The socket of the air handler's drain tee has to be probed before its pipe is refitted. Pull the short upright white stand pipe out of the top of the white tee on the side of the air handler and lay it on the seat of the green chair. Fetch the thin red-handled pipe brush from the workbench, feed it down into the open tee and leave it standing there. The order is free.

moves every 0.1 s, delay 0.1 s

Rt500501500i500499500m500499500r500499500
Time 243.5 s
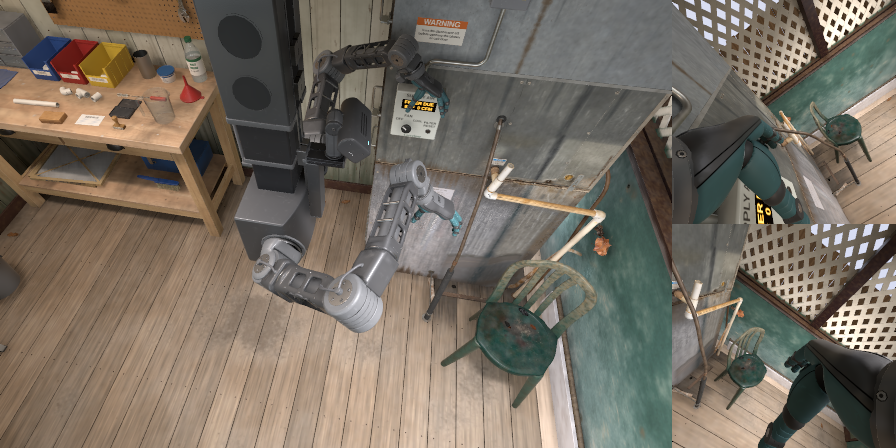C554 R566726419500600500598499481096t515488623i521606624m504606625r487607622e504688340 L571709521501600500402501519096t515512623i521394624m504394625r487393622e490707580

R502501499501500500500t500512501i500488501m500488500r500488500 L498501495
R504503497503501499500t500511501i500487501 L496503487500499499500
R509507494507501499500t500514501i500487501m500488500r500489500 L492506476500499497500
R513511491511502498500t500513500i500488500m500488500r500488500 L488508465499498496500
R517514489514502497500t500511500i500490500m500488500r500488500 L486510457499497496500
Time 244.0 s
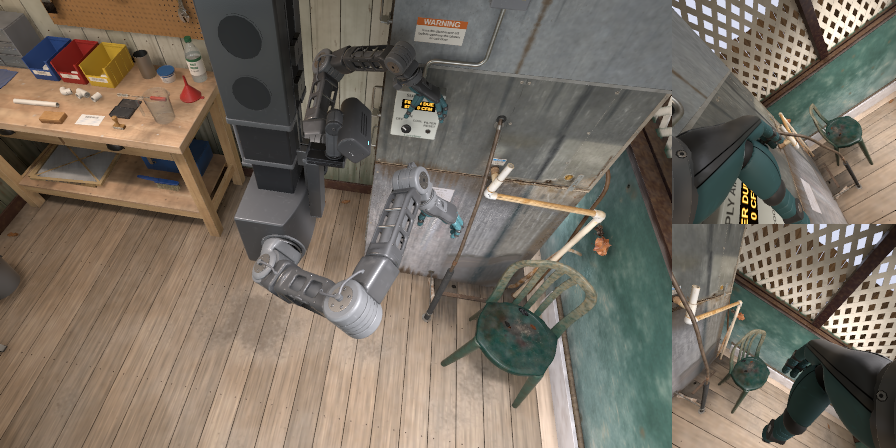C554 R569728417502600507598500480075t515502624i521591626m504593625r488594622e503690338 L569711514504600500402504518096t515512623i521394624m504394625r487393622e490705580

R519516488516503497500t500508500i500496500m500498500r500493500 L485511454500497496500
R520517487517503497500t502528496i500485499m500492499r500496500 L484511453499498496500
R520517487517503496500t500511499i500493499m500496499 L484511453499498496500
R521518488517503496500t502525495i500485498m500488499r500499500 L484511453499497496500
R521518488517503497500t499485501i500508500m500501500 L484511453499497495500
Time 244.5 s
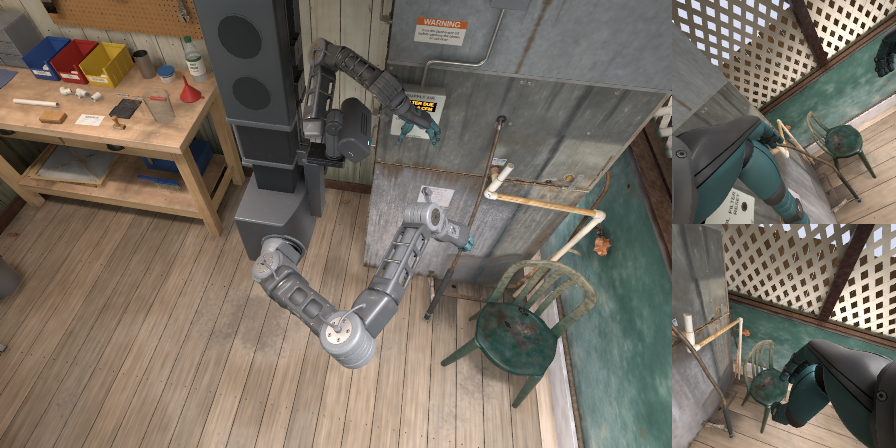C554 R579736412509593536597500475037t516526623i521574625m504581625r488583622e501703326 L560717489511599500401511512096t515512623i521394624m504394625r487393622e487690572

R521517487517503497500t499484502m500503501 L485511453499498495500
R520517487517503496500 L485511453499498496500e507469467
R520518487517503496500 L486510457498498496500e518478472
R520518488516503497500 L488508464499498496500e523485476
R517515490514502497500 L491506474e519491482
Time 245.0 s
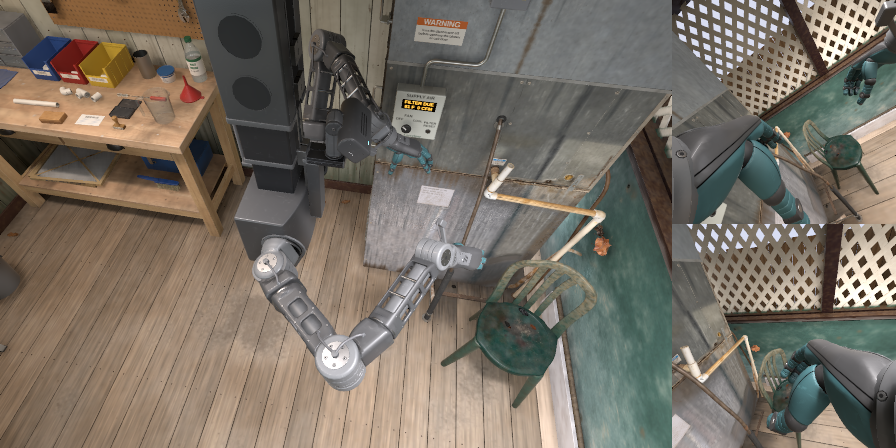C554 R591745406517576563596503471055t515512625i521582625m504582625r488583622e497717317 L552723464520598499402520508096t515512623i521394624m504394625r487393622e489672555

R512511493510501498500 L495504483499499499500e513495488
R508507495507501499500 L497501491e507498494
R506505496505501499500 L499500497e503499499
R503504498
hold
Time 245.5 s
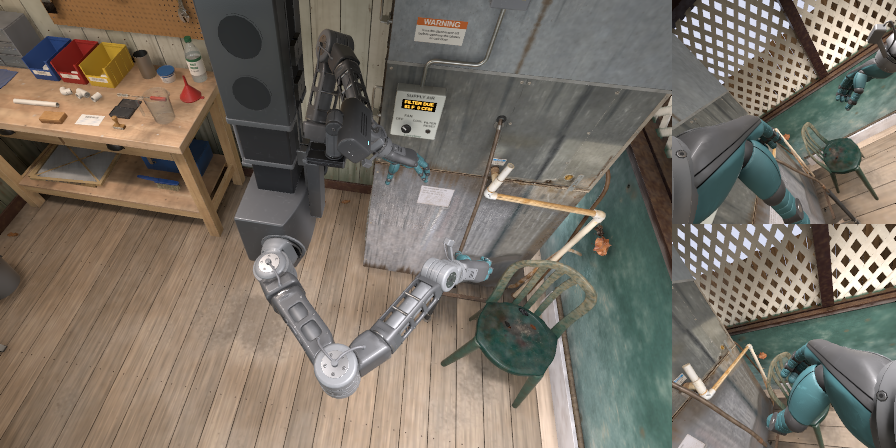C554 R596750403520565573595505470055t515512625i521582625m504582625r488583622e495724315 L550724458521598499403521506096t515512623i521394624m504394625r487393622e495669549

hold
hold
B502500504
B509500513
B518500527
B527500540
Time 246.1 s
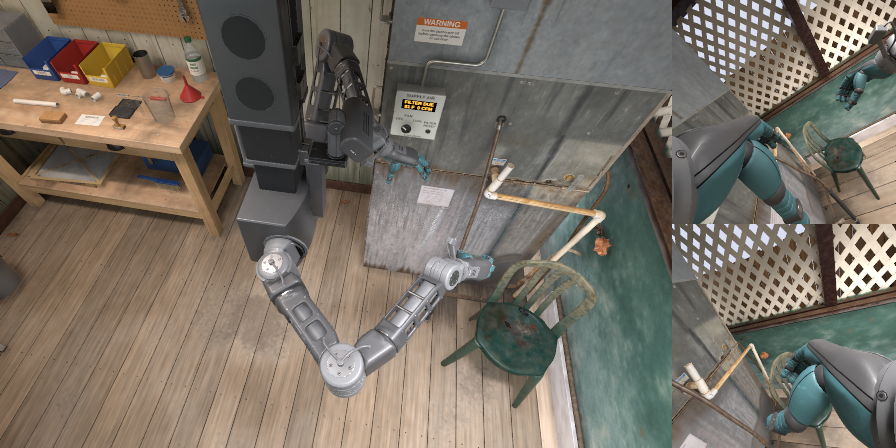C554 R599750407518565574596505472056t515512625i521582625m504582625r488583622e499725315 L552724460521598499402521504096t515512623i521394624m504394625r487393622e494669549

B534498551
B541496560
B546495568
B549493573
B550489575
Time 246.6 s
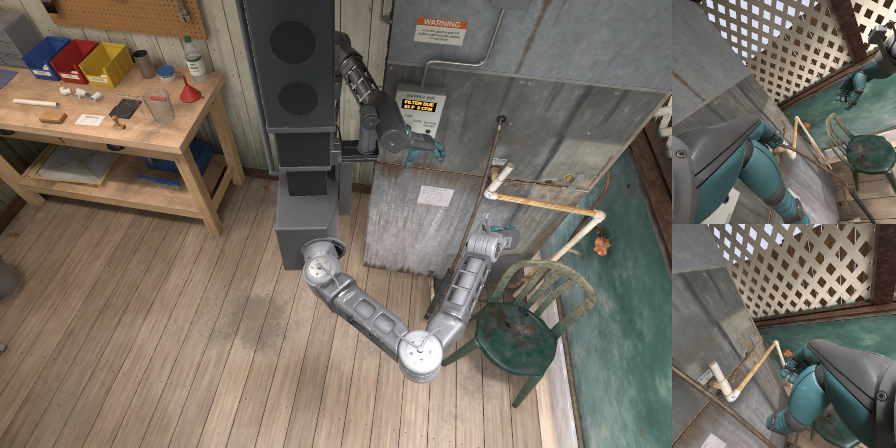C554 R626750435502565576600505493056t515512625i521582625m504582625r488583622e543725322 L567724476521598504404521483096t515512623i521394624m504394625r487393622e492669551

B549486574
B546484572
B541483567
B535483559
B528485548
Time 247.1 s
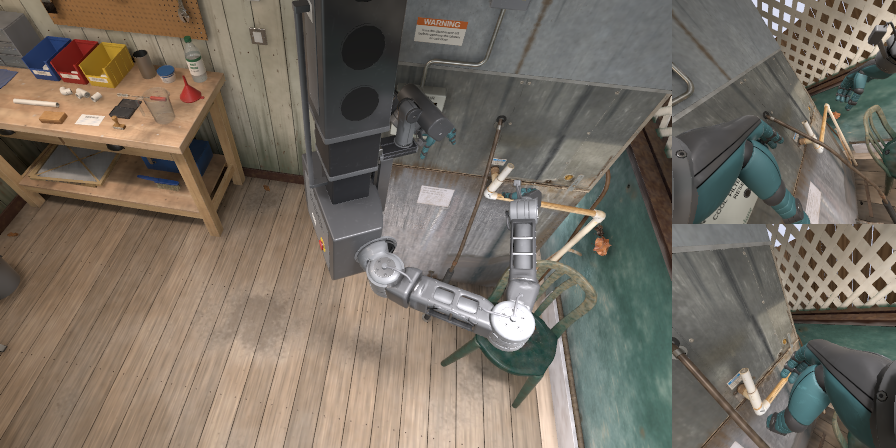C554 R648750469481565573598505520056t515512625i521582625m504582625r488583622e599725340 L581724494519598509412521458096t515512623i521394624m504394625r487393622e488669547

B521488537
B514492525
B506496512
hold
hold
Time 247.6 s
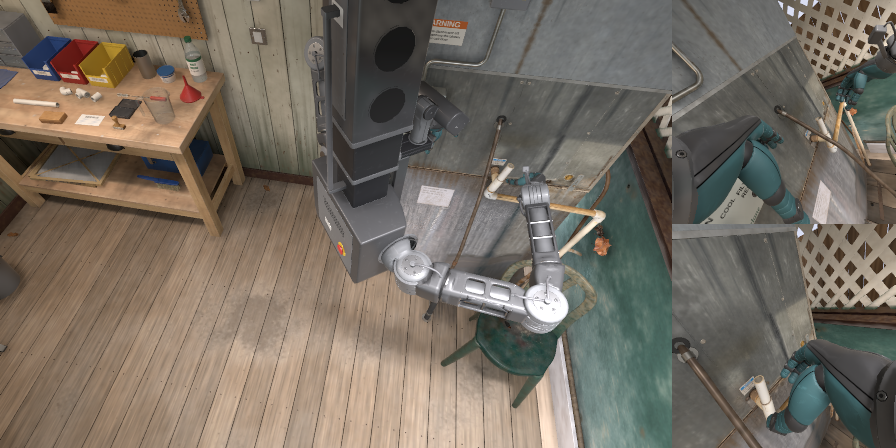C554 R653750482474565571595505530056t515512625i521582625m504582625r488583622e622725351 L584724499518598511417521449096t515512623i521394624m504394625r487393622e486669542

hold
hold
hold
R502503501502500501500
R505506502505501502500
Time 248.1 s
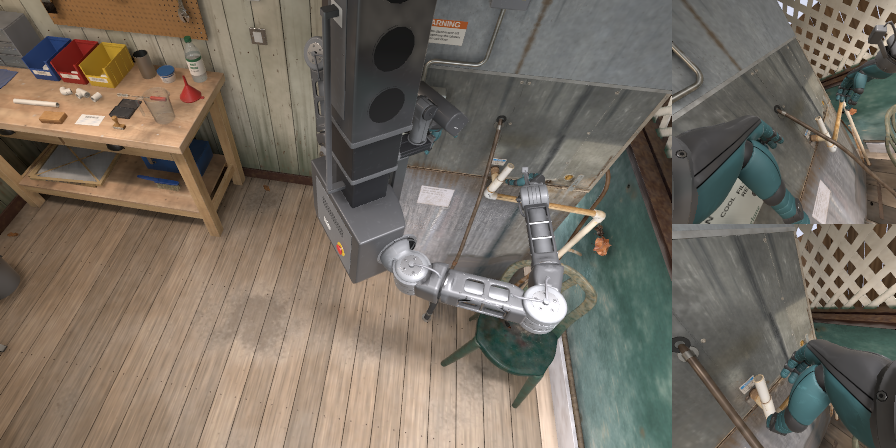C554 R653750482474565572595505530056t515512625i521582625m504582625r488583622e622725351 L584724499518598511417521449096t515512623i521394624m504394625r487393622e486669542

R510511503509502504500
R513515504513503506500
R515518505515503507500
R516519506516503507500
R517519506516503507500
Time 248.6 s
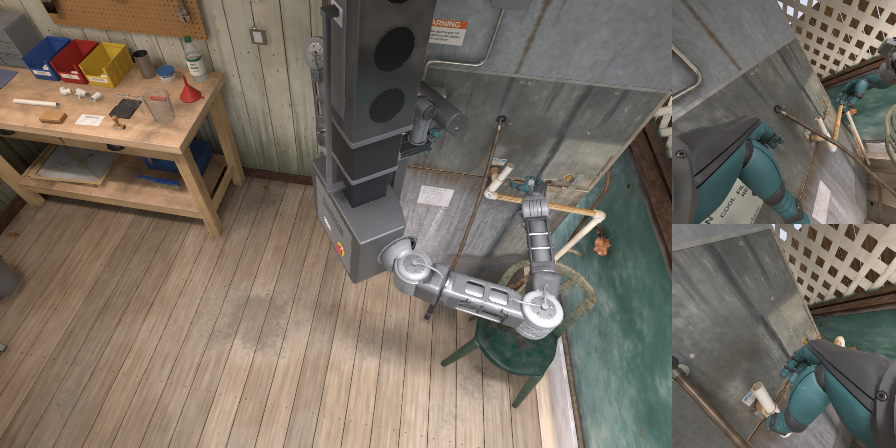C554 R659756484472546584596508528056t515512625i521582625m504582625r488583622e622732350 L584724499518598511417521449096t515512623i521394624m504394625r487393622e486669542

R516519506516503507500
R515519506516503507500
R515519507516503508500
R515520507516503508500
R515519507516503507500
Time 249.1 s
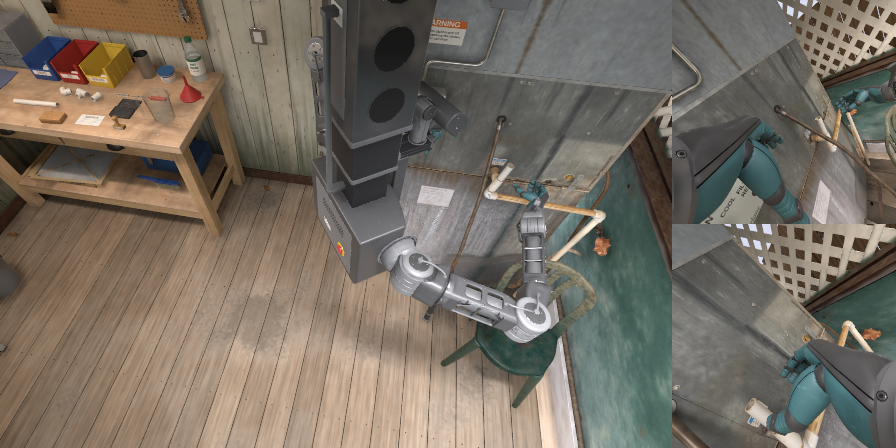C554 R668765488472515595596513526056t515512625i521582625m504582625r488583622e622748353 L584724499518598511417521449096t515512623i521394624m504394625r487393622e486669542

R513517505513503506500
R510512504510502504500
R507508502507502503500
R504505502504501502500
R502502501
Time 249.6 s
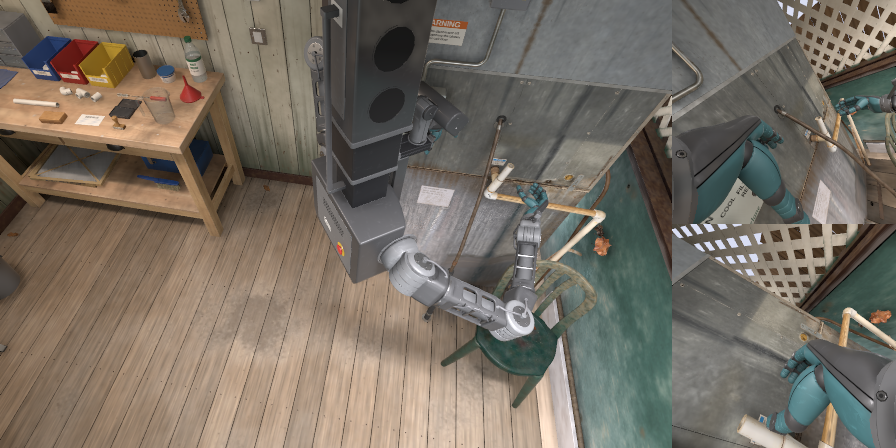C554 R674771491475493597595517525056t515512625i521582625m504582625r488583622e620765359 L584724499518598511417521449096t515512623i521394624m504394625r487393622e486669542

R501500500501500500500
hold
hold
hold
hold
R490500510
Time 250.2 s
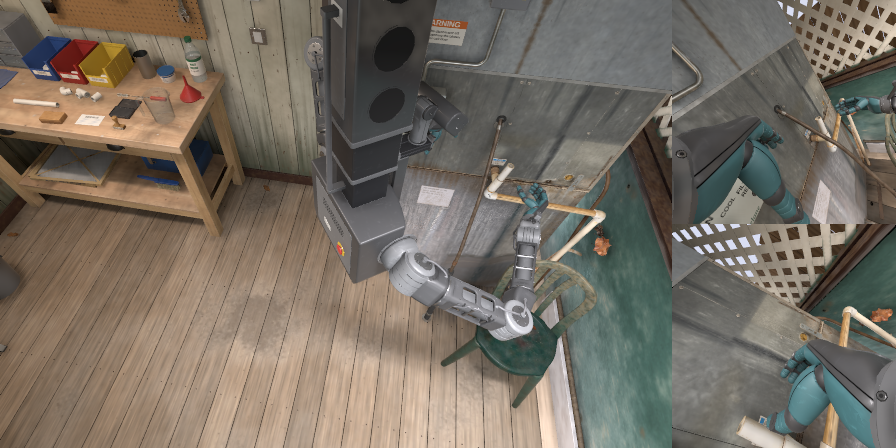C554 R674771491475492597595516526056t515512625i521582625m504582625r488583622e620766359 L584724499518598511417521449096t515512623i521394624m504394625r487393622e486669542

R480500519t500505500i500495501m500495500r500495500
R475500526t501512499i500494500m500497499
R476499526t500504500i500496500m500496500
R483499526t501514498i500493499m500496499
R489499525t500497500i500501500m500499500
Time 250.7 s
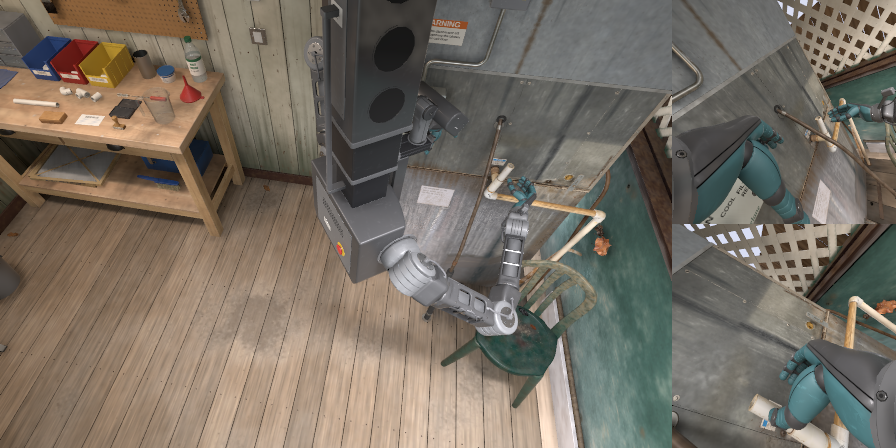C554 R665771501475492597595516526043t515520624i521577625m504579625r488578622e614779367 L584724499518598511417521449096t515512623i521394624m504394625r487393622e486669542

R493498523i500501500e498507522
R494498520
R497499512
R499500505
hold
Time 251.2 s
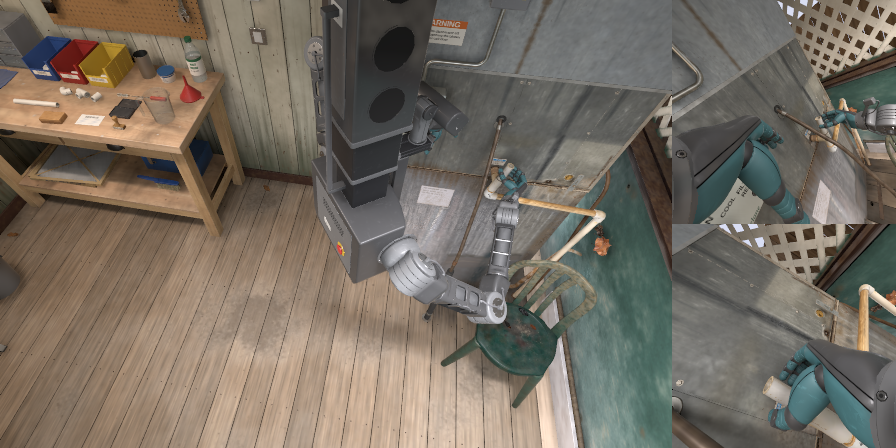C554 R661770512475492597595516526045t515517624i521577625m504577625r488578622e613784377 L584724499518598511417521449096t515512623i521394624m504394625r487393622e486669542

Rt500505500i500495500m500496500r500495500
hold
Rm500496500r500495500
Rt500504500i500496500m500496500r500494500
Ri500496500m500496500r500494500
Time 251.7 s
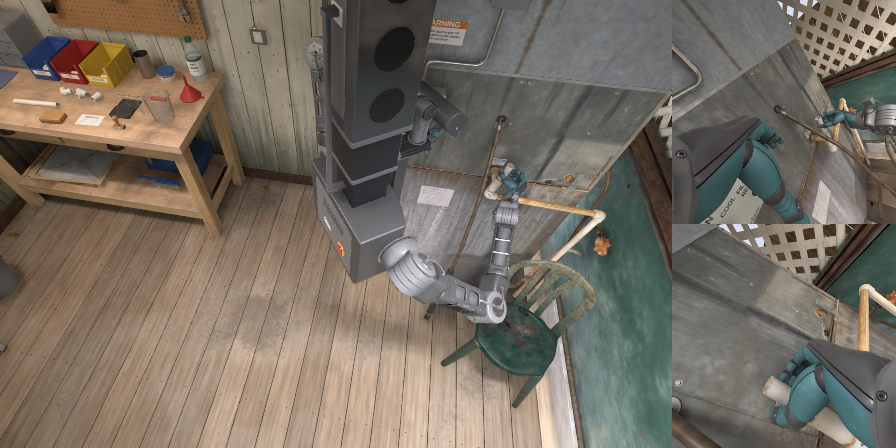C554 R661770512476492597595516525037t515521624i521572625m504574625r488573622e613784378 L584724499518598511417521449096t515512623i521394624m504394625r487393622e486669542

Rt500503500i500496500m500496500r500494500
Rt500504500i500496500m500496500r500494500
Ri500496500m500496500r500500499
Rt499504500i500496500m500496500r500500499
Rt499504500i500495500m500498500
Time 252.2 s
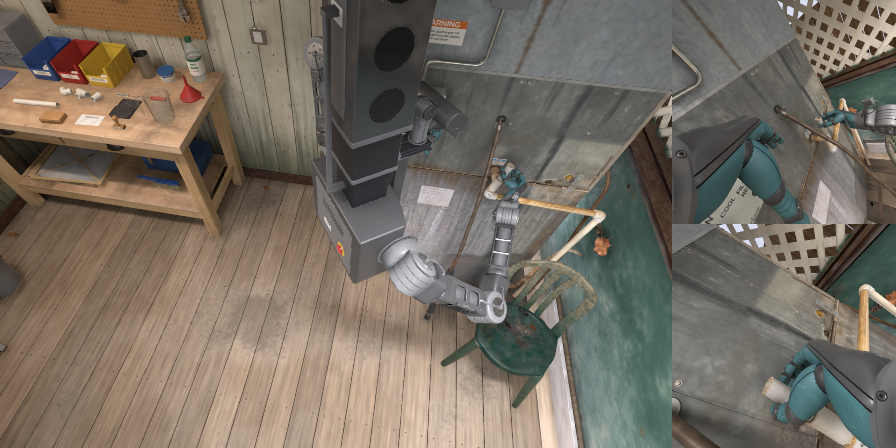C554 R661770512476492597595516525026t516526624i521567625m504568625r487568622e613784377 L584724499518598511417521449096t515512623i521394624m504394625r487393622e486669542

Rt500504500i500501500m500501500
Rt501507498i500496499m500498499
Rt502522493i499487496m500492498r500497499
Rt504534485i499478492m500487496r500495499
Rt505537482i499476490m500486495r501494498
Rt505537482i499476490m501486495
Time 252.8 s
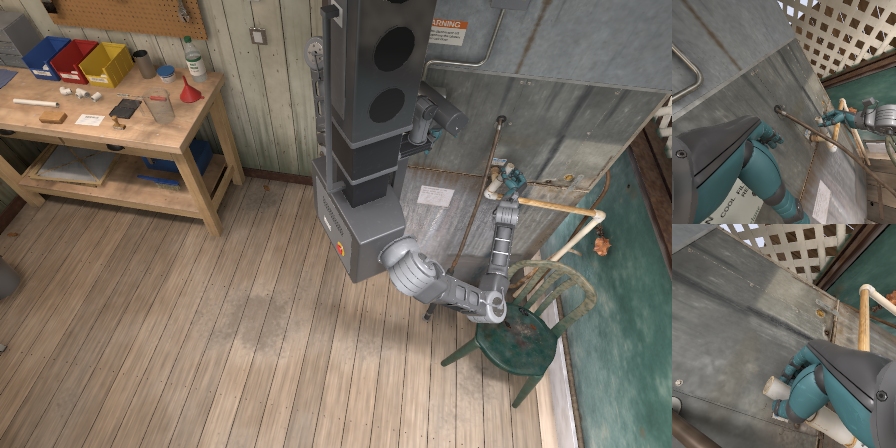C554 R661770512476492597595516525019t515531624i521564625m504566625r487568621e613784378 L584724499518598511417521449096t515512623i521394624m504394625r487393622e486669542

hold
Rr500495499
hold
R500500499
R500497499
R501493500
R502488500500500501500
R503483500
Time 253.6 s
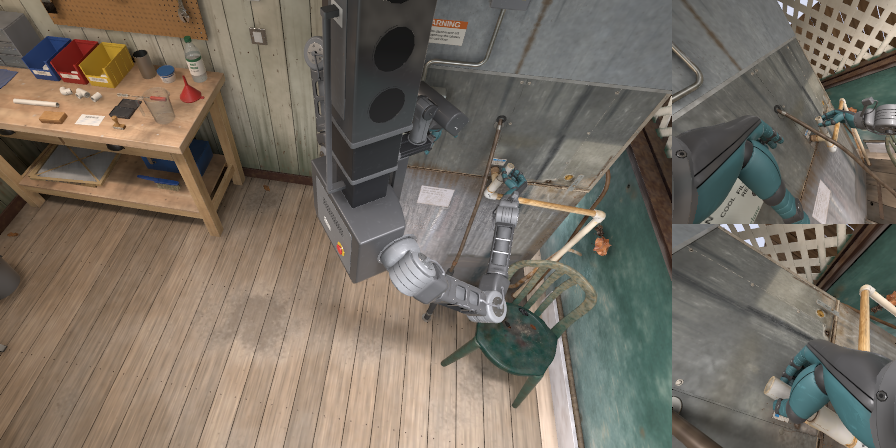C554 R661770512476493597595516525018t514531624i519564625m504566625r487568621e613784378 L584724499518598511417521449096t515512623i521394624m504394625r487393622e486669542

R505477500
R504483500
R503485499
R503485499
R502489499
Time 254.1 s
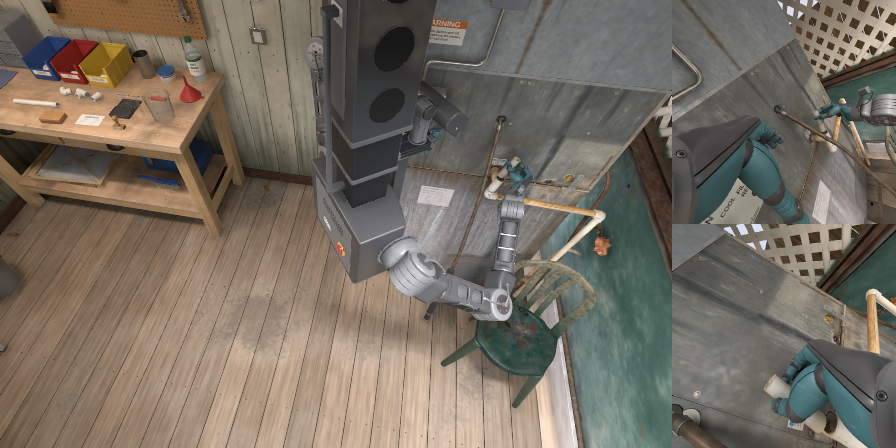C554 R662761512476492597595517525018t517532624i519564625m505564625r488565620e616779378 L584724499518598511417521449096t515512623i521394624m504394625r487393622e486669542

hold
R500500500
hold
R501500498t501533484i501478492m500489495r500498500
R504497488t500528488i502481494m500491496r500499500
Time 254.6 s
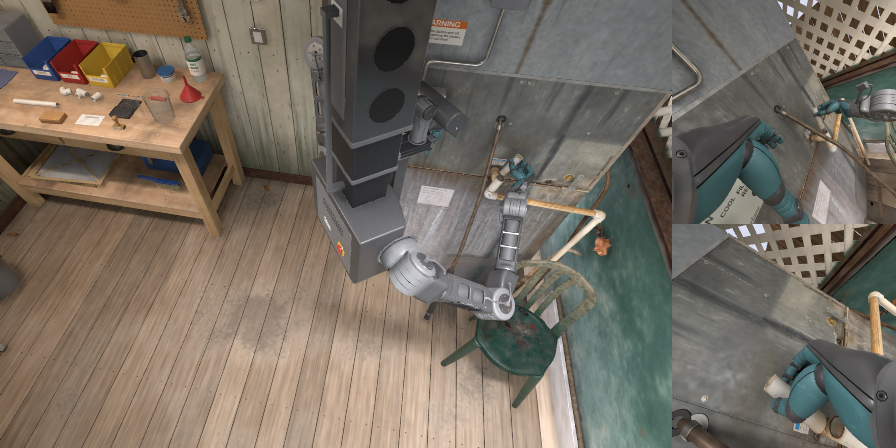C554 R663758512476492597595517525018t517532624i519564625m505564625r488565620e617778378 L584724499518598511417521449096t515512623i521394624m504394625r487393622e486669542

R508494476t499524491i502483495m500492497
R512493463499500500500t498521492i501485495m500493497r500499500
R514496455497500499500t498519493i500486495
R514507453493499498500t499518494i500487496m500493497r500499500
R512519456489499497500t500518494i500489496m500494497
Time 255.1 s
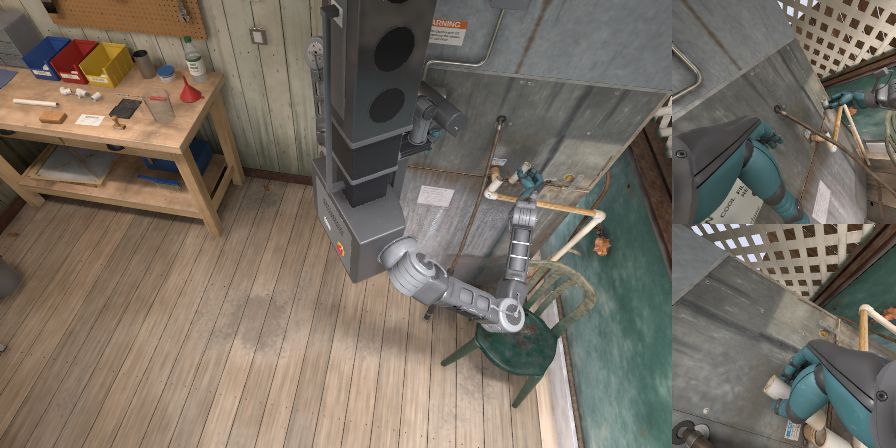C554 R667756497476494597595517525019t515530624i521564625m504565625r487566621e618770363 L584724499518598511417521449096t515512623i521394624m504394625r487393622e486669542

R511529460487500496500t500517495i499490497e501458464
R509535465485499495500i499491497m500495498e500461473
R509537466483499495500t500517495e499466480
R509537466483500495500e498473485
R508538467483500495500t501516495i500491498
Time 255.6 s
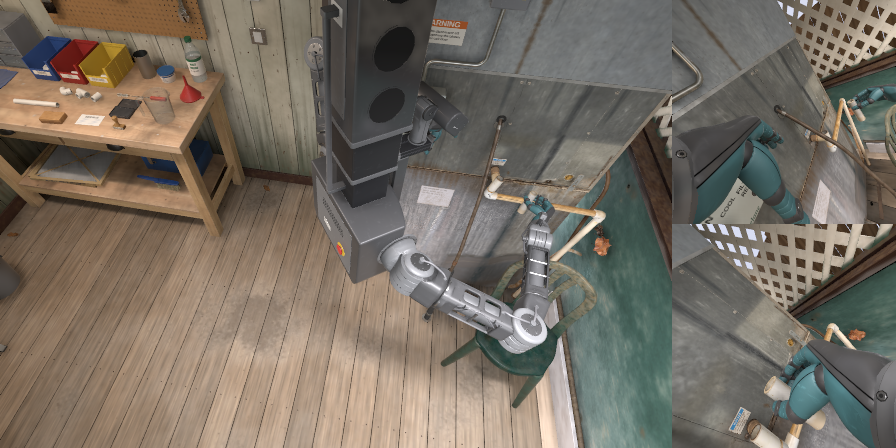C554 R673772476475520595596516522019t514530624i521563625m504565625r487566621e619750346 L584724499518598511417521449096t515512623i521394624m504394625r487393622e486669542

R509538468483499495500
R510538469483499496500
R510538469483499495500
R511539469483499495500
R512539469483499495500
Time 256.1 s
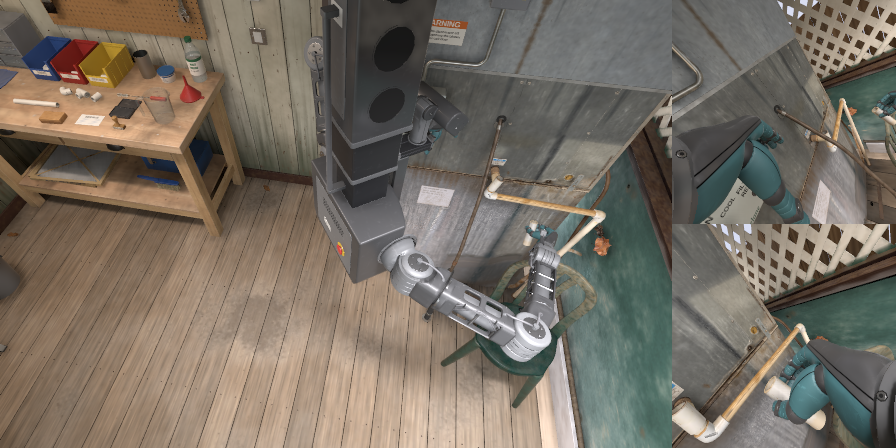C554 R678794458478550583597513518019t515530624i522563625m504565625r487566621e616745340 L584724499518598511417521449096t515512623i521394624m504394625r487393622e486669542

R512539471483500495500
R513539471483500495500
R513539471483499496500
R513539471483499495500
R513539472484500495500e503503506
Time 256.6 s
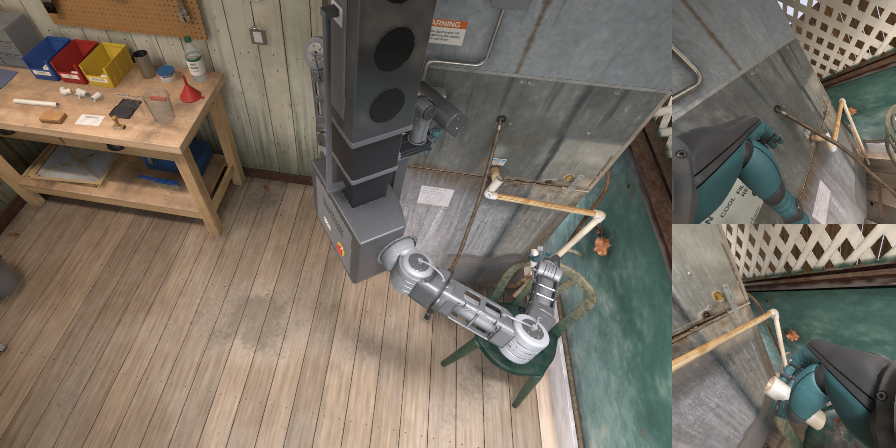C554 R685817441482576563598510516019t515530624i522563625m504565625r487566621e616747340 L584724499518598511417521449096t515512623i521394624m504394625r487393622e486669542

R513539472484500495500e504504508
R514538472483500495500e505507511
R513540471483499495500
R513540472483499495500
R513540472483500495500
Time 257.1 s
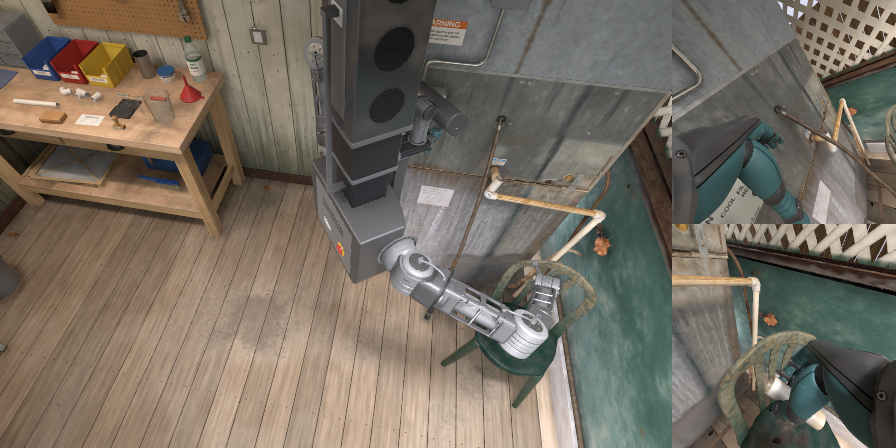C554 R693839424490592537599505514019t515530624i522563625m504565625r487566621e618750345 L584724499518598511417521449096t515512623i521394624m504394625r487393622e486669542

R514539473483500495500t502515496i499491497
R513539472483500495500
R511533477486500496500
R508525482489500497500
R506516488493500497500
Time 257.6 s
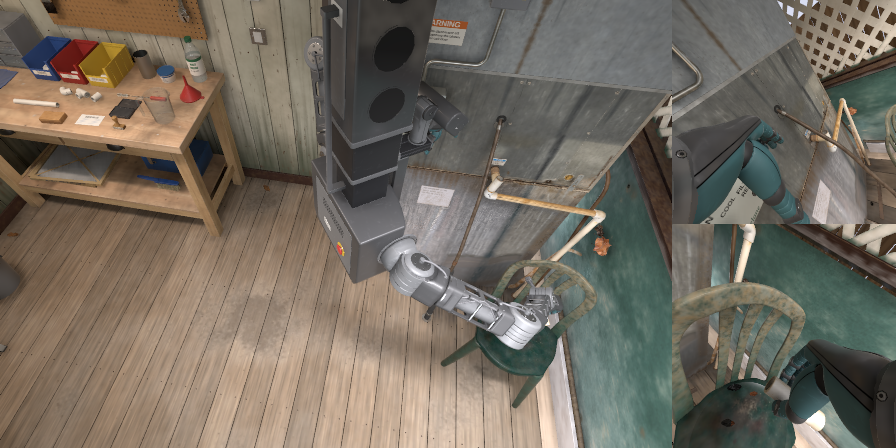C554 R700860409497600508599502514019t515530624i521564625m504565625r487566621e620759354 L584724499518598511417521449096t515512623i521394624m504394625r487393622e486669542

R503510493496500498500
R501505497
R501502499499500500500
hold
hold
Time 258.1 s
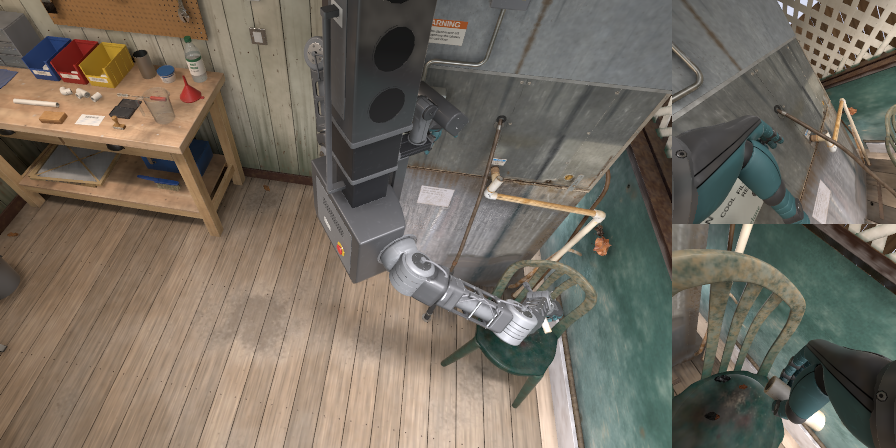C554 R701865405500600500599500514019t515530624i521564625m504565625r487566621e620762357 L584724499518598511417521449096t515512623i521394624m504394625r487393622e486669542

hold
R500502500 L500503500
R500507500e501506500 L500508500e500508500
R500514500e501513500 L500514500e500516500
R499519500e500519499 L500519500e500521500
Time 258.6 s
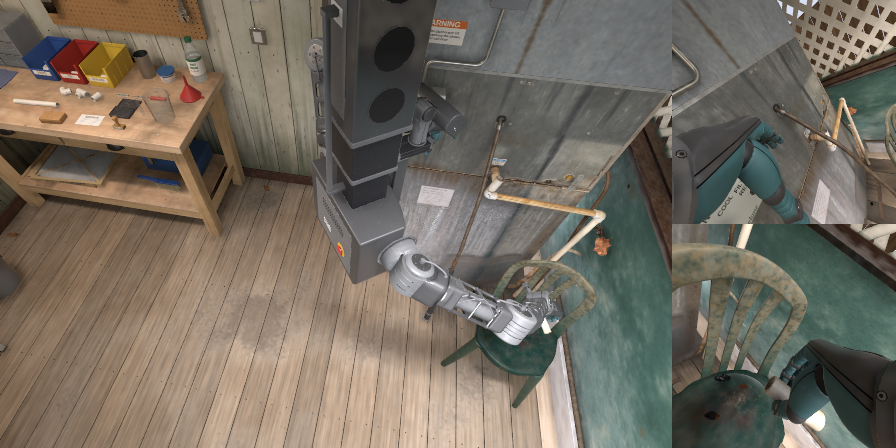C554 R701868405500600500599500514019t515530624i521564625m504565625r487566621e620763357 L584727499518598511417521449096t515512623i521394624m504394625r487393622e486670542

R500522500e500522501 L500523500e500521500
R500527500e500525504 L500527500e501521500
R500525500e500524503 L500525500e501520500
R500521500e500521501 L500521500e500520500
R501520500e500520500 L500520500e500520500
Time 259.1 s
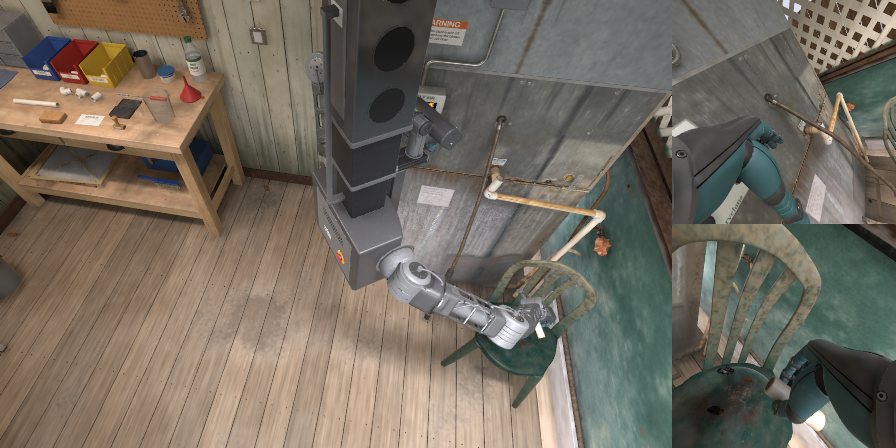C554 R701881405500600500599500514019t515530624i521564625m504565625r487566621e620775358 L584739499518598511417521449096t515512623i521394624m504394625r487393622e487681542

R500519501e500520499 L500519500e500520500
R499520501e500520499 L500520500e500520500
R500519500e500519499 L500519500e499521500
R501520500e500520499 L500520500e499521500
R500520500e500521499 L500520500e500521500
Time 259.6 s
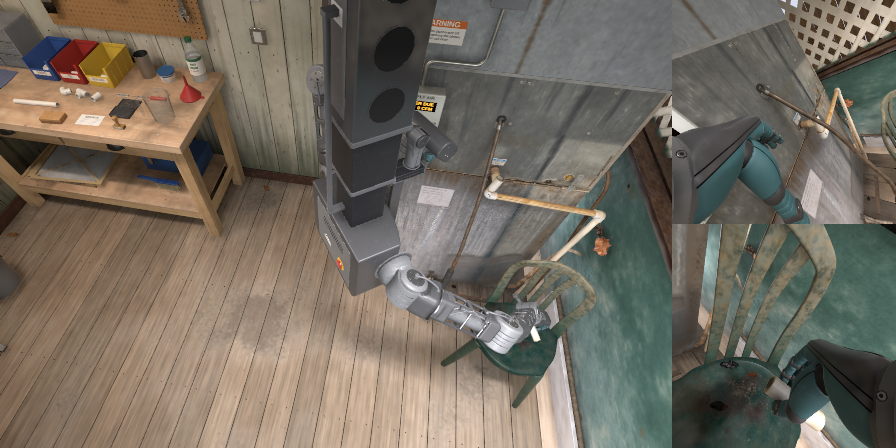C554 R701891405500600500599500514019t515530624i521564625m504565625r487566621e620786358 L584750499518598511417521449096t515512623i521394624m504394625r487393622e487692542

R500521500e500520500 L500521500e500521500
R500521500e500521500 L500522500e500521500
R500521500e500521500 L500522500e500521500
R500521500e500521499 L500520500e500521500
R500521500e500521500 L500521500e500521500
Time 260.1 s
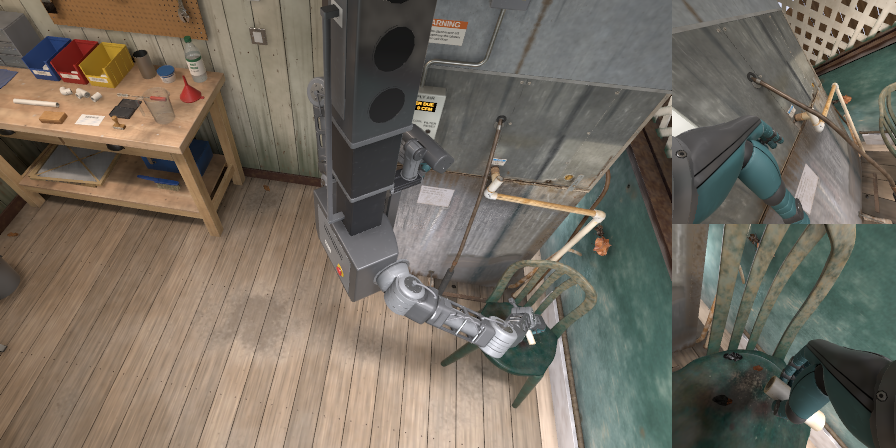C554 R701903405500600500599500514019t515530624i521564625m504565625r487566621e620797358 L584762499518598511417521449096t515512623i521394624m504394625r487393622e487704542

R500520500e500520499 L500520500e500521500
R500517500e500519498 L500518500e499521500
R500513500e500516496 L500513500e499520500
R501508500e500509498 L500507500e499513501
hold
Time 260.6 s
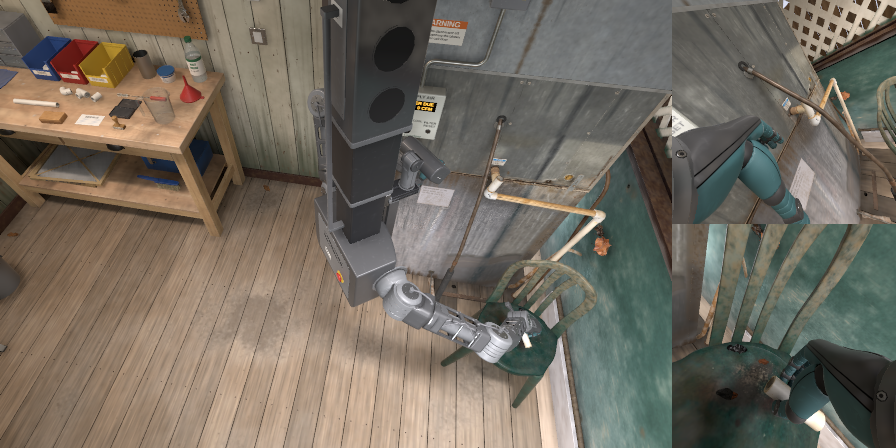C554 R701912405500600500599500514019t515530624i521564625m504565625r487566621e620808357 L584771499518598511417521449096t515512623i521394624m504394625r487393622e486715542

R501500500
L500501500
hold
hold
R502510500
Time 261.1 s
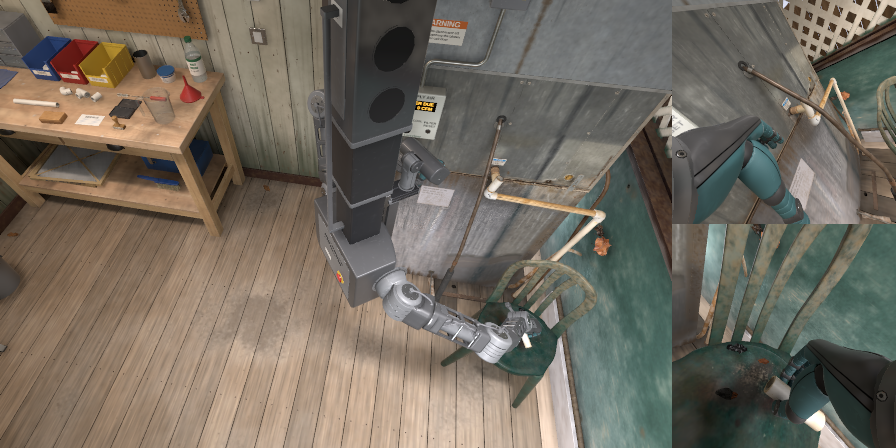C554 R701912405500600500599500514019t515530624i521564625m504565625r487566621e621808357 L584771499518598511417521449096t515512623i521394624m504394625r487393622e486716542

R504521501
R506531502t500515495
R507536502
R506532501
R505524501500500499500
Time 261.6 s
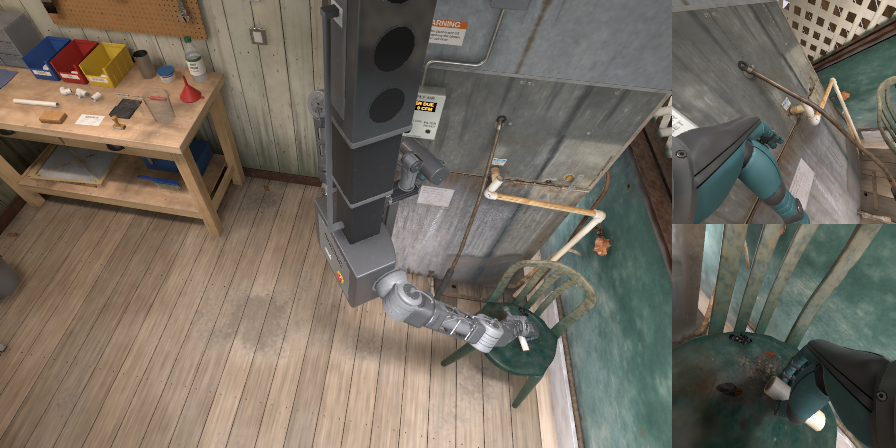C554 R704926405499600500599501514019t515530624i521564625m504565625r487566621e620817368 L584771499518598511417521449096t515512623i521394624m504394625r487393622e486716542

R504517500
R502513500
R502510501
R501510500
R499507499
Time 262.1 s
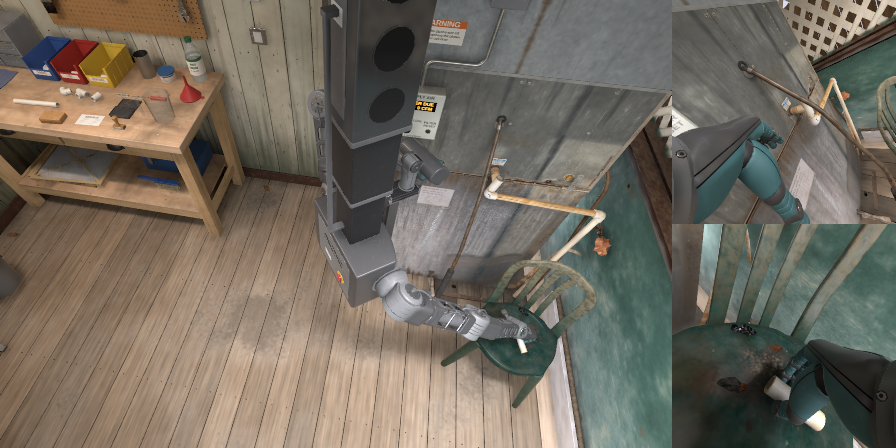C554 R706934406500600500599500513019t515530624i521564625m504565625r487566621e615828382 L584771499518598511417521449096t515512623i521394624m504394625r487393622e486716542

hold
hold
hold
R500501501t500511497i500493498m500496499
Rt500504499i500498499m500499499
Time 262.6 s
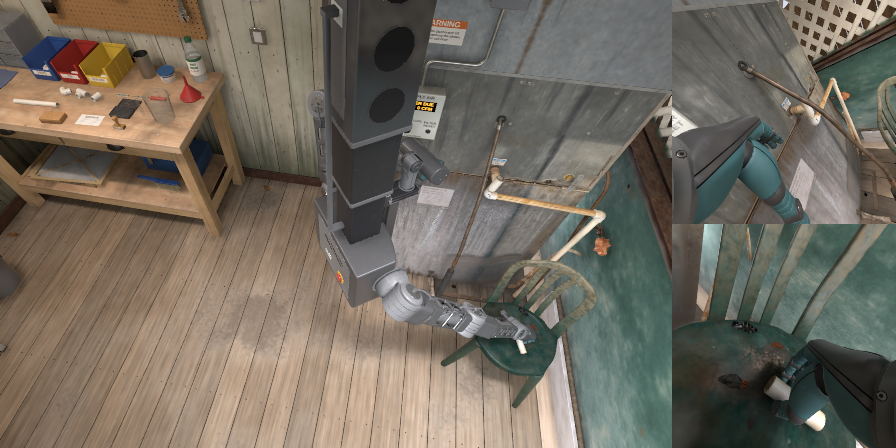C554 R705936405500600500599500514019t515530624i521564625m504565625r487566621e613831385 L584771499518598511417521449096t515512623i521394624m504394625r487393622e486716542

Rt500499500i500501500m500501500r500501500
Rt500497500i500503500m500503500r500504500
Rt500495500i500505500m500505500r500506500
R500500500t500491500i500510500m500509500r500508500
Ri500508500m500507500
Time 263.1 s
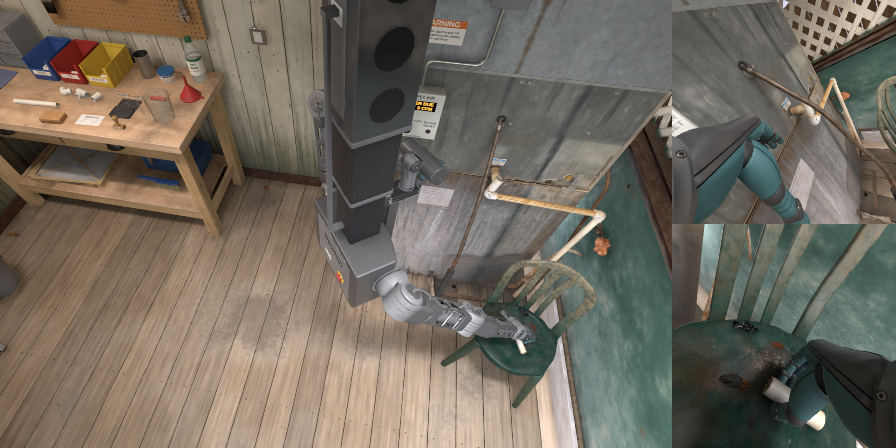C554 R705936405500600500599500514028t515525624i521568625m504569625r487571621e612832386 L584771499518598511417521449096t515512623i521394624m504394625r487393622e486716542

Rt500496500m500504500
Ri500501500
hold
R501499501
R502493502
R500488500
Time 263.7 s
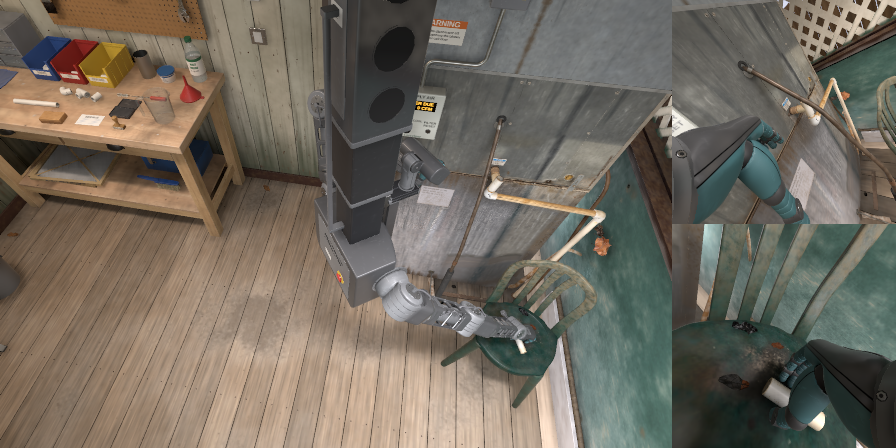C554 R705935406500600500599500514040t515520624i521575625m504574625r487575621e612832386 L584771499518598511417521449096t515512623i521394624m504394625r487393622e486716542

R500485497
R499485497500500500500
R495476500500498500500
R492463499501497500500 Lt500499500i500501500m500501500r500501500
R489454495501495499500 L500493501500503499500t500489501i500512501m500512500r500512500e499507509
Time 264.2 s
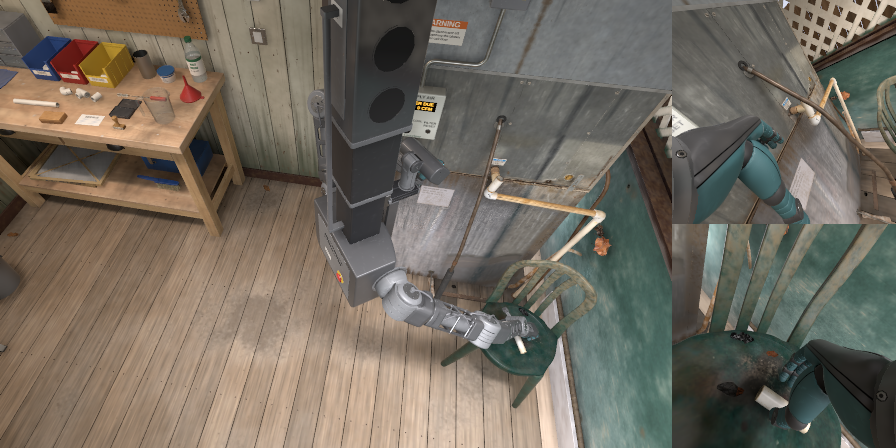C554 R704925406501600500599499516040t515520624i521575625m504574625r487575621e620819372 L584771500518598511417521449096t515512623i521394624m504394625r487393622e486716542

R482452494502491498500 L500481505501507497500i500513501e493515517
R475453496502489497500 L499470510501510496500t500485501i500513501m500512500r500512500e486520521
R472455495502488497500 L497463511502513495500t500487500i500512500m500512500r500512500e483522521
R472455495502488497500 L498461511502513495500t500487500i500511500m500512500r500512500e485522520
R471456495502488498500 L499463511501513495500t500488500i500510500m500512500r500512500
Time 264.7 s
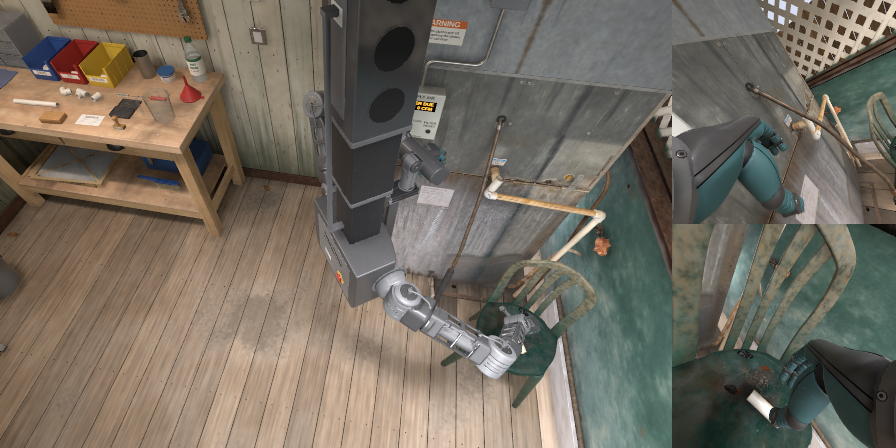C554 R693899403507600503594493532040t515520624i521575625m504574625r487575621e617800344 L583757503527596509411528465066t515493624i521414626m504412625r488411622e481724550

R469458496502489498500 L499467511501512495500t500489500i500511500m500512500r500512500
R467460496502489498500 L499471509501510495500t500501500i500501500m500501500r500506500
R465461496502489497500 L499474508501509496500t501485498i500509499m500504499r500506500
R463462497502489497500 L499475507501509497500t500497500i500504500m500505500r500504500
R462463498501489498500 L499475508501508497500t500497500m500505500
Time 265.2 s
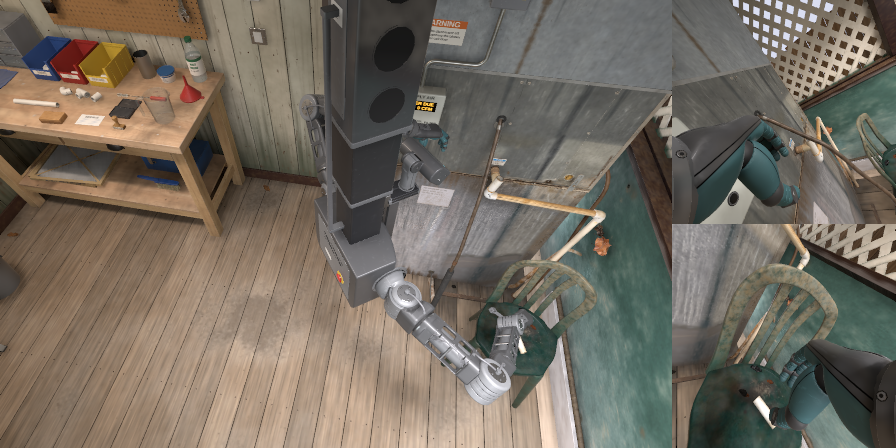C554 R676876401512599508585486550040t515520624i521575625m504574625r487575621e603789323 L583740508536593505408536484040t516479624i521426625m504422625r488425622e477733557

R462464499501489498500 L499475508501508496500t500499500i500502500m500501500
R463466499502490498500 L500476507501508496500t501477494i500513497m500505498
R464467498502490498500 L500478507501508497500t500498500i500502500m500501500
R471473498501492498500 L500485505501506498500t499505501i500496500
R480481499501494499500 L500494502i500492501m500499501
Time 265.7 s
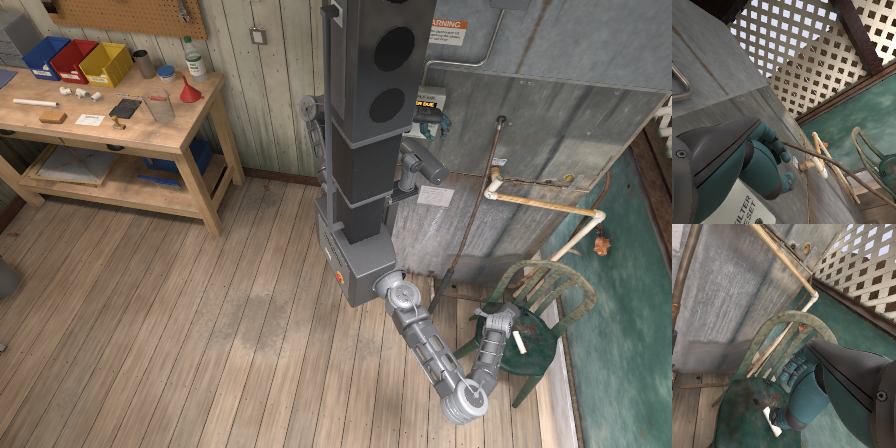C554 R656857400515598513573481565040t515520624i521575625m504574625r487575621e583786309 L583728512542591501409542498023t516469623i521434625m504428625r488427622e476737560

R489489500 L500499500
R496496500
R500500500500500500500
hold
hold
B498501500
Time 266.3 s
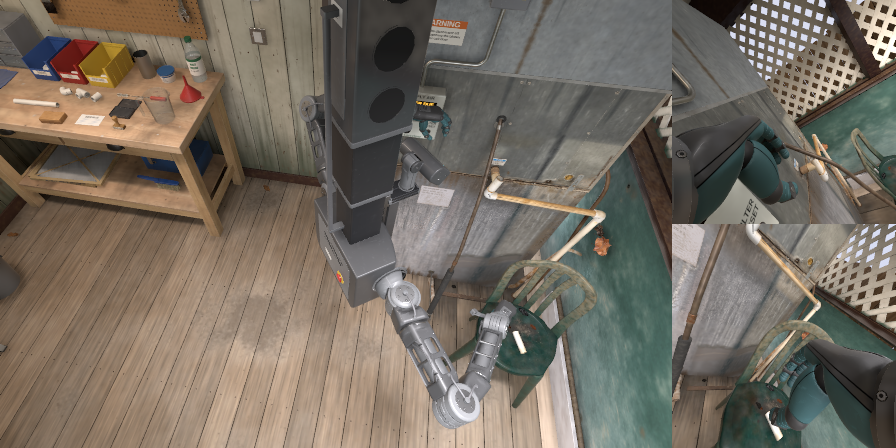C554 R652853400515598514570480568040t515520624i521575625m504574625r487575621e576785306 L583727512542591500409542499035t515478624i521428625m504428625r488427622e476737560

B494505501
B488509502
B481513504
B475518505
B469522506
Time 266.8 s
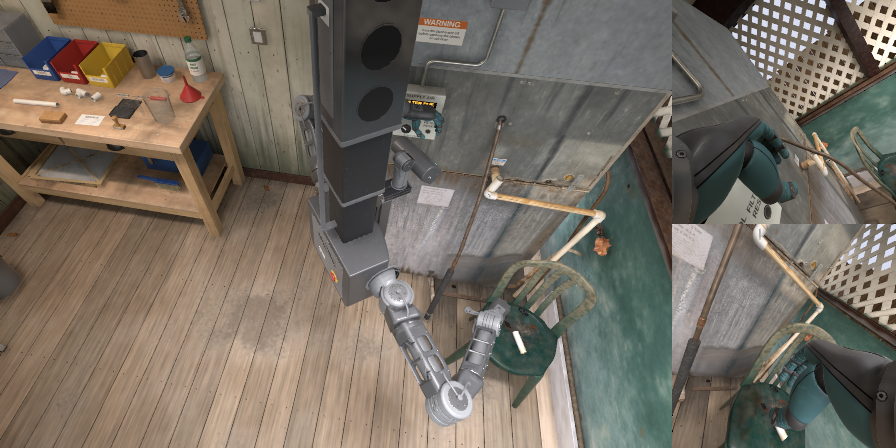C554 R645853402515598514570480569040t515520624i521575625m504574625r487575621e572785308 L575727514542591501409542498035t515478624i521428625m504428625r488427622e470737561

B464525506
B460529507
B456533508
B452536510
B449538510
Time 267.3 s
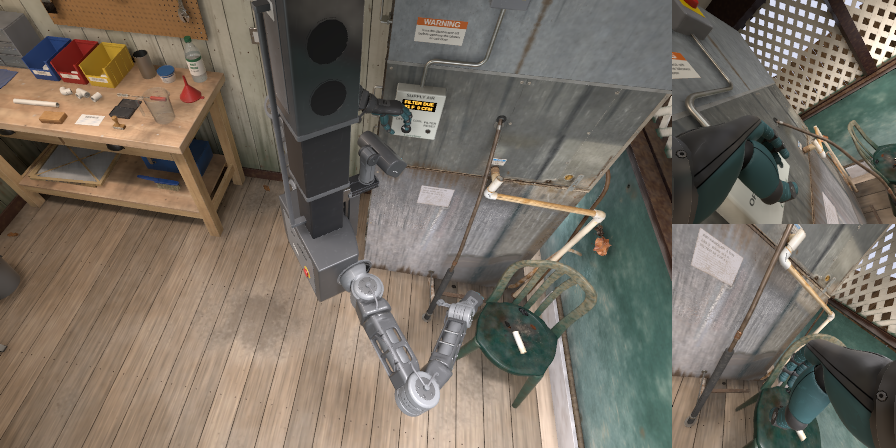C554 R620853411514598514568480570040t515520624i521575625m504574625r487575621e551785314 L547727521542591502410542496035t514478624i521428625m504428625r488427622e442737565

B447540510
R499500500 B446543511
B445544511
B444545511
B445546511
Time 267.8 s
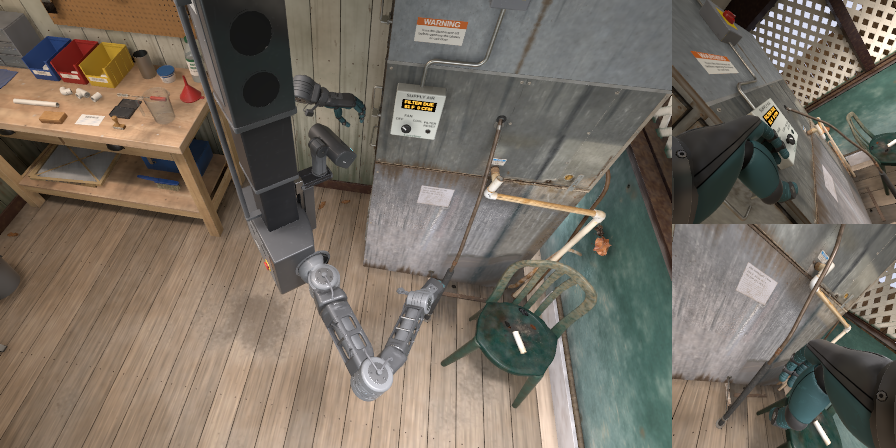C554 R584854424514598515565480573040t515520624i521575625m504574625r487575621e520785324 L508727531542591504410542492035t514478624i521428625m504428625r488427622e401737570

B446545511
B447544511
B449544510
B452542510
B456539509
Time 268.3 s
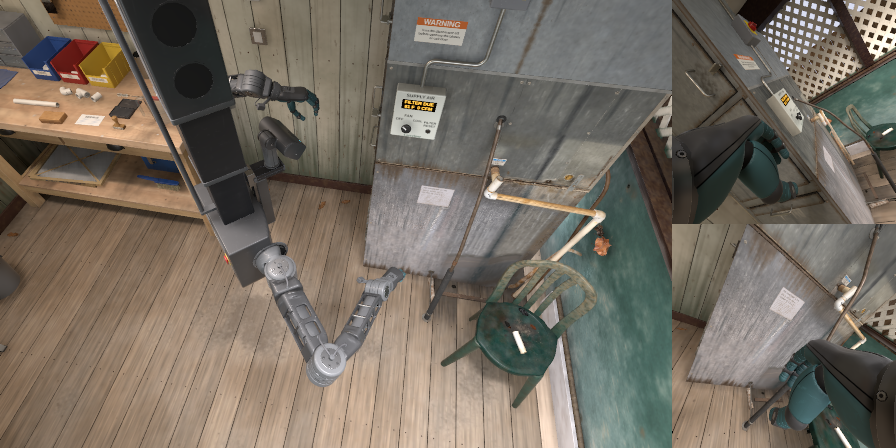C554 R548854437513598515562480576040t515520624i521575625m504574625r487575621e487785334 L467727540542591505410542489035t514478624i521428625m504428625r488427622e359737575

B460537508
B464533507
B468529507
B473525506
B478521505
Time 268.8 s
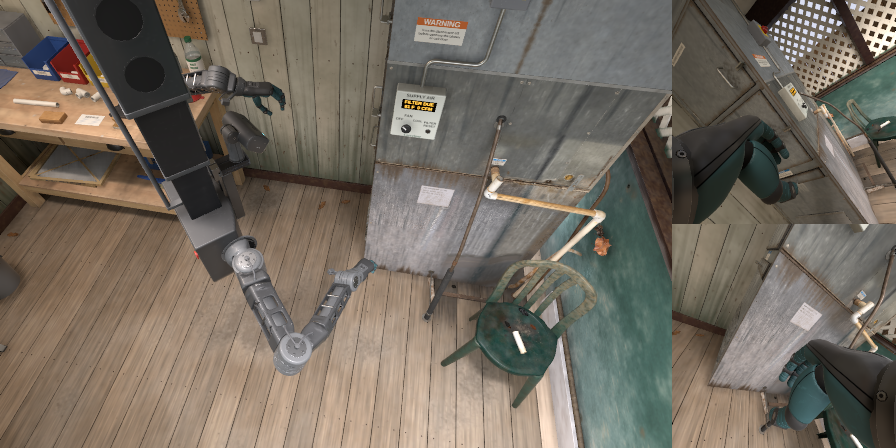C554 R521854446513598516560480577040t515520624i521575625m504574625r487575621e463785342 L438727547542591507410542486035t514478624i521428625m504428625r488427622e327737579

B484516504
B489511502
B494505501
B497503501
B495505501
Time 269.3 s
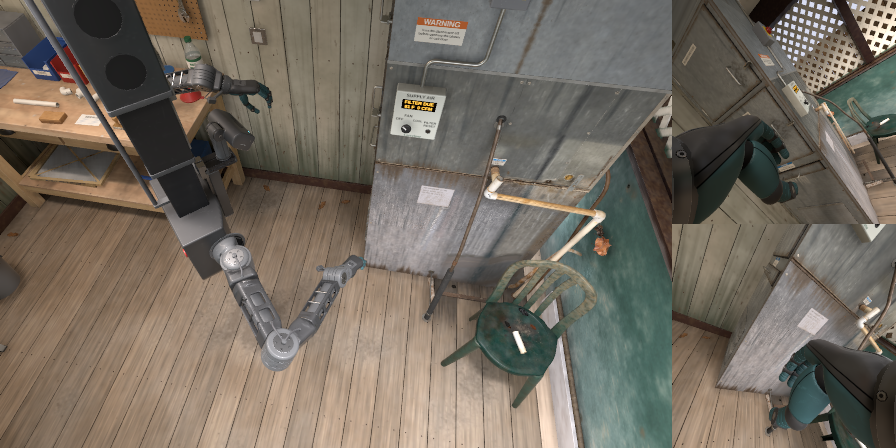C554 R512854449513598516559480578040t515520624i521575625m504574625r487575621e453785345 L428727549542591507411542485035t514478624i521428625m504428625r488427622e315737580

B490510503
B484516505
B477522506
B472527507
B468532508
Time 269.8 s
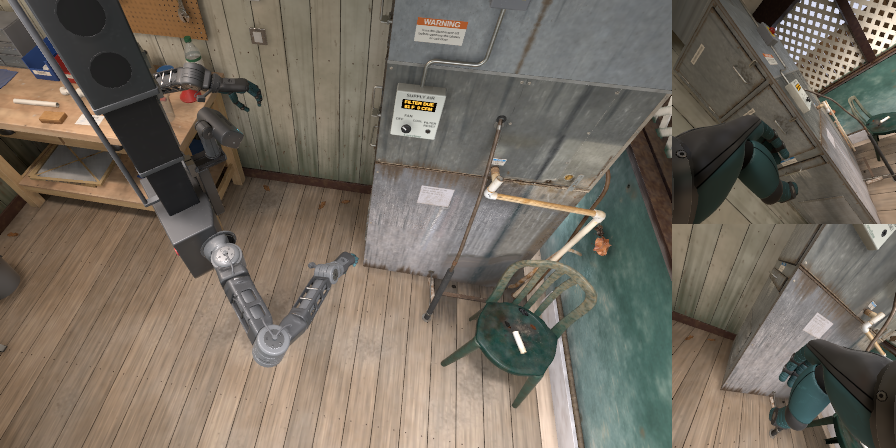C554 R502853454512598516558480579040t515520624i521575625m504574625r487575621e446785348 L416727552542591508411542484035t514478624i521428625m504428625r488427622e304737581

B465536510
B461540511
B458543511
B456546512
B455549513
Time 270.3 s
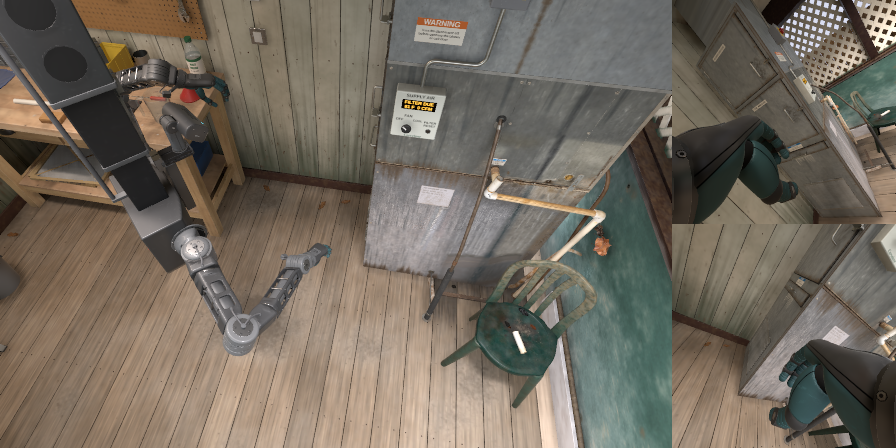C554 R473853465512598517555480581040t515520624i521575625m504574625r487575621e422785357 L383727560541591509412542480035t514478624i521428625m504428625r488427622e272737584

B453551514
B452553514
B453554514
B454554513
B455554513
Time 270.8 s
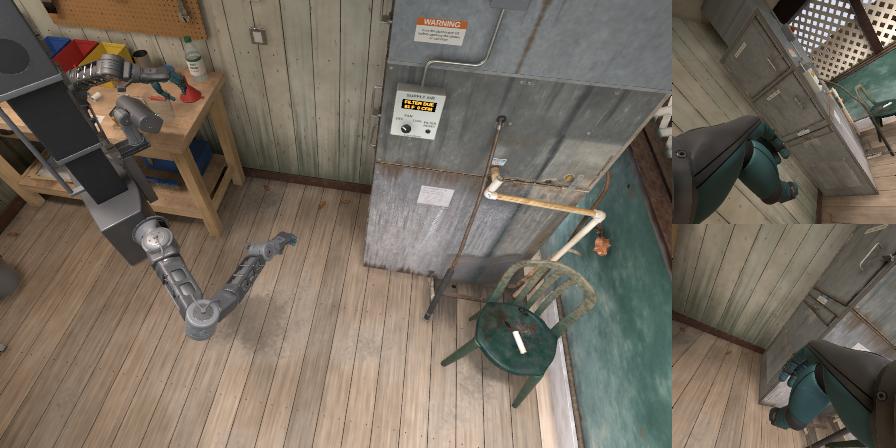C554 R436854480511598517551480584040t515520624i521575625m504574625r487575621e391785369 L341727570541591511413542476035t514478624i521428625m504428625r488427622e229737588

B456553513
B458551513
B462549512
B465546511
B468542510
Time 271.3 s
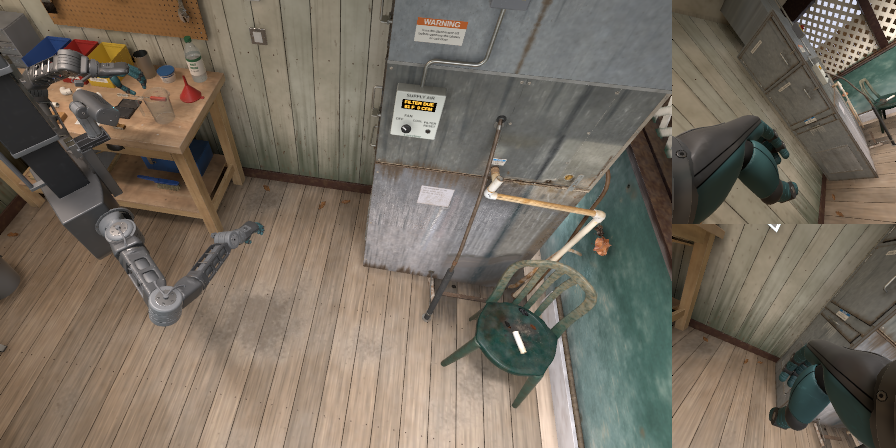C554 R400854493510598518546480586040t515520624i521575625m504574625r487575621e360785380 L301727579540591513414542472035t514478624i521428625m504428625r488427622e188737592

B472538510
B475533508
B479528507
B484523505
B489517504
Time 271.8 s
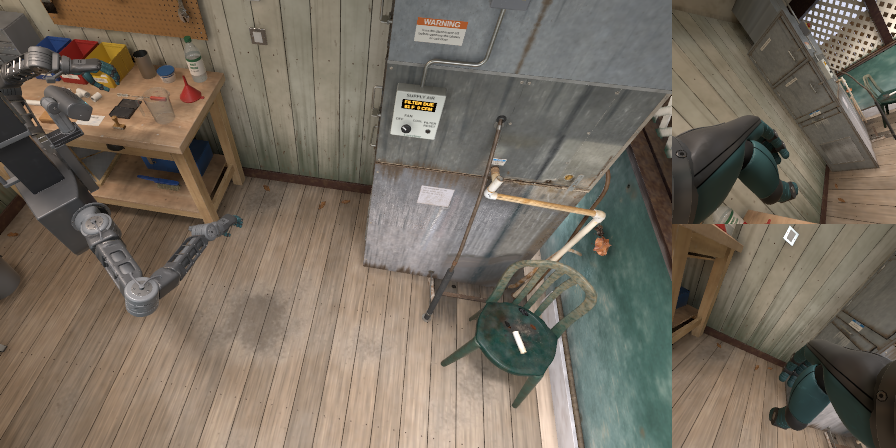C554 R377854502509598518544480588040t515520624i521575625m504574625r487575621e339785388 L275727585540591515415542469035t514478624i521428625m504428625r488427622e160737594

B493510502
hold
hold
hold
hold
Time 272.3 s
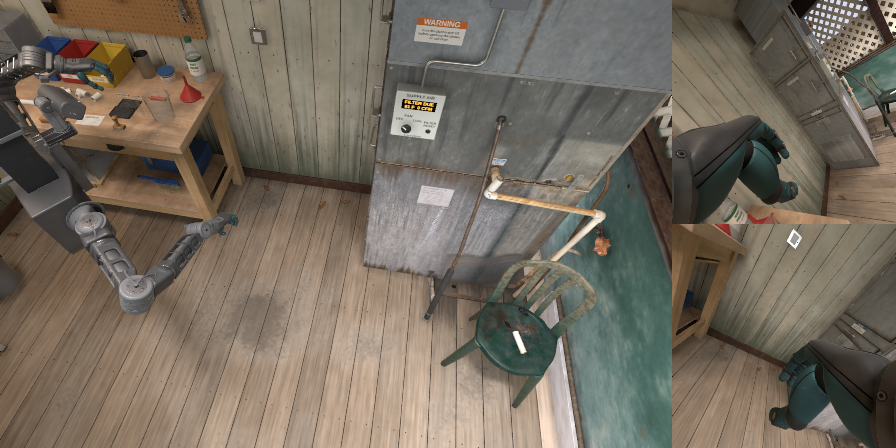C554 R373853504509598518543480588040t515520624i521575625m504574625r487575621e334785390 L271727586540591515415542468035t514478624i521428625m504428625r488427622e154737595

hold
hold
hold
L499506510498497501500
L497513521496493503500
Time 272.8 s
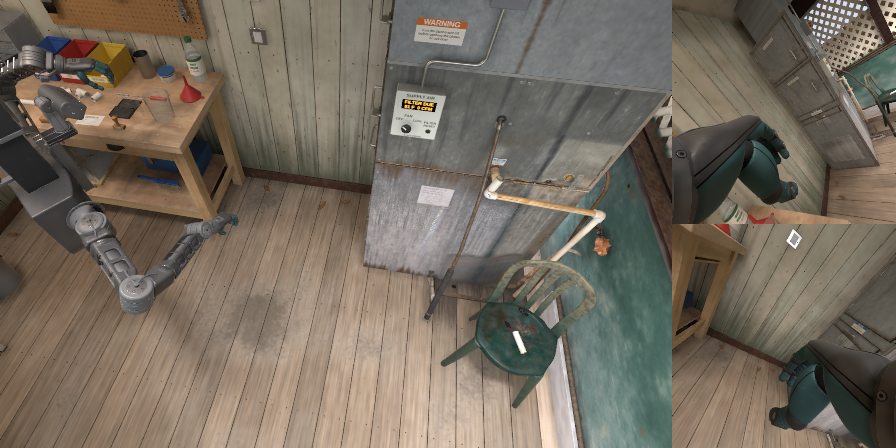C554 R373853504509598518543480588040t515520624i521575625m504574625r487575621e334785390 L271727586539591515415542468035t515478624i521428625m504428625r488427622e154737595

L495520532495490505500
L494525541493487507500
L494529545492485507500
L494529545492485507500
L493529545493485507500
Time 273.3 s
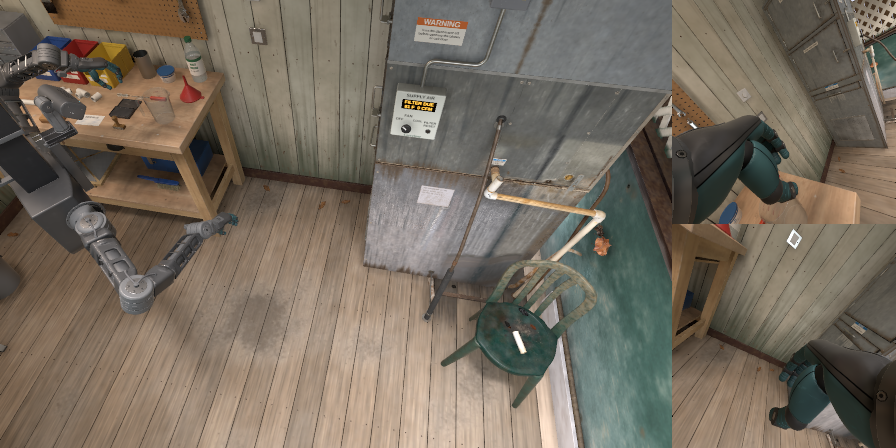C554 R373854504509598518543480588040t515520624i521575625m504574625r487575621e334785390 L268740606527596510421528445035t515478624i521428625m504428625r488427622e153740597

L493529546493485507500
L493529546493486507500e507505508
L492530545493486507500
L492530545493486507500
L492530545494487506500
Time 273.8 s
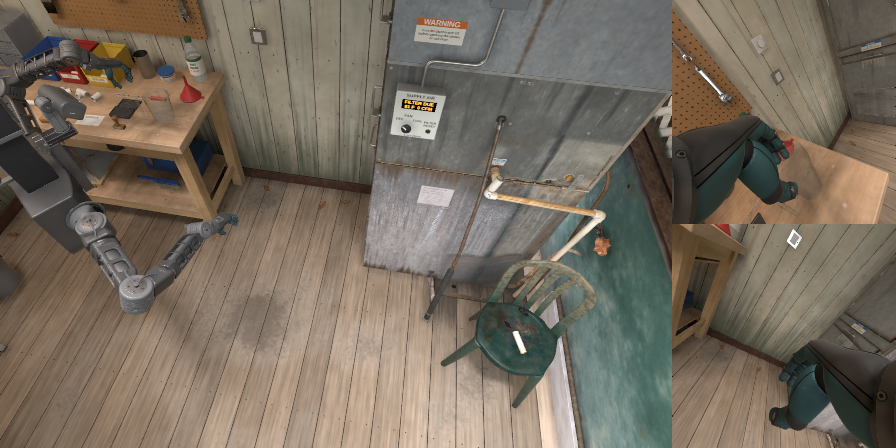C554 R373854504509598518543480588040t515520624i521575625m504574625r487575621e334785390 L263756631512599502437509423035t515478624i521428625m504428625r488427622e156743601

L492530545494488506500
L492530545494488506500
L492530544494488506500
L491531544495488506500
L491531544495488506500
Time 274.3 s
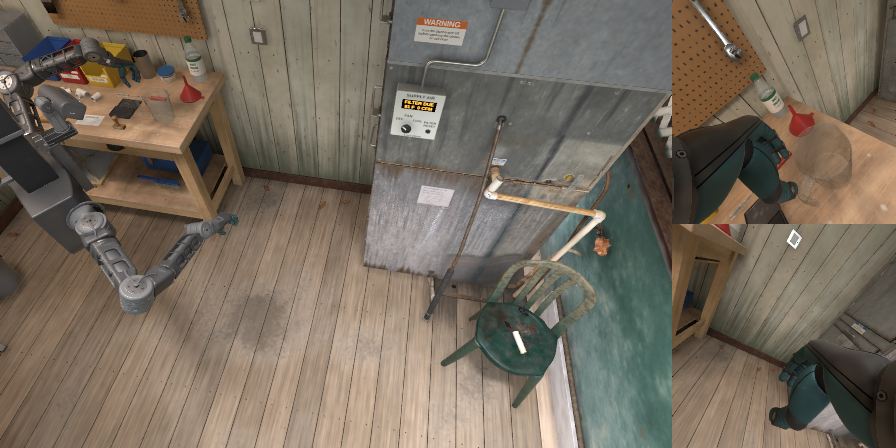C554 R373854504509598518543480588040t515520624i521575625m504574625r487575621e334785390 L259772655502600491456492411035t515478624i521428625m504428625r488427622e163742604

L491531544495489505500
L490531544495489505500
L490531544495489505500
L491529542495489505500
L492526537496490505500
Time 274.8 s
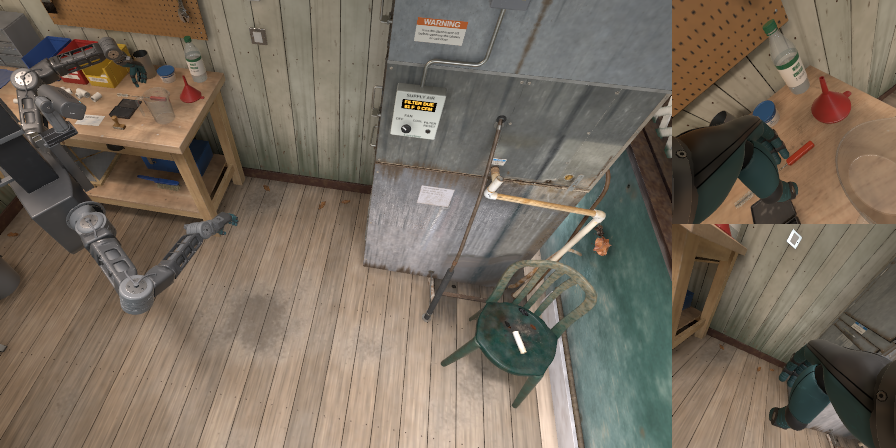C554 R373854504509598518543480588040t515520624i521575625m504574625r487575621e334785390 L254789679495598480477479405035t515478624i521428625m504428625r488427622e176743610

L495519527497493503500
L497511516498496502500
L498504507
hold
L500500500
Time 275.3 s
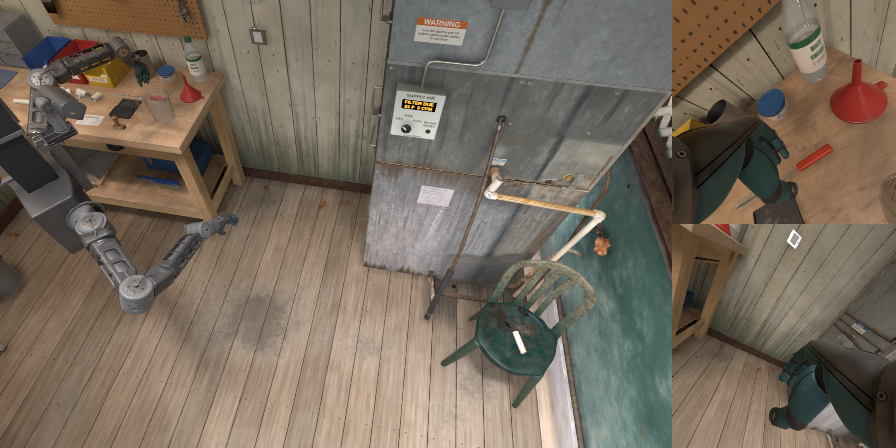C554 R373853504509598518543480588040t515520624i521575625m504574625r487575621e334785390 L252796689492596474487473404035t515478624i521428625m504428625r488427622e187746614

hold
L501502501
L502511504
L504522507
L506533510500501500500
L507538510
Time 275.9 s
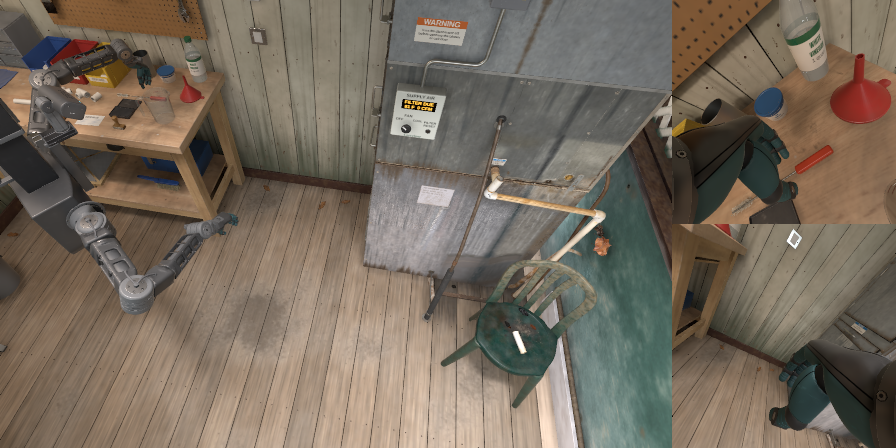C554 R373854504509598518543480588040t515520624i521575625m504574625r487575621e334785390 L253801691492596475487474404035t515478624i521428625m504428625r488427622e189748614

L504534506500501500500
L501527501
L499520499
L499515498
L500510499
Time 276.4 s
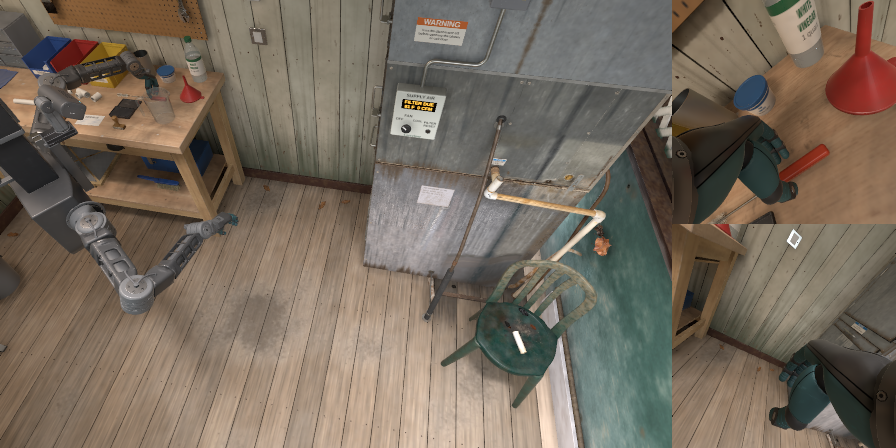C554 R373854504509598518543480588040t515520624i521575625m504574625r487575621e334785390 L254817693492596474486473405035t515478624i521428625m504428625r488427622e191754617

L500508500
hold
hold
hold
Lt500494500i500502501m500505500r500505500
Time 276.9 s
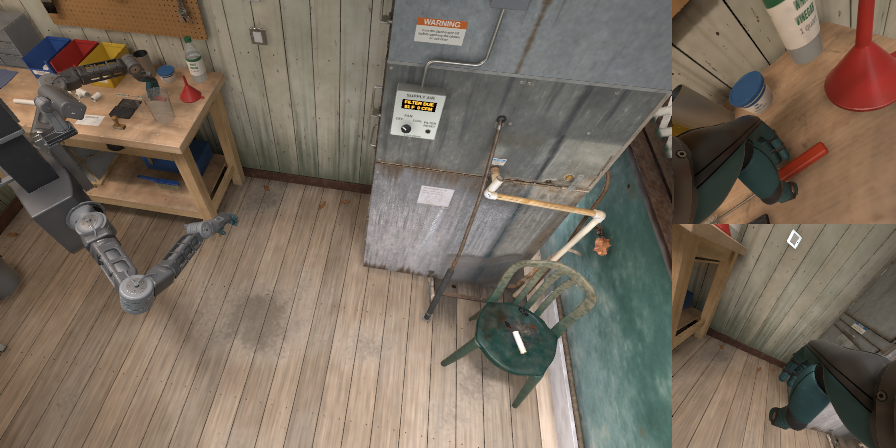C554 R373854504509598518543480588040t515520624i521575625m504574625r487575621e334785390 L255820693492596475485474405034t515478624i521430625m504428625r488427622e191755617

hold
Li500503501m500505500r500505500
Lt500496500i500505500m500505500r500505500
Lt500496500i500505500m500505500r500505500
Lt500496500i500505500m500505500r500505500
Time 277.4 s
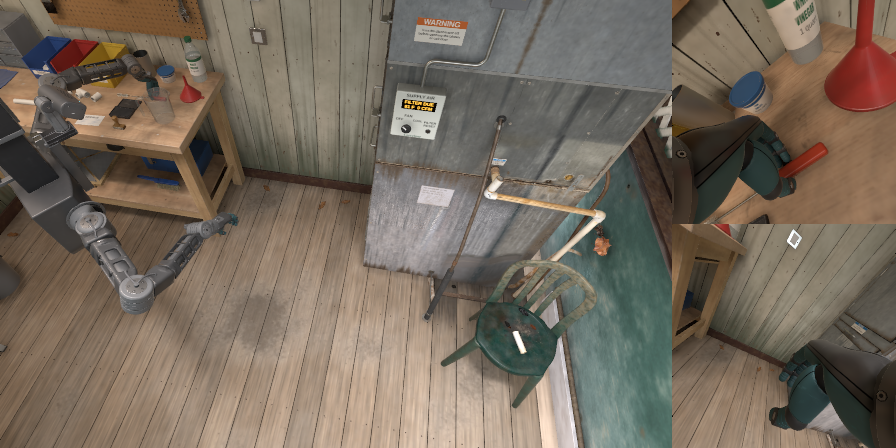C554 R373854504509598518543480588040t515520624i521575625m504574625r487575621e334785390 L255820693492597475485474405022t515471624i521435625m504435625r488434622e191755617

Lt500496500i500504500m500505500r500505500
Lt500501500i500505500m500501500r500505500
Lt501496499i500501500r500504500
Lt501490497i500503499m500501499
Lt502483495i500505498m500503498
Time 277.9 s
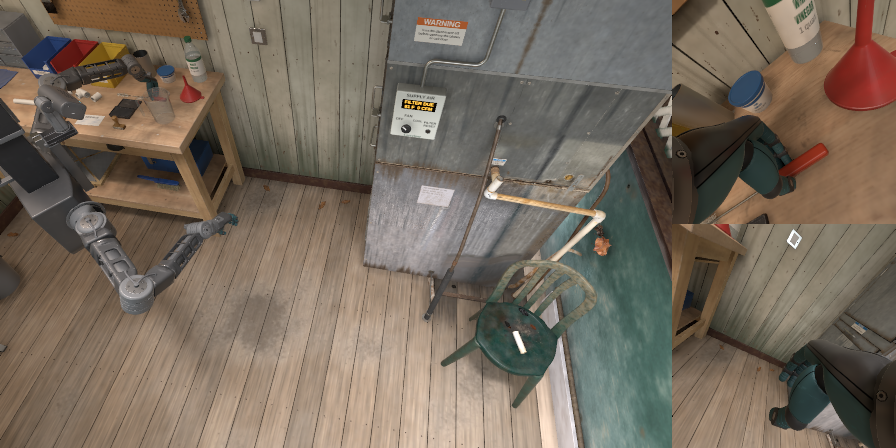C554 R373853504509598518543480588040t515520624i521575625m504574625r487575621e334785390 L255820693492596475485474405017t515470625i521439626m504438625r488441622e191755617

Lt501485496
Li500507498m500505499r500503499
L500500500
hold
hold
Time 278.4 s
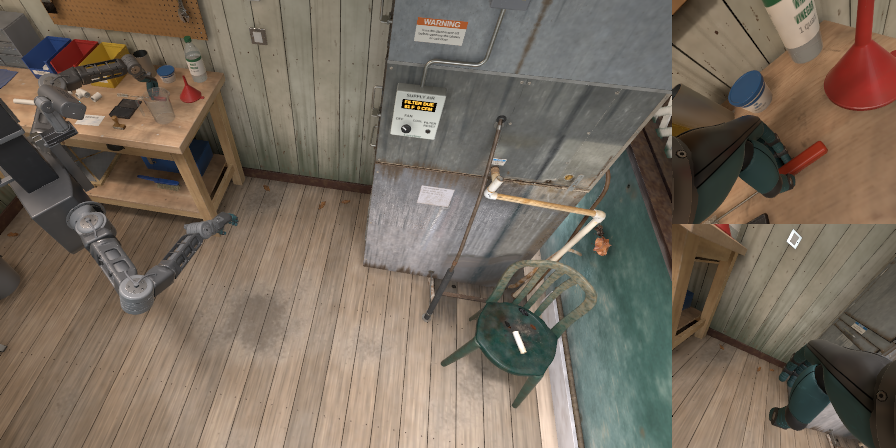C554 R373854504509598518543480588040t515520624i521575625m504574625r487575621e334785390 L255820693492596475485474405014t515468624i521439625m504438626r487442622e191755617

hold
hold
L501490501
L501480502
L500471503
L499467501
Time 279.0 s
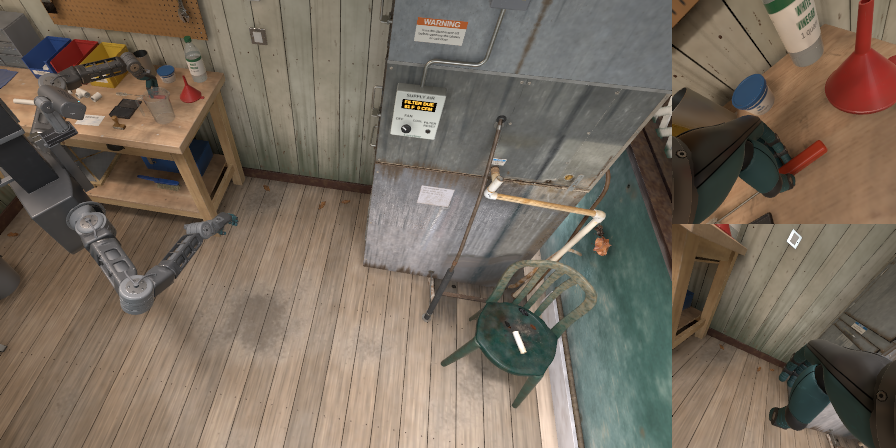C554 R373854504509598518543480588040t515520624i521575625m504574625r487575621e334785390 L255816693492596474485474405014t515467624i521438625m504438626r487442622e192754617

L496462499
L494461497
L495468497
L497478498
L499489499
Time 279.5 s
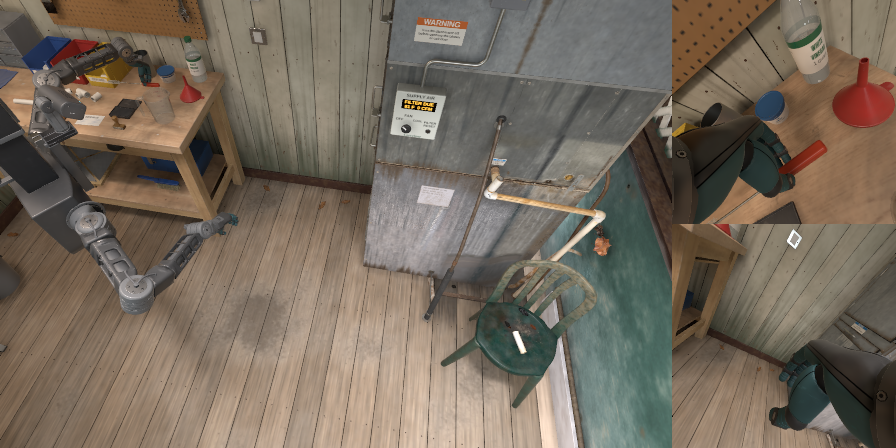C554 R373854504509598518543480588040t515520624i521575625m504574625r487575621e334785390 L253798693492596475485474405014t515467624i521438626m504438626r487442622e191748615

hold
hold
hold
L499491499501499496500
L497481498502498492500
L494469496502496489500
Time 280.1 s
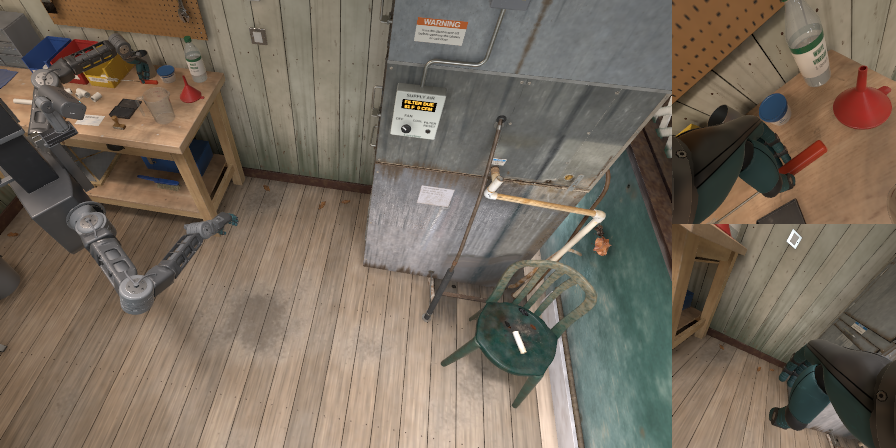C554 R373853504509598518543480588040t515520624i521575625m504574625r487575621e334785390 L252794692494597475485474404014t515467624i521438626m504438626r487442622e190747614

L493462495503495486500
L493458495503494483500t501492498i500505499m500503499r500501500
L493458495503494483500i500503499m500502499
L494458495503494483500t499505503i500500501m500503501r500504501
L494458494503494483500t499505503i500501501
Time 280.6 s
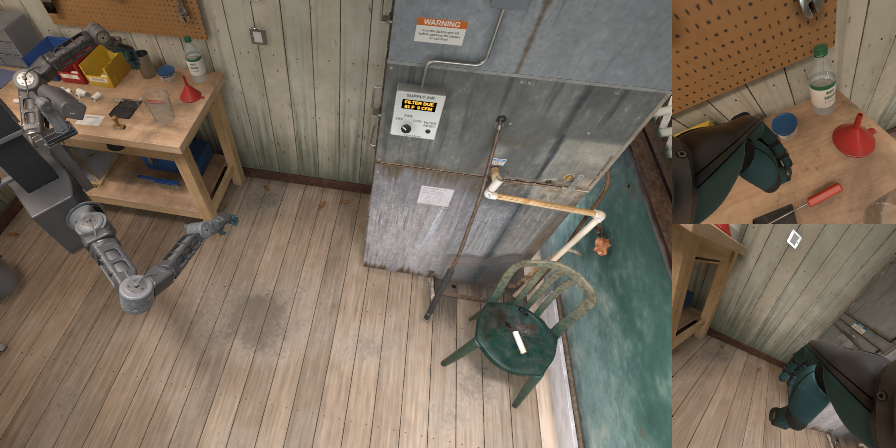C554 R373854504509598518543480588040t515520624i521575625m504574625r487575621e334785390 L250773690522596481489483402000t516456621i521445624m504444624r487444621e175744610

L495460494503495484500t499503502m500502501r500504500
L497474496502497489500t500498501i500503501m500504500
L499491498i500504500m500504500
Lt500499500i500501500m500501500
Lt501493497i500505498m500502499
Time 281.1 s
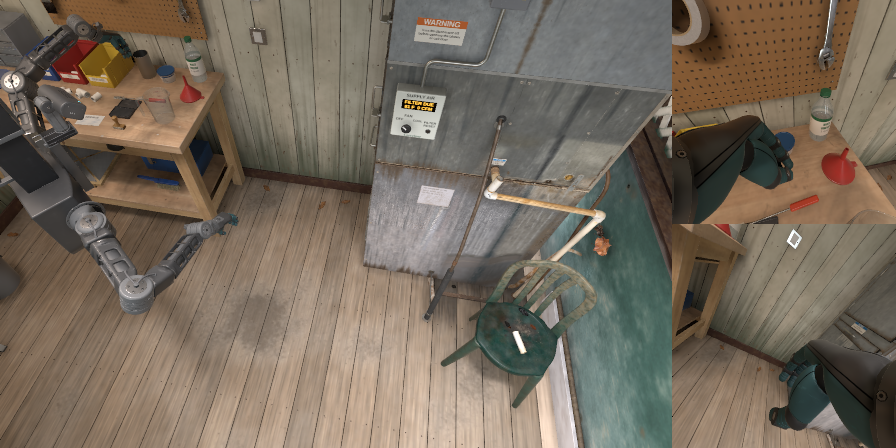C554 R373854504509598518543480588040t515520624i521575625m504574625r487575621e334785390 L249757688544589487493489401000t515459624i521447626m504448625r487449622e167745607

L500500500t501487495i499507497m500503498
Li499508497
L500503500500500501500t501492497i499505498m500501499r500499500
L502513500499501505500t501502500i500498500m500494501r500493501
L503524500497502509500t501516501i501486501m500486501r500484501
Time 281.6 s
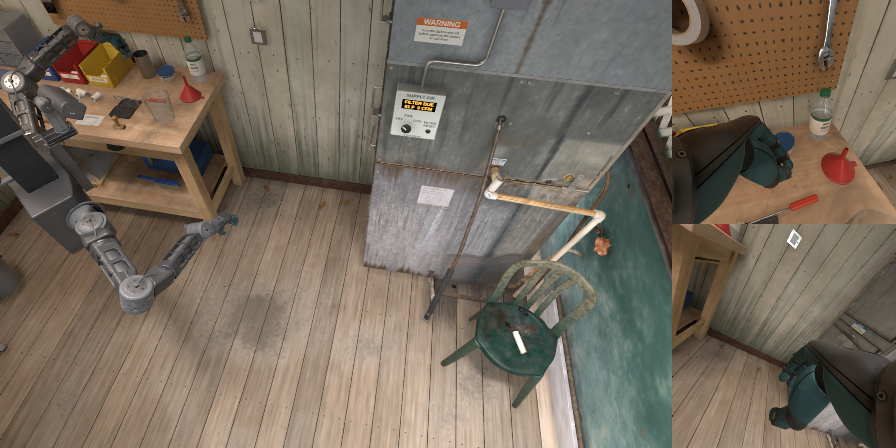C554 R373854504509598518543480588040t515520624i521575625m504574625r487575621e334785390 L249757688544589487493489401000t514456623i521447625m504449624r487449622e167745607

L505535500496502513500t500522501i500481500m500483501r500480500
L506542500496502515500t500519501m500484500r500486499
L506546500496503517500r500492499
L507546500495503517500
L507546500495502516500
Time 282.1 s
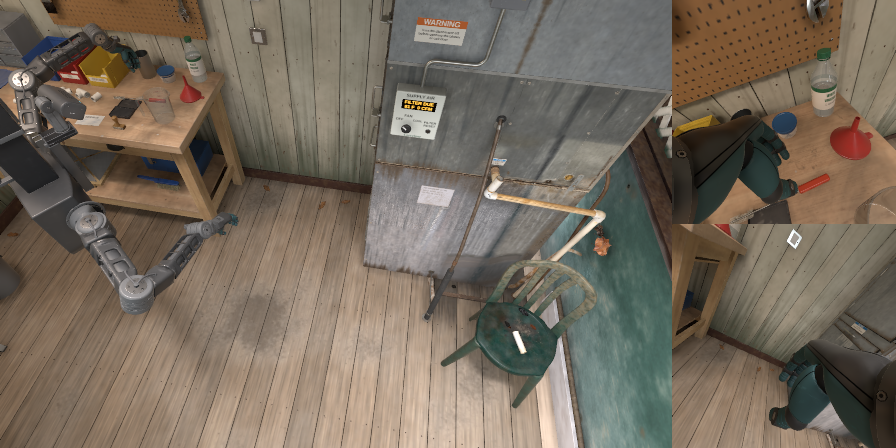C554 R373854504509598518543480588040t515520624i521575625m504574625r487575621e334785390 L250777688521596480492481402033t515477624i521429625m504429625r487428622e175744610

L507542500496502515500
L505533500497502512500
L504521500498502508500
L502510500
hold
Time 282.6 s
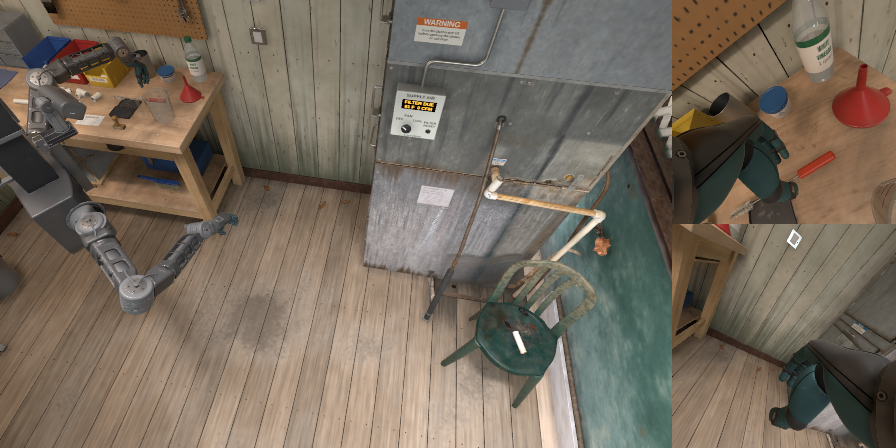C554 R373853504509598518543480588040t515520624i521575625m504574625r487575621e334785390 L253797687496596473494472404036t515479624i521428625m504428625r487427621e187746613

hold
hold
L501511502
L503524503
L504533503500501500500
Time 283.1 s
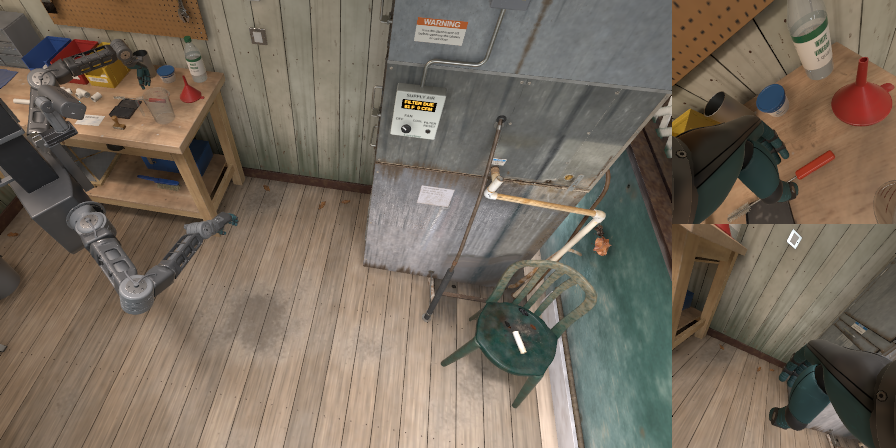C554 R373854504509598518543480588040t515520624i521575625m504574625r487575621e334785390 L253801688495596473494472404036t515479624i521428625m504428625r487427621e188746614

L505535503500502500500
L503532500
L501525498
L500518497
L499513498
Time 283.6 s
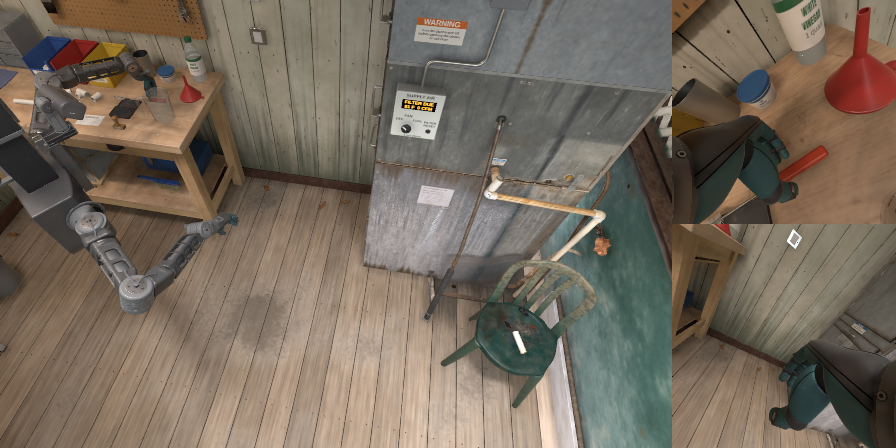C554 R373854504509598518543480588040t515520624i521575625m504574625r487575621e334785390 L255817688495596472492472404036t515479624i521428625m504428625r487427621e189751616

L500509499
L500507500
L500505500
hold
hold
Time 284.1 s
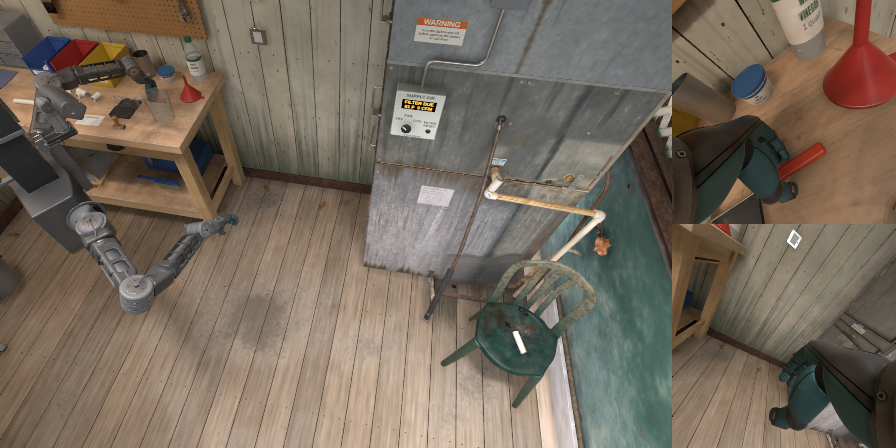C554 R373853504509598518543480588040t515520624i521575625m504574625r487575621e334785390 L255820688495596473492473404035t515479624i521430625m504428625r487427621e188753616

Li501497501
Lt500494500i500503501m500505500r500505500
hold
Li500505500r500505500
Lt500495500i500506500m500505500r500505500
Lt500496500i500506500r500505500
Lt500496500i500505500m500505500r500505500
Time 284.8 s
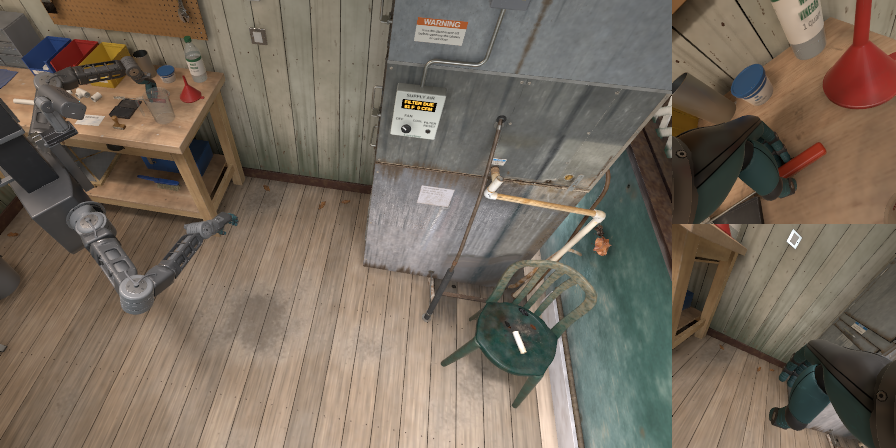C554 R373854504509598518543480588040t515520624i521575625m504574625r487575621e334785390 L255820688495596473492473404023t515472624i521435625m504433625r487433621e188753616

Lt500496500i500506500m500505500r500505500
Lt500501500i500500499m500505500r500505500
Lm500505500r500505500
Lt500494499i500504499m500500499r500506500
Lt501486497i500507499m500500499
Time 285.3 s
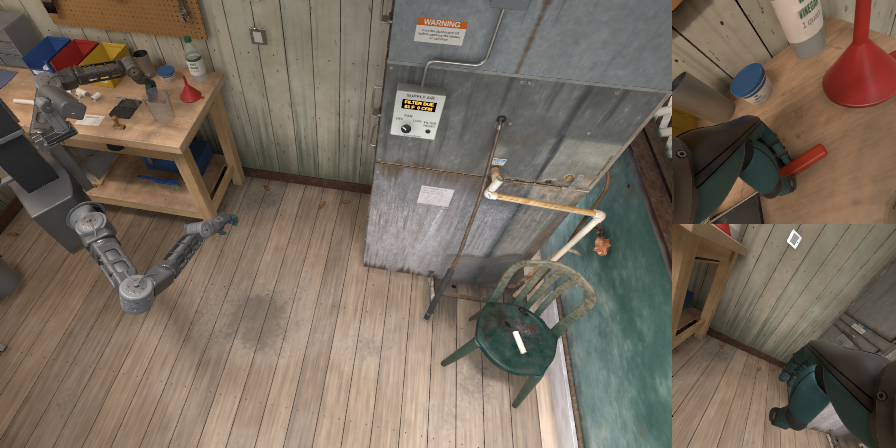C554 R373854504509598518543480588040t515520624i521575625m504574625r487575621e334785390 L255821688495596473492472404018t515472625i521439625m504440625r487441622e188753616

Lt502481495i500510498m500501499r500502499
Lm500503499r501503499
Lt501484495
hold
Li499510497
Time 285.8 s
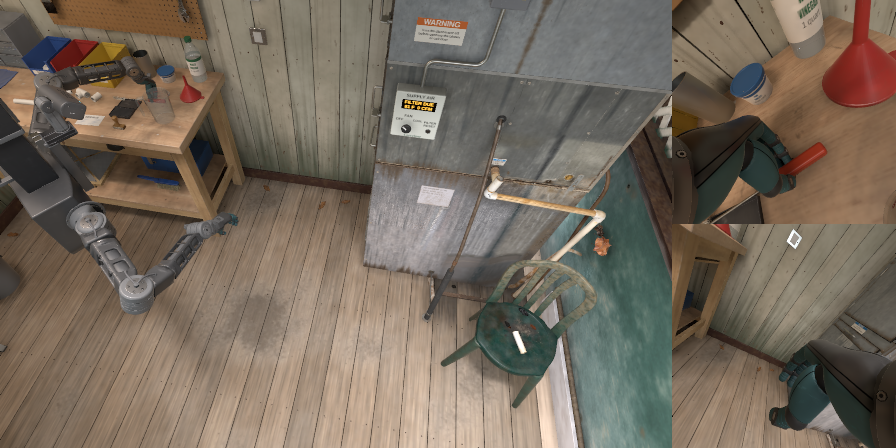C554 R373854504509598518543480588040t515520624i521575625m504574625r487575621e334785390 L255820688495596473492472404014t515469625i521440626m504440625r487442622e188753616

hold
L500499500
L501490501
L501480503
L500471504
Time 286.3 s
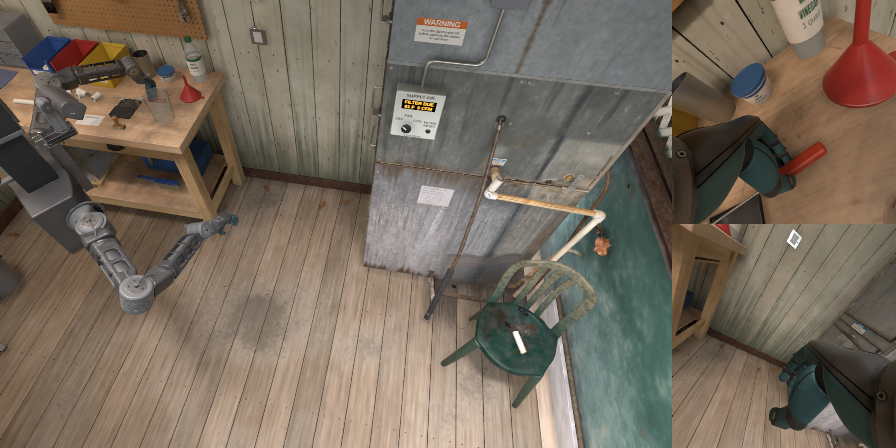C554 R373854504509598518543480588040t515520624i521575625m504574625r487575621e334785390 L255819688495596472492472404014t515469624i521440626m504440625r487442622e188752616

L498466502
L496462499
L495461497
L495467497
L497477498
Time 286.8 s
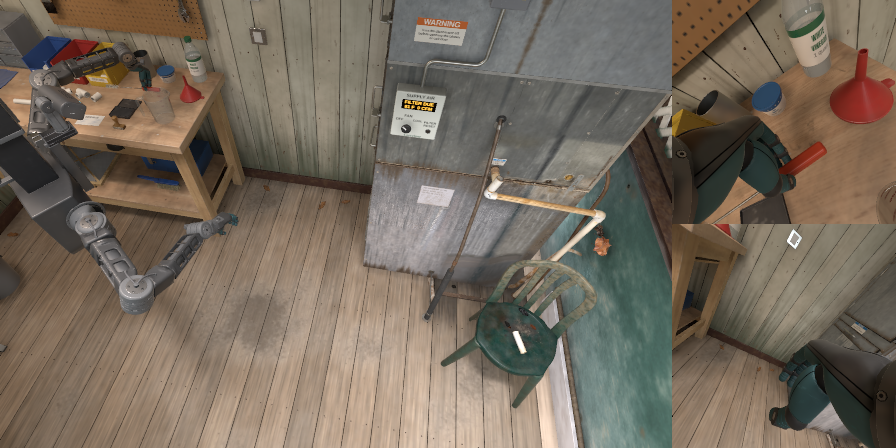C554 R373854504509598518543480588040t515520624i521575625m504574625r487575621e334785390 L253801688495596473492472404014t516469624i521440626m504440625r487442622e188747614

L498489499
L500497499
hold
hold
L499489499501499496500
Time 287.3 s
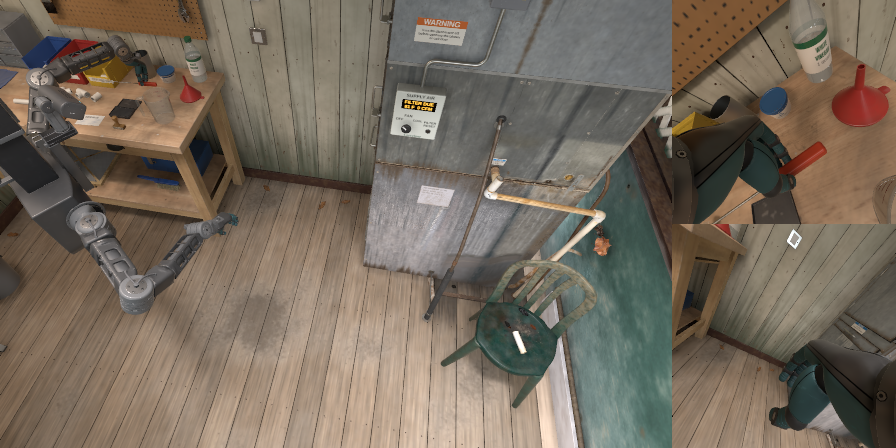C554 R373854504509598518543480588040t515520624i521575625m504574625r487575621e334785390 L252794687495596473492472404014t516469624i521440626m504440625r487442622e188745613

L498477497502498492500t500486496i499511496m501503499r500504498
L497464496503496488500
L497457495504495485500
L497452494504495483500
L496451493504495482500
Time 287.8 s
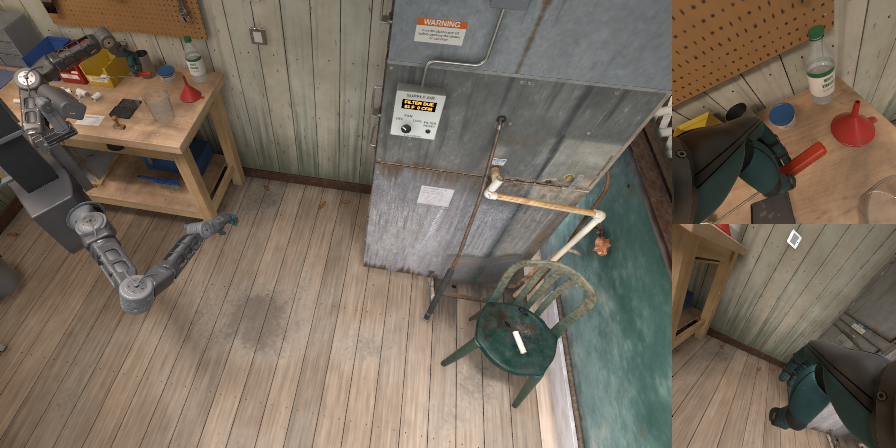C554 R373853504509598518543480588040t515520624i521575625m504574625r487575621e334785390 L252778686516596478493479402014t515469625i520440626m504440625r487443622e179743610

L496452493504494482500
L497453492504494482500
L498455492504495483500
L499457491504495483500
L500459490504495482500
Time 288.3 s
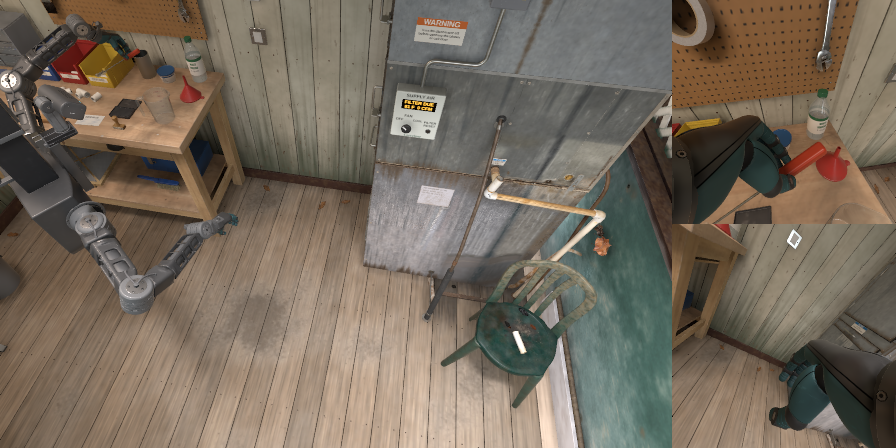C554 R373854504509598518543480588040t515520624i521575625m504574625r487575621e334785390 L251752682549587488498488401014t515469625i520440626m504440625r487443622e166742606

L500460490504495482500
L501462489504494483500
L502463489504494483500
L503465488504495482500
L503467487504495482500
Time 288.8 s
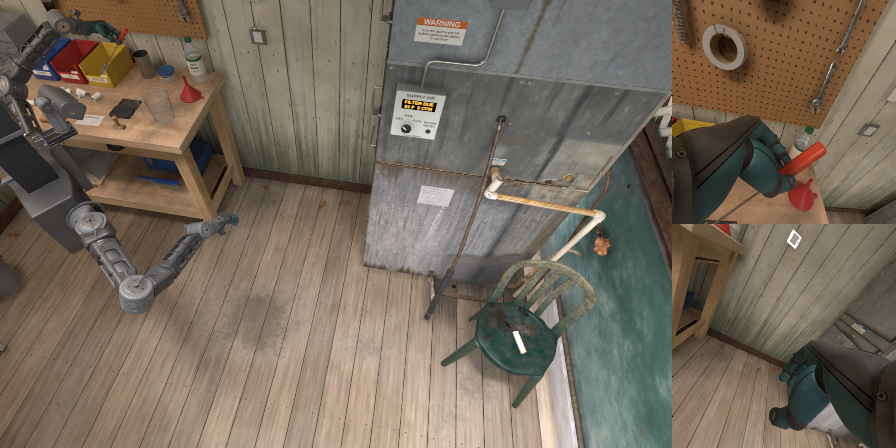C554 R373854504509598518543480588040t515520624i521575625m504574625r487575621e334785390 L253730676575566500505495400014t515469625i520440626m504440625r487443622e157744602

L503468486504495483500
L504469487504494483500
L505470487504494482500e492508499
L505470486505495482500
L504469486505495482500
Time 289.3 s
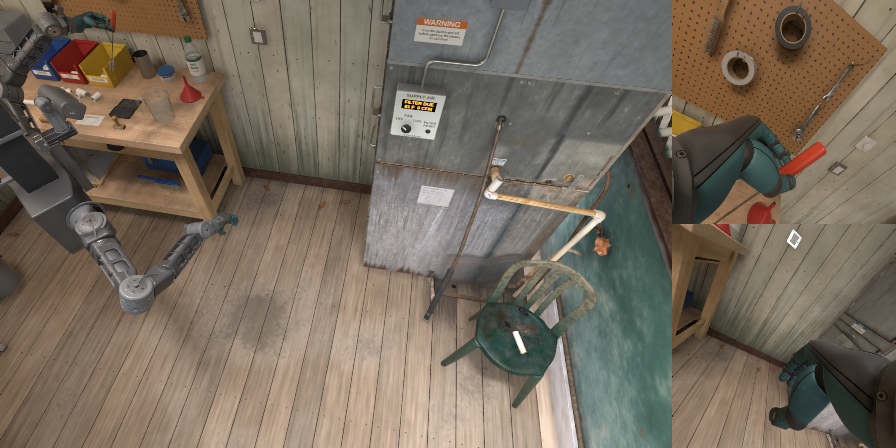C554 R373853504509598518543480588040t515520624i521575625m504574625r487575621e334785390 L255711669592537513514499401014t515469625i520440626m504440625r487443622e151748601

L504469487504494483500
L505472488503495484500t499486496i500511496m500502499r501503499
L505475489503496486500
L503483493503497490500
L502490496502498494500
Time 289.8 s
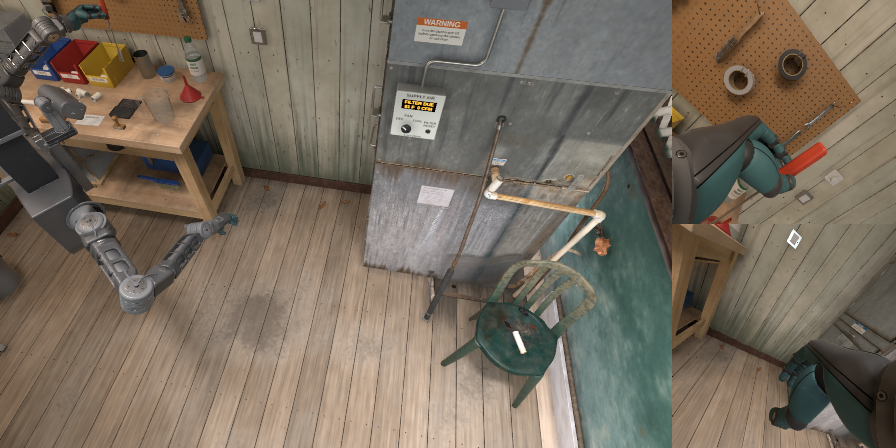C554 R373854504509598518543480588040t515520624i521575625m504574625r487575621e334785390 L258695663597509523523500403014t515469625i521441626m504440625r487443622e150747599

L501496498
L500499499500500499500
hold
hold
hold
B502498495
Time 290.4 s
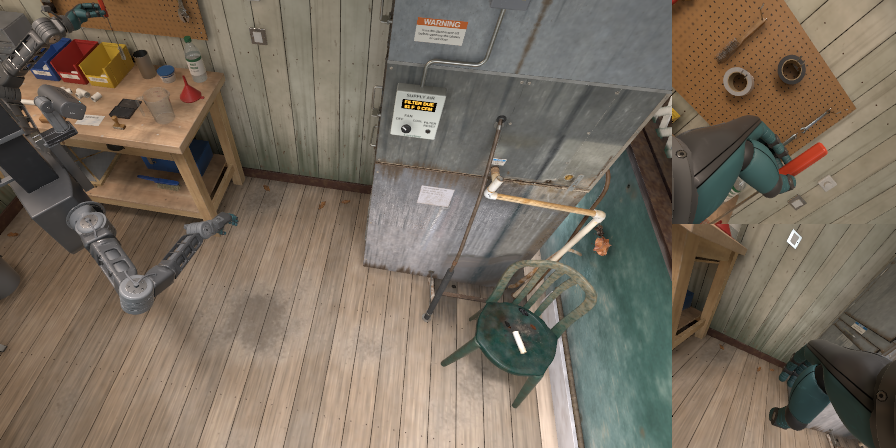C554 R373854504509598518543480588040t515520624i521575625m504574625r487575621e334785390 L258694662597504524524500403014t515469625i521441626m504440625r487443622e150747599

B504494487
B507489478
B511485470
B515481461
B518478453
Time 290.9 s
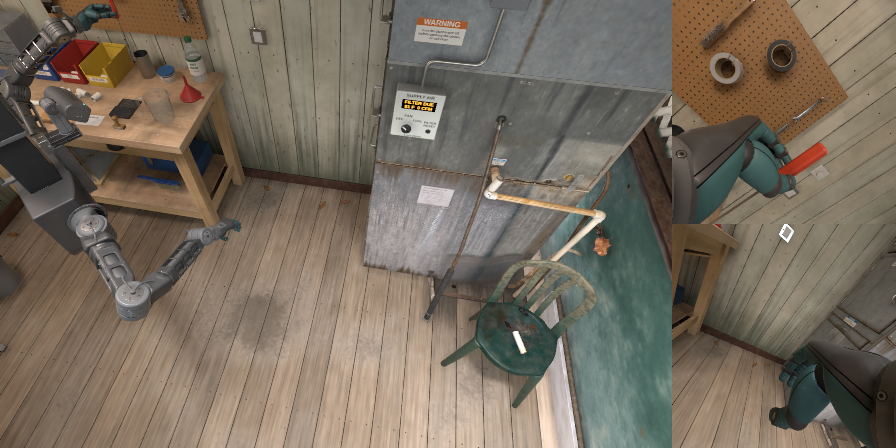C554 R378854494510598517549480585040t515520624i521575625m504574625r487575621e333785383 L273694659598505518518500402014t515469625i521441626m504440625r487443622e162747603

B521475446
B525472440
B530469434
B535468429
B539468424
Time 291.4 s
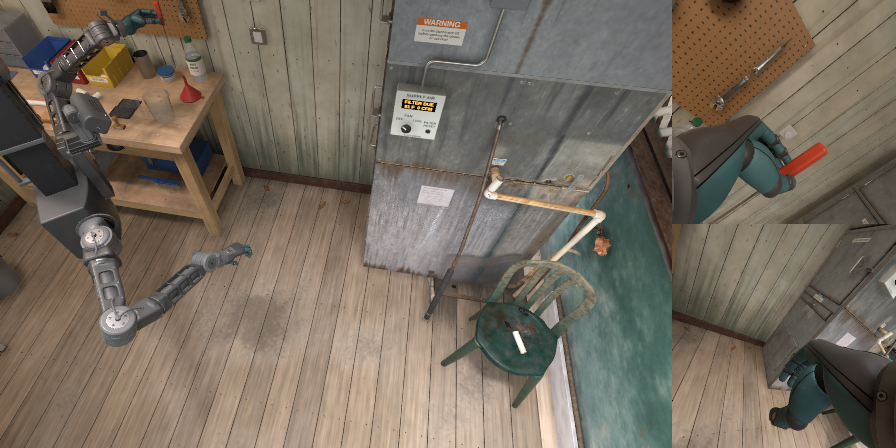C554 R395854461514598515565480573040t515520624i521575625m504574625r487575621e327785361 L326694644600505497497500400014t515469625i521441626m504440625r487443622e206747612

B542469421
L500500500 B545471419
B548473419
B550475419
B550479419
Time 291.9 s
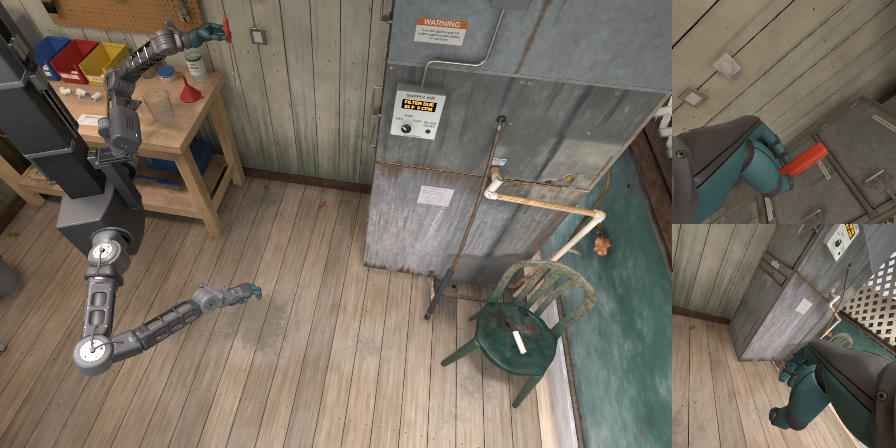C554 R410854415518598510584479551040t515520624i521575625m504574625r487575621e316785340 L398694610594505468468500405014t515469625i521441626m504440625r487443622e273747615

B550483421
B548487424
B546490428
B543493432
B539497438
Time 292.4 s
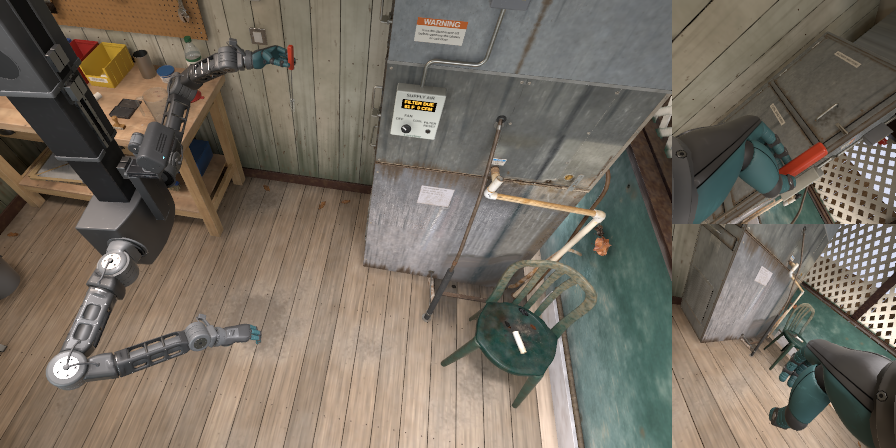C554 R413853375520598505595479524040t515520624i521575625m504574625r487575621e301785331 L459693565581505442442500419014t515469625i521441626m504440625r487443622e341747606

B534499445
B529499452
B524501460
B519502468
Lt500486496i499511496m500501500r501504498 B513501476
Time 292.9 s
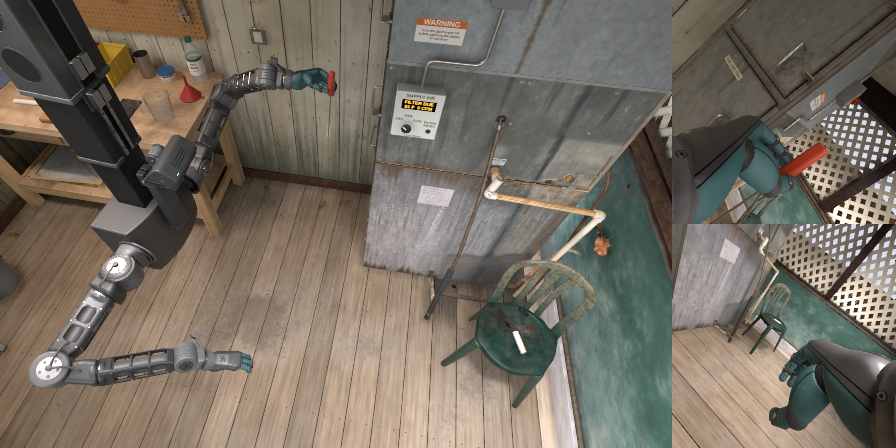C554 R409853353520598501598479505040t515520624i521575625m504574625r487575621e291785332 L492694530568504427427500432014t515469625i521441626m504440625r487443622e384747594

B508501485
B504501494
B504500494
B509501487
B517503476
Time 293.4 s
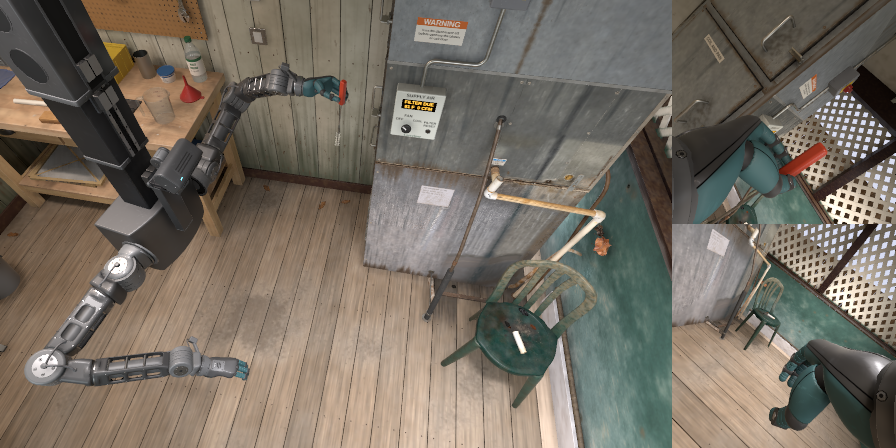C554 R407854348520598500598480499040t515520624i521575625m504574625r487575621e288785333 L499693521564505423423500436014t515469625i521441626m504440625r488443622e395747590

B524504466
B531506456
B537509448
B543511440
B547514434
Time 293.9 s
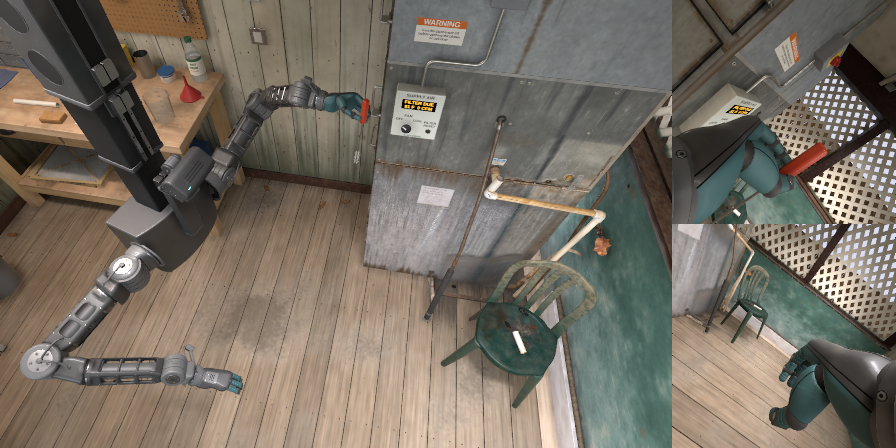C554 R403854336520598497597480486040t515520624i521575625m504574625r487575621e283785338 L518694494552505415415500448014t515469625i521441626m504440625r488443622e425747578

B550518428
B553522424
B554526421
B554530420
Lr500503499 B552533420
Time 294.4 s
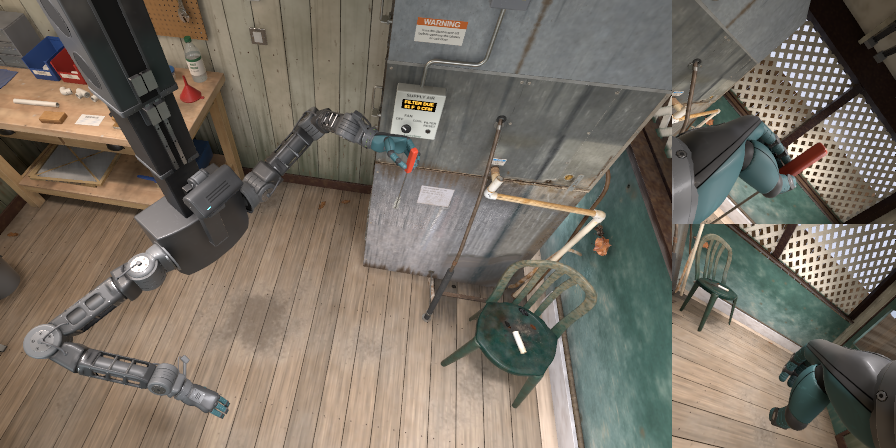C554 R394854320519598491589479460040t515520624i521575625m504574625r487575621e279785354 L548694441527505404404500473014t515469625i521441626m504440625r488443622e481747546

B549536421
B545538423
B540538426
B535537431
B530534437
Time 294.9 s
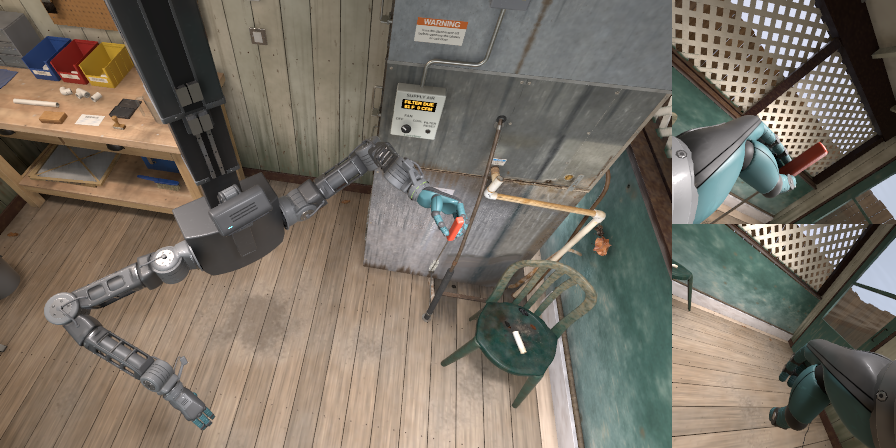C554 R384854314515598486574479436040t515520624i521575625m504574625r487575621e284785381 L566693385498505400400500502014t515469625i521441626m504440625r487443622e533747506

B525531444
B519528452
B514523462
B510517471
B506512480
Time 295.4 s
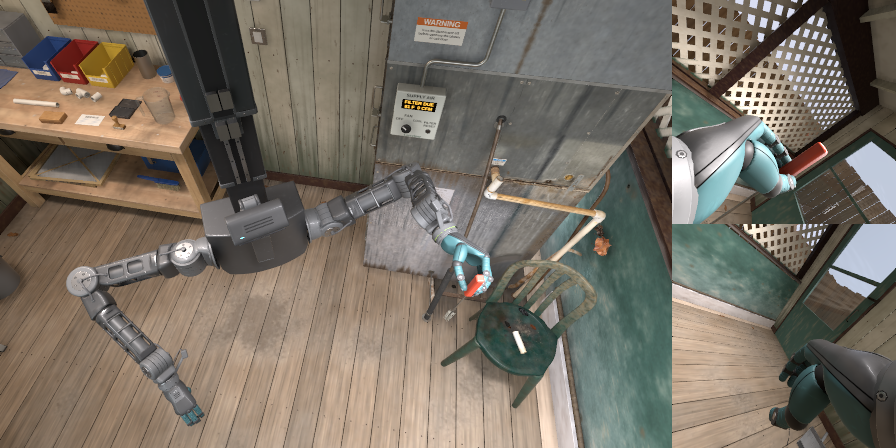C554 R377854318512598484560479422040t515520624i521575625m504574625r487575621e292785403 L569693351478505402402500522014t515469625i521441626m504440625r487443622e560747476

B503506490
hold
hold
hold
hold
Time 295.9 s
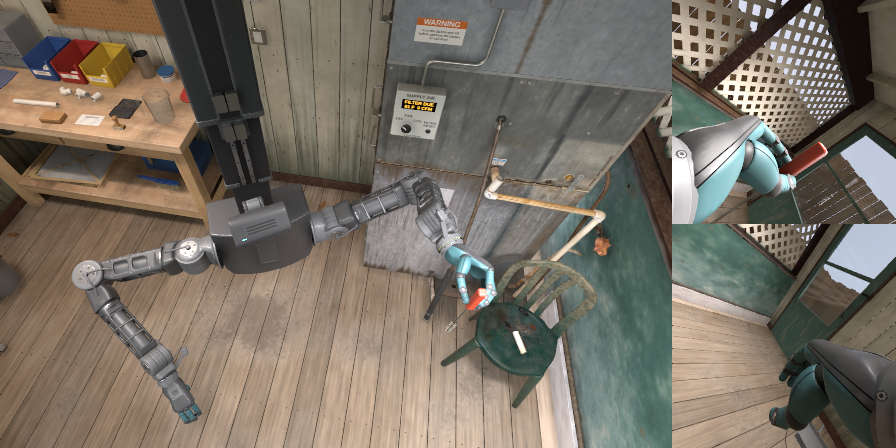C554 R375853319512598483557480420040t515520624i521575625m504574625r487575621e294785407 L569694345475504403403500525014t515469625i521441626m504440625r487443622e565747470

hold
hold
hold
L506500508500497500500
L514500516501492500500
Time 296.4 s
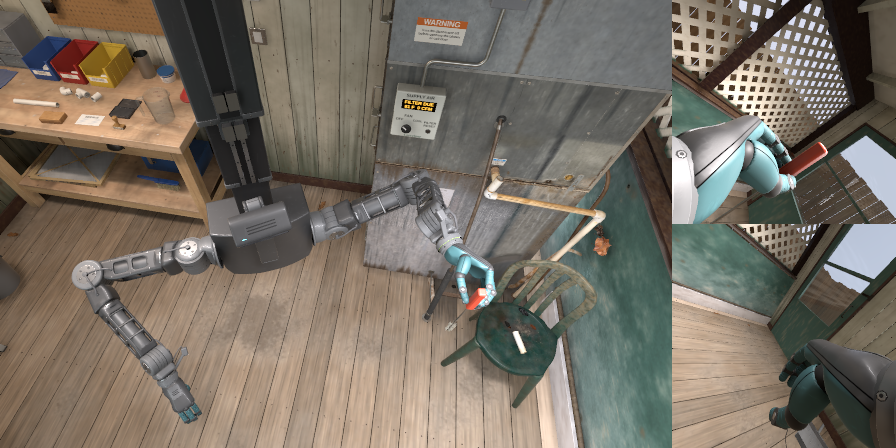C554 R375854319512598483557480420040t515520624i521575625m504574625r487575621e294785407 L569694345475505403403500525014t515469625i521441626m504440625r487443622e565747470

L523500526501488500500
L529500533502484500500
L532500538502482501500
L533501538502482501500
L534501538502482500500
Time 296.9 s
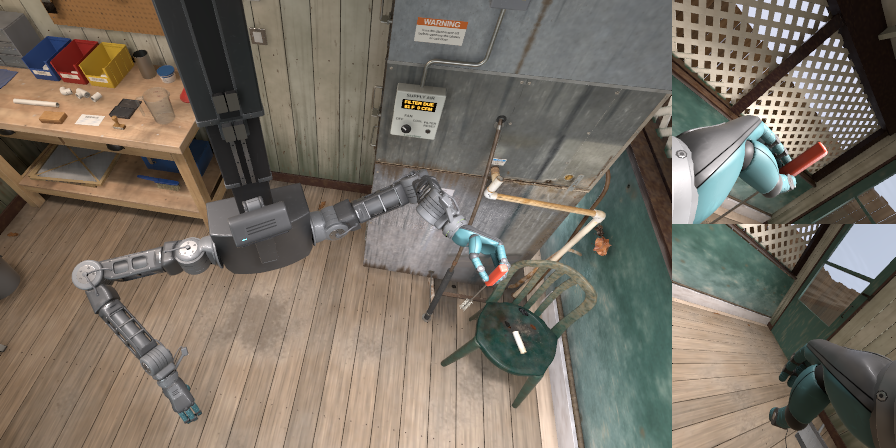C554 R375854319512598483557480420040t515520624i521575625m504574625r487575621e294785407 L585694361502507400400499498014t515469625i521441626m504440625r487443622e566752475

L535500538502481500500
L534500538502481501500
L532501538502481501500
L531502539502481500500
L529503539502481500500
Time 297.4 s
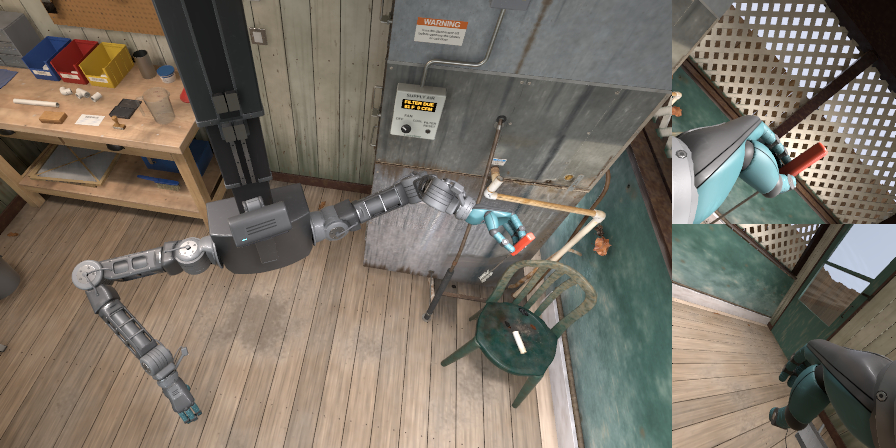C554 R375854319512598483557480420040t515520624i521575625m504574625r487575621e294785407 L604694382535510407406499465014t515469625i521441626m504440625r487443622e567757478

L527503539503481500500
L525504540503482500500
L523505541502482500500
L521506541502481500500
L520507541503481500500
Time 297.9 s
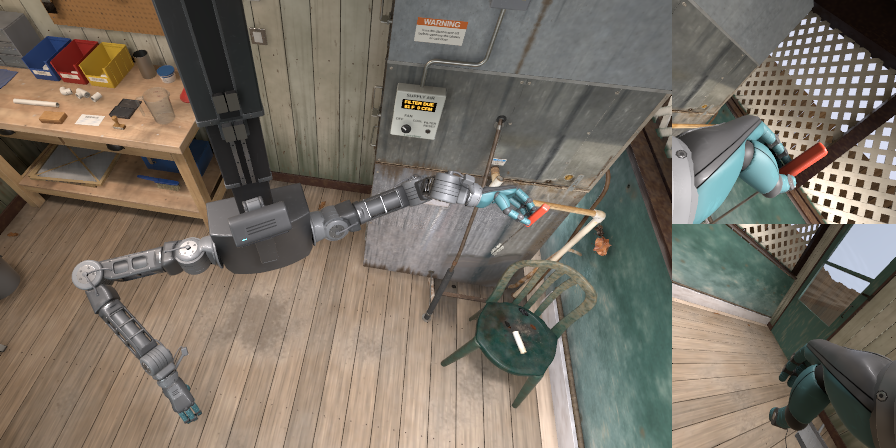C554 R375854319512598483557480420040t515520624i521575625m504574625r487575621e294785407 L620697405564514425424501435014t515469625i521441626m504440625r487443622e569763480

L518507542503481499500
L516508542503481499500
L515509542502481499500
L515509542502482500500
L516509542503482500500
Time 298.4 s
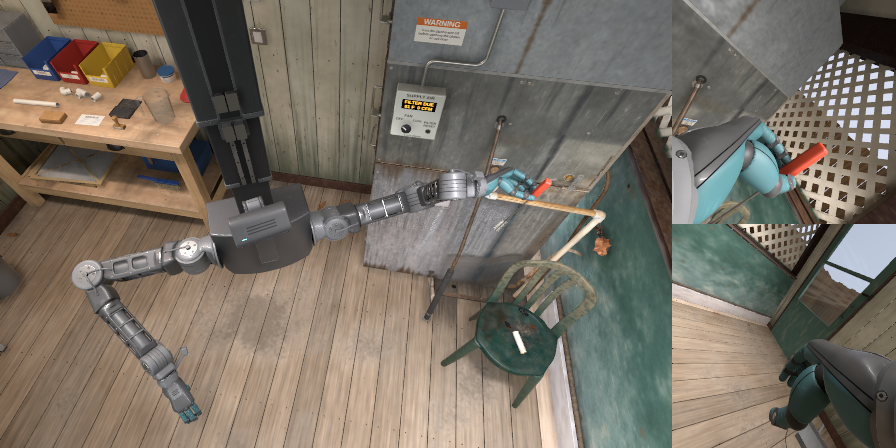C554 R375854319512598483557480420040t515520624i521575625m504574625r487575621e294785407 L630701429586516452451505413014t515469625i521441626m504440625r487443622e571772478

L516508543503481499500
L516509543503481499500
L516509543503481499500
L516509543503481499500
L516509543502481499500
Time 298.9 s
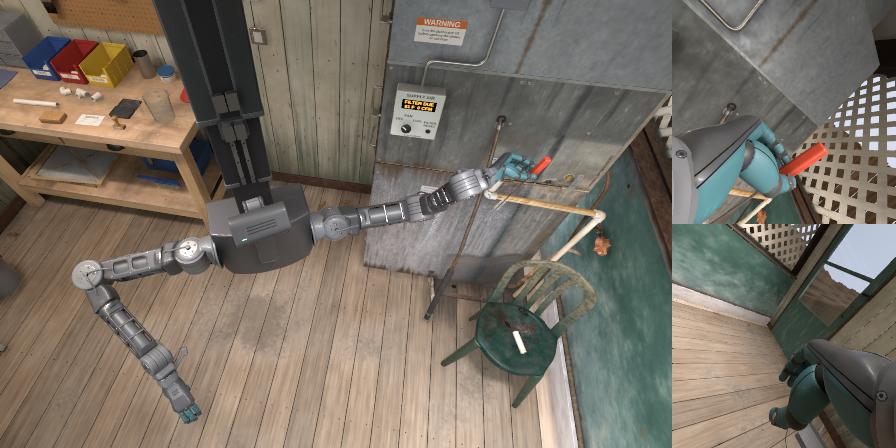C554 R375854319512598483557480420040t515520624i521575625m504574625r487575621e294785407 L639706454597517485483509402014t515469625i521441626m504440625r487443622e573782474

L517509543502481499500e499510500
L517509542503481499500
L517508543503481500500
L517509543503482500500
L517509543503482499500
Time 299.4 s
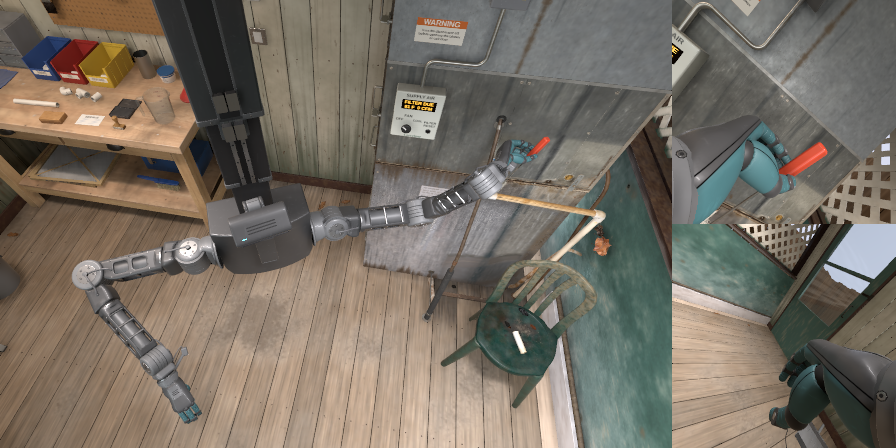C554 R375853319512598483557480420040t515520624i521575625m504574625r487575621e294785407 L648711479597516520518514403014t515469625i521441626m504440625r487443622e573787473

L517510542503481499500
L517509543502481499500
L517508541502483499500
L515507537502485499500
L510506526502489499500
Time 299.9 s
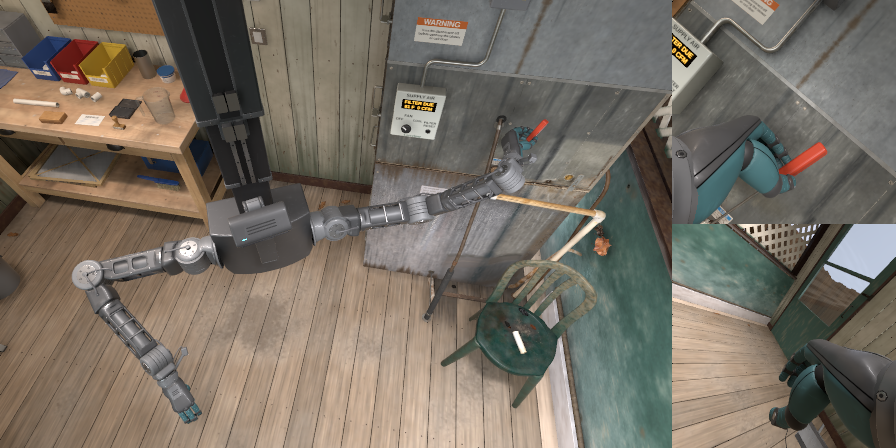C554 R375854319512598483557480420040t515520624i521575625m504574625r487575621e294785407 L658716502585513551548517414014t515469625i521441626m504440625r487443622e573785474

L505503515501493500500
L504502509500496500500
L503501508500497500500t501486496m499502499
L502501505500498500500
hold
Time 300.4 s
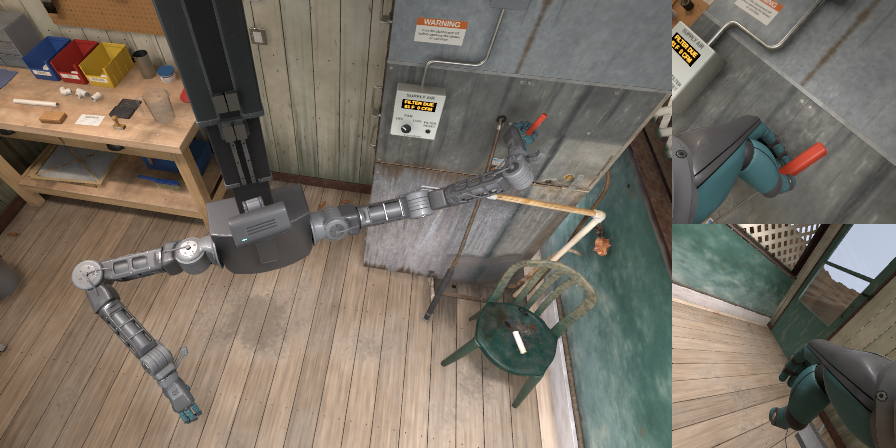C554 R375854319512598483557480420040t515520624i521575625m504574625r487575621e294785407 L660717510579512560558518420014t515469625i521441626m504440625r487443622e572779476

hold
hold
L507508500
L515515500499500500500
L518518500
L516517501499500499500
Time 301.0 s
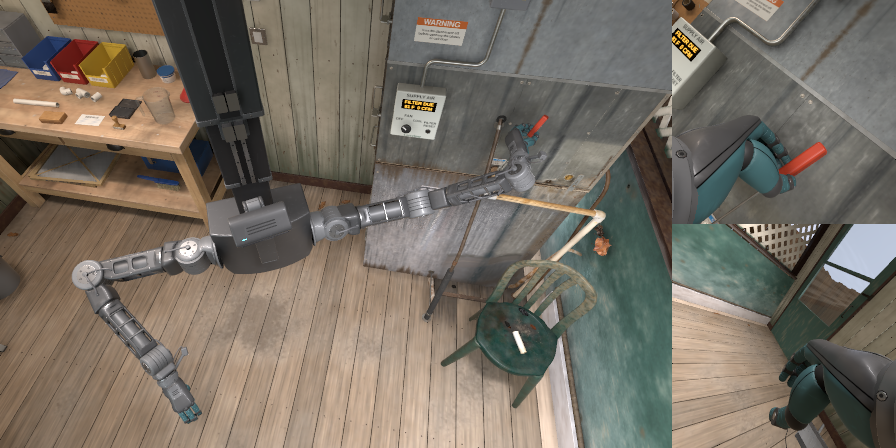C554 R375854319512598483557480420040t515520624i521575625m504574625r487575621e294785407 L664721510579513560558518420014t515469625i521441626m503440625r487443622e572778476

L510516501
L504515500
L501514500
L499513500
L498513500
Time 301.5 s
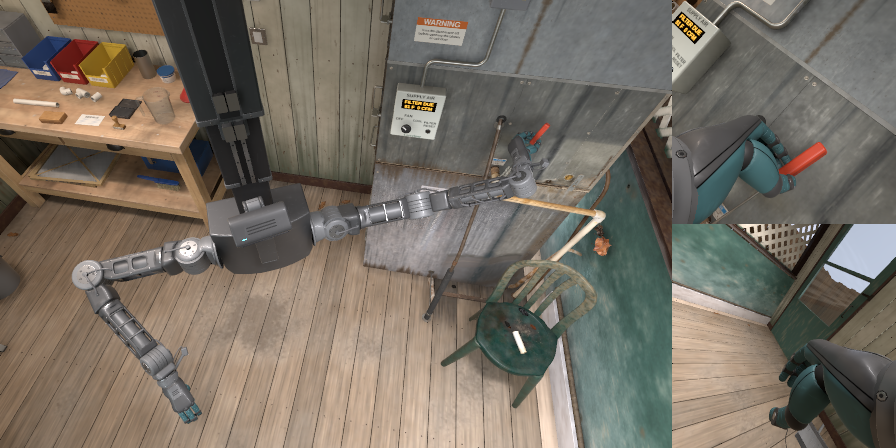C554 R375854319512598483557480420040t515520624i521575625m504574625r487575621e294785407 L668729510579513560558516420014t515469625i521441626m503440625r487443622e572780475

L497512500
L498507500
hold
hold
hold
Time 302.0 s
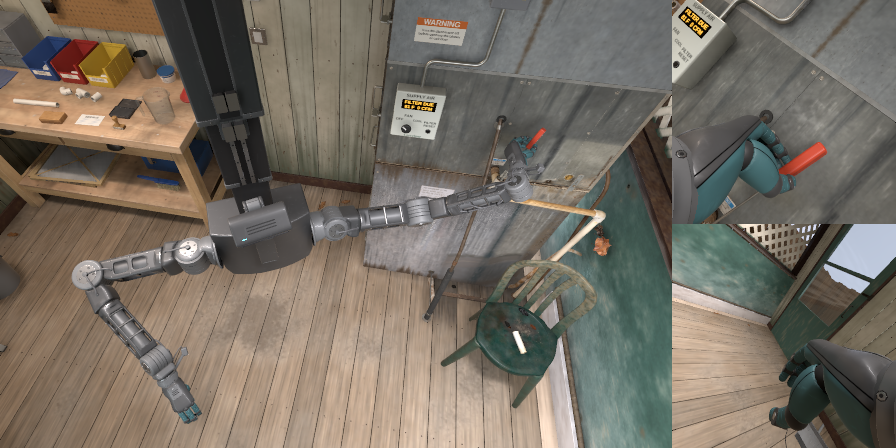C554 R375853319512598483557480420040t515520624i521575625m504574625r487575621e294785407 L667734511579513560558517420014t515469625i521441626m503440625r487443622e573787473

L502507500500499502500
L504515500500499504500t500486496
L506519499501500505500
L506518498501501505500
L505515499501500505500
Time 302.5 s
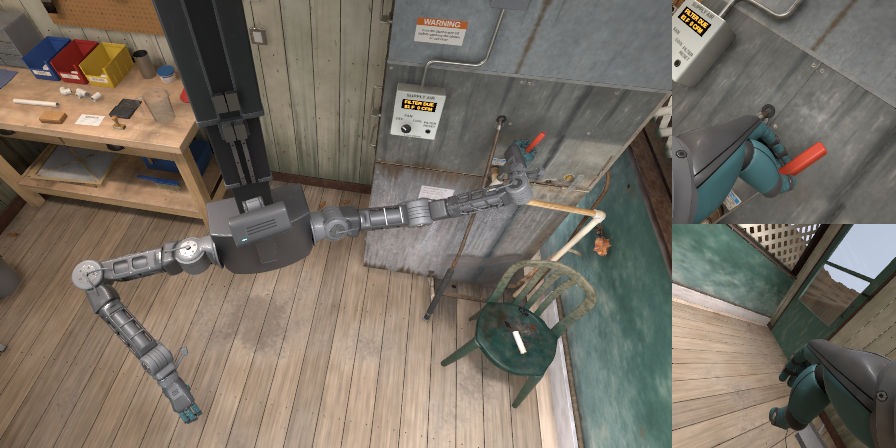C554 R375854319512598483557480420040t515520624i521575625m504574625r487575621e294785407 L669739510578516561558520421014t515469625i521441626m503440625r487443622e573789472

L505513499501500506500
L506511499501500506500
L506510499501500505500
L503505500
L501502500500500501500
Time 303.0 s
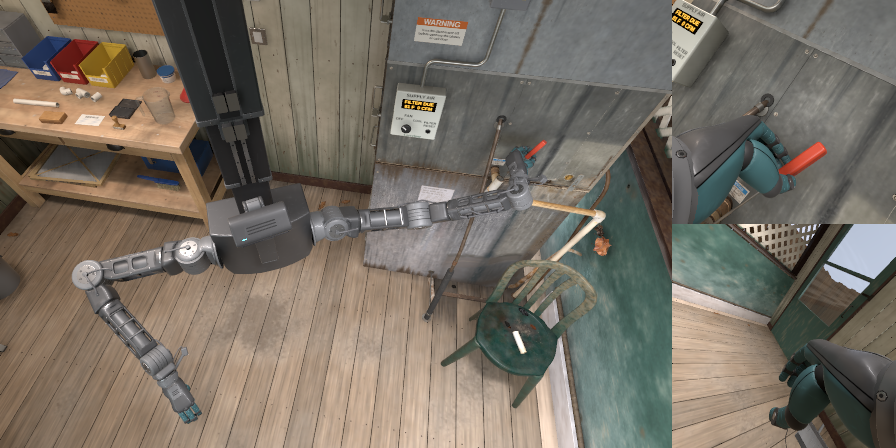C554 R375854319512598483557480420040t515520624i521575625m504574625r487575621e294785407 L672746510576522561555527421014t515469625i521441626m503440625r487443622e573791472

hold
hold
Lt499490497i500509497m500501500
Lt500496499i500503499r500501500
Lt500501500i500499500m500499500r500499500
Lt500503500i500496500m500497500r500496500
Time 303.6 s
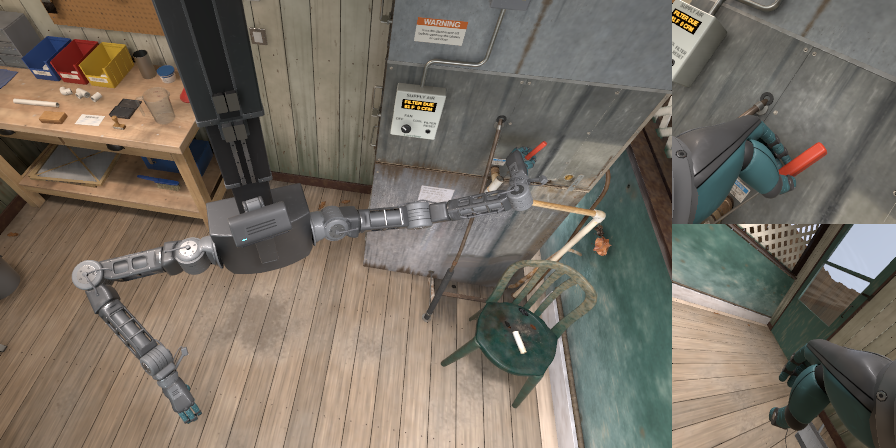C554 R375854319512598483557480420040t515520624i521575625m504574625r487575621e294785407 L672747510576523561555528421015t515470625i521440626m503440625r487443622e573791472

Lt500505500i500495500m500494500r500494500
Lt500516499i500482499m500484500r500479499
Li500483499m500484500r500482500
Lt500509500i500487500m501488500
Li500496500r501495500
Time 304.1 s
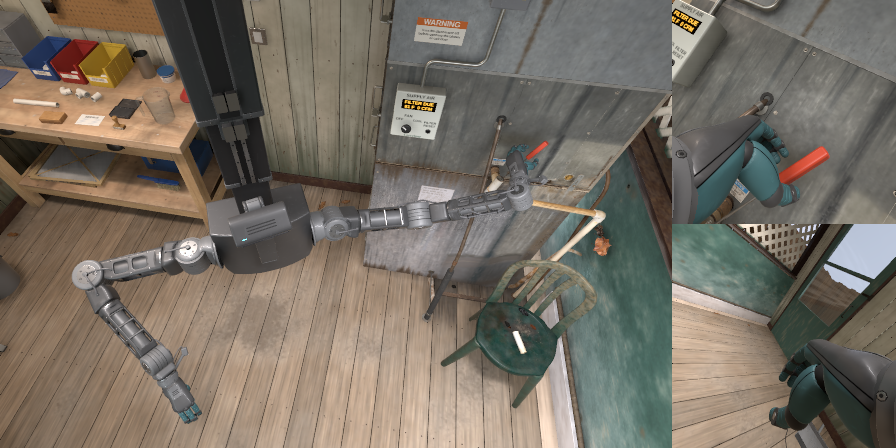C554 R375854319512598483557480420040t515520624i521575625m504574625r487575621e294785407 L672747510576523561555528421047t515485624i521423625m503424625r487423622e573791472

hold
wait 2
L499500499t500505500i500495500m500495500r500495500
L493498493t500510500i500490500m500490500r500490500
L485495486
L477493481
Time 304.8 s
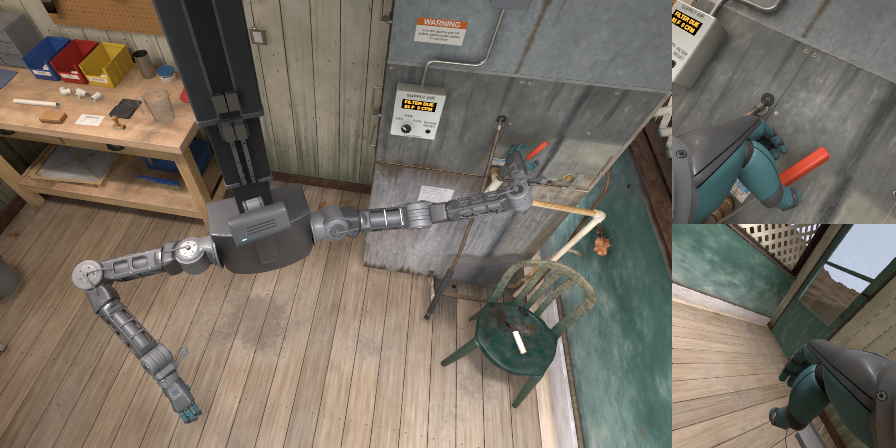C554 R375854319512598483557480420040t515520624i521575625m504574625r487575621e294785407 L671747509576523561555528421059t515490625i521416625m504416625r488416622e573792471

L473492478e497519497
L468490474e497517498
L465489471e497515498
L470491475
L479494483
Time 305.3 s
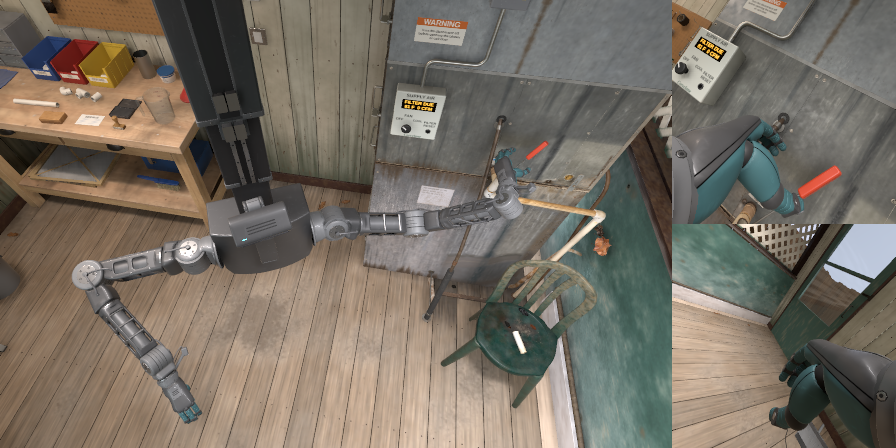C554 R375854319512598483557480420040t515520624i521575625m504574625r487575621e294785407 L655742496576523561555528421070t515496625i521411625m504411625r488410622e571802469

L490497492
hold
L500499500
hold
hold
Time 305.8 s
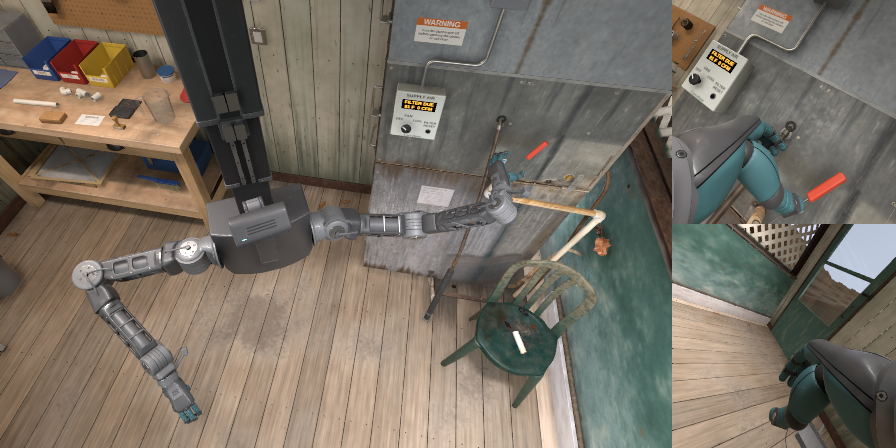C554 R375854319512598483557480420040t515520624i521575625m504574625r487575621e294785407 L649740491576523561555528421070t515496625i521411625m504411625r488410622e571804469

hold
hold
hold
hold
hold
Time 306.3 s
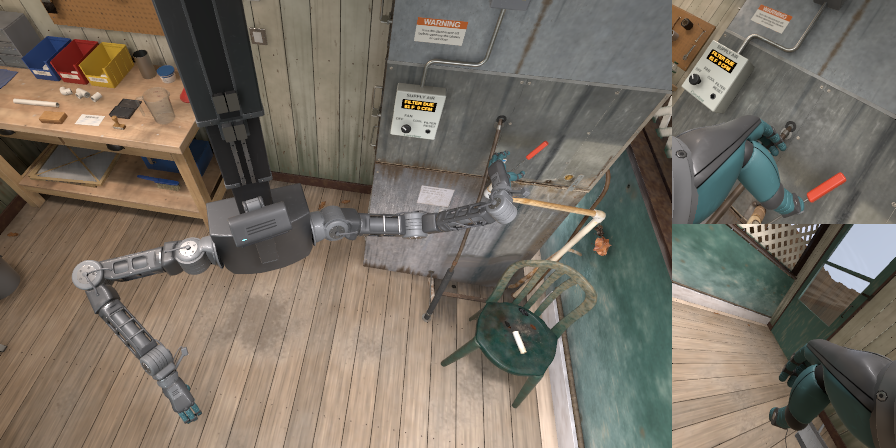C554 R375854319512598483557480420040t515520624i521575625m504574625r487575621e294785407 L649740491576523561555528421070t515496625i521411625m504411625r488410622e571803469

done
